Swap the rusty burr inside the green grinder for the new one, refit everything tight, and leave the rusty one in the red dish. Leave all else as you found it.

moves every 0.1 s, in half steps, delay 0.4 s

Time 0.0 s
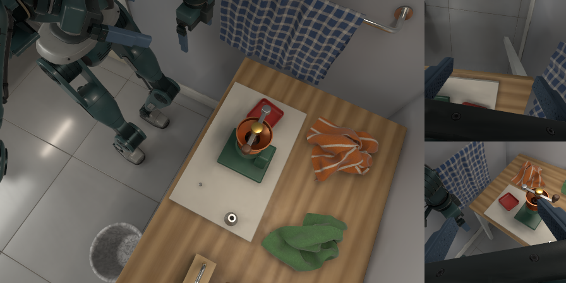C569 R472599348581555520530491405110e402619287 L495669397500600501557500582110e509564452

hold
B500499502
B501495506
B502489512
B502483518
B503478523
B504474528
B505470532
B505467536
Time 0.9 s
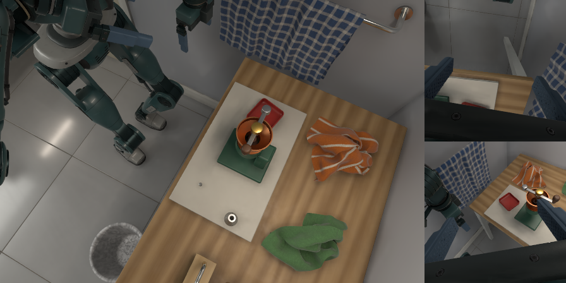C569 R473599347580555522532491406110e404619283 L494669397500600500555500583110e506564451

B505464539
B506463541
B506462541
B506462541
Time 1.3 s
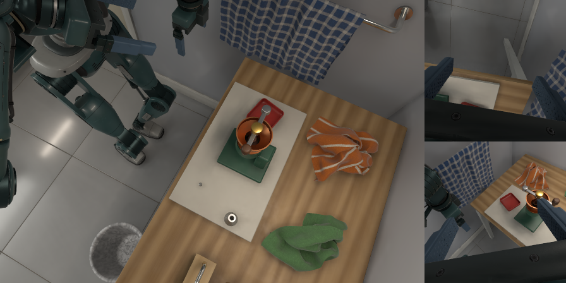C569 R474599342578555529540491409110e411619272 L491669394500600500548500588110e498564449

B506464540
B506466538
B505468535
B504471532
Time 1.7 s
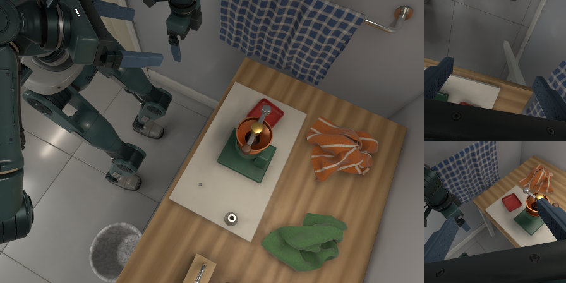C569 R475599337575555537549491413110e419619262 L487669390500600500539500592110e489564446

B503475528
B503479523
B502485516
B502490511
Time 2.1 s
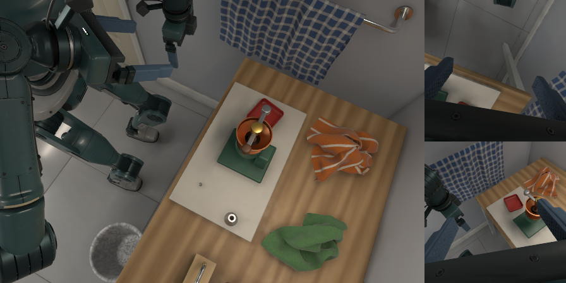C569 R478599330570555546559492420110e432619248 L483669384500600500527500596110e478564440

hold
hold
hold
hold
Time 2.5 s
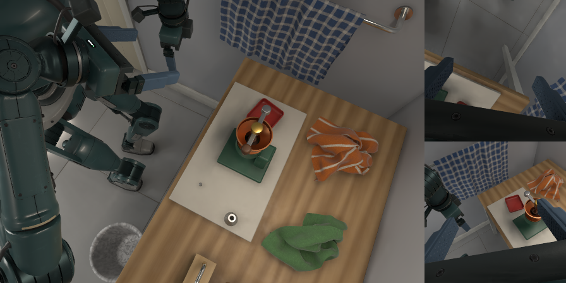C569 R479599327567555550564492423110e437619244 L481669382500600500521500598110e474564438

hold
R530530497491502513460
R563558493483504526460
R579574491479506534460
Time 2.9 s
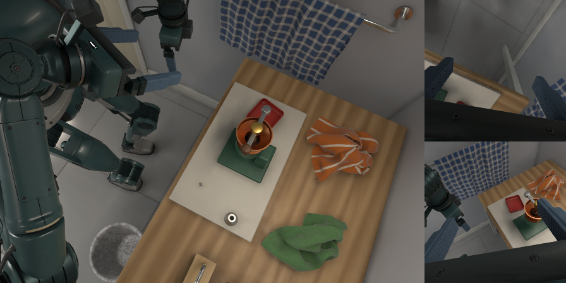C569 R480599327567555550564491424110e438619244 L481669382500600500521500598110e473564437

R576572489479506534460
R574572490479506534460
R574570490478506532466
R574572490478506532500
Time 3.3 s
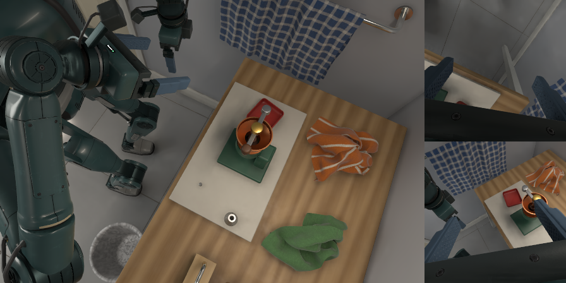C569 R488607327560566544564493423094e443620247 L481669382500600500521500598110e473564437

R574570490479506534500
R574568490479506534500
R572566491478506532500e543474552
R572566491478506532500e541472559
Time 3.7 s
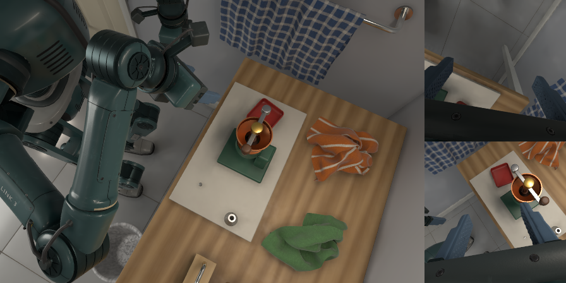C569 R503621324544585531562497421058e452620255 L481669382500600500521500598110e473564437

R574564488480506531500
R570562491482506529500
R564558491481506527500
R544538495485504519500
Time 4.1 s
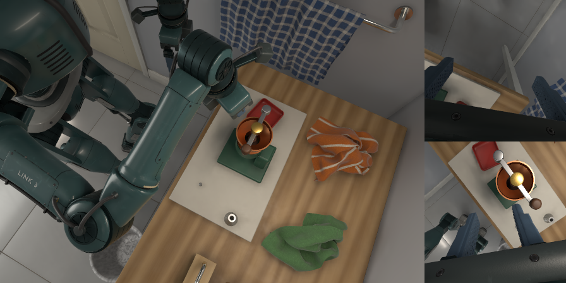C569 R517634323525595517559499420046e459617264 L481669382500600501521500598110e473564437

R520516498
R506502498
hold
hold
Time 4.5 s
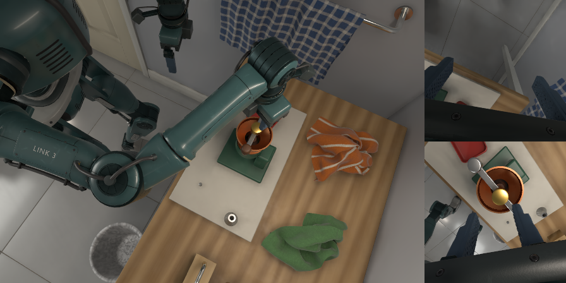C569 R532648320501600502556501417046e469613285 L481669382500600501521500598110e474563437

R500508500500528500500
R498520499500572500500
R498530499499600498500
R498530499499604498500
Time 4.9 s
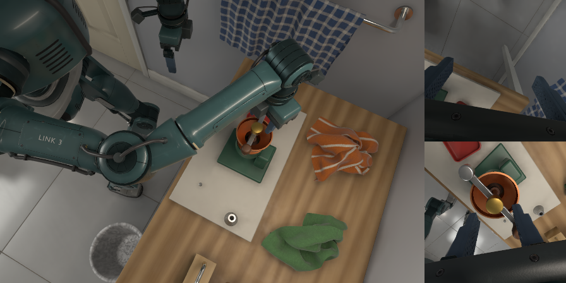C569 R534649320500600500555500417046e470613286 L481669382500600500521500598110e474563437

R498528501500596500500
R498528499500584500500
R500526500500578500500
R500526500500572500460
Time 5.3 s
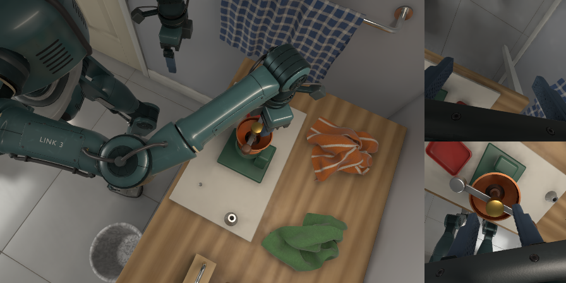C569 R534653320500600500517500401046e469615285 L481669382500600500521500598110e474563437

R500518500500552500460
R500508500500524500460
R500502500500506500462
hold
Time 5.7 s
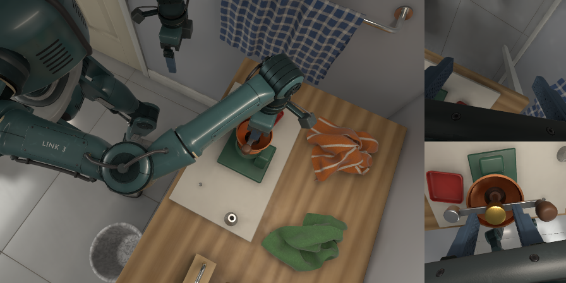C569 R533659320500600500450500414046e469620284 L481669382500600500521500598110e474563437

hold
hold
R500500500500470500500
R500500500500426500500
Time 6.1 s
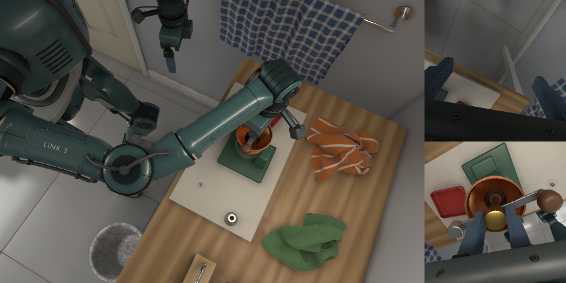C569 R533661320500600500436500424028e469621284 L481669382500600500521500598110e474563437

R500500500500394500500
R500500500500386500500
R500500500500382500500
R500500500500382500500
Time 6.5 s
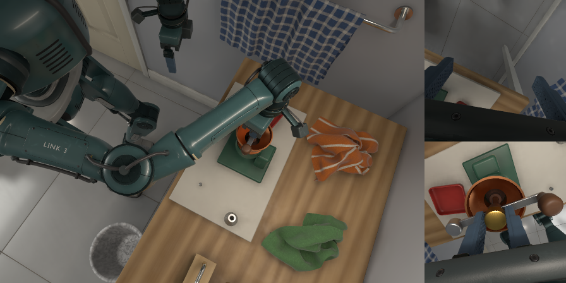C569 R533661320500600500455500411027e469620284 L481669382500600500521500598110e474563437

R499500498500382500500
R499500498502384501500e500504500
R499500496502384501500
R501500496501384502500
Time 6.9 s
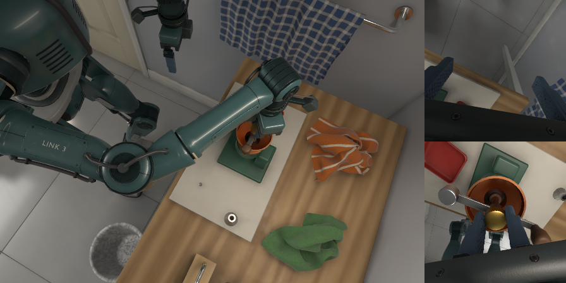C569 R533661320501600500536500407027e469619283 L481669382500600500521500598110e474563437

R501500496501382502500
R501500496500384500500
R503500495500384500500
R503500495501384502500
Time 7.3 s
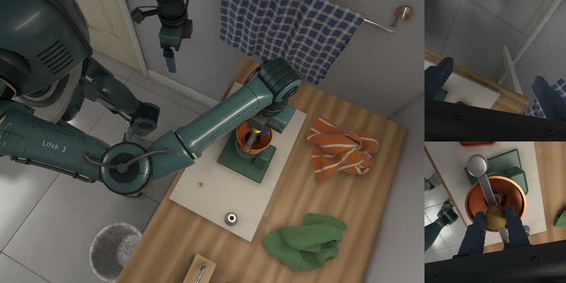C569 R533661321501600501589500454027e469619283 L481669382500600500521500598110e473564437

R505500494500384500500
R505500494500384500500
R505500494500384500500
R505500496500382500500
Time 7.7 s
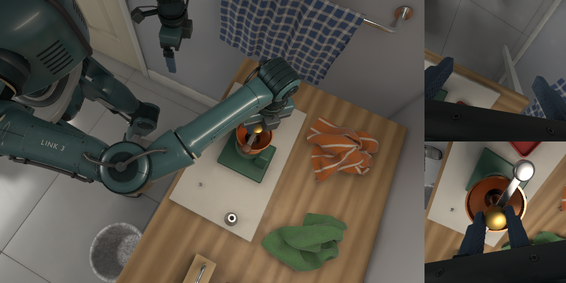C569 R533661321500600501589500545027e469618283 L481669382500600500521500598110e473564437

R505500496501384498500
R508500498501384498500
R506500498502412499500
R506500498502456499500
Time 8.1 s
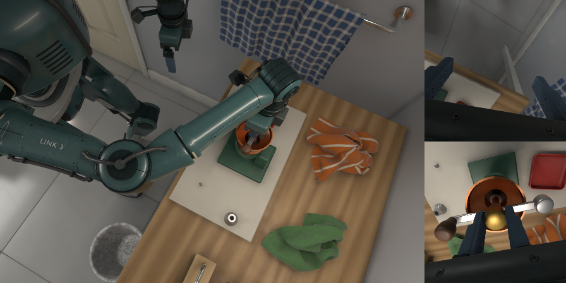C569 R532661320499600500527500596027e469616283 L481669382500600500521500598110e473564437

hold
hold
R506500500499546498517
R506500500499592498500
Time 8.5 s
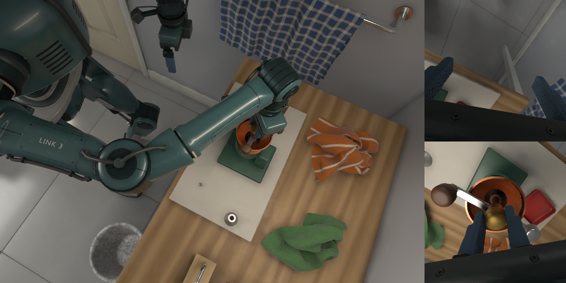C569 R532661320499600499467500594027e469616283 L481669382500600500521500598110e473564437

R504500501500616500500
R501500502500618500500
R498500501499618498500
R500500500499618498500e499510498
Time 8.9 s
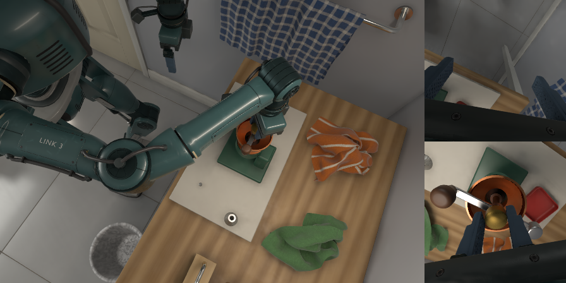C569 R533661320499600499496501600040e469616283 L481669382500600500521500598110e473564437

R500500500500616500500
R500502500500616500500
R500500500500616500500
R500500500500618500500
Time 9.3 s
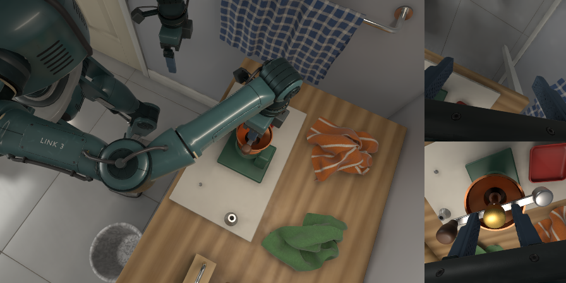C569 R533661320500600500565500576044e469616283 L481669382500600500521500598110e473564437

R500500500498616501500
R500500500498618499500
R500500500498616499500
R500500500500616500500
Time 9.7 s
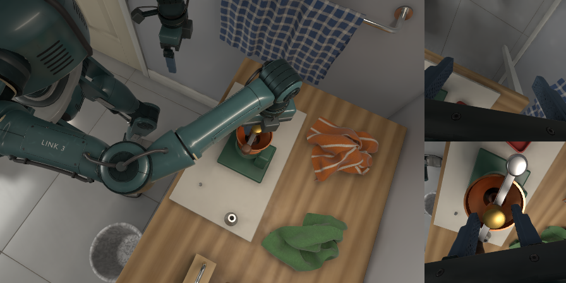C569 R533661320500600501600500494044e469618283 L481669382500600500521500598110e473564437

R500500500500616500500
R500500500500616500500
R500500500498618501500e499512504
R500500500498618501500
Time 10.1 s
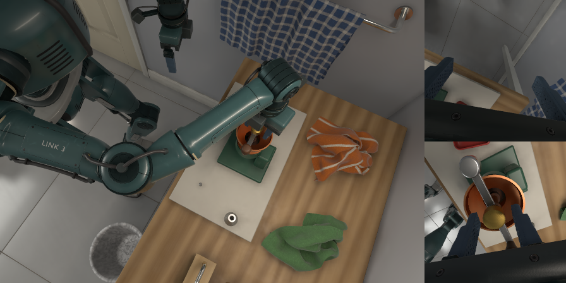C569 R533661320500600500563500422044e469619283 L481669382500600500521500598110e473564437

R498502501498618501500
R500500500499616498500
R499500498499616498500
R500500500500616500500
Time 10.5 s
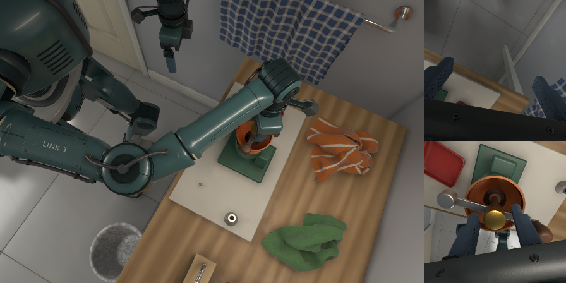C569 R533661320500600500484500401044e469620284 L481669382500600500521500598110e473563437

R500500500498616501500
R500500500498616501500
R500500500500616500500
R500500500500618500500
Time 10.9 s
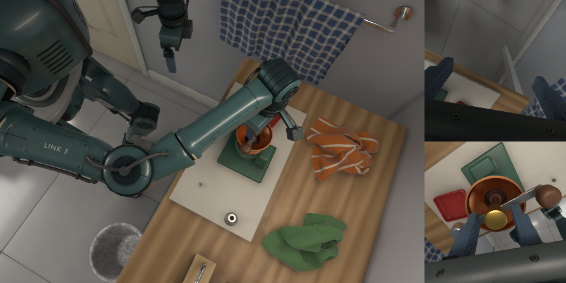C569 R533661320501600500416500445044e469622284 L481669382500600500521500598110e473564437

R500500500500618500500
R498500501498608501460
R498500501498570501460
R500500500500522500460
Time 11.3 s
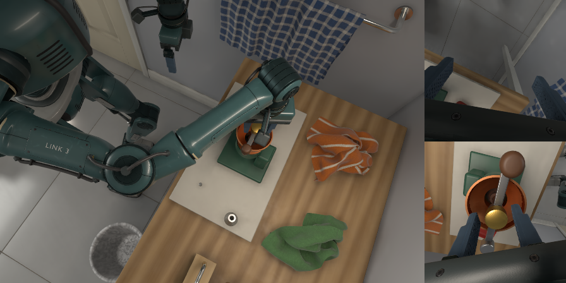C569 R533661320500600500403500525044e469623285 L481669382500600500521500598110e473564437

R500500500502460499466
R502500499502412499500
R502500499500386500500
R502500499500384500500
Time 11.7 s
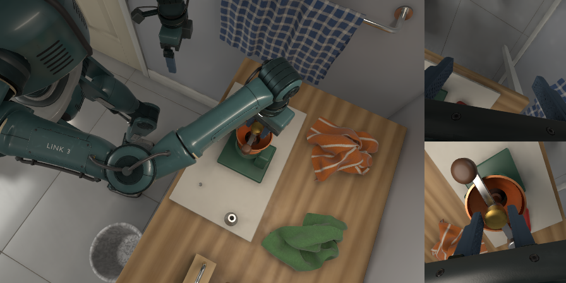C569 R533661320499600499428500570030e469623285 L481669382500600500521500598110e473563437

R502500499502382499500e499500496
R502500499502384499500
R502500499500384500500
R502500499500382500500
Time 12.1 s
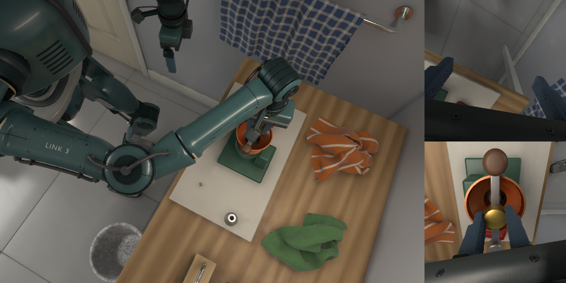C569 R533661320500600499400500505027e469622284 L481669382500600500521500598110e473563437

R502500499501382502500
R502500499501384502500
R502500499502384501500
R502500499502384499500
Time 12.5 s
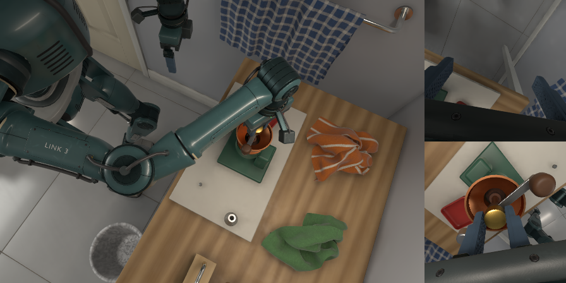C569 R533661320501600499422500437027e469622284 L481669382500600500521500598110e473564437

R502500499502382499500
R502500499502384499500
R502500499502382499500
R501500498502382501500
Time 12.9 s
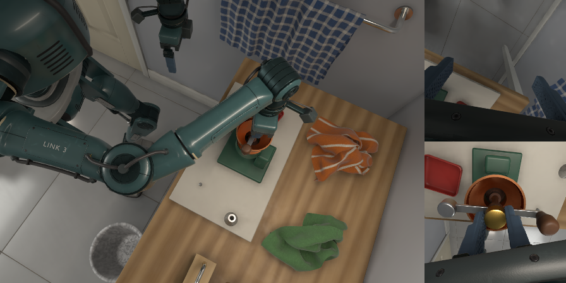C569 R533661320500600500505500400027e469620283 L481669382500600500521500598110e473564437

R501500498502382501500
R501500498502382501500
R501500498501384502500
R501500498501384502500
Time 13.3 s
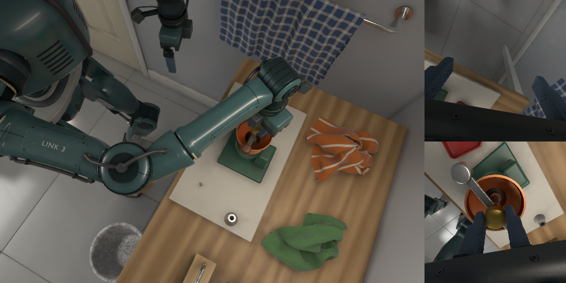C569 R533661320501600500577499436027e469618283 L481669382500600500521500598110e473564437

R501500498501384502500
R501500498501382502500
R501500498501382502500
R501500498501382502500
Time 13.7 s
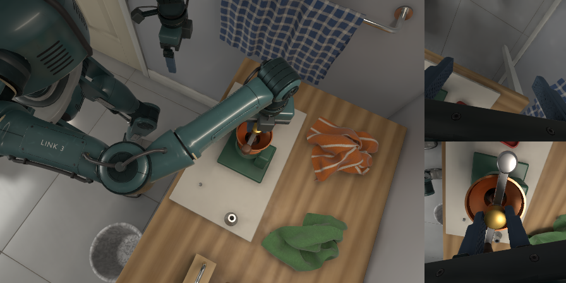C569 R533661320500600500599500515027e468617283 L481669382500600500521500598110e473564437

R501500498500382500500
R501500498500384500500
R501500498500384500500
R502500499500392500500
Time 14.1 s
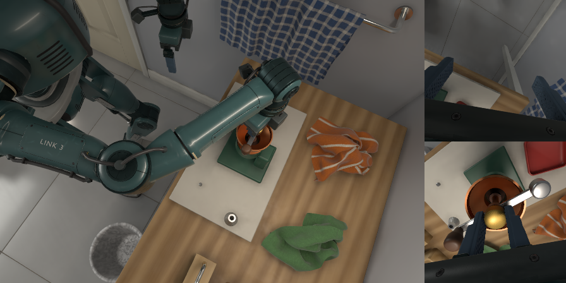C569 R533661320500600500555500583027e469616283 L481669382500600500521500598110e473564437

R502500499500430500500
R502500499500472500500
hold
hold
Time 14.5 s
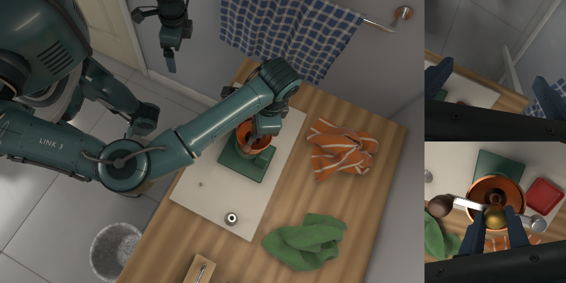C569 R533661320500600500477500597027e468615283 L481669382500600500521500598110e473564437

R502500499500546500517
R502500499500592500500e502508501
R500500500500616500500
R500500500500616500500
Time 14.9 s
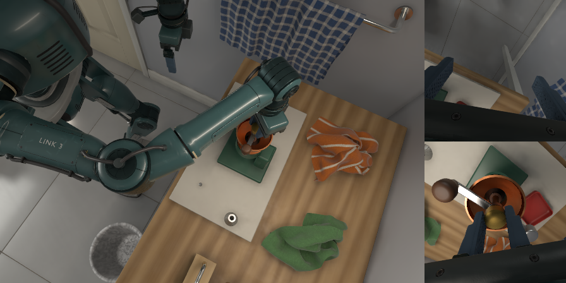C569 R533661320500600500465500594027e468615283 L481669382500600500521500598110e473564437

R500500500500618500500
R500500500500616500500
R500500500500616500500
R500500500498616501500
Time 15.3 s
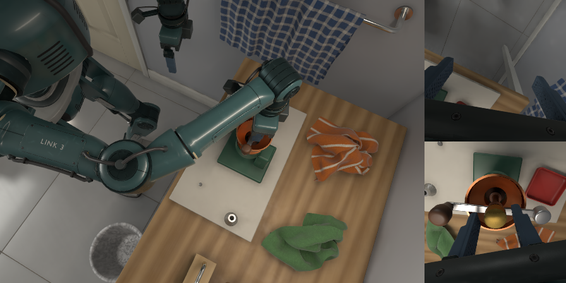C569 R533661320500600500536500593044e469616283 L481669382500600500521500598110e473564438

R498500501498616501500
R499500502500618500500
R500500500499616498500
R502502499500618500500e498512501
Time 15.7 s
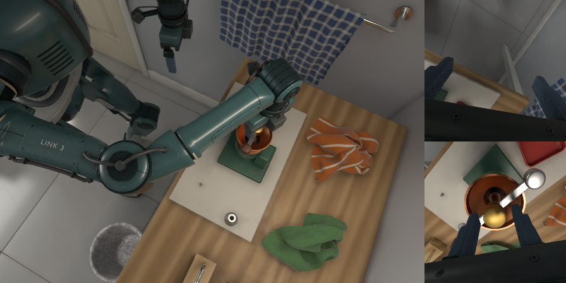C569 R533661320500600501589500546044e469617283 L481669382500600500521500598110e473564438

R500500500500616500500
R500500500500616500500
R500500500498618501500
R500500500498616501500
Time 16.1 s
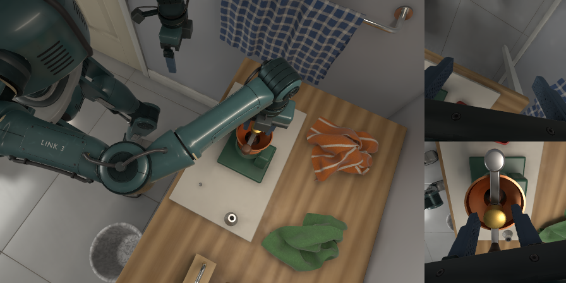C569 R533661320500600500589500455044e469618283 L481669382500600500521500598110e473564437

R500500500498616501500
R500500500499616498500
R500502500499618498500
R500500500500618500500
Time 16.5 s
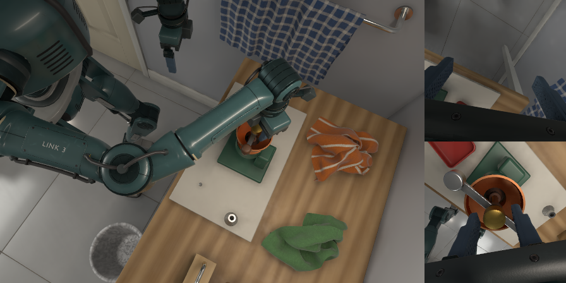C569 R533661320500600500526500404044e469619283 L481669382500600500521500598110e473564437

R500500500498616501500
R500500500498618501500
R500500500498618501500e500512506
R500500500500616500500
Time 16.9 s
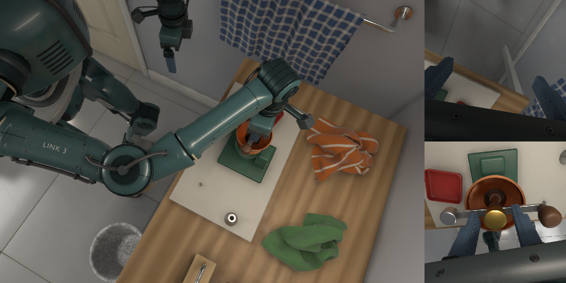C569 R533661320501600500447500415044e469620283 L481669382500600500521500598110e473564437

R500500500500616500500
R500500500500616500500
R498500501498616501500
R498500501498610501460
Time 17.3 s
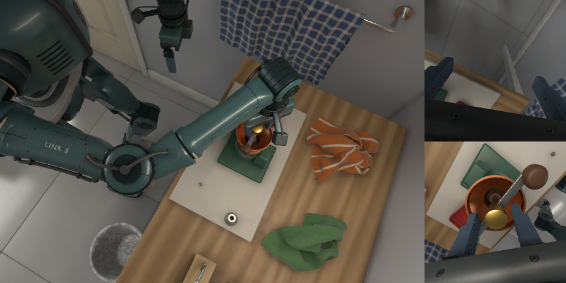C569 R533661320500600499404500473044e469621284 L481669382500600500521500598110e473564437

R500500500500572500460
R500500500500522500460
R500500500500460500467
R502500499500412500500
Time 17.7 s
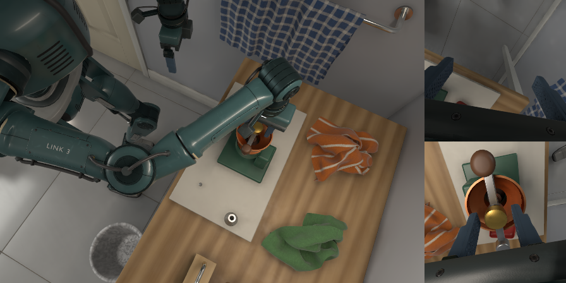C569 R533661320499600500420500560042e469623285 L481669382500600500521500598110e473564438

R502500499500388500500
R502500499502384499500
R502500499502382499500
R502500499502382499500
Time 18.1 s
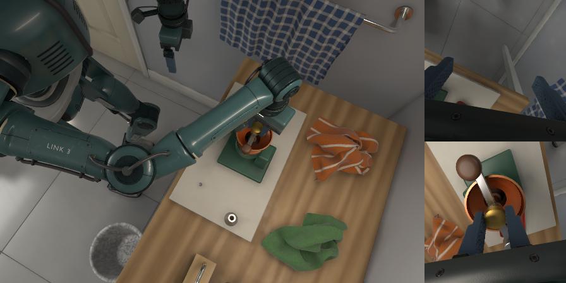C569 R533661320499600499411500545027e469623285 L481669382500600500521500598110e473564438

R502500499502384499500
R502500499502384501500
R502500499500382500500
R502500499500382500500
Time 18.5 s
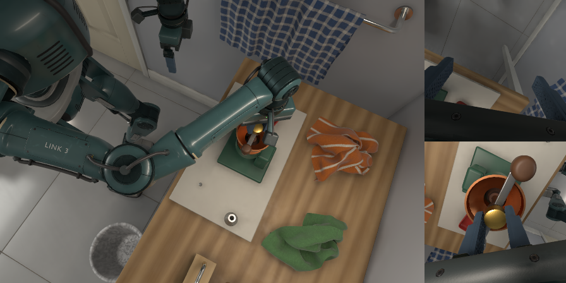C569 R533661320500600499407500464027e469621284 L481669382500600500521500598110e473564438

R502500499500382500500
R502500499500382500500
R502500499502382499500
R502500499502382501500
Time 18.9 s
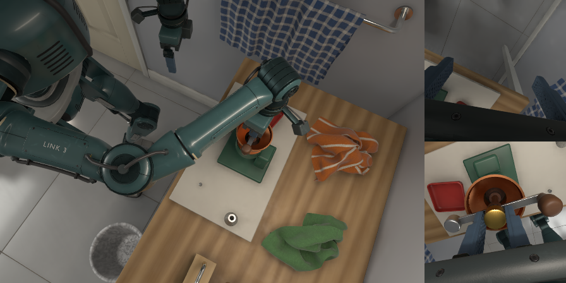C569 R533661320500600500455500411027e469620283 L481669382500600500521500598110e473564438

R500500500501382502500
R500500500502384499500
R502500499502382499500
R502500499502382501500
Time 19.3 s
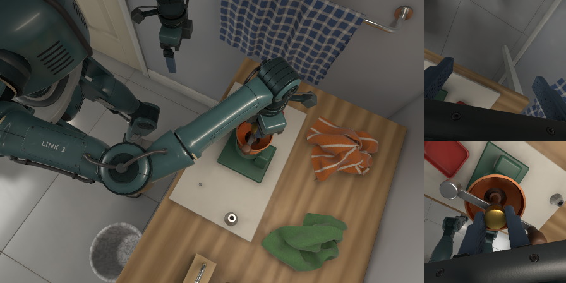C569 R533661320500600500546500411027e469618283 L481669382500600500521500598110e473564438

R502500499501384502500
R500500500501384502500
R500500500501384502500
R502500499501382502500
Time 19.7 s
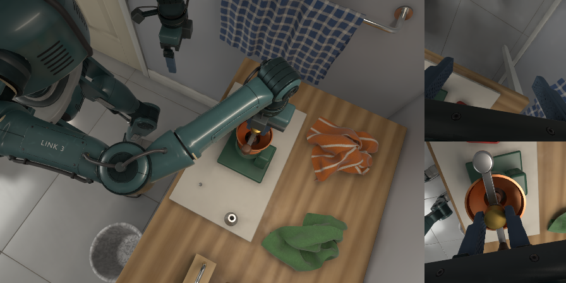C569 R533661320500600500597500474027e469617283 L481669382500600500521500598110e473564438

R502500499501382502500
R502500499501382502500
R502500499501382502500
R502500499501384502500
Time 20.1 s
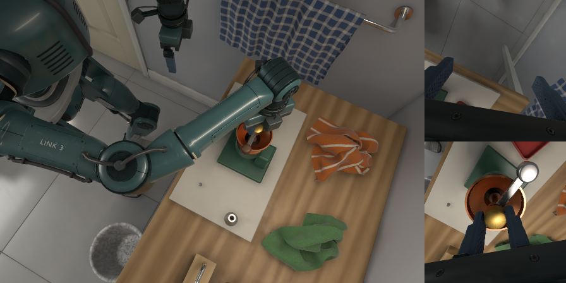C569 R533660320500600500584500554027e469616283 L481669382500600500521500598110e473564438

R502500499500382500500
R502500499500390500500
R502500499500428500500
R502500499500472500500
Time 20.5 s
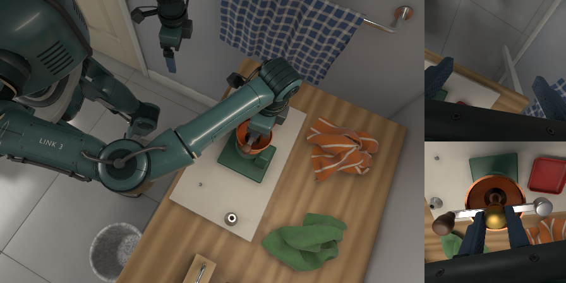C569 R533660320500600500526500596027e469616283 L481669382500600500521500598110e473564438

hold
hold
R502500499500546500517e502508501
R502500499500594500500
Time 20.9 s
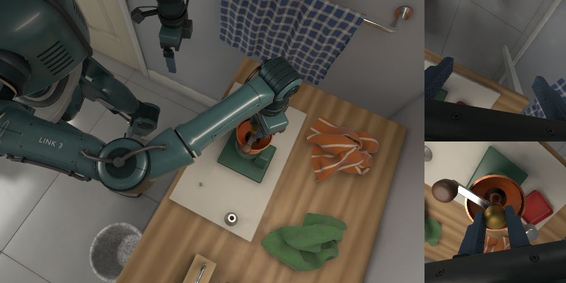C569 R533660320500600500465500594027e469615283 L481669382500600500521500598110e473564438

R500500500500616500500
R498500501500616500500
R500500500498616501500
R500500500498618501500
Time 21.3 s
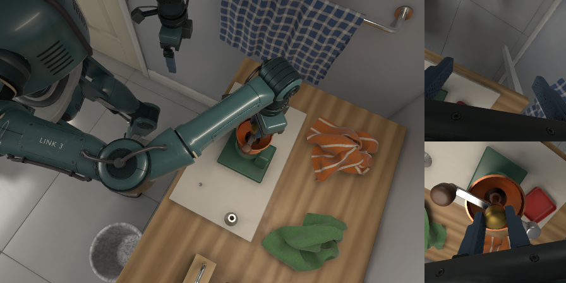C569 R533660320500600500484500599032e469616283 L481669382500600500521500598110e473564437

R500500500500616500500
R500500500499614498500
R500500500499618498500
R501500502500616500500
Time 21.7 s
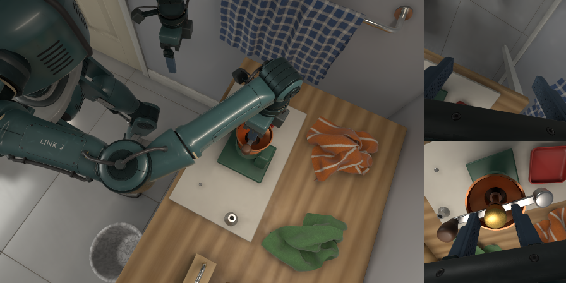C569 R533660320499600500570500571044e469616283 L481669382500600500521500598110e473564437

R500500500500618500500
R500500500498616501500
R500500500498616501500e499510502
R500500500500616500500
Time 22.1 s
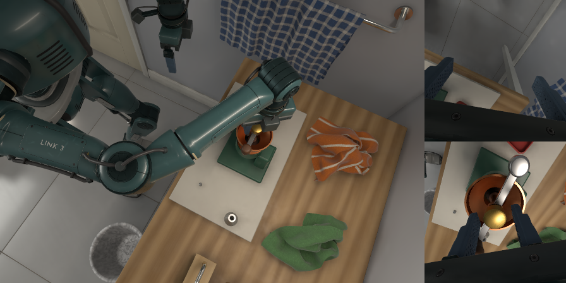C569 R533660320500600501600500496044e469617283 L481669382500600500521500598110e473564437

R500502500500614500500
R500500500498614499500
R500500500498616499500
R500500500500616500500
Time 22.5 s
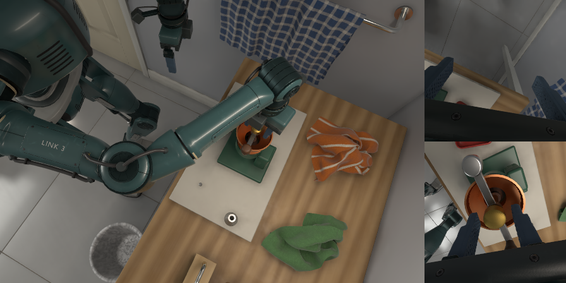C569 R533660320500600500565500424044e469619283 L481669382500600500521500598110e473564438

R500500500500616500500
R500500500500616500500
R500500500500618500500
R500500500498616501500
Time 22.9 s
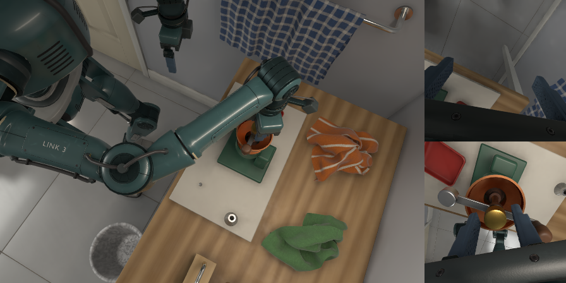C569 R533660320501600500499500400044e469619283 L481669382500600500521500598110e473564438

R500500500498616501500e500512506
R500500500498610501460
R499500498500572500460
R500500500500522500460
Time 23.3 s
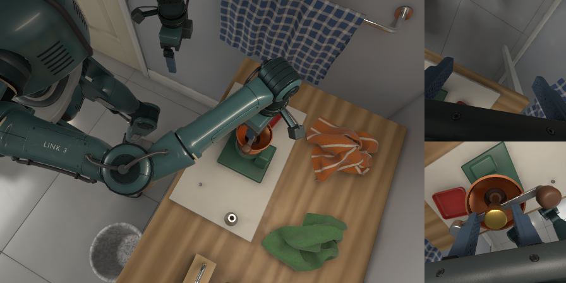C569 R533660320500600500419500442044e469620284 L481669382500600500521500598110e473564438

R500500500500460500500
R501500502500412500500
R500500500502388499500
R500500500502384499500
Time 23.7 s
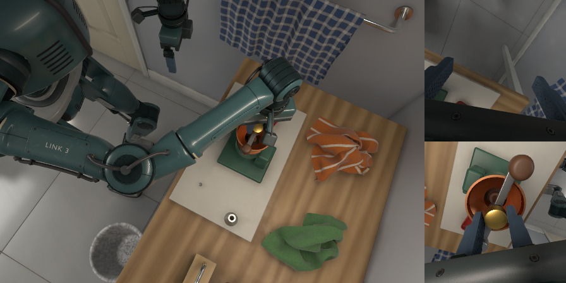C569 R533660320500600500401500489028e469622284 L481669382500600500521500598110e473564437

R500500500502384499500
R500498500502382499500
R500498500502384499500
R500498500502382499500
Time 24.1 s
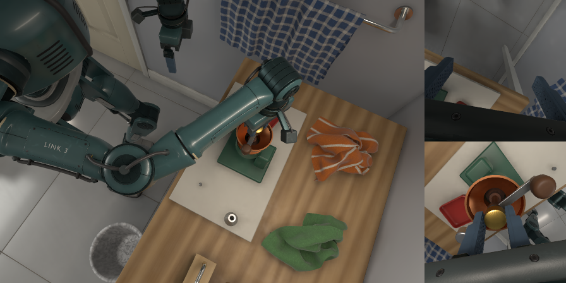C569 R533660320500600500431500428028e469620284 L481669382500600500521500598110e473564437

R500498500502384499500
R500498500502384501500
R500498500502384501500
R499498498502384501500
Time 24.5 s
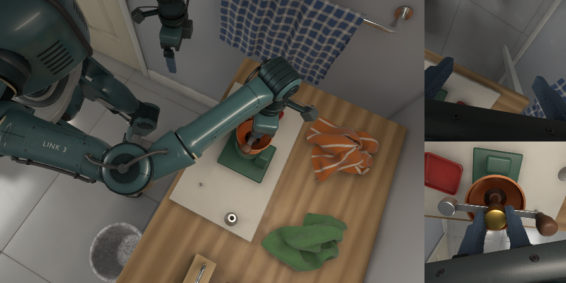C569 R533660320501600500507500400028e469619283 L481669382500600500521500598110e473564437

R499498498502384501500
R499498498502384501500
R499498498502384501500
R499498498501384502500
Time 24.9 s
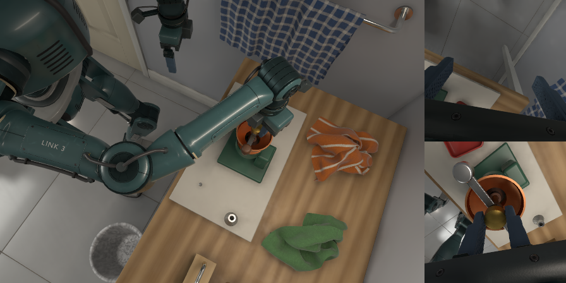C569 R533660320500600500579500438028e469618283 L481669382500600500521500598110e473564437

R501498498501382502500
R501498498501384502500
R501498498500384500500
R502498499499384498500
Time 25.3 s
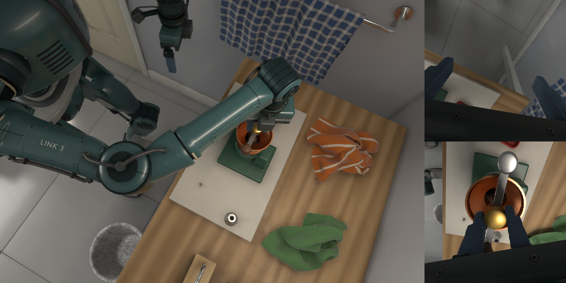C569 R533660320500600500599500516028e468617283 L481669382500600500521500598110e473564437

R502498499500386500500
R502500499502384499500
R502500499502384499500
R502498499500390500500
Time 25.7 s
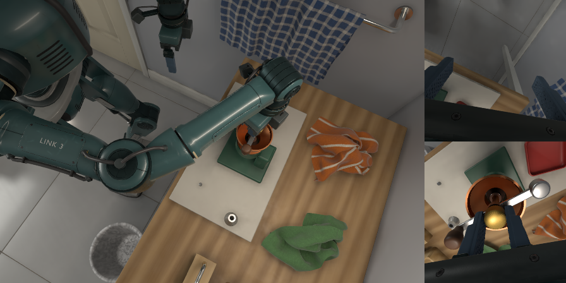C569 R533660320499600500555500584028e469616283 L481669382500600500521500598110e473564437

R502494499500428500500
R502492499
hold
R500496500499500498500
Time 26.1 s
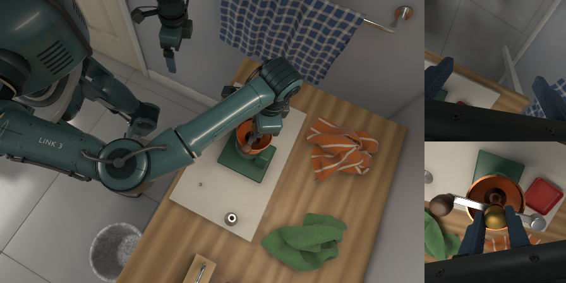C569 R533660320499600500486500599028e469615283 L481669382500600500521500598110e473564437

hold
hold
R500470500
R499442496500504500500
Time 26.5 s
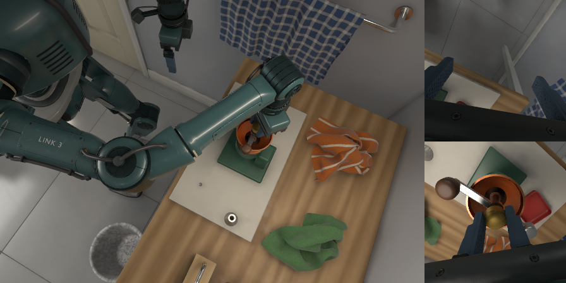C569 R533659320499600500465500594028e469614283 L481669382500600500521500598110e473564437

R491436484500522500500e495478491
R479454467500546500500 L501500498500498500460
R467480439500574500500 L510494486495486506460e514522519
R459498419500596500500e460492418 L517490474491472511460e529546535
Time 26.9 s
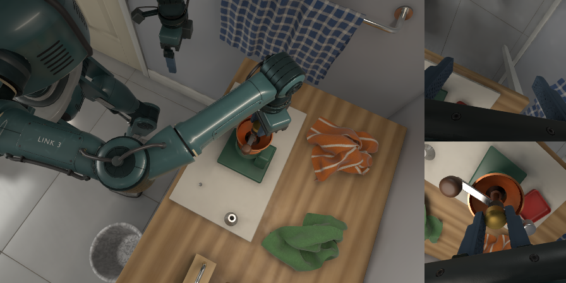C569 R533653320500600500466500594029e469611283 L481669382500600500521500598110e473564437

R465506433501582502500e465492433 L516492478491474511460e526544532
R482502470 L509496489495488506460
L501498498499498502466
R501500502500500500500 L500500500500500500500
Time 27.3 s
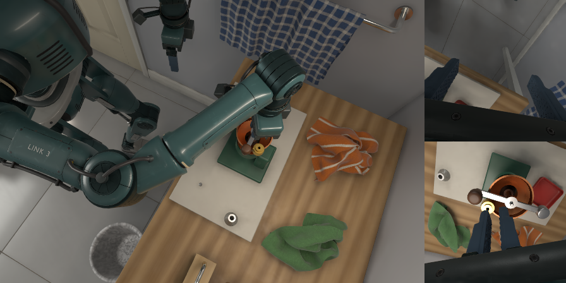C569 R527647308500600500513500599004e463610272 L483668379496600497511503599087e476568441

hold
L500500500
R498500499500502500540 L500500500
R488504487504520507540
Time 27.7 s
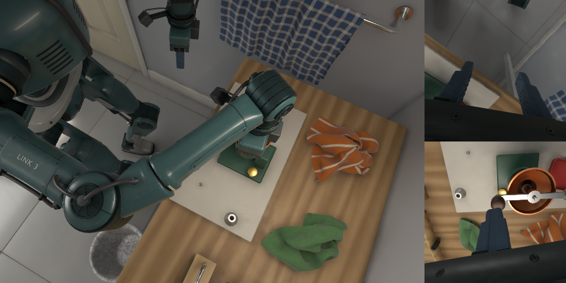C569 R525647305500600500531500595000e461609268 L484667378493600495505505600051e478571443

R475508474510540512540
R469510466513552515539
R467510466512554517500
R472512469513554517500
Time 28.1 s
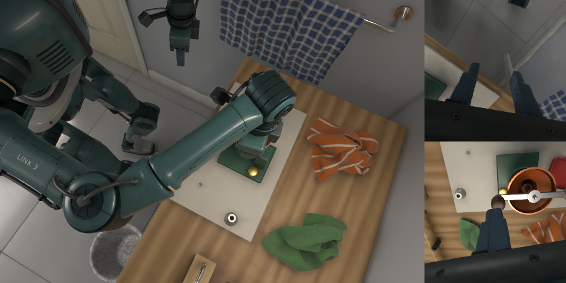C569 R524648304498600501536499593006e461610267 L484667378494600495505505600044e478571442

R477518472515554516500
R484526476517552516500
R495532483521552514500
R505542490524550511500
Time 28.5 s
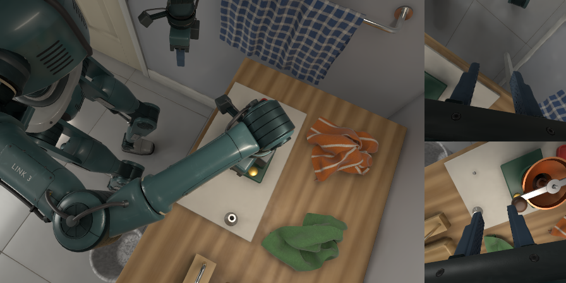C569 R518649298490599511564498576038e457612262 L484667378494600495505505600044e478571442

R513550496526550511500
R521556500528550508500
R526560503530548508500
R528562504531548505500
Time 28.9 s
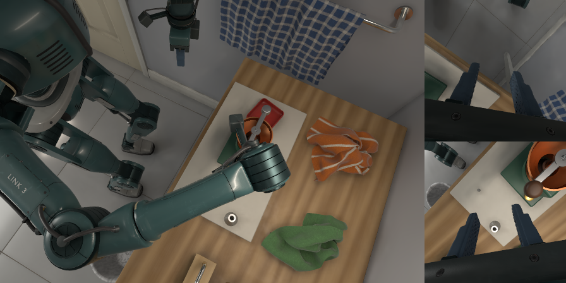C569 R516656293488594532590497543045e452619255 L484667378494600495505505600044e478571442

R529562506528550504500
R530564510525552501500
R529564512522552497500
R527566515522552496500
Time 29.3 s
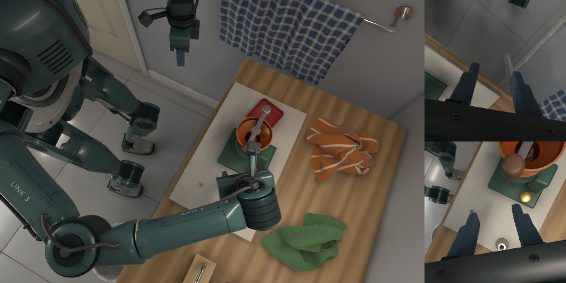C569 R521668294498584554600497508045e448628253 L484667378494600495505505600044e478571442

R527568519519554494500
R527570521517554493500
R527566519515552493500
R518544511509536495500
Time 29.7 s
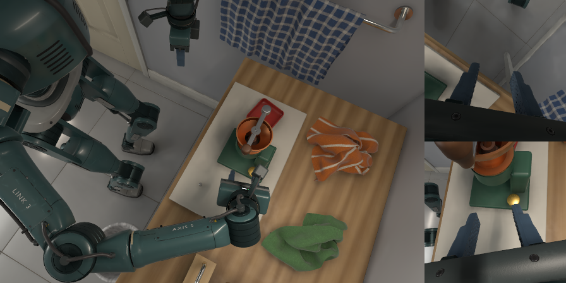C569 R526680295517575564597499475045e443636251 L484667378494600495505505600044e478571442

hold
hold
hold
R512522513
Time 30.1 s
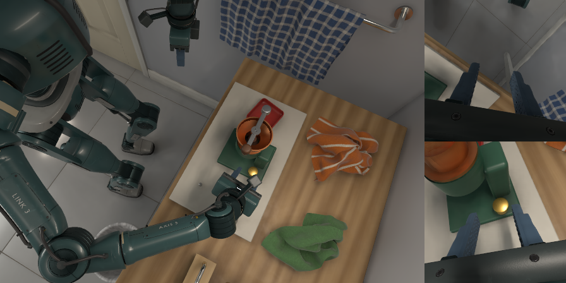C569 R532695299545566560580501440045e435647249 L484667378494600495505505600044e478571442

R527544525
R528550531
R522538525
R513526517
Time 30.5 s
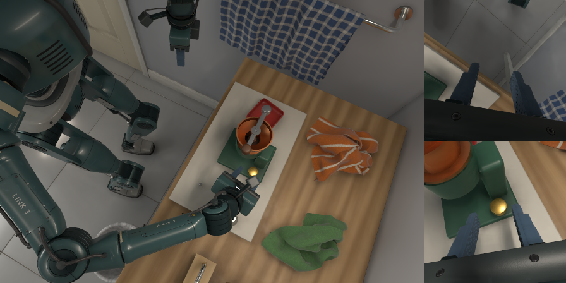C569 R533696300546566560579500439045e436648250 L484667378494600495505505600044e478571442

R508520512
R504512507
hold
hold
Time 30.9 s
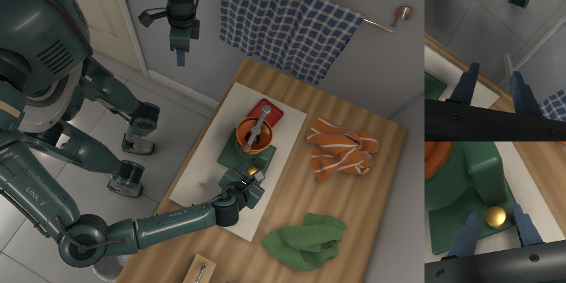C569 R538704306546566560580500439045e441652257 L484667378494600495505505600044e478571442

hold
R502500499500500500460
R502500499500500500460
R500498500500500500460
R500498500500500500467
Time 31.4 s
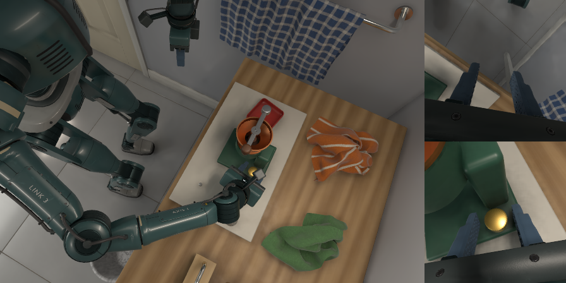C569 R538706306546566560579500439045e442653258 L484667378494600495505505600044e478571442

hold
R500500500
R496492495
R487478483
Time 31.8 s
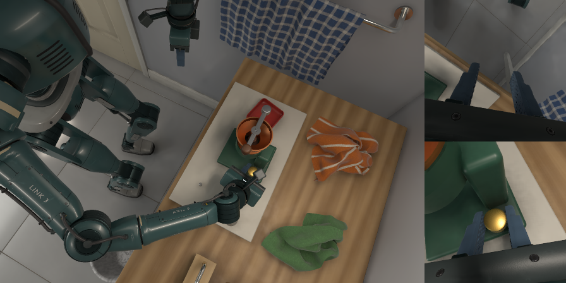C569 R538706306546566560580500439028e442653258 L484667378494600495505505600044e478571442

R473470466499502498500 L504496493497492503500e506512506
R455472449500506500500 L514492479492478509500e518534518
R439484445500514500500 L522488470490468514500e524550524
R431494450500526500500e420470436 L526488467490464516500e522544516
R428504461500534500500 L526486467490464516500e514526504
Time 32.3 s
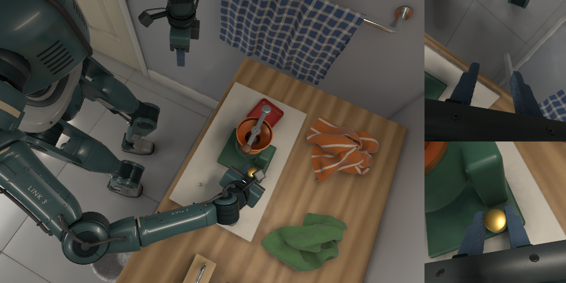C569 R537703304546566560579500439028e439651254 L484667378494600495505505600044e478571443

R431508465502534499500 L525486465488464514500
R439524470502526499500 L527484465488464514500
R456542478 L527486467488464516500
R475544487501504502500 L529486466488464514500
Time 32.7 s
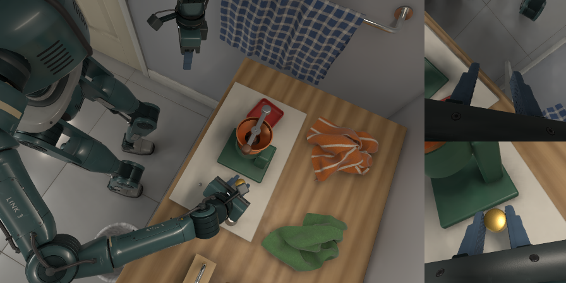C569 R524701294554566552570499429028e423645242 L489665372486598486482511598044e482579446

R490534495 L529486464490466514500
R498518499 L529484464490466514500e511522497
R500508500 L531486464490466514500e512526498
L535486462488464514500e511520495
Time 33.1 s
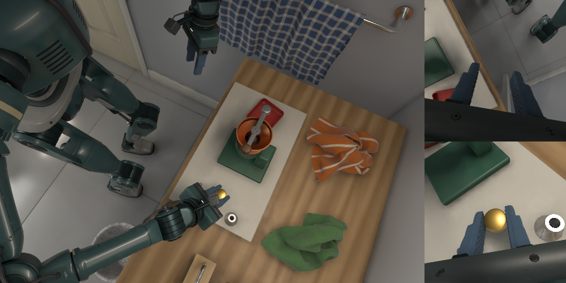C569 R513706288561565544559500419028e414644238 L494662364481595474455515588044e484582446

R500502500 L537486457488466514500
L540486452490468514500
L543486449490468514500
L548484446489468512500e517524472
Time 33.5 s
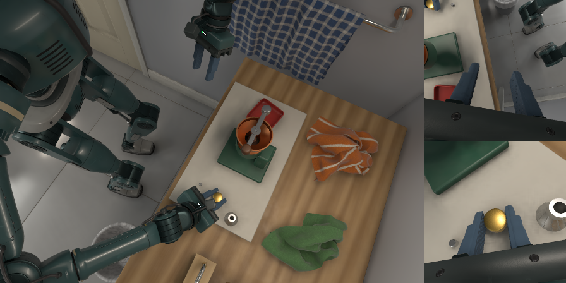C569 R512710288561566544558500419028e414645238 L500659357480590462433516573044e486586444

L552486444491468511500e517526468
L553486442491470513500e517522459
L555484441490470514500e513512454
L555484441489470512500e514520456
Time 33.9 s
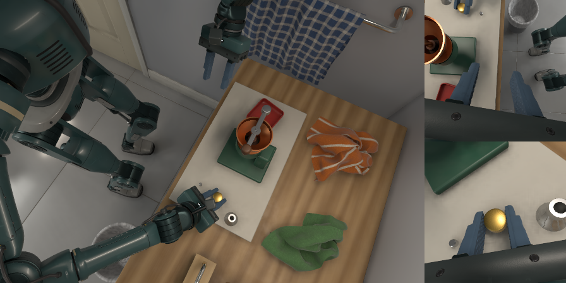C569 R512710288561566544559500419028e414645238 L509656347481585451417513554044e489590439

L555486441491470511500e514530456
L555486441491470511500
L556486443491470511500
L544486453492476509500
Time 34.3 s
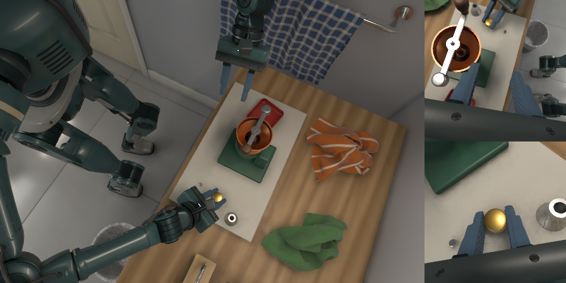C569 R512710288561566544559500419028e414645238 L520653335486580442406507534044e492594430

L522494477495488504500
hold
hold
hold
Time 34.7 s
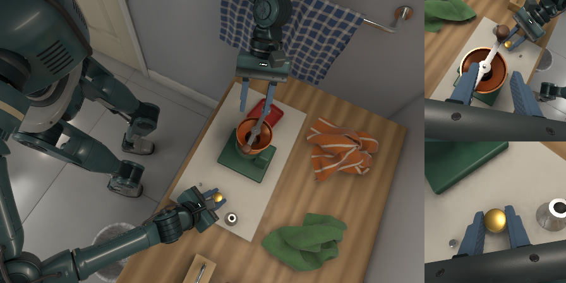C569 R512710288561566544559500419028e414645238 L532650323492575435401501513044e494599420

L498536492
R500500500 L496568487
L496572487
L497548490
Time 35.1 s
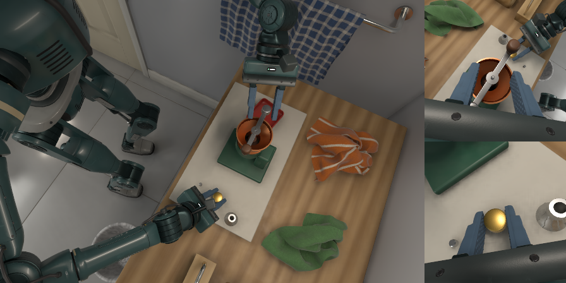C569 R512710288561566544559500419028e414645238 L533650321493574433400500510044e494599419

L498532494
L499524496502498499500
L501512498
L499506498500500500500
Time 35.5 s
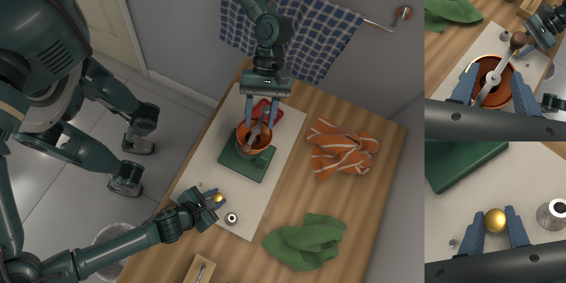C569 R512710288561566544559500419028e414644238 L532661319493574433400500510044e495606417

hold
R500500500499500498516 L500500500500500500460
L500498500500500500460
R500500500500500500500 L500500500500500500460
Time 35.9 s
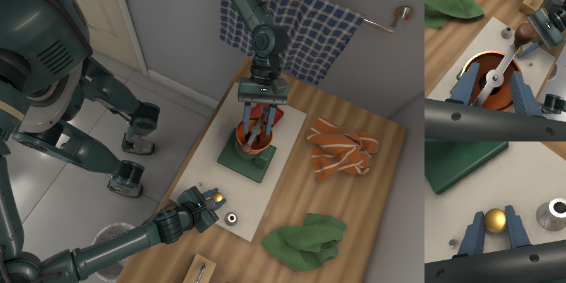C569 R512710288561566544559500419028e414645238 L532665318494575434400500509044e496607417

L500500500500500500466
hold
hold
R501494502 L500498500
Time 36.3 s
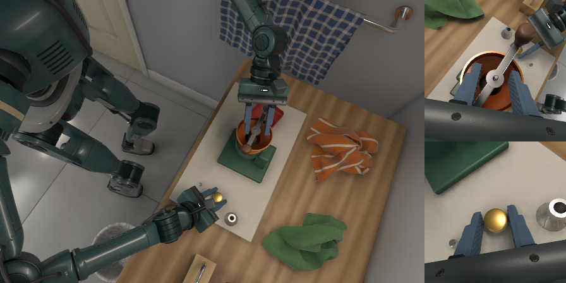C569 R512710288562565544559499419043e414645238 L532665318494574433400500509030e496607417

R503462503502500499500 L500482500
R506428505503498497536 L498464501
R511412515509492489500 L495450506
R518418530518484482500 L485450513
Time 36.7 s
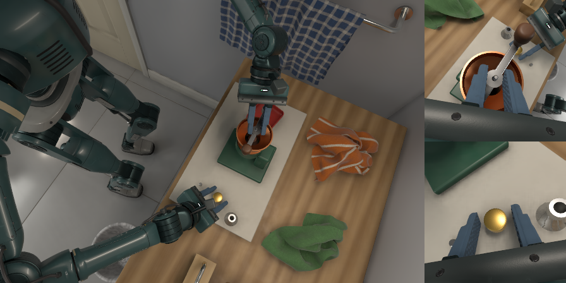C569 R512710288561566544559500419044e414644238 L532665318494574434400500509022e496607417

R522424537523480478500 L460472535
R522428539524480476500 L436500559e489464581
R522436537522482477500 L424522573e485472588
R521442535521482479500 L425530569e482480579
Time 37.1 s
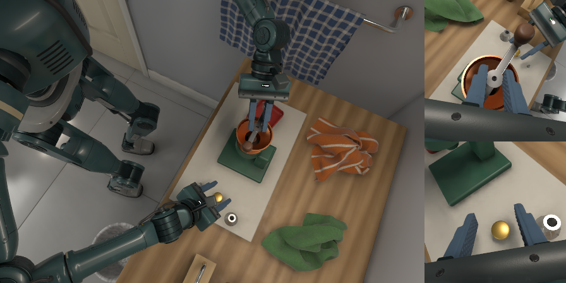C569 R514696290563560549562501421061e412641237 L531658319494575434400500509022e495602419

R520448532521484481500 L441550553e488498556
R518454530521484481500 L459570537
R518458530519484480500 L477594522
R514460527518486482500 L492606509
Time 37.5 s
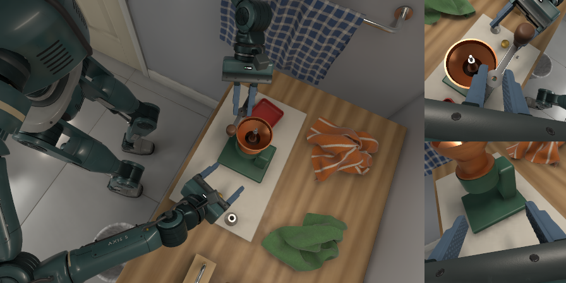C569 R518683297563543565571502430080e413645239 L521657329495574433400501509022e493597432

R509472516511490488500 L499616502
R504490505505496494500 L502616499
L502612499
L502608501e504568480
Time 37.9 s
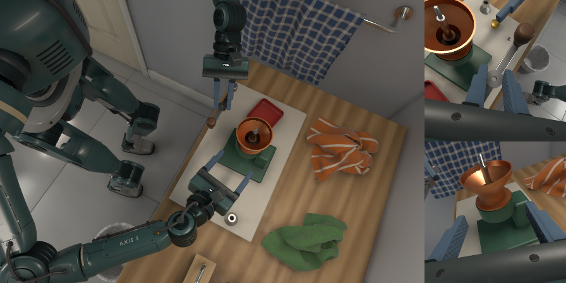C569 R522673303559524577579501439080e416653243 L511670338494574433400500509022e492600440

L501592502e502558479
L501576502e498554486
L500552500e496542493
L500534500e498528492
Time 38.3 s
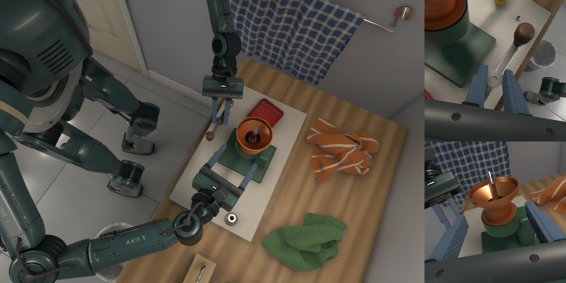C569 R523669305557517580582499442080e418656246 L511697338493574433400500510022e495619435

L502514499e499510496
Le499506498
hold
hold
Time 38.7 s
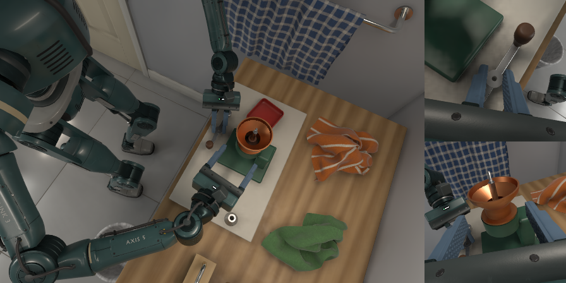C569 R523669305557517580582499442080e418656246 L511712338494574433400500510022e494628433

hold
hold
R502502499
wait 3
L500510500502500499523
hold
R502500501
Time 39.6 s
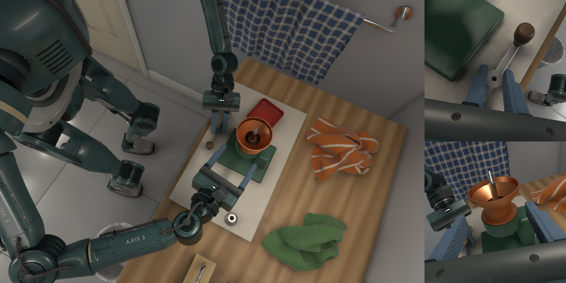C569 R523669305557517580582499442080e418656246 L511712338494574433400500510022e494628433

hold
hold
hold
R509508510 L492488500
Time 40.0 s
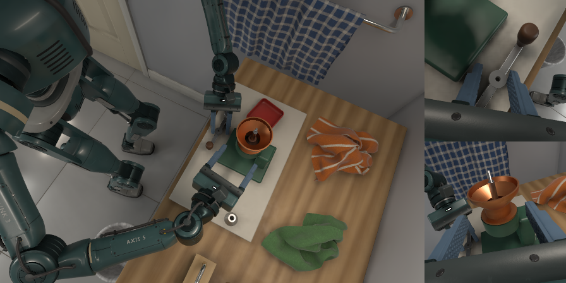C569 R523669305557517580582499442080e418656246 L512712338494574433400501509044e494628433

R524522532501500502500 L492450500
R534530550 L500408500500496500500
R537532554 L499392502502494499500
R533526548 L497388503502492499500
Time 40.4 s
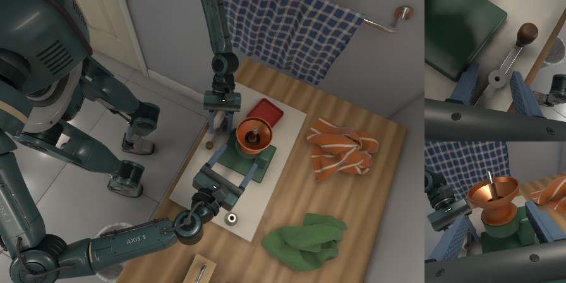C569 R524670306557517580582499442080e419656246 L511712338493574433400500510045e494628433

R529522539 L497386503502490501500
R523514533 L497384505502488501500
R519510530 L495382506502488501500
R515508521 L500390500502488501500
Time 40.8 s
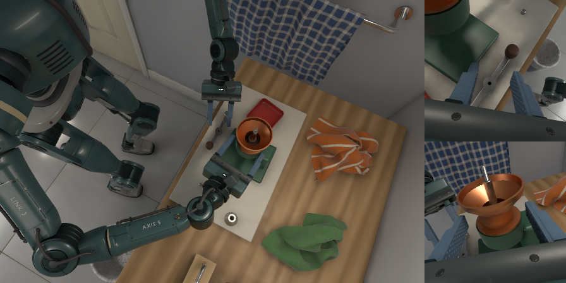C569 R531676316557517581582500442080e427661253 L510691338497575434400501506045e494609436

R509504510 L510400491502488501500e474426495
R502502501501500502460 L527418473502484499500e482442474
R500500500500500500460 L549440454502480499500e493462450
R500502500500500500460 L563464439502480501500e504486432
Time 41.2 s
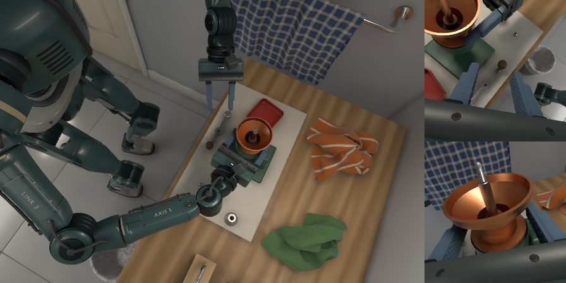C569 R535678322557517581582500442080e431662257 L510670339501576435400500498045e491594438

R500500500500500500460 L573478432502482501500e511504419
R501500498500502500460 L570494435502486499500e516522422
R501498498501502502490 L564508441e517536432
R501498498501500502490 L545512457
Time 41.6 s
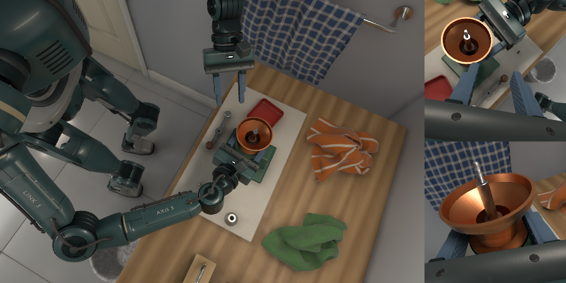C569 R535678323557517581582500442061e432662258 L517655333509577437401500486045e487582433

R501498498501500502490 L523508478
hold
hold
hold
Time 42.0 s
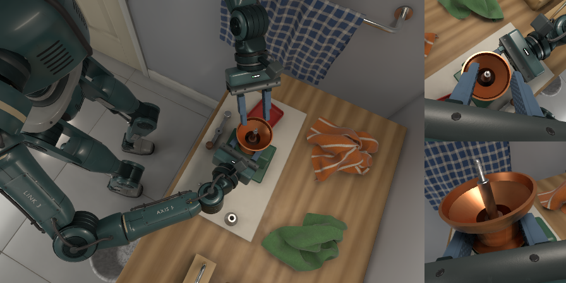C569 R535679323557517581582500442053e432663258 L532654319514578439402500478045e491587416

hold
hold
L500528500500498500480
L500552500
L500554500501500502500
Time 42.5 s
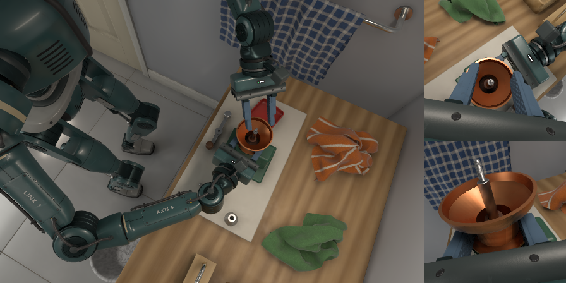C569 R535679323557517580582500442053e432663258 L533655318514578439402500478045e491588415

L500534500
L500518500
hold
hold
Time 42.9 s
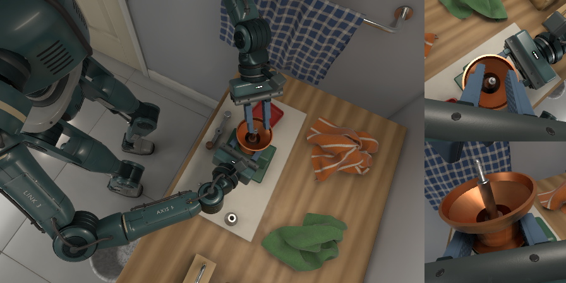C569 R535679323557517580582500442053e432663258 L533661318515578439403500477025e492590414

L500500500500500500476
hold
hold
hold
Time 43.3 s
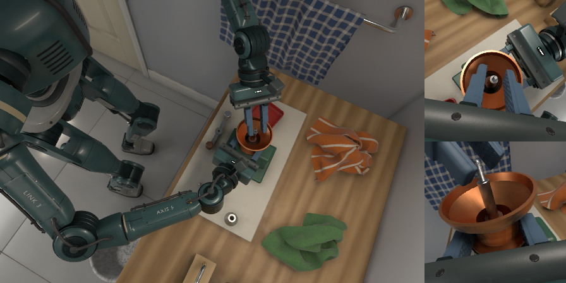C569 R535679323557517581582500442053e432663258 L533665318514578439403500477025e492593414

hold
hold
R501496498
R501490498 L502510499
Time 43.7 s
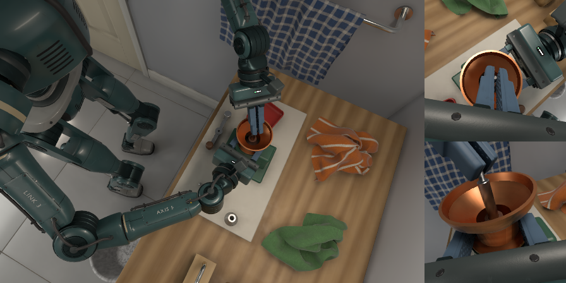C569 R535679323557517580582500442053e432663258 L532665318514578439403500477005e492593414

R501482498 L502518499
R501474498 L502520499
R501468498
R501460498
R499452498
R500482500 L502522499502500499500
R502484501
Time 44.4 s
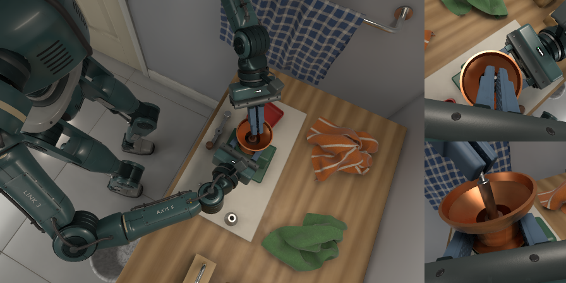C569 R535679323557518580582500442053e432662258 L533664318514577438403499477005e493594414

hold
R502498499 L502520499
L502510499
L502502499
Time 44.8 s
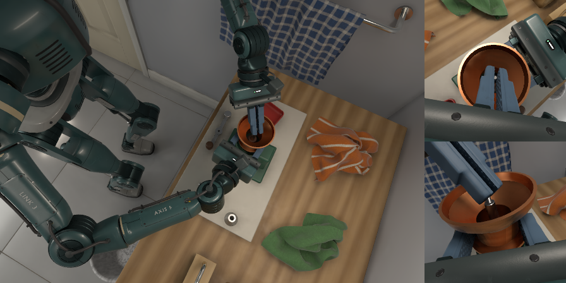C569 R535672323557518580582500442053e432659256 L532665318514577438403500477005e493594414

L502500499
R500498500
hold
hold
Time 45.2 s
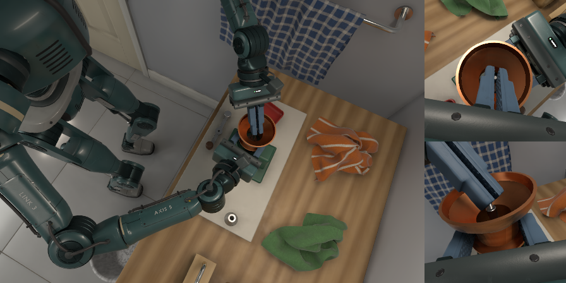C569 R535671323557518580582500442053e433659255 L532665318514577438403500477005e493594414

hold
hold
hold
R498500501
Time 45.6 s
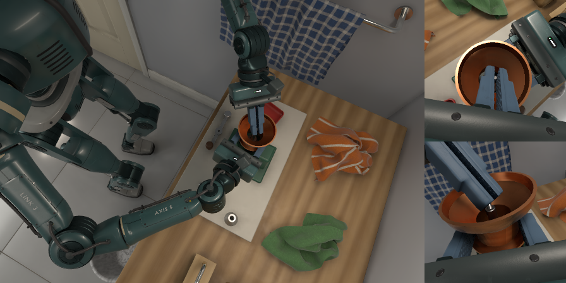C569 R535671323557518581582501442053e433659255 L532665318514578438403499477005e493594414

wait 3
L502498499502500499517
hold
hold
L498500501500500500500
R500494500 L494482516
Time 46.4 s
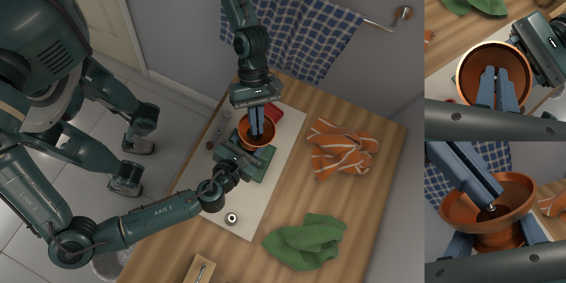C569 R535671323557518581582501442053e433659255 L532665318514578438403499477006e493593414

R500486500 L490446543e486454544
R500462500e506474484 L484418565500500500514
R501430502 L480408573
R498410499 L484430563
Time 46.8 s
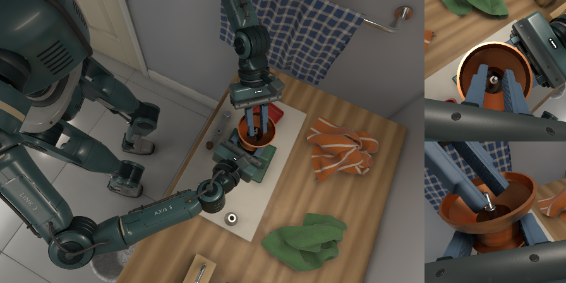C569 R535671323557518581582501442053e433659255 L533664318514578439403500477022e493593414

R490410495 L489466547
R471432480 L494510523
R443464463500498500500 L499542496
R421488447502496499500 L507552469
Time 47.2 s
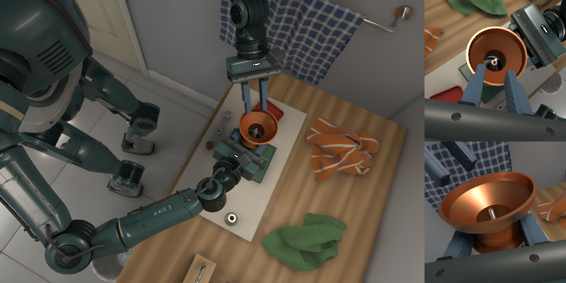C569 R535661323557518581582501442053e434651251 L530648331514578439403500477036e487581430

R409502440502494499500 L512546444
R404510437500494500500 L516538428
R404516439500494500500 L517534424
R410528446500494500500 L514526442
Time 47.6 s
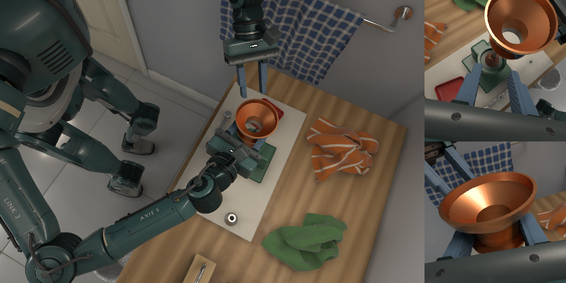C569 R527649318556518581582501443053e425645243 L529651334514578439403500477036e488584430

R421546453502494499500 L506512471
R436568461501494498500
R448590466499494498500 L501498502
R456602472500494500500
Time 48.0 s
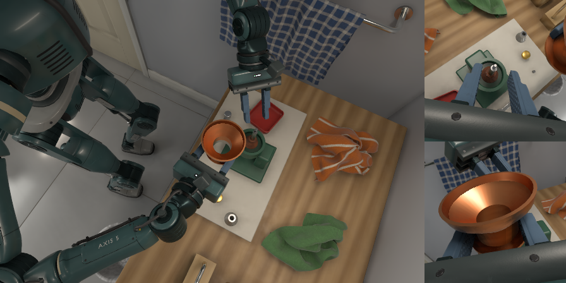C569 R508652305553518583584501446053e404642236 L532659320514578439403499478036e492591415

R461606476e480524510
R467604481500496500500 L500500500
R477602486
R488600493
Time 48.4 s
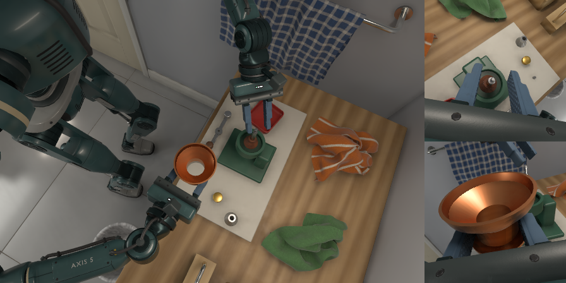C569 R496664298551518584586500449053e396643235 L532660318514578439403500477036e492591415

R495594497
R498580501
R498556501
R500536500
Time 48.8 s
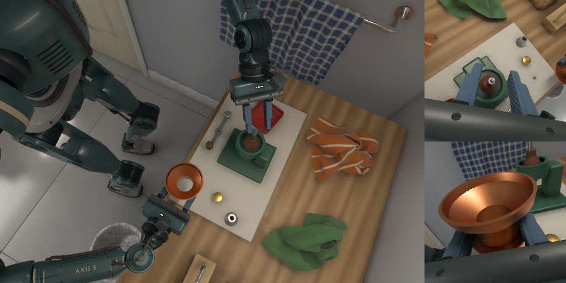C569 R489688293548517586587500451053e393653240 L533660318514578439403500477036e492591415

R500522500
R500514500
hold
hold
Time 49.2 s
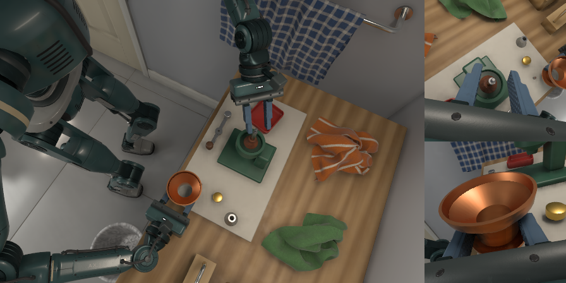C569 R489703293548517586587500451053e395660244 L533660318514578439403500477036e492591415

hold
hold
L502540499e503514491
R500504500501500502523 L502576499499500498500
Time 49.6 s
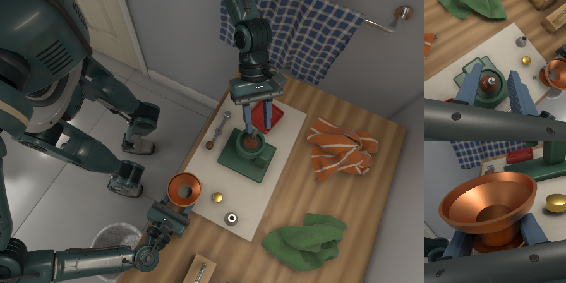C569 R489705293548517586587499451053e395661245 L533660318514578439403500477036e492591415

L502588499
L502568499
L500550500
L500532500
L500514500
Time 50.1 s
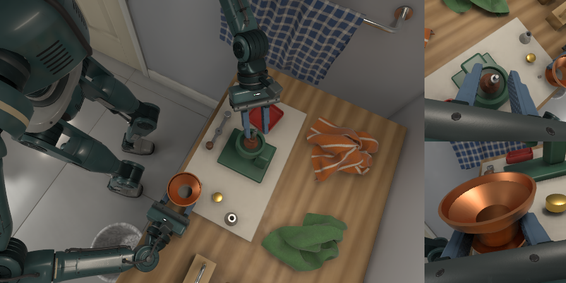C569 R489705293548517586587500451061e395661245 L533669318514578439403500478036e493594413

R500498500
hold
L500500500500500500479
hold
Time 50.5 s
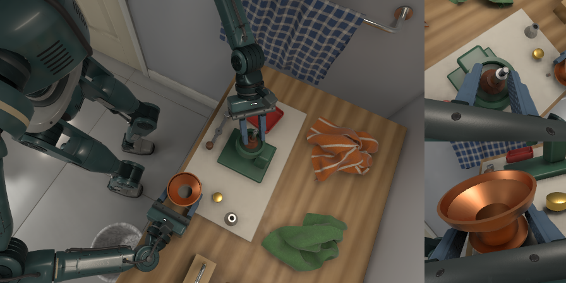C569 R489706293548518586587500451076e396661245 L533679318514578439403500478036e494601412

hold
hold
hold
hold
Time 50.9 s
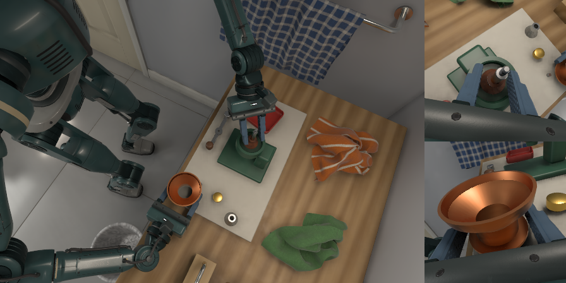C569 R489706293548518586587500451076e396661245 L533679318514578438403500478026e494601411

R496500495 L500498500500500500492
R482492470 L500482500
R468482443 L500462500
R466470437493504504500 L500438500
R475460451488506510500 L500426500
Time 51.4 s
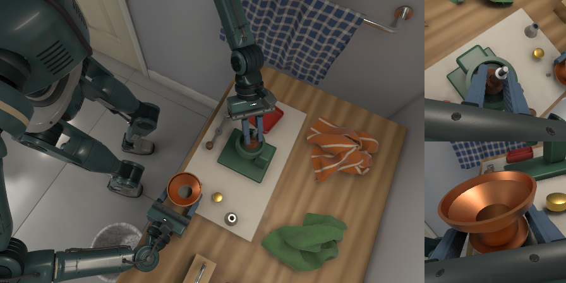C569 R489705293548518586587500451076e395661245 L532679318514578439403500478022e494601411

R487446472479510515500 L500420500
R496440487474512518500 L501420502e486456510
R500432494470514519500 L502424508e487460512
R501434496471516521500 L508438519e491470519
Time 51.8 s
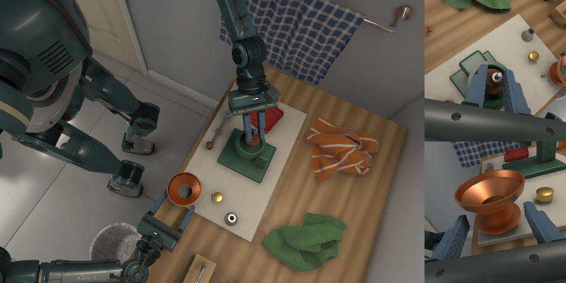C569 R483700282550523584586501449076e389651239 L533668318514578439403500478022e493595413

R506440494471518521500 L521466542500498500500
R512448492475520520484 L537492566
R524466491481524518500 L549516585500496500500
R535484491486530517500 L553528591500496500500
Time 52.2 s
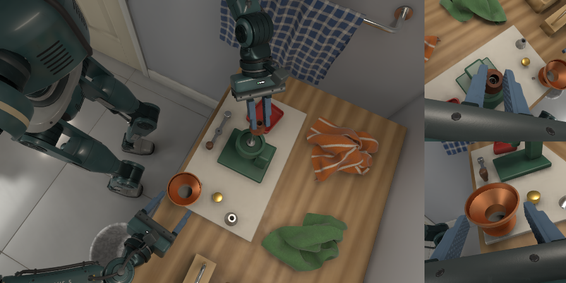C569 R482688280552543574581502442076e386635233 L533654319515578439403500477022e491589415

R545500490490534516500 L546544582500496500500
R553508488491538513500 L537556568500496500500e505536538
R557512487493540512500 L527572548500496500500e506538521
R554514486493540512500 L520582532500496500500
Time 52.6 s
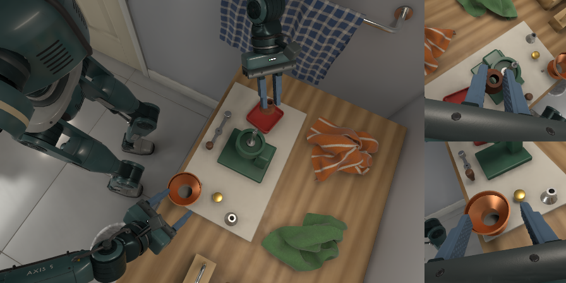C569 R487679278556563554569502427060e386623231 L542654336516578439403501475022e492591429

R552514484493540512500 L513592523
R552512486493540511500 L512596519500498500500
R552512486493540511500 L512596517500498500500
R550512487495540510500 L512590517500496500500
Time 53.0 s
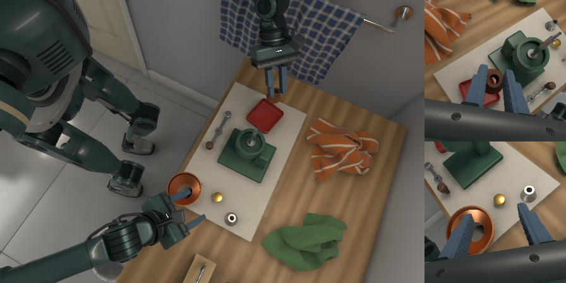C569 R496680276561569538550503413060e391630232 L548666346517578439404500473022e493597434

R548516487496540507500 L507556510
R545520489495540506500 L501520504
R543524491497540503500
R543524491498540501500
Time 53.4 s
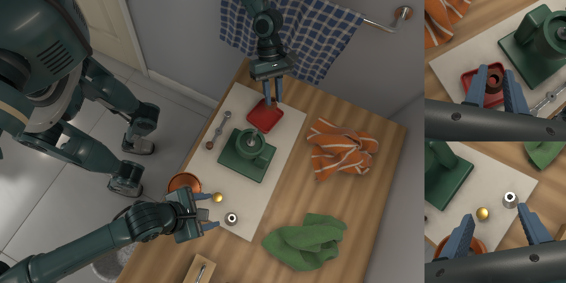C569 R507683274563576517524502403060e401641235 L550686350518578440404500471022e495610434

R541526490500540500500e548532534
R537524491500538500500e545524532
R524516495500524500500
hold
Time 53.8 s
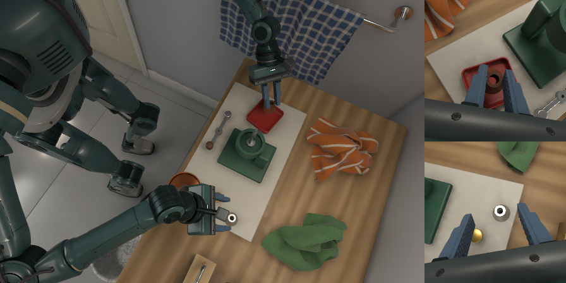C569 R518688271562578495492500400060e416652243 L551691351519578440404500470022e495615434

R499500498
hold
hold
hold
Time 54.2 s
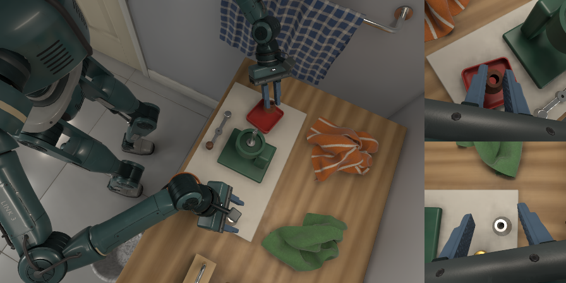C569 R523692270560579484474500403060e422656247 L551691351519578440404500470022e495615434

R496534501500500500482 L498536501
R495566504 L496570499e500542487
R495568504 L494578500e500544485
R498540501 L498552501e499534490
R498522501 L496534501
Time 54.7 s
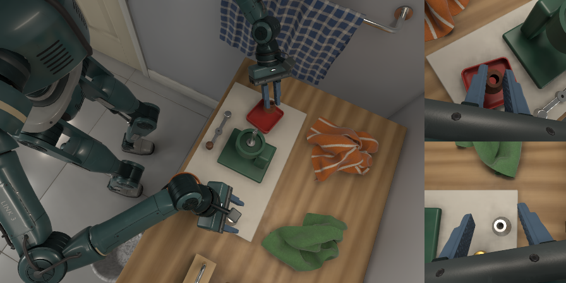C569 R523691270560579485474500403060e422656247 L551691351519578440404500470022e495615434

R498518501 L498522501
hold
R500504500
hold
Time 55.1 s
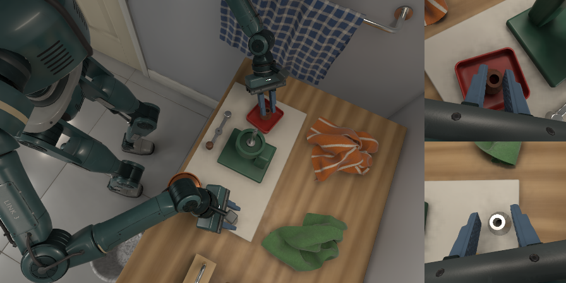C569 R522703270560578484474500403042e420660249 L550705351519578440404500470022e495624431

hold
R500500500500500500460 L500504500500500500522
R500500500500500500460
R500500500500500500460
hold
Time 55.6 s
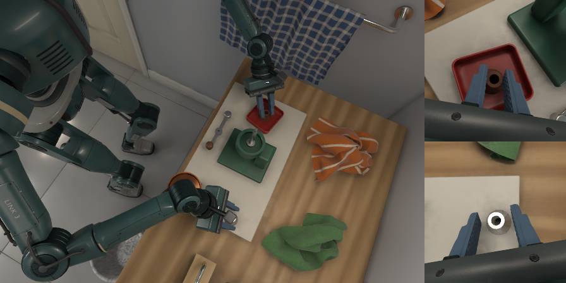C569 R522705270560579484474500403042e420660249 L550706351519577440404500470022e495625431

hold
hold
hold
hold
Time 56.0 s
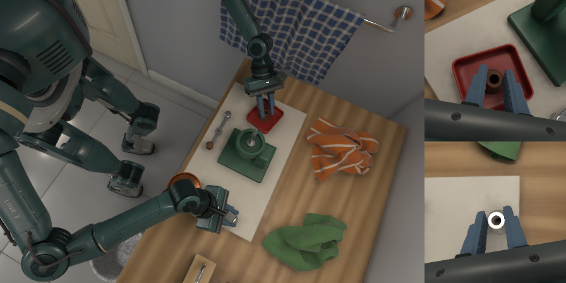C569 R522705270560578484474500403021e420660249 L550707351519577440404500470031e495626431

R502496499 L500492500
R502476499 L498462499
R502448499 L491434498500502500500
R501416502 L470436492500510500500
R501400504500496500500 L445462485500518500500
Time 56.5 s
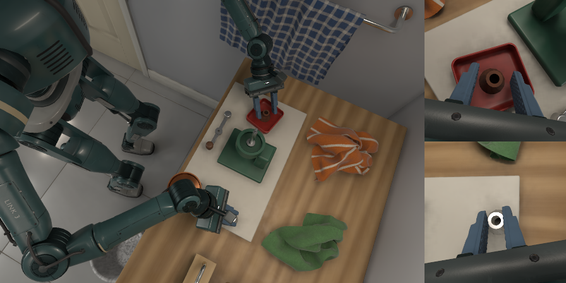C569 R522705270560579484474500403021e420660249 L550707351519577440404500470044e495626431

R502402514500488500500 L422488478498524501500
R503416524500480500500 L406502472496526501500e498492515
R507430536500470500500 L398512473496530499500e499498511
R509440543500462500500 L397512471496530499500
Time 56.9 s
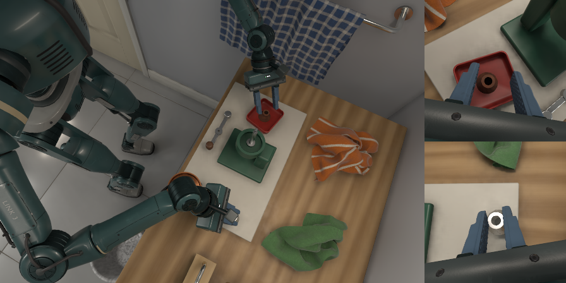C569 R522693271560578485475500403021e422656247 L546696350516577439403500475044e495616435

R508448548500460500500 L400514472496530501500
R507448550501460498500 L406510472496528501500
R505446551502460499500 L438506483498518501500
R504448549500460500500
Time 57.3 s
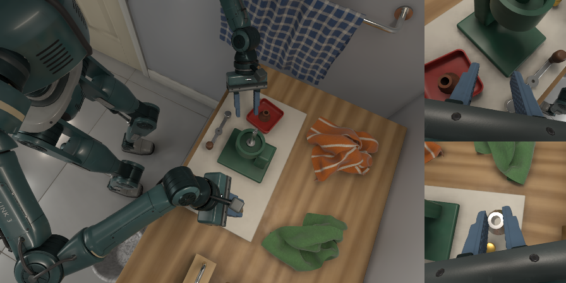C569 R523676276562579495491500400021e425650245 L526696344504576435400500494044e494615437

R506446548500458500500 L498500501500502500500
R506448548500458500500
R506446546502460499500
R504448547502462499500
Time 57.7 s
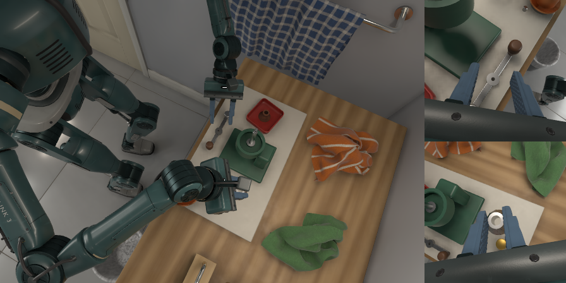C569 R524665286561578513520500402021e429646245 L511698340494574433400500509044e494616437

R504458549500468500500
R505470551499476498500
R506486555
R509498556500496500500
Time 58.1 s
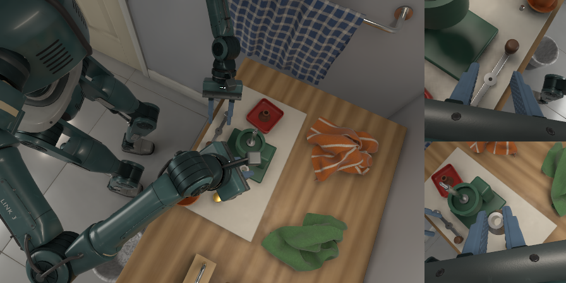C569 R525656295556578528545500411021e434643247 L511698340493574433401500510044e494617437

R509502558
R508502554
R504502534
hold
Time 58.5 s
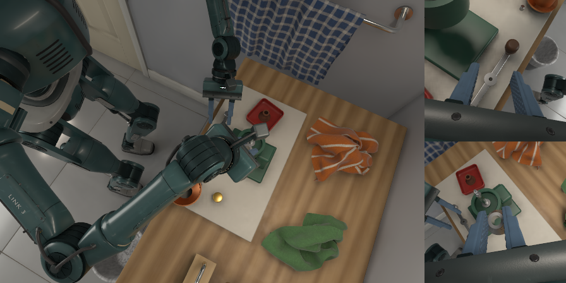C569 R526649307550578537560500420021e442641252 L511698340493574433401500510044e494617437

hold
hold
R519500513
R537502526
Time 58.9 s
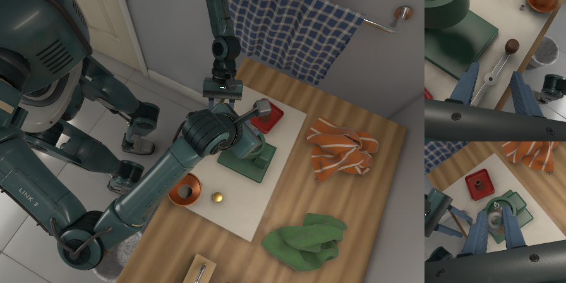C569 R528650316550578537560500420021e446641256 L511698340493574433401500510044e494617437

R538508528
R525514520
R511518509
R503524503
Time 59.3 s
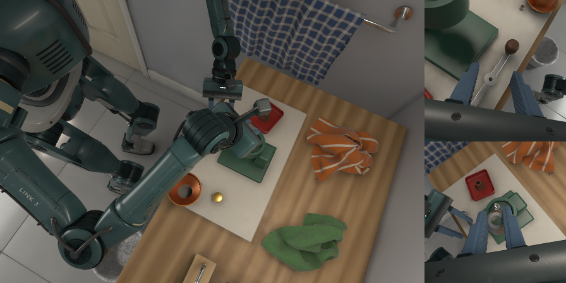C569 R530650318550578538560500420021e449641259 L511698340493574433401500510044e494617437

R500528500
R499526498
hold
R500504500
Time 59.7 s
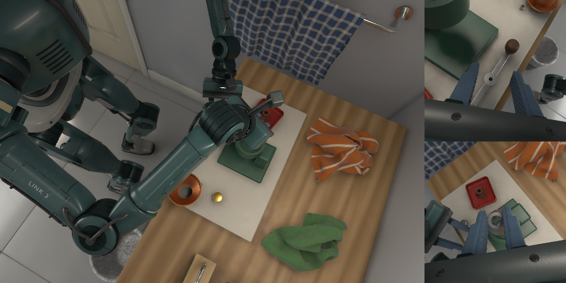C569 R535653321550578537560500420021e451642261 L511698340493574433401500510044e494617437

hold
hold
R498500501
R498502501
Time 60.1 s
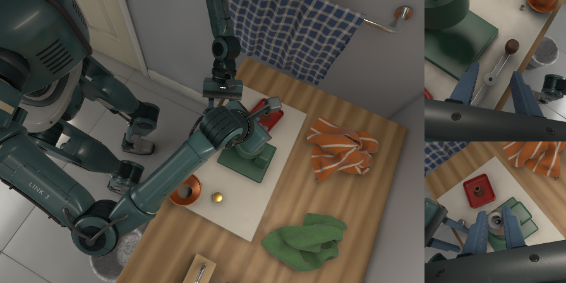C569 R535657321550578537560500420021e450644261 L511698340493574433401500510044e494617437

R498506501
R500510500
R500508500
hold
hold
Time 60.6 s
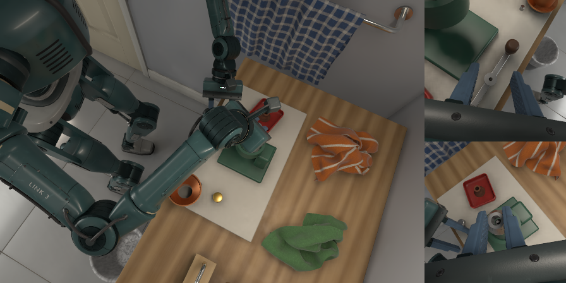C569 R534658321550578537560500420021e450644261 L511698340493574433401500510044e494617437

hold
hold
hold
R500498500
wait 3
R500524500
R498548501
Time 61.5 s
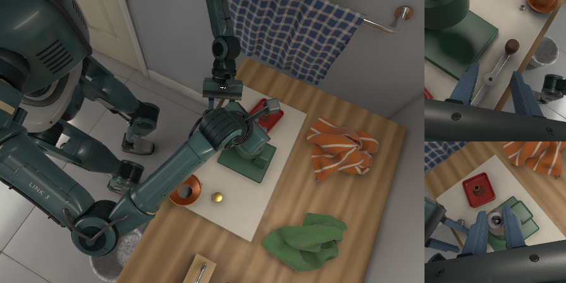C569 R535659321550578537560500420021e450644261 L511698340493574433401500510044e494617437

R498564501
R500560500
R500552500
R500540500
R498528501
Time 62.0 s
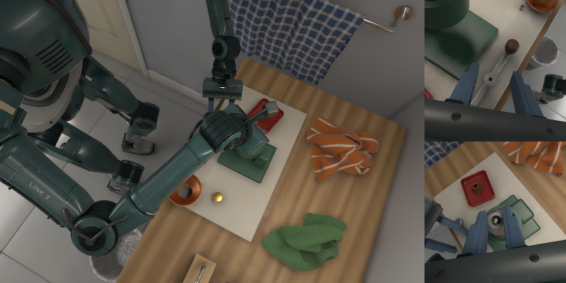C569 R534665321550578537560500420021e448648261 L511698340493574433401500510044e494617437

R498520501500500500521
hold
R500504500
hold
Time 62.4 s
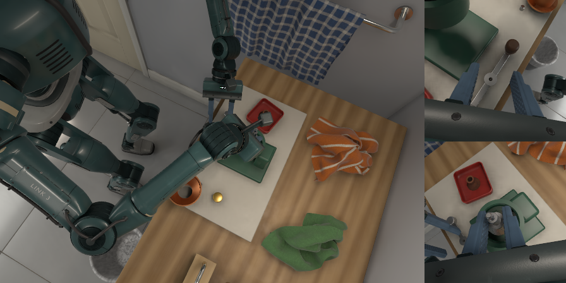C569 R535674321550578537560500420021e446651261 L511698340493574433401500510044e494617437

R498496499
R481470487
R464446471502498499538
R444454454503492497500
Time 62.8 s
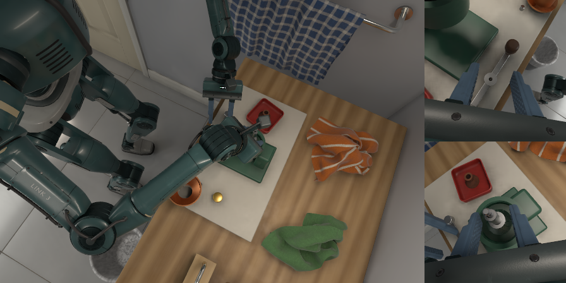C569 R534677321550578537560500420042e445652261 L511698340493574433401500510044e494617437

R431480444506486494500
R420504436510482493500
R415514432512478490500
R411520429512476490500
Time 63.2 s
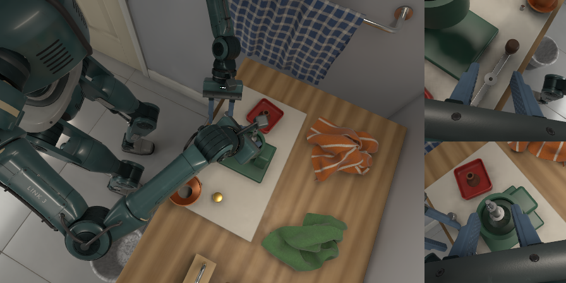C569 R531671319550578538560500420048e443650258 L511698340493574433401500510044e494617437

R414520430512478490500
R414522430512478490500
R415522432512478490500
R423524438514480490500
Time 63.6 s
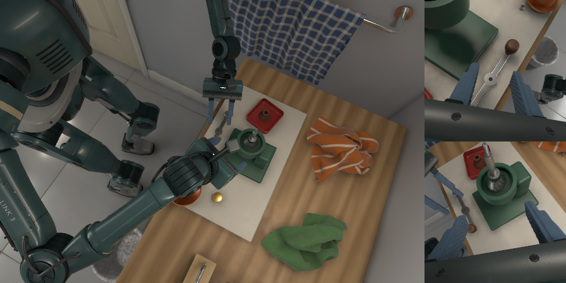C569 R513671304549572550571501430080e418648241 L511698340493574433401500510044e494617437

R434528447517482488500
R450534461521486485500
R465538475523490485500
R476544484524494484500
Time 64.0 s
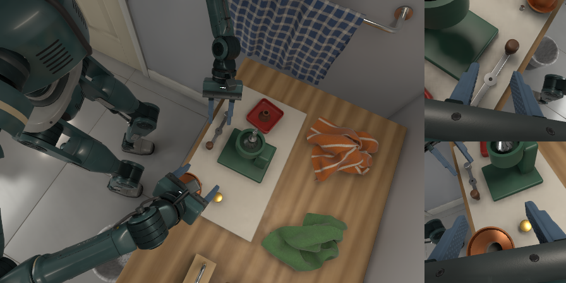C569 R497675291546565561580501440080e400642235 L511698340493574433401500510044e494617437

R482546489526496484500
R483548491526496484500
R484548488526498484500
R484548488526498484500
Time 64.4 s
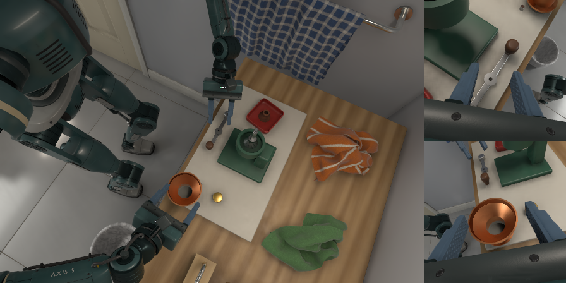C569 R485682282545549575586500448080e387640235 L511698340493574433401500510044e494617437

R484546490525498486500
R490528495516498491500
hold
hold
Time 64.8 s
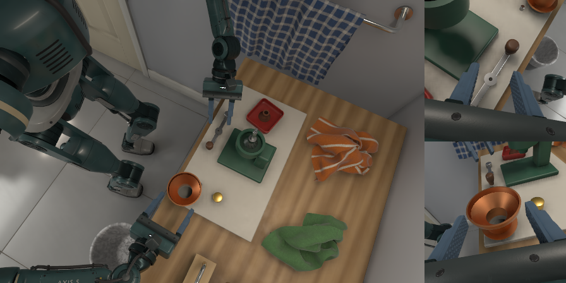C569 R482692279548528583587500450080e385653241 L511698340493574433401500510044e494617437

hold
R513516523
R524530545
R528532550
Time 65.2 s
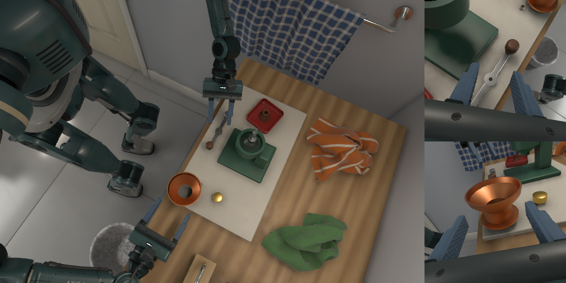C569 R480697278549517586587500451080e386658244 L511698340493574433401500510044e494617437

R522522539
R518516532
R514510527
R514508525
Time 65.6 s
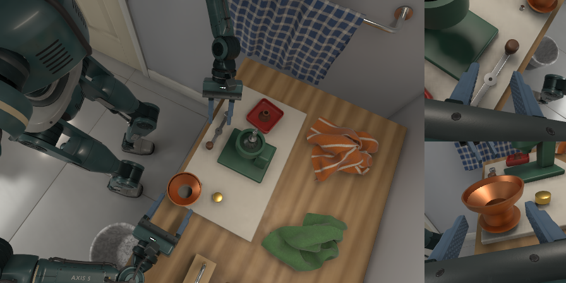C569 R483700283548517586587500451080e388661246 L511698340493574433401500510044e494617437

R513506521
R508506514
R504502505
hold
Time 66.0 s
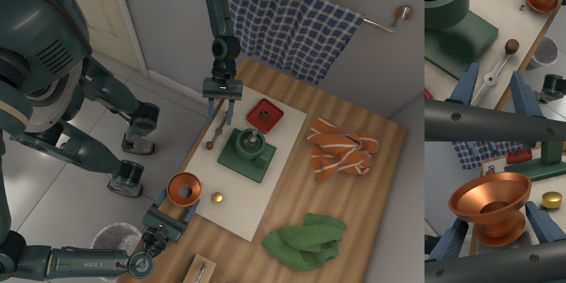C569 R487704290548517586587500451080e391666250 L511698340493574433401500510044e494617437

hold
hold
hold
R500502500
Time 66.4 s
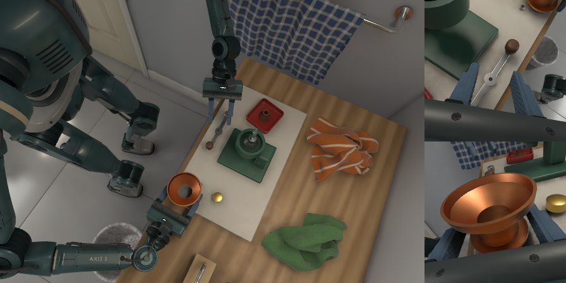C569 R489705293548517586587500451080e392667250 L511698340493574433401500510044e494617437

R500504500500500500460
R500504500500500500460
R500502500500500500460
R500500500500500500460
R500500500500500500460
R500500500500500500490
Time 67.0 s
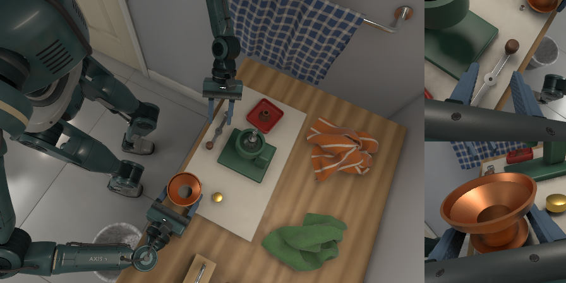C569 R489705293548518586587500451072e392667250 L511698340493574433401500510044e494617437

R500496500500500500490
R500476500500500500490
R500448500
R500414500
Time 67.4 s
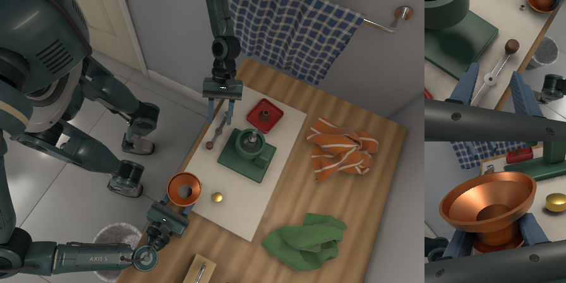C569 R489705293548517586587500451053e392667251 L511698340493574433401500510044e494617437

R502394499
R507386504
R516390510
R534398521502504499500
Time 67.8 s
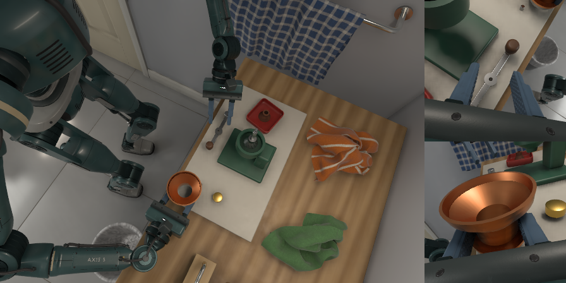C569 R489698293548518586587500451053e390663247 L511698340493574433401500510044e494617437

R549406529500506500500
R562416540500508500500
R572420543500508500500
R577422548502508499500
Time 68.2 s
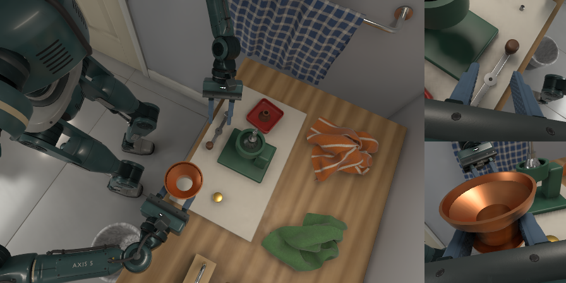C569 R491676294548518586587500451053e391653241 L511698340493574433401500510044e494617437

R577426548500508500500
R575442548500508500500
R578458550
R580480551
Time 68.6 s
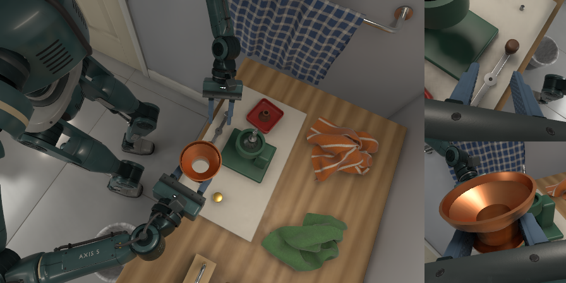C569 R504658303553518583584500446053e404652240 L511698340493574433401500510044e494617437

R580496551499502498500
R573512549
R563524542
R539546526
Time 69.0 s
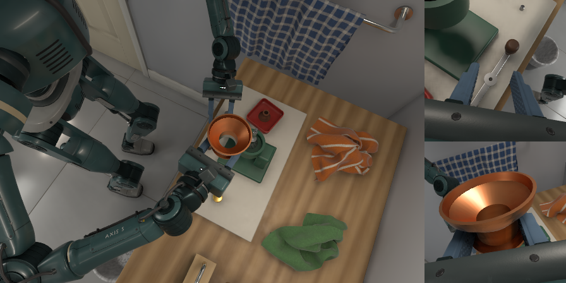C569 R520647313556518581582500443053e421652245 L511698340493574433401500510044e494617437

R518568511
R505580503
R500578500
R498568501
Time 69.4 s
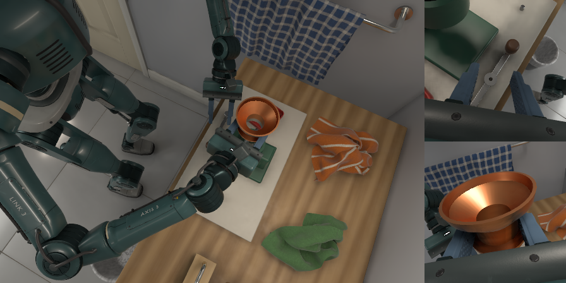C569 R534650322556518581582500443053e433655253 L511698340493574433400500510044e494617437

R498552501
R500540500
R500530500
R500518500
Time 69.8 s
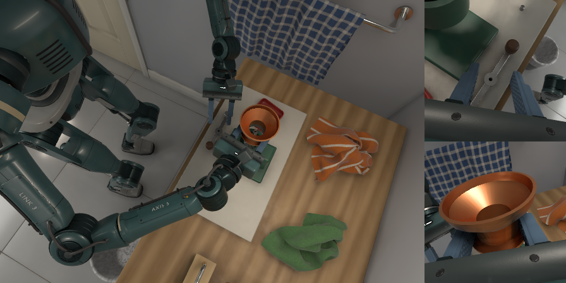C569 R535666323557518580582500442053e431662258 L511698340493574433401500510044e494617437

hold
hold
R500508500 L500534494
R500516500 L500564487500498500500
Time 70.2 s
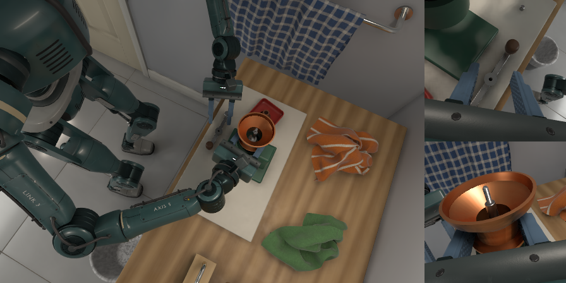C569 R535674323557518580582500442053e431665261 L511698340493574433401500510044e494617437

R500522500502500501500 L498566488
R500518500 L500542492
R499518502 L499528498
R498518501 L500520500
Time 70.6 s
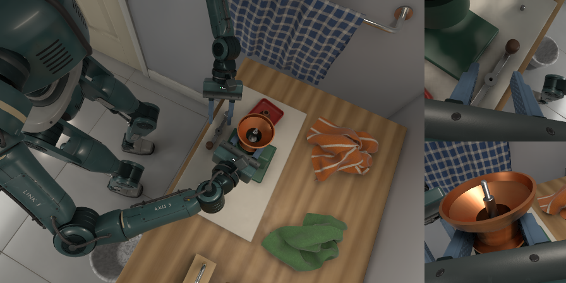C569 R535675323557518580582500442053e431666261 L511702339493574434400500510044e494622435

R498522501
R498530501499500502500 L500504500
R498540501 L502502499
R498548501
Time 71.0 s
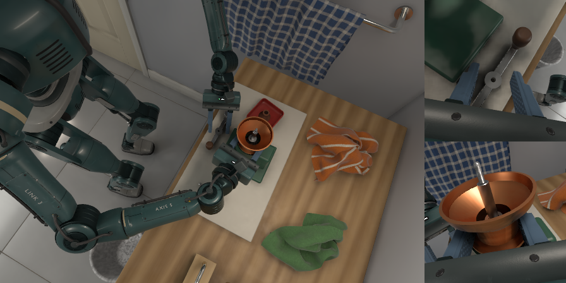C569 R535678323557517580582500442053e430668263 L511711338494574433400500509044e494627433

R498556501
R498562501
R498564501
hold
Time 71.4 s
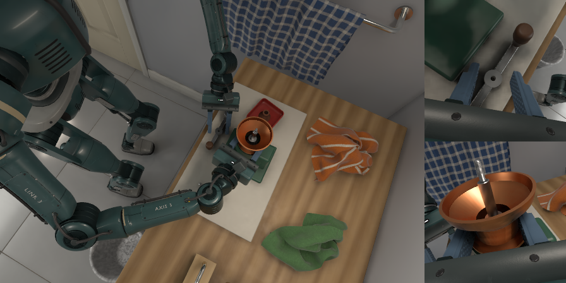C569 R535678323557514581581500442053e430669264 L510711338494574433400500509044e494628433

hold
hold
hold
L508504500
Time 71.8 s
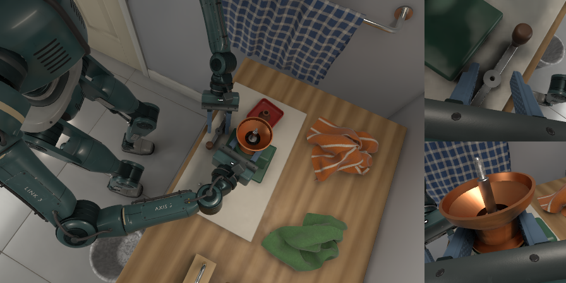C569 R535679323558512581581500442053e430669265 L510711338494574433400500509044e494628433

L510506499
hold
L506504498
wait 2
R499546502 L504504499500500500460
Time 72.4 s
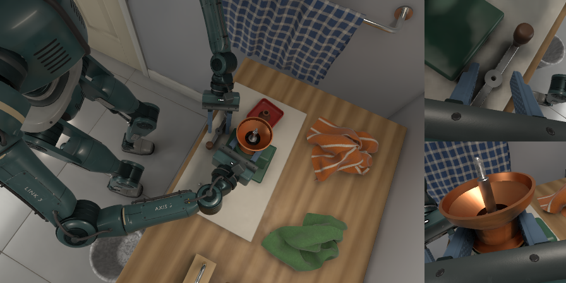C569 R535679323558512581581500442053e430670265 L511711338494574433400500509044e494628433

R499528502 L504504499500500500460
R499508502 L504504499501500502460
R499494502 L504500499501500502465
R499490502 L502500499500500500500
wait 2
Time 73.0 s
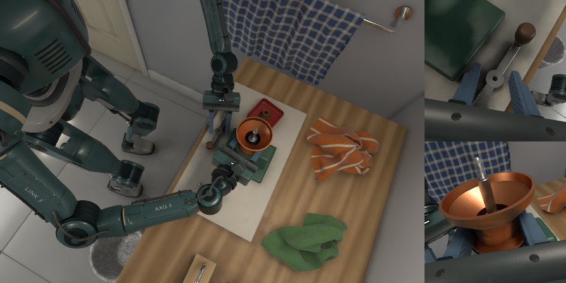C569 R535679323558513581581500442053e430669264 L511712338494574433400500509031e494628433

hold
hold
hold
hold
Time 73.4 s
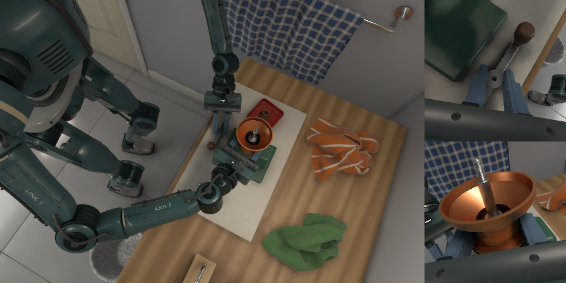C569 R535679323558516580581500441053e430668263 L512712338494574433400500509022e494628433

L496500501
L492498502
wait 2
L499498502
R498490501
L498498501
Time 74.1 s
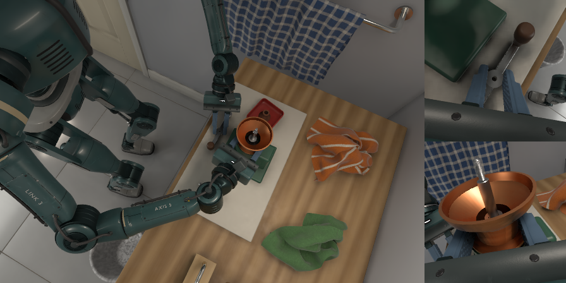C569 R535679323558517580581500441053e430668262 L511712338494574433400500509022e494628433

R498492501
R498496501
R498500501501498502527
hold
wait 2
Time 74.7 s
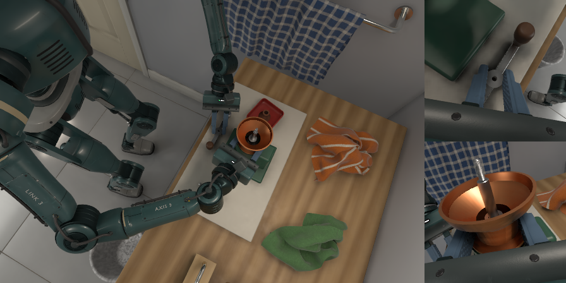C569 R535679323558517580581500442053e430668262 L511712338494574433400500509022e494628433

R496514499
hold
R487502483499500502500 L500486500
R468490455 L498462501e505464503
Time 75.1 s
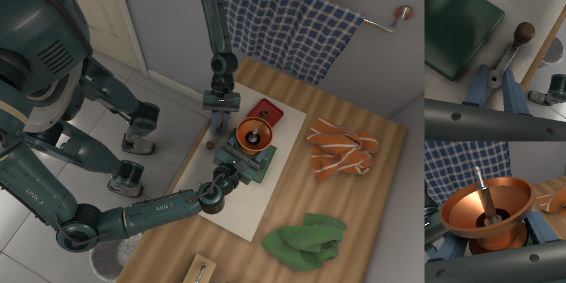C569 R535677323557516581582500442077e430667263 L510712338494574433400500509022e494628433

R455488434495504506500 L500432500e505440509
R456494436491508513500e469488466 L498404501e502424514
R465500446487512521500e463450440 L498388501e497416518
R469508453483516528500e473430433 L498382501e491418519
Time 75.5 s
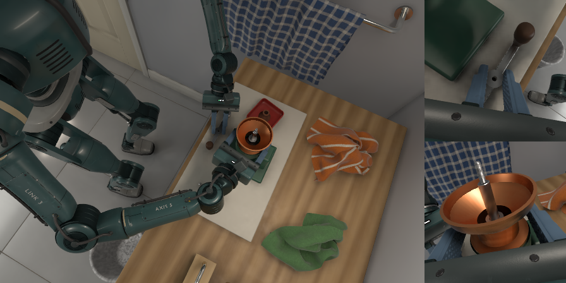C569 R534678321557518580582500442080e427667259 L511710338494574433400500509022e494625434

R472512450482518531500e479424437 L498382501e487426521
R474510456483518532500e485436457 L499380498e483430520
R474512456481518533500 L503386495e485440511
R475514459480516531500 L509398489e487452504
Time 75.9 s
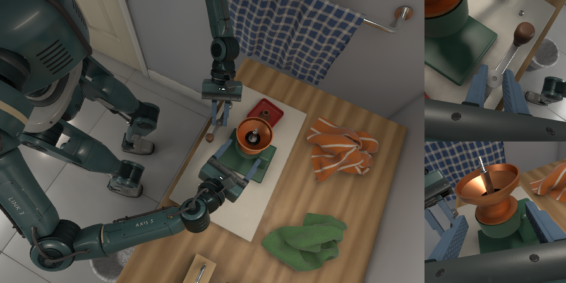C569 R525677309559529575577505437080e419658247 L510690338494574433400500509022e494608437

R476514463482516531500 L524414476e496472487
R480516468482516531500 L542438460e505490463
R484518474482516531500 L560460442e515508439
R487520477482516531500 L570478433e518520421
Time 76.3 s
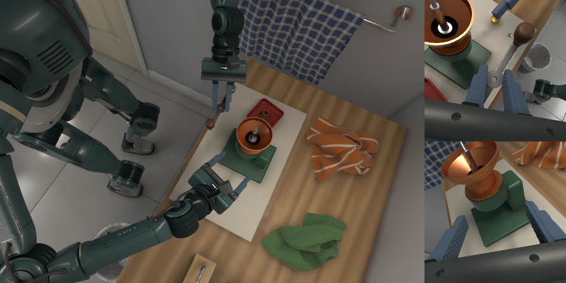C569 R520679299559552562567512427080e416645240 L511666338494575434400500509022e491595440

R488520483484516530500 L565494439e517530424
R490520488483516528500 L551508453e512534438
R493520490483516528500 L536518468498500499500e508528456
R493520492483516528500 L525524478
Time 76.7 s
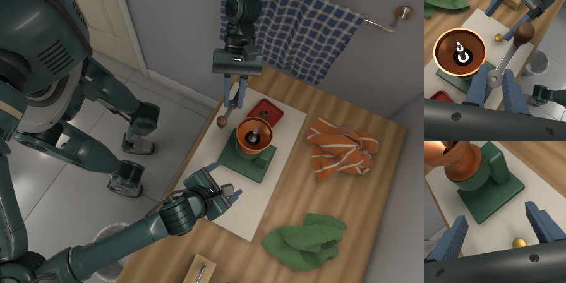C569 R516682293552571548555515418080e418640238 L521655328494575434400500509022e493596428

R493522492483514528500 L515522487
R493520492481514527500
R491520492481516527500
R492518494483516528500
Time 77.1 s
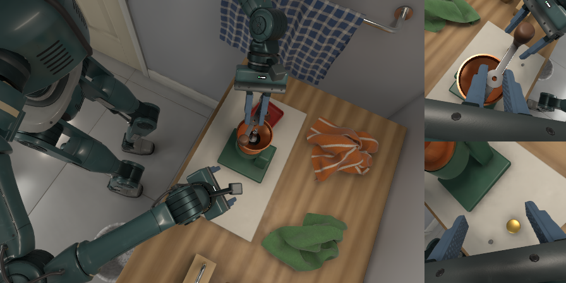C569 R514687290541585533542515410080e425639240 L530657319494574433400500510022e495602418

R492520494483516528500
R492520494483514528500
R491518492483514528500
R491518492483514528500
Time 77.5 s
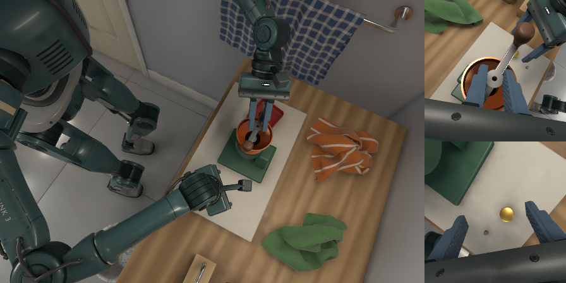C569 R512691289526595518529510405080e433639244 L532659318494574433400500509022e495603417

R494514494487512521500
R497508497493506511500
hold
hold
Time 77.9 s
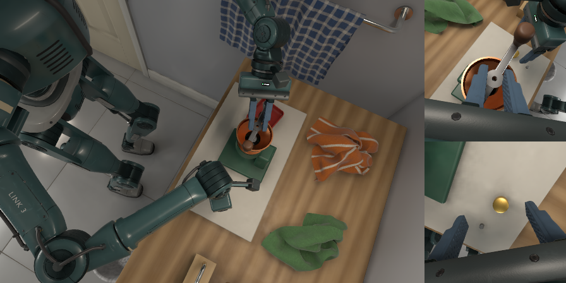C569 R511695287509599506519505402080e439639249 L532659318494574433400500509022e495603417

hold
hold
hold
L502500499
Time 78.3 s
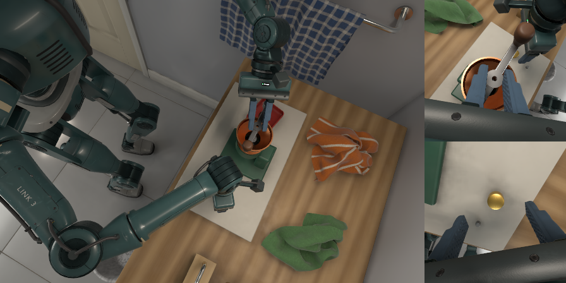C569 R510697287500600500513500401080e444638252 L532659318494574433400500509022e495603417

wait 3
R500534500500500500464 L500500500
R500564500 L500504500
R498566501 L500508500
R500542500 L500510500
R500526500 L500510500
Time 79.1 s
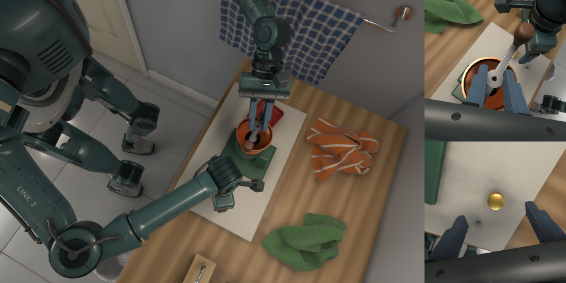C569 R510697287500600500513500401080e444638252 L532659318494574433400500509022e495603417

R500520500 L500508500
R500512500 L500506500
hold
R500500500
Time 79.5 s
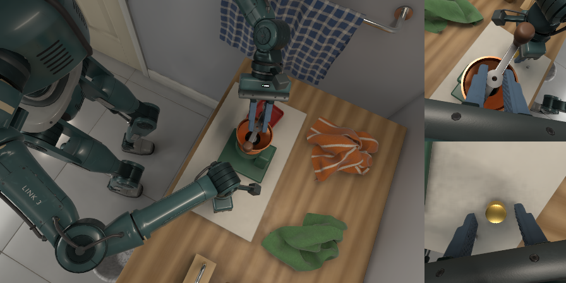C569 R510708287500600500513500401044e443643254 L532661318494574433400500509022e495604417

hold
R500500500500500500460
R500500500500500500460 L500506500
R500500500500500500461 L500514500
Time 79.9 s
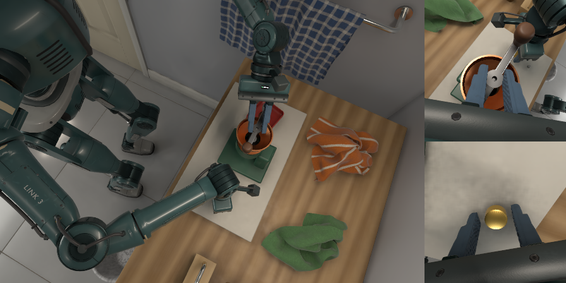C569 R510711287500600500513500401044e443644254 L532662318494574433400500509022e495605417

L500518500
L500516500500500500523
L500510500
hold
hold
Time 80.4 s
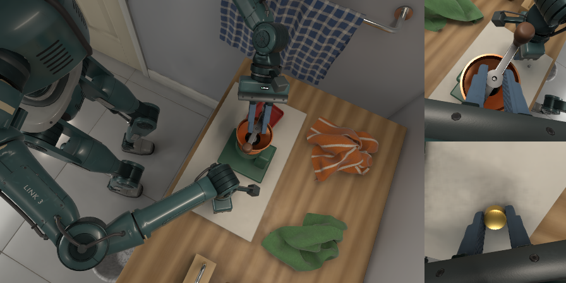C569 R510711287500600500513500401028e443644254 L532664318494574433400500509022e495606416

R500496500 L500496500
R500472500500498500500 L500470506
R502442501500492500500 L500440515
R504410505500482500500 L502416527
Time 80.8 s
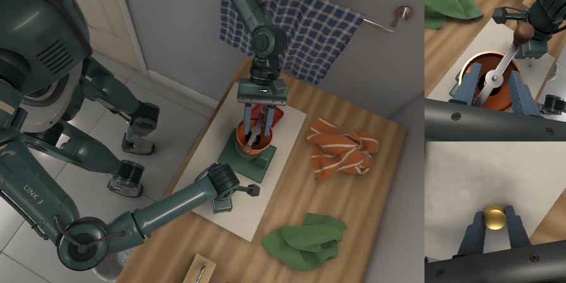C569 R510711287500600500513500401028e443644254 L532665318494574433400500509044e496607416

R504394507500474500500 L502416541501502502526
R507386508500470500500 L505436559
R507384508501466502500 L506462575500500500500
R507382508501466502500 L507484586
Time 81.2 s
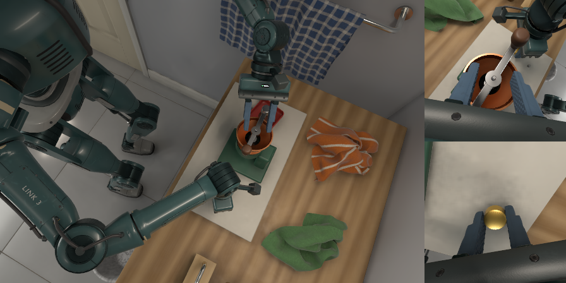C569 R511703287500600500517500401028e444640253 L532657320494574433400500509045e495601420

R507384510500466500500 L507492592e485496576
R514390519500462500500 L509496591e484498570
R520398532500458500500e535440525 L507498586e482500564
R534416550501450502500e544432541 L504502555
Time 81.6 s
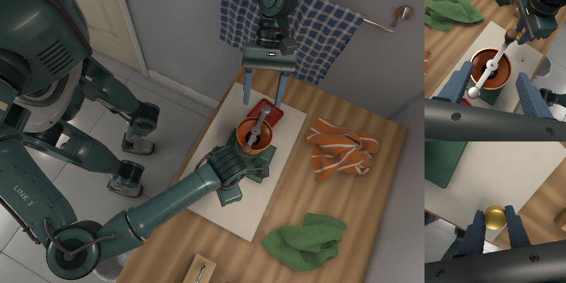C569 R511682288500600500536500407028e446632252 L533646331493574433400500510066e494598429

R545432566500444500500e550430556 Le496502514
R552456576500444500500e553448572 L500500500
R553476578502446499500
R553494580502448499500
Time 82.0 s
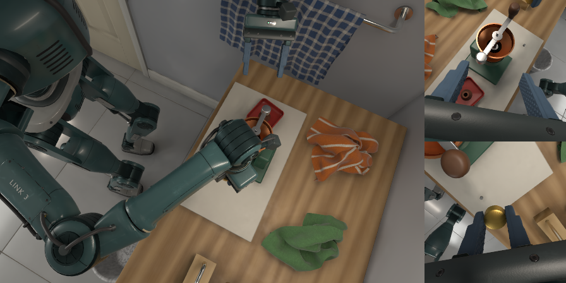C569 R514659292500600500559500420028e451621255 L535645349494574433400500509071e490597444

R550504575499452498500
R538514557499464498500
R526520538499476498500
R513524517
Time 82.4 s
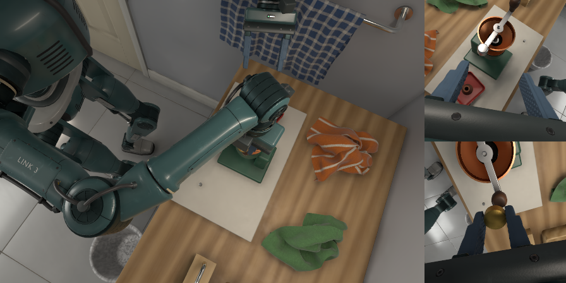C569 R525649309499600500588501453028e464610273 L535645352494574433400500510071e490598445

R504526505500496500500
R500526500
R500526500
R500516500
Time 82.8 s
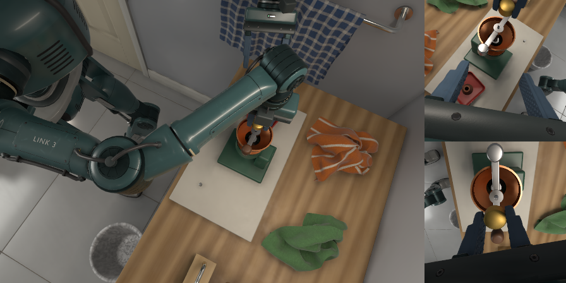C569 R532652320500600499597500475028e468611283 L535645352494574433400500510071e490598445

hold
hold
R500502500502500499500
R500506500
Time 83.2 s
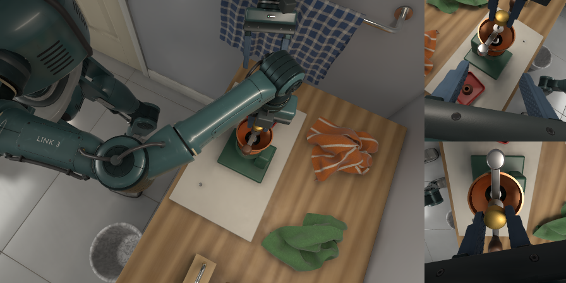C569 R533657320500600500597500476028e468613283 L535645352494574433400500510071e490598445

R499510498
R499512498
R500514500
R498516501500508500500
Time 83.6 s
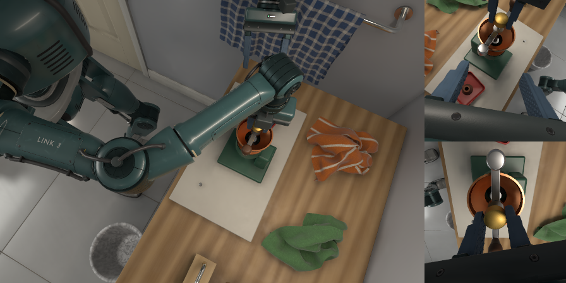C569 R533658320500600500597500476028e468614282 L535645352494574433400500510071e490598445

R500510500500546500500
R498506499501586502500
R498506499500608500500
R498506499498614501500
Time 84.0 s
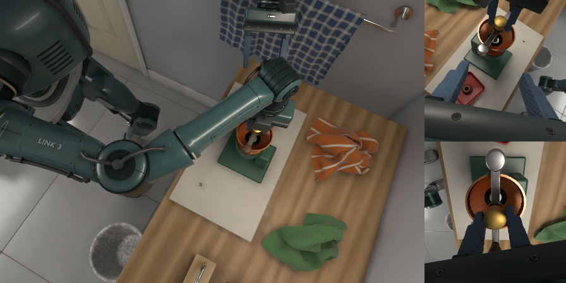C569 R533661320501600500596499474028e468615282 L535645352494574433400500510071e490598445

R498506499499616502500
R498506499500616500500
R498506499498616501500
R498506499499616502500
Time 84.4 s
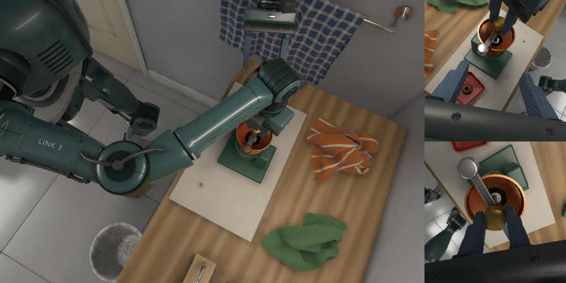C569 R533661320501600500558500419028e468615282 L535645352494574433400500510071e490598445

R498506499501616502500
R498506499499614502500
R498506499499616502500
R498506499500616500500
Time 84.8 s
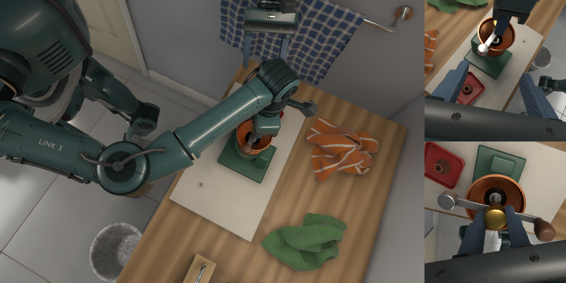C569 R533661320501600500480500402028e468616282 L535645352494574433400500510071e490598445

R498506499499616502500
R498506499499616502500
R498506499500614500500
R498506499499614502500
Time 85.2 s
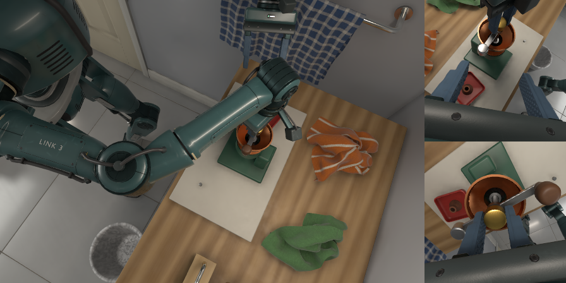C569 R533661320501600500415501447028e468616282 L535645352494574433400500510071e490598445

R498506499499616502500
R498506499500608500500
R498506499501570502500
R498504499499530502500
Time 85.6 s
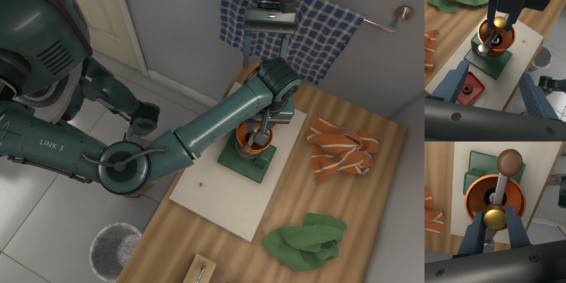C569 R533661320501600500403501525028e468617283 L535645352494574433400500510071e490598445

hold
hold
R498504499501454502516
R498504499501406502500
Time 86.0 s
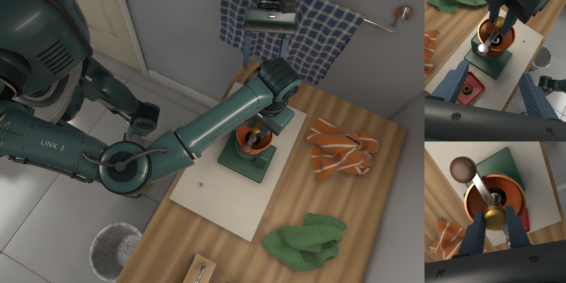C569 R533661320500600500428500569028e469617283 L535645352494574433400500510071e490598445

R498504499500384500500
R500500500500384500500
R500498500500384500500
R500498500500384500500
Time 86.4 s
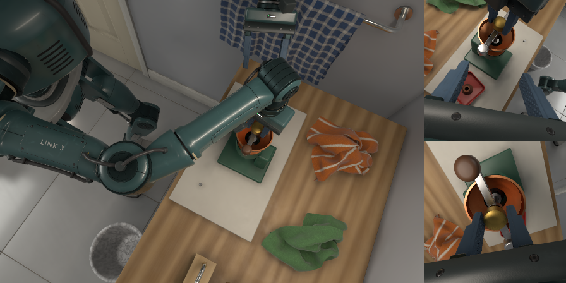C569 R533661320500600500415500553036e468617283 L535645352494574433400500510071e490598445

R500498500500382500500
R502498499500382500500
R502500499502382499500
R500500500502382501500
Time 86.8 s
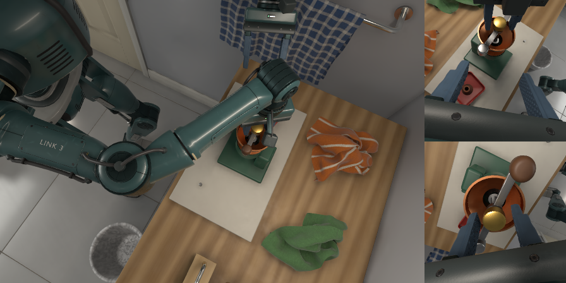C569 R533661320500600500407500464044e468616282 L535645352494574433400500510071e490598445

R500500500501384502500
R500498500500382500500
R500500500500384500500
R500500500500384500500
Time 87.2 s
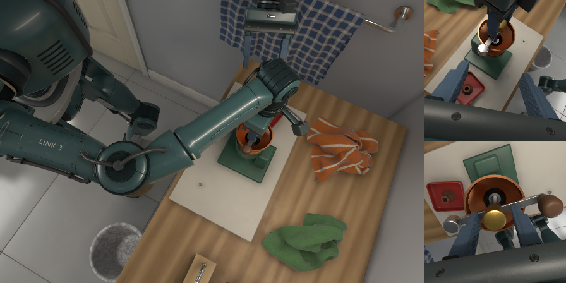C569 R533661320500600500465501406044e468616282 L535645352494574433400500510071e490598445

R500500500502382499500
R500500500502382499500
R500500500500384500500
R498498501500384500500
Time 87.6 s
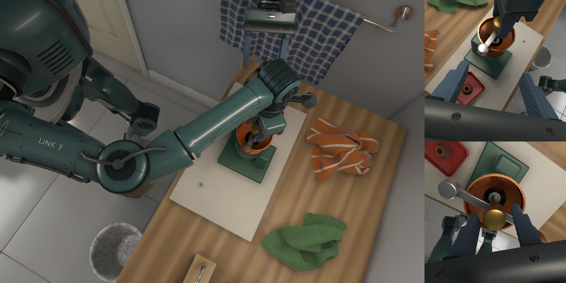C569 R533661320500600500546500411044e468615282 L535645352494574433400500510071e490598445

R498498501501382502500
R500500500501384502500
R500500500500382500500
R500500500502384499500
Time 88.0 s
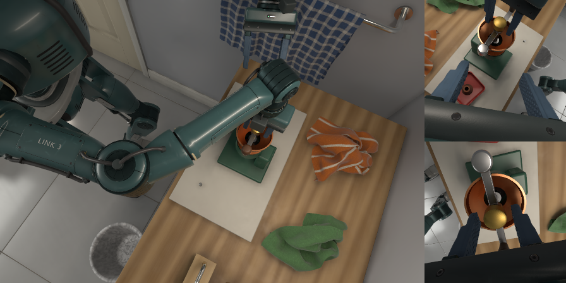C569 R533661320500600500597500474044e468615282 L535645352494574433400500510071e490598445

R500498500502384499500
R502498499500384500500
R500498500500382500500
R500500500501382502500
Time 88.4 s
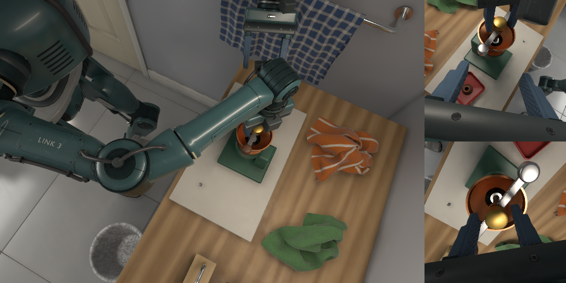C569 R532661320500600500589500546044e468614282 L535645352494574433400500510071e490598445

R500500500501382502500
R500500500500390500460
R500500500500428500460
R500500500500478500461
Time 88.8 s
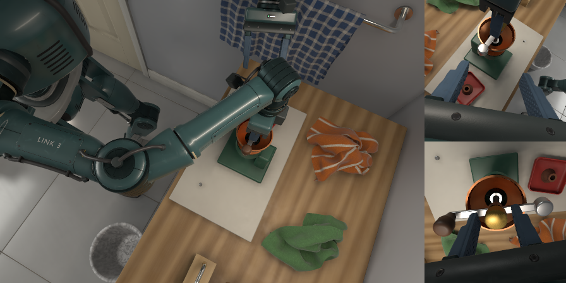C569 R533661320500600500516500599044e468614282 L535645352494574433400500510071e490598445

R500500500500540500500
R500500500500588500500
R500500500500610500500
R500500500500616500500
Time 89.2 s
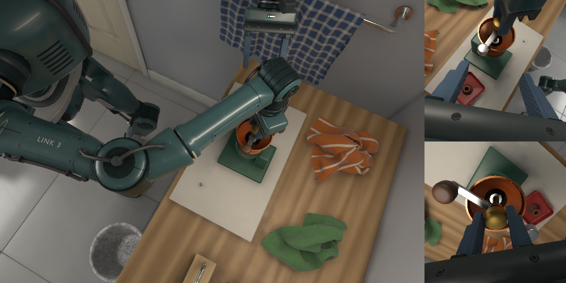C569 R533660320500600500466500594028e468613282 L535645352494574433400500510071e490598445

R499500498500616500500
R499500498498618501500
R499500498498618501500
R499500498498618501500
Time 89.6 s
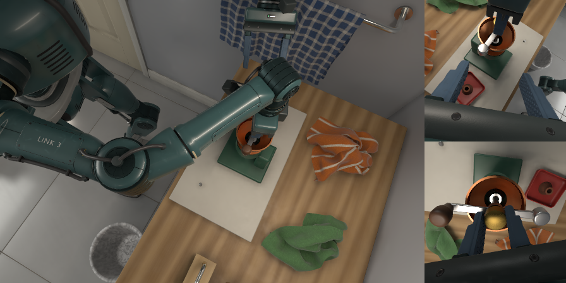C569 R533661320500600500534500594028e468614282 L535645352494574433400500510071e490598445

R499500498498618501500
R499500496498618501500
R499500496498618501500e502510501
R499500496498616501500
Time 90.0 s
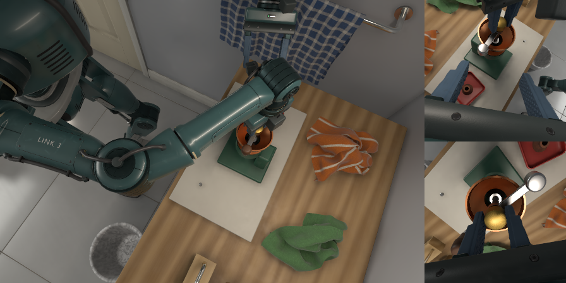C569 R533661320500600501593500538028e468614282 L535645352494574433400500510071e490598445

R497500497498616501500
R497500497499618502500
R497500497499618502500
R497500497499618502500
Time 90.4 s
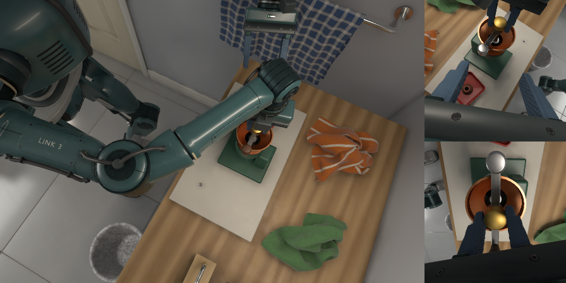C569 R533661320501600501590500457028e468615282 L535645352494574433400500510071e490597445

R495500497499616502500
R495500497499616502500
R496500499499618502500
R496500499499616502500
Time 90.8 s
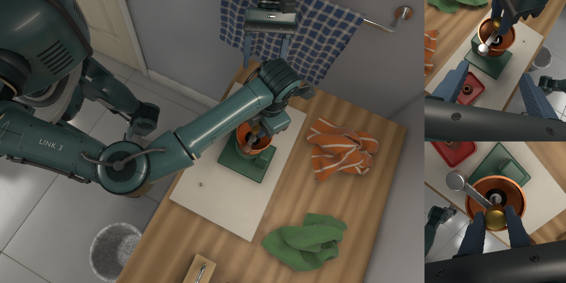C569 R533661320501600501529500404028e468616282 L535645352494574433400500510071e490597445

R496500499499618502500
R496500499499616502500
R496500501499616502500
R496500501499616502500
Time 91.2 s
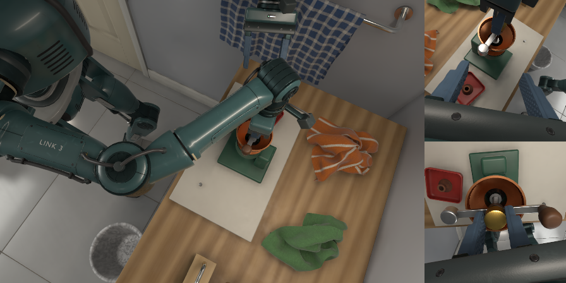C569 R533661320501600500448501414028e468616282 L535645352494574433400500510071e490598445

R496500501499616502500
R496500501501616502500
R498500501501616502500
R498500501501610502500
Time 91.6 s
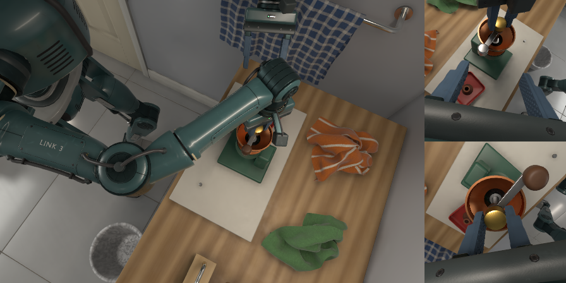C569 R533661320501600500404501471028e468616282 L535645352494574433400500510071e490598445

R498500501501572502500
hold
hold
R500500500501500502500
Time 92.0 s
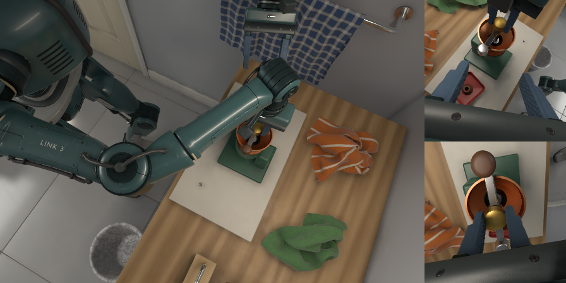C569 R533661320501600500418501558028e468617282 L535645352494574433400500510071e490597445

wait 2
R500500500501454502516
R500500500501408502500
R501500502501386502500
R501500502502384499500
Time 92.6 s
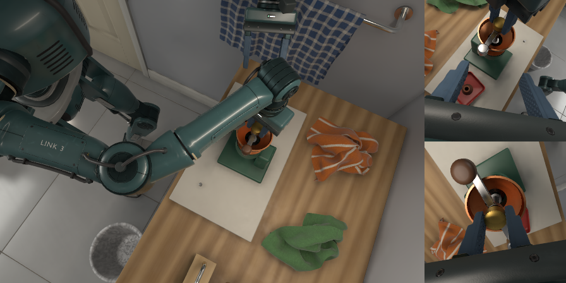C569 R533661320500600500426500567028e468617282 L535645352494574433400500510071e490597445

R500500500502384499500
R499500498500382500500
R500500500500382500500
R500500500500382500500
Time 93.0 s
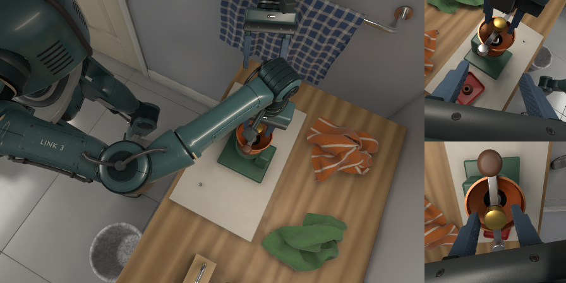C569 R533661320500600499402500522044e469617283 L535645352494574433400500510071e490597445

R500500500500382500500
R500500500502384501500
R500500500502384501500
R500500500500384500500
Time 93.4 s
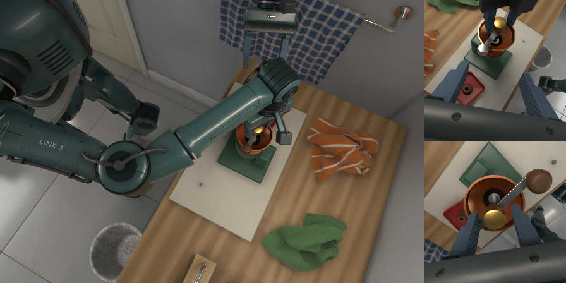C569 R533661320500600500425500434044e468616282 L535645352494574433400500510071e490598445

R500500500500382500500
R500500500500382500500
R500500500502384499500
R500500500502384499500
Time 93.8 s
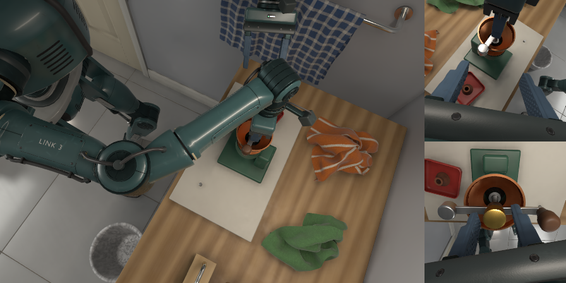C569 R533661320500600500498500400044e468615282 L535645352494574433400500510071e490597445

R500500500500384500500
R500500500500382500500
R500500500501382502500
R500500500501382502500
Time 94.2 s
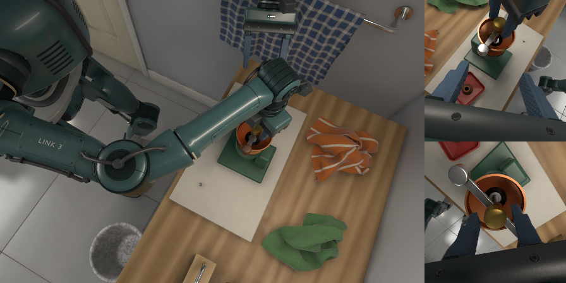C569 R533661320500600500572500431044e468615282 L535645352494574433400500510071e490597445

R500500500500384500500
R500500500502384499500
R499500498502382499500
R500500500500382500500
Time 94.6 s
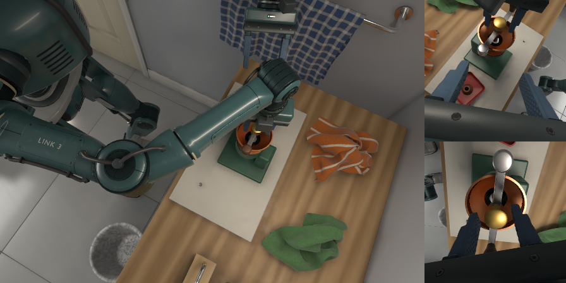C569 R533661320500600500600500497044e468614282 L535645352494574433400500510071e490598445

R500498500500384500500
R500498500501384502500
R500500500501384502500
R500500500500390500460
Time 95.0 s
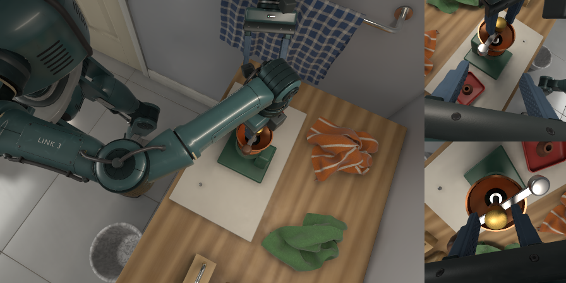C569 R533661320500600500561500579044e468614282 L535645352494574433400500510071e490597445

R500500500500428500460
R500500500500478500463
R500500500500540500500
R500500500500588500500
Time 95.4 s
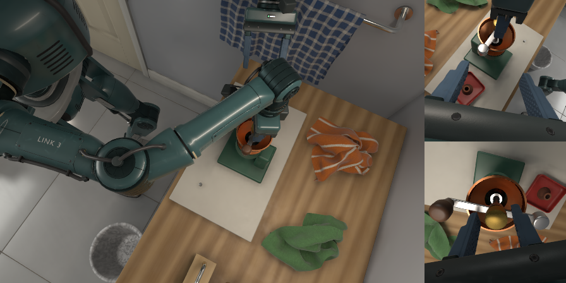C569 R533661320499600500483500599042e468614282 L535645352494574433400500510071e490598445

R500502500500614500500
R500502500500618500500
R499502498498618501500
R499502498498616501500 L500500500
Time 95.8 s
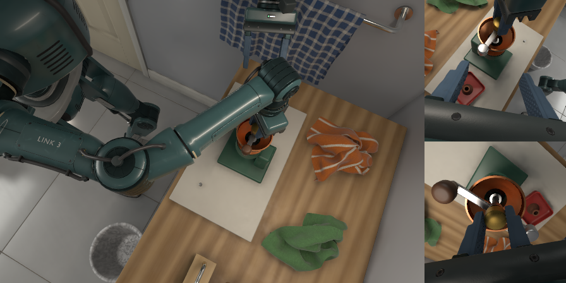C569 R533661320500600500481500598028e468614282 L535645352494574433400500510071e490598445

R499502498498616501500
R499502498498618501500
R499502498498618501500
R499502496498618501500
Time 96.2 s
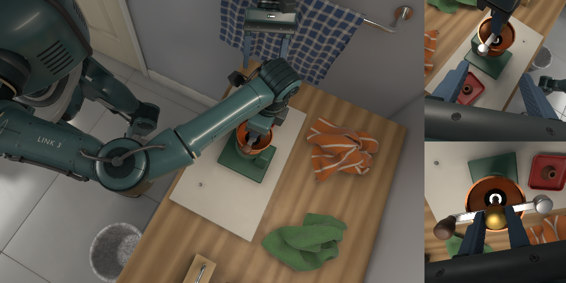C569 R533661320500600501560500580027e468614282 L535645352494574433400500510071e490597445

R499502496498618501500
R499502496498618501500
R497502497499616502500e502510501
R497502497499618502500
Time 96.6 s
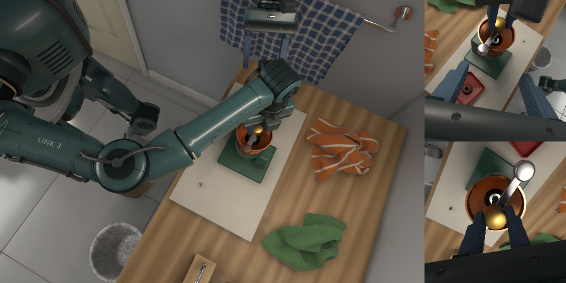C569 R533661320500600501600500509027e468614282 L535645352494574433400500510071e490597445

R497502497499616502500
R497502497499618502500
R495502497499616502500
R496502499499618502500
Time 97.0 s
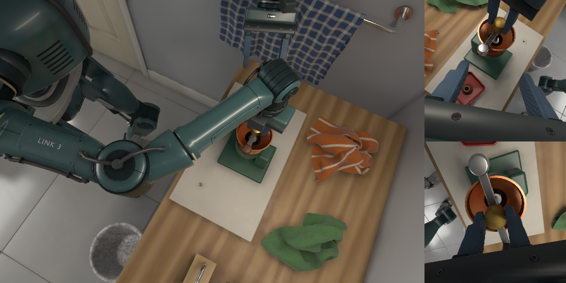C569 R533661320501600501580500440027e468615282 L535645352494574433400500510071e490597445

R496502499499618502500
R496502499499618502500
R496502499499616502500
R496502499499616502500
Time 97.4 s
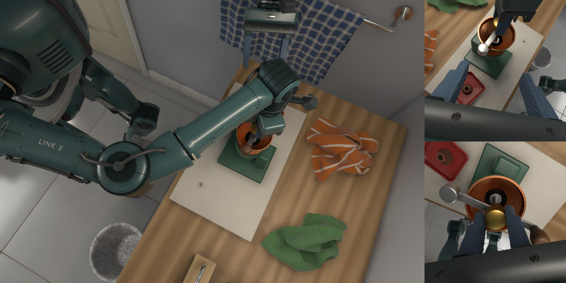C569 R533661320502600501499501400027e468616282 L535645352494574433400500510071e490597445

R496502501501616502500
R496502501501618502500
R496502501501616502500
R498502501501616502500
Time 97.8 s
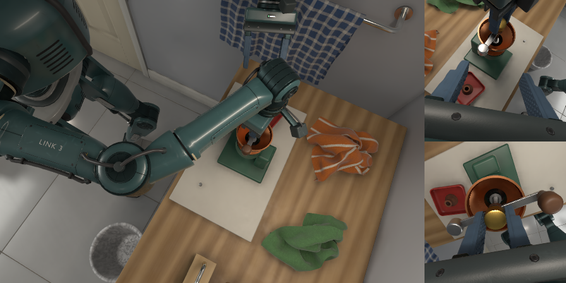C569 R533661320501600500425501434027e468616282 L535645352494574433400500510071e490597445

R498502501501618502500
R498502501501610502500
R498502501501572502500
hold
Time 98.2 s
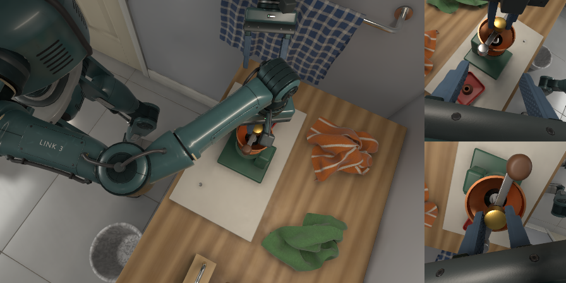C569 R533661320501600500401501511027e468617282 L535645352494574433400500510071e490597445

hold
R500502500501500502500
hold
hold
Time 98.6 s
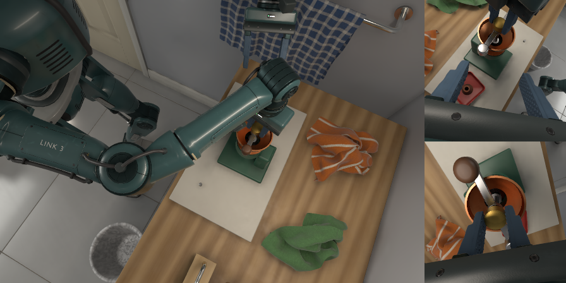C569 R533661320500600500426501567027e468617282 L535645352494574433400500510071e490597445

R500502500501456502516
R500502500501410502500
R500500500502388501500
R500498500502386499500
R500498500500386500500
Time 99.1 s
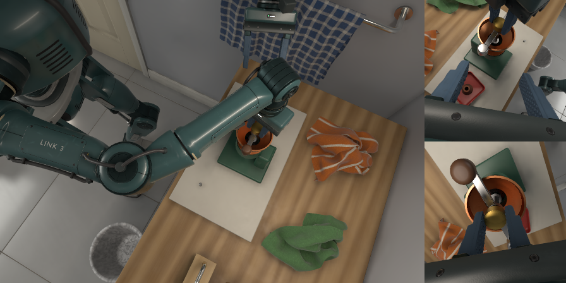C569 R533661320500600499420500560032e468617283 L535645352494574433400500510071e490597445

R500500500500386500500
R501500502500386500500
R500500500502386499500
R500498500502386499500
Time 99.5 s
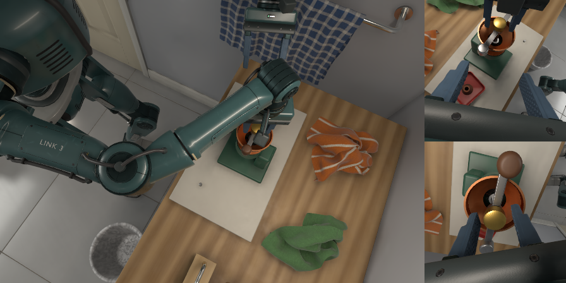C569 R533661320500600500401500483043e468616282 L535645352494574433400500510071e490597445

R500500500500388500500
R500500500500386500500
R500500500500386500500
R500500500500386500500
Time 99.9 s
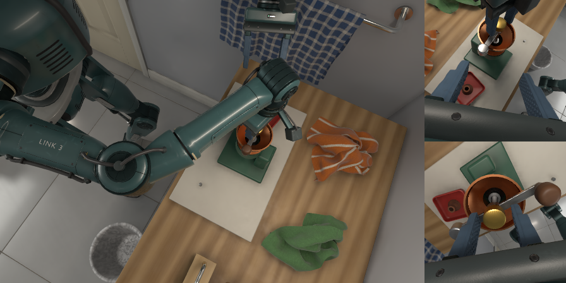C569 R533661320501600500444500417043e468616282 L535645352494574433400500510071e490597445

R500500500501386502500
R500500500501386502500
R500500500502386499500
R500500500502386499500
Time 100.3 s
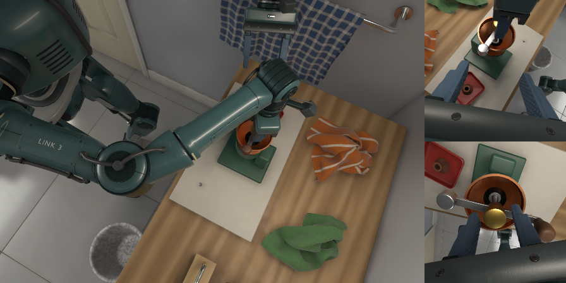C569 R533661320501600500512500401043e468615282 L535645352494574433400500510071e490597445

R500500500500388500500
R500500500500386500500
R500500500501386502500
R500500500501388502500
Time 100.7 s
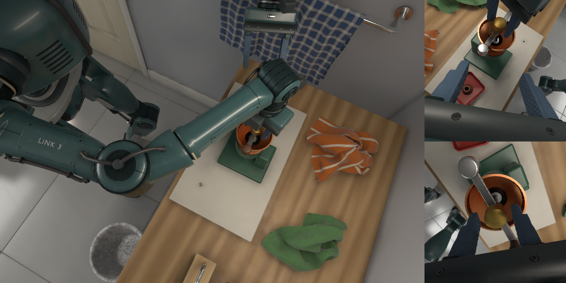C569 R533661320500600501586500449043e468615282 L535645352494574433400500510071e490597445

R500500500500386500500
R500500500502386499500
R500500500502386499500
R500500500500388500500
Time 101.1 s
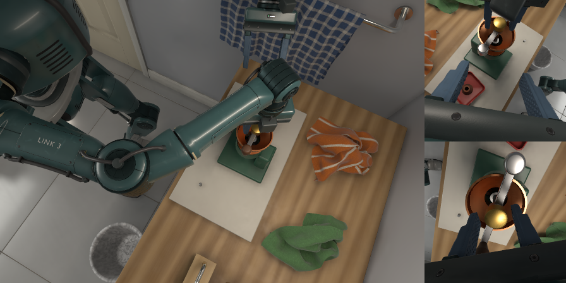C569 R533661320500600500598500518043e468614282 L535645352494574433400500510071e490597445

R500500500500388500500
R500500500501386502500
R500500500501394502460
R500498500500430500460
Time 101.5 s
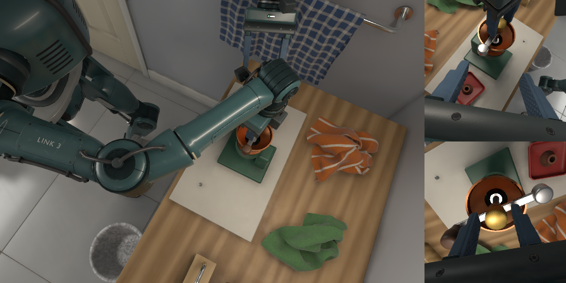C569 R533661320500600500546500589043e468614282 L535645352494574433400500510071e490597445

R500498500500478500460
R502500499500538500465
R500502500500586500500
R500502500500610500500
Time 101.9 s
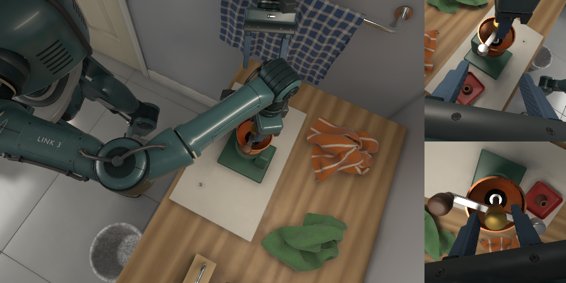C569 R533661320499600500479500598035e468613282 L535645352494574433400500510071e490597445

R500502500500614500500
R501502498498614501500
R501502498498616501500
R499502498498614501500
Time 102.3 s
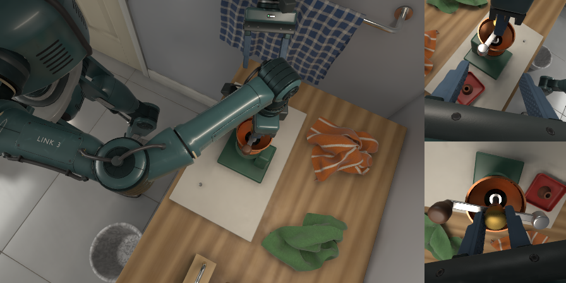C569 R533661320499600500526500597028e468614282 L535645352494574433400500510071e490597445

R499502498498614501500
R499502496498614501500
R499502496498614501500e502510499
R499502496498614501500
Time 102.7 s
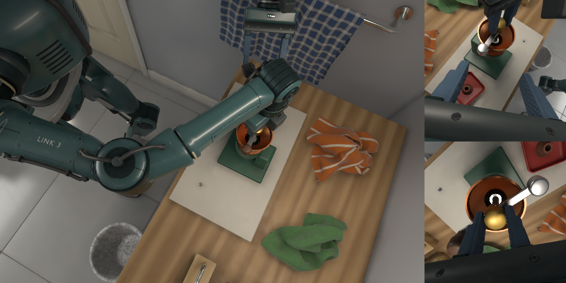C569 R533661320500600501588500547028e468614282 L535645352494574433400500510071e490597445

R499502496496614501500
R497502497496614501500
R497502497499614502500
R497502497498614501500
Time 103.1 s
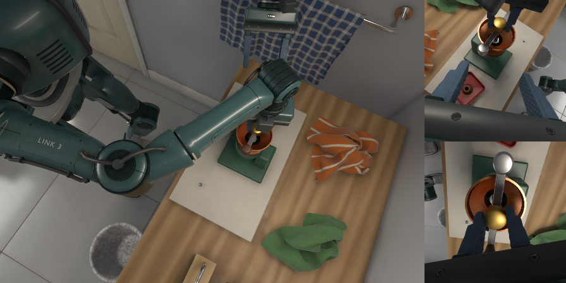C569 R533661320501600501595500468028e468615282 L535645352494574433400500510071e490597445

R495502497498614501500
R495502497499614502500
R496502499499614502500
R496502499499616502500
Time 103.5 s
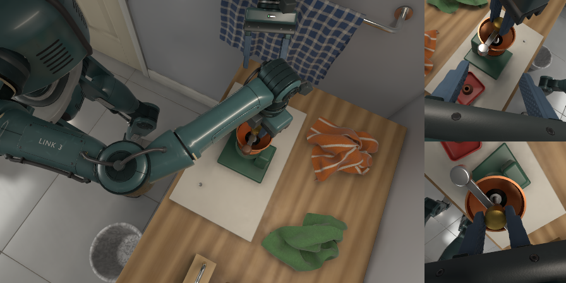C569 R533661320501600501542500409028e468615282 L535645352494574433400500510071e490597445

R496502499499614502500
R496502499499614502500
R498502499498616501500
R499502498498616501500
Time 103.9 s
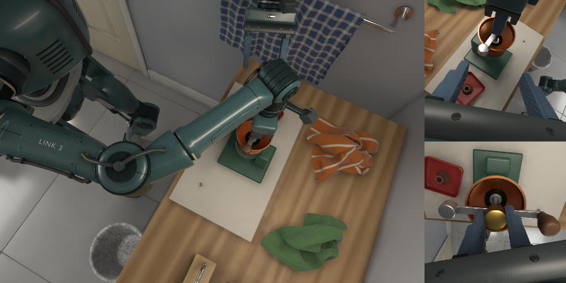C569 R533661320501600500473501404028e468616282 L535645352494574433400500510071e490597445

R499502498498618501500
R498502499500620500500
R498502499500618500500
R498502499500616500500
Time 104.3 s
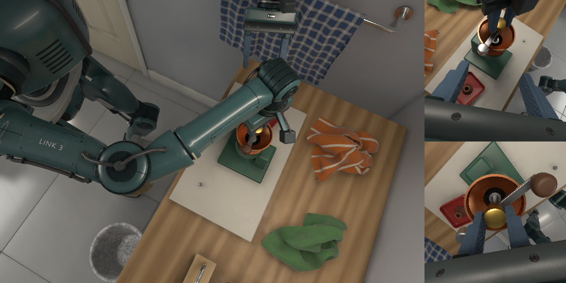C569 R533661320501600500408500461028e468616282 L535645352494574433400500510071e490597445

R498502501499610502500
R498500501499574502500
R500500500500532500500
hold
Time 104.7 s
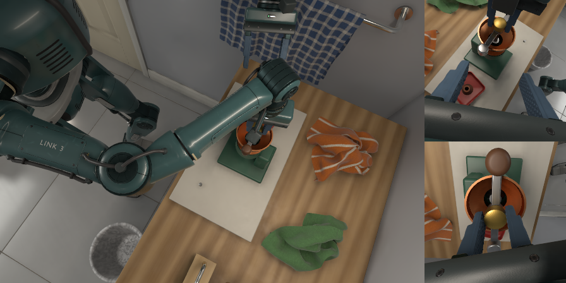C569 R533661320501600500409501540028e468617282 L535645352494574433400500510071e490597445

hold
R500500500500502500520
hold
hold
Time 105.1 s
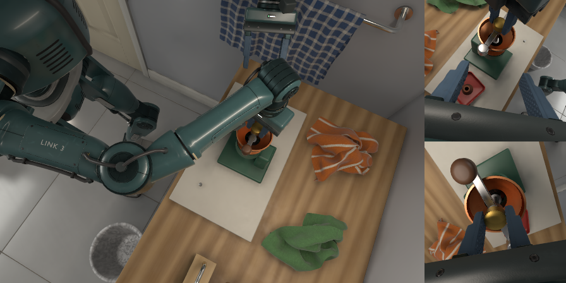C569 R533661320500600500426500567028e468617282 L535645352494574433400500510071e490597445

hold
R500494500
R500468500
R498438501500498500522
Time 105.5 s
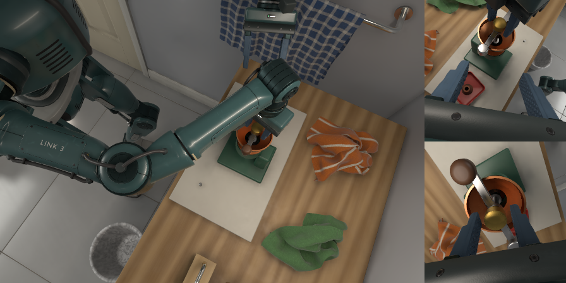C569 R533661320500600500426500567048e468617282 L535645352494574433400500510071e490597445

R488430495500484500500
R473440487500468500500
R453458475500444500500e475472445
R438472467500424500500e463464428
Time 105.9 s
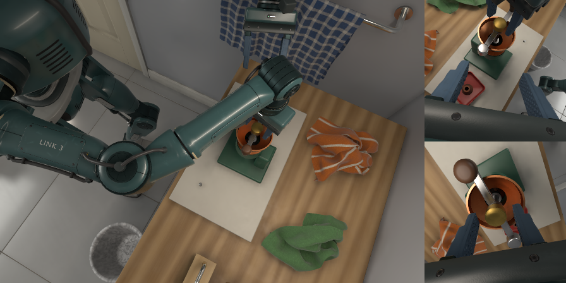C569 R533655320500600500426500567053e469614283 L535645352494574433400500510071e490597445

R426480464501414502500e455474422
R424480464501410502500e450472425
R424482464501410502500e451476433
R429484465501414502500
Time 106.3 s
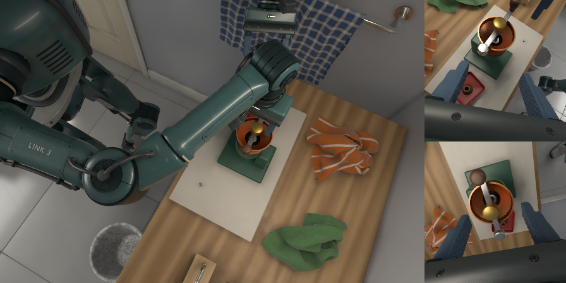C569 R524646315501600499407501536070e464608273 L535645352493574433400500510071e490598445

R453490477501446502500
R483496491501478502500
hold
hold
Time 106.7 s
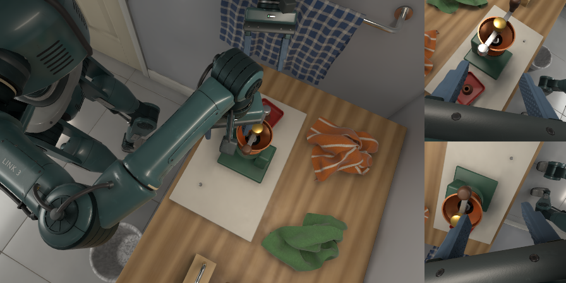C569 R508642308501600500403501474070e454604259 L535645352494574433400500510071e490597445

R500502500500502500500
hold
hold
hold
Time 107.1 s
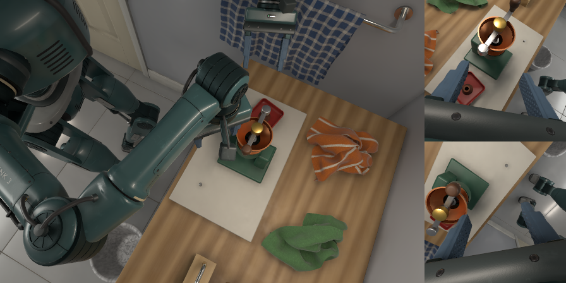C569 R506641307500600500407500464070e453604257 L535645352494574433400500510071e490597445

hold
hold
hold
hold
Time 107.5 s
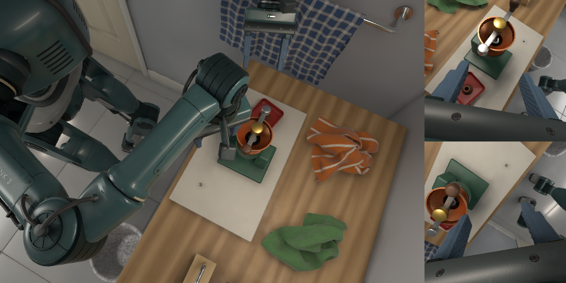C569 R506641307500600500406500465070e452604257 L535645352494574433400500510071e490597445

hold
hold
hold
hold
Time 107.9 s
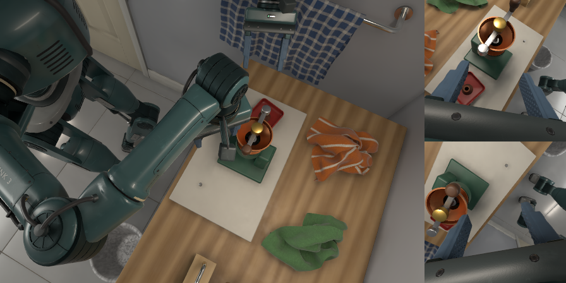C569 R506641307500600500406500465070e452604257 L535645352494574433400500510071e490597445

hold
hold
hold
hold
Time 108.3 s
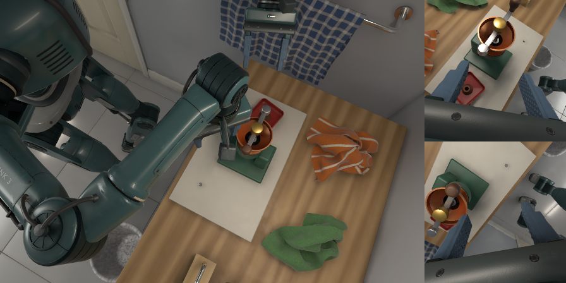C569 R506641307500600500406500465070e452604257 L535645352494574433400500510071e490597445

done
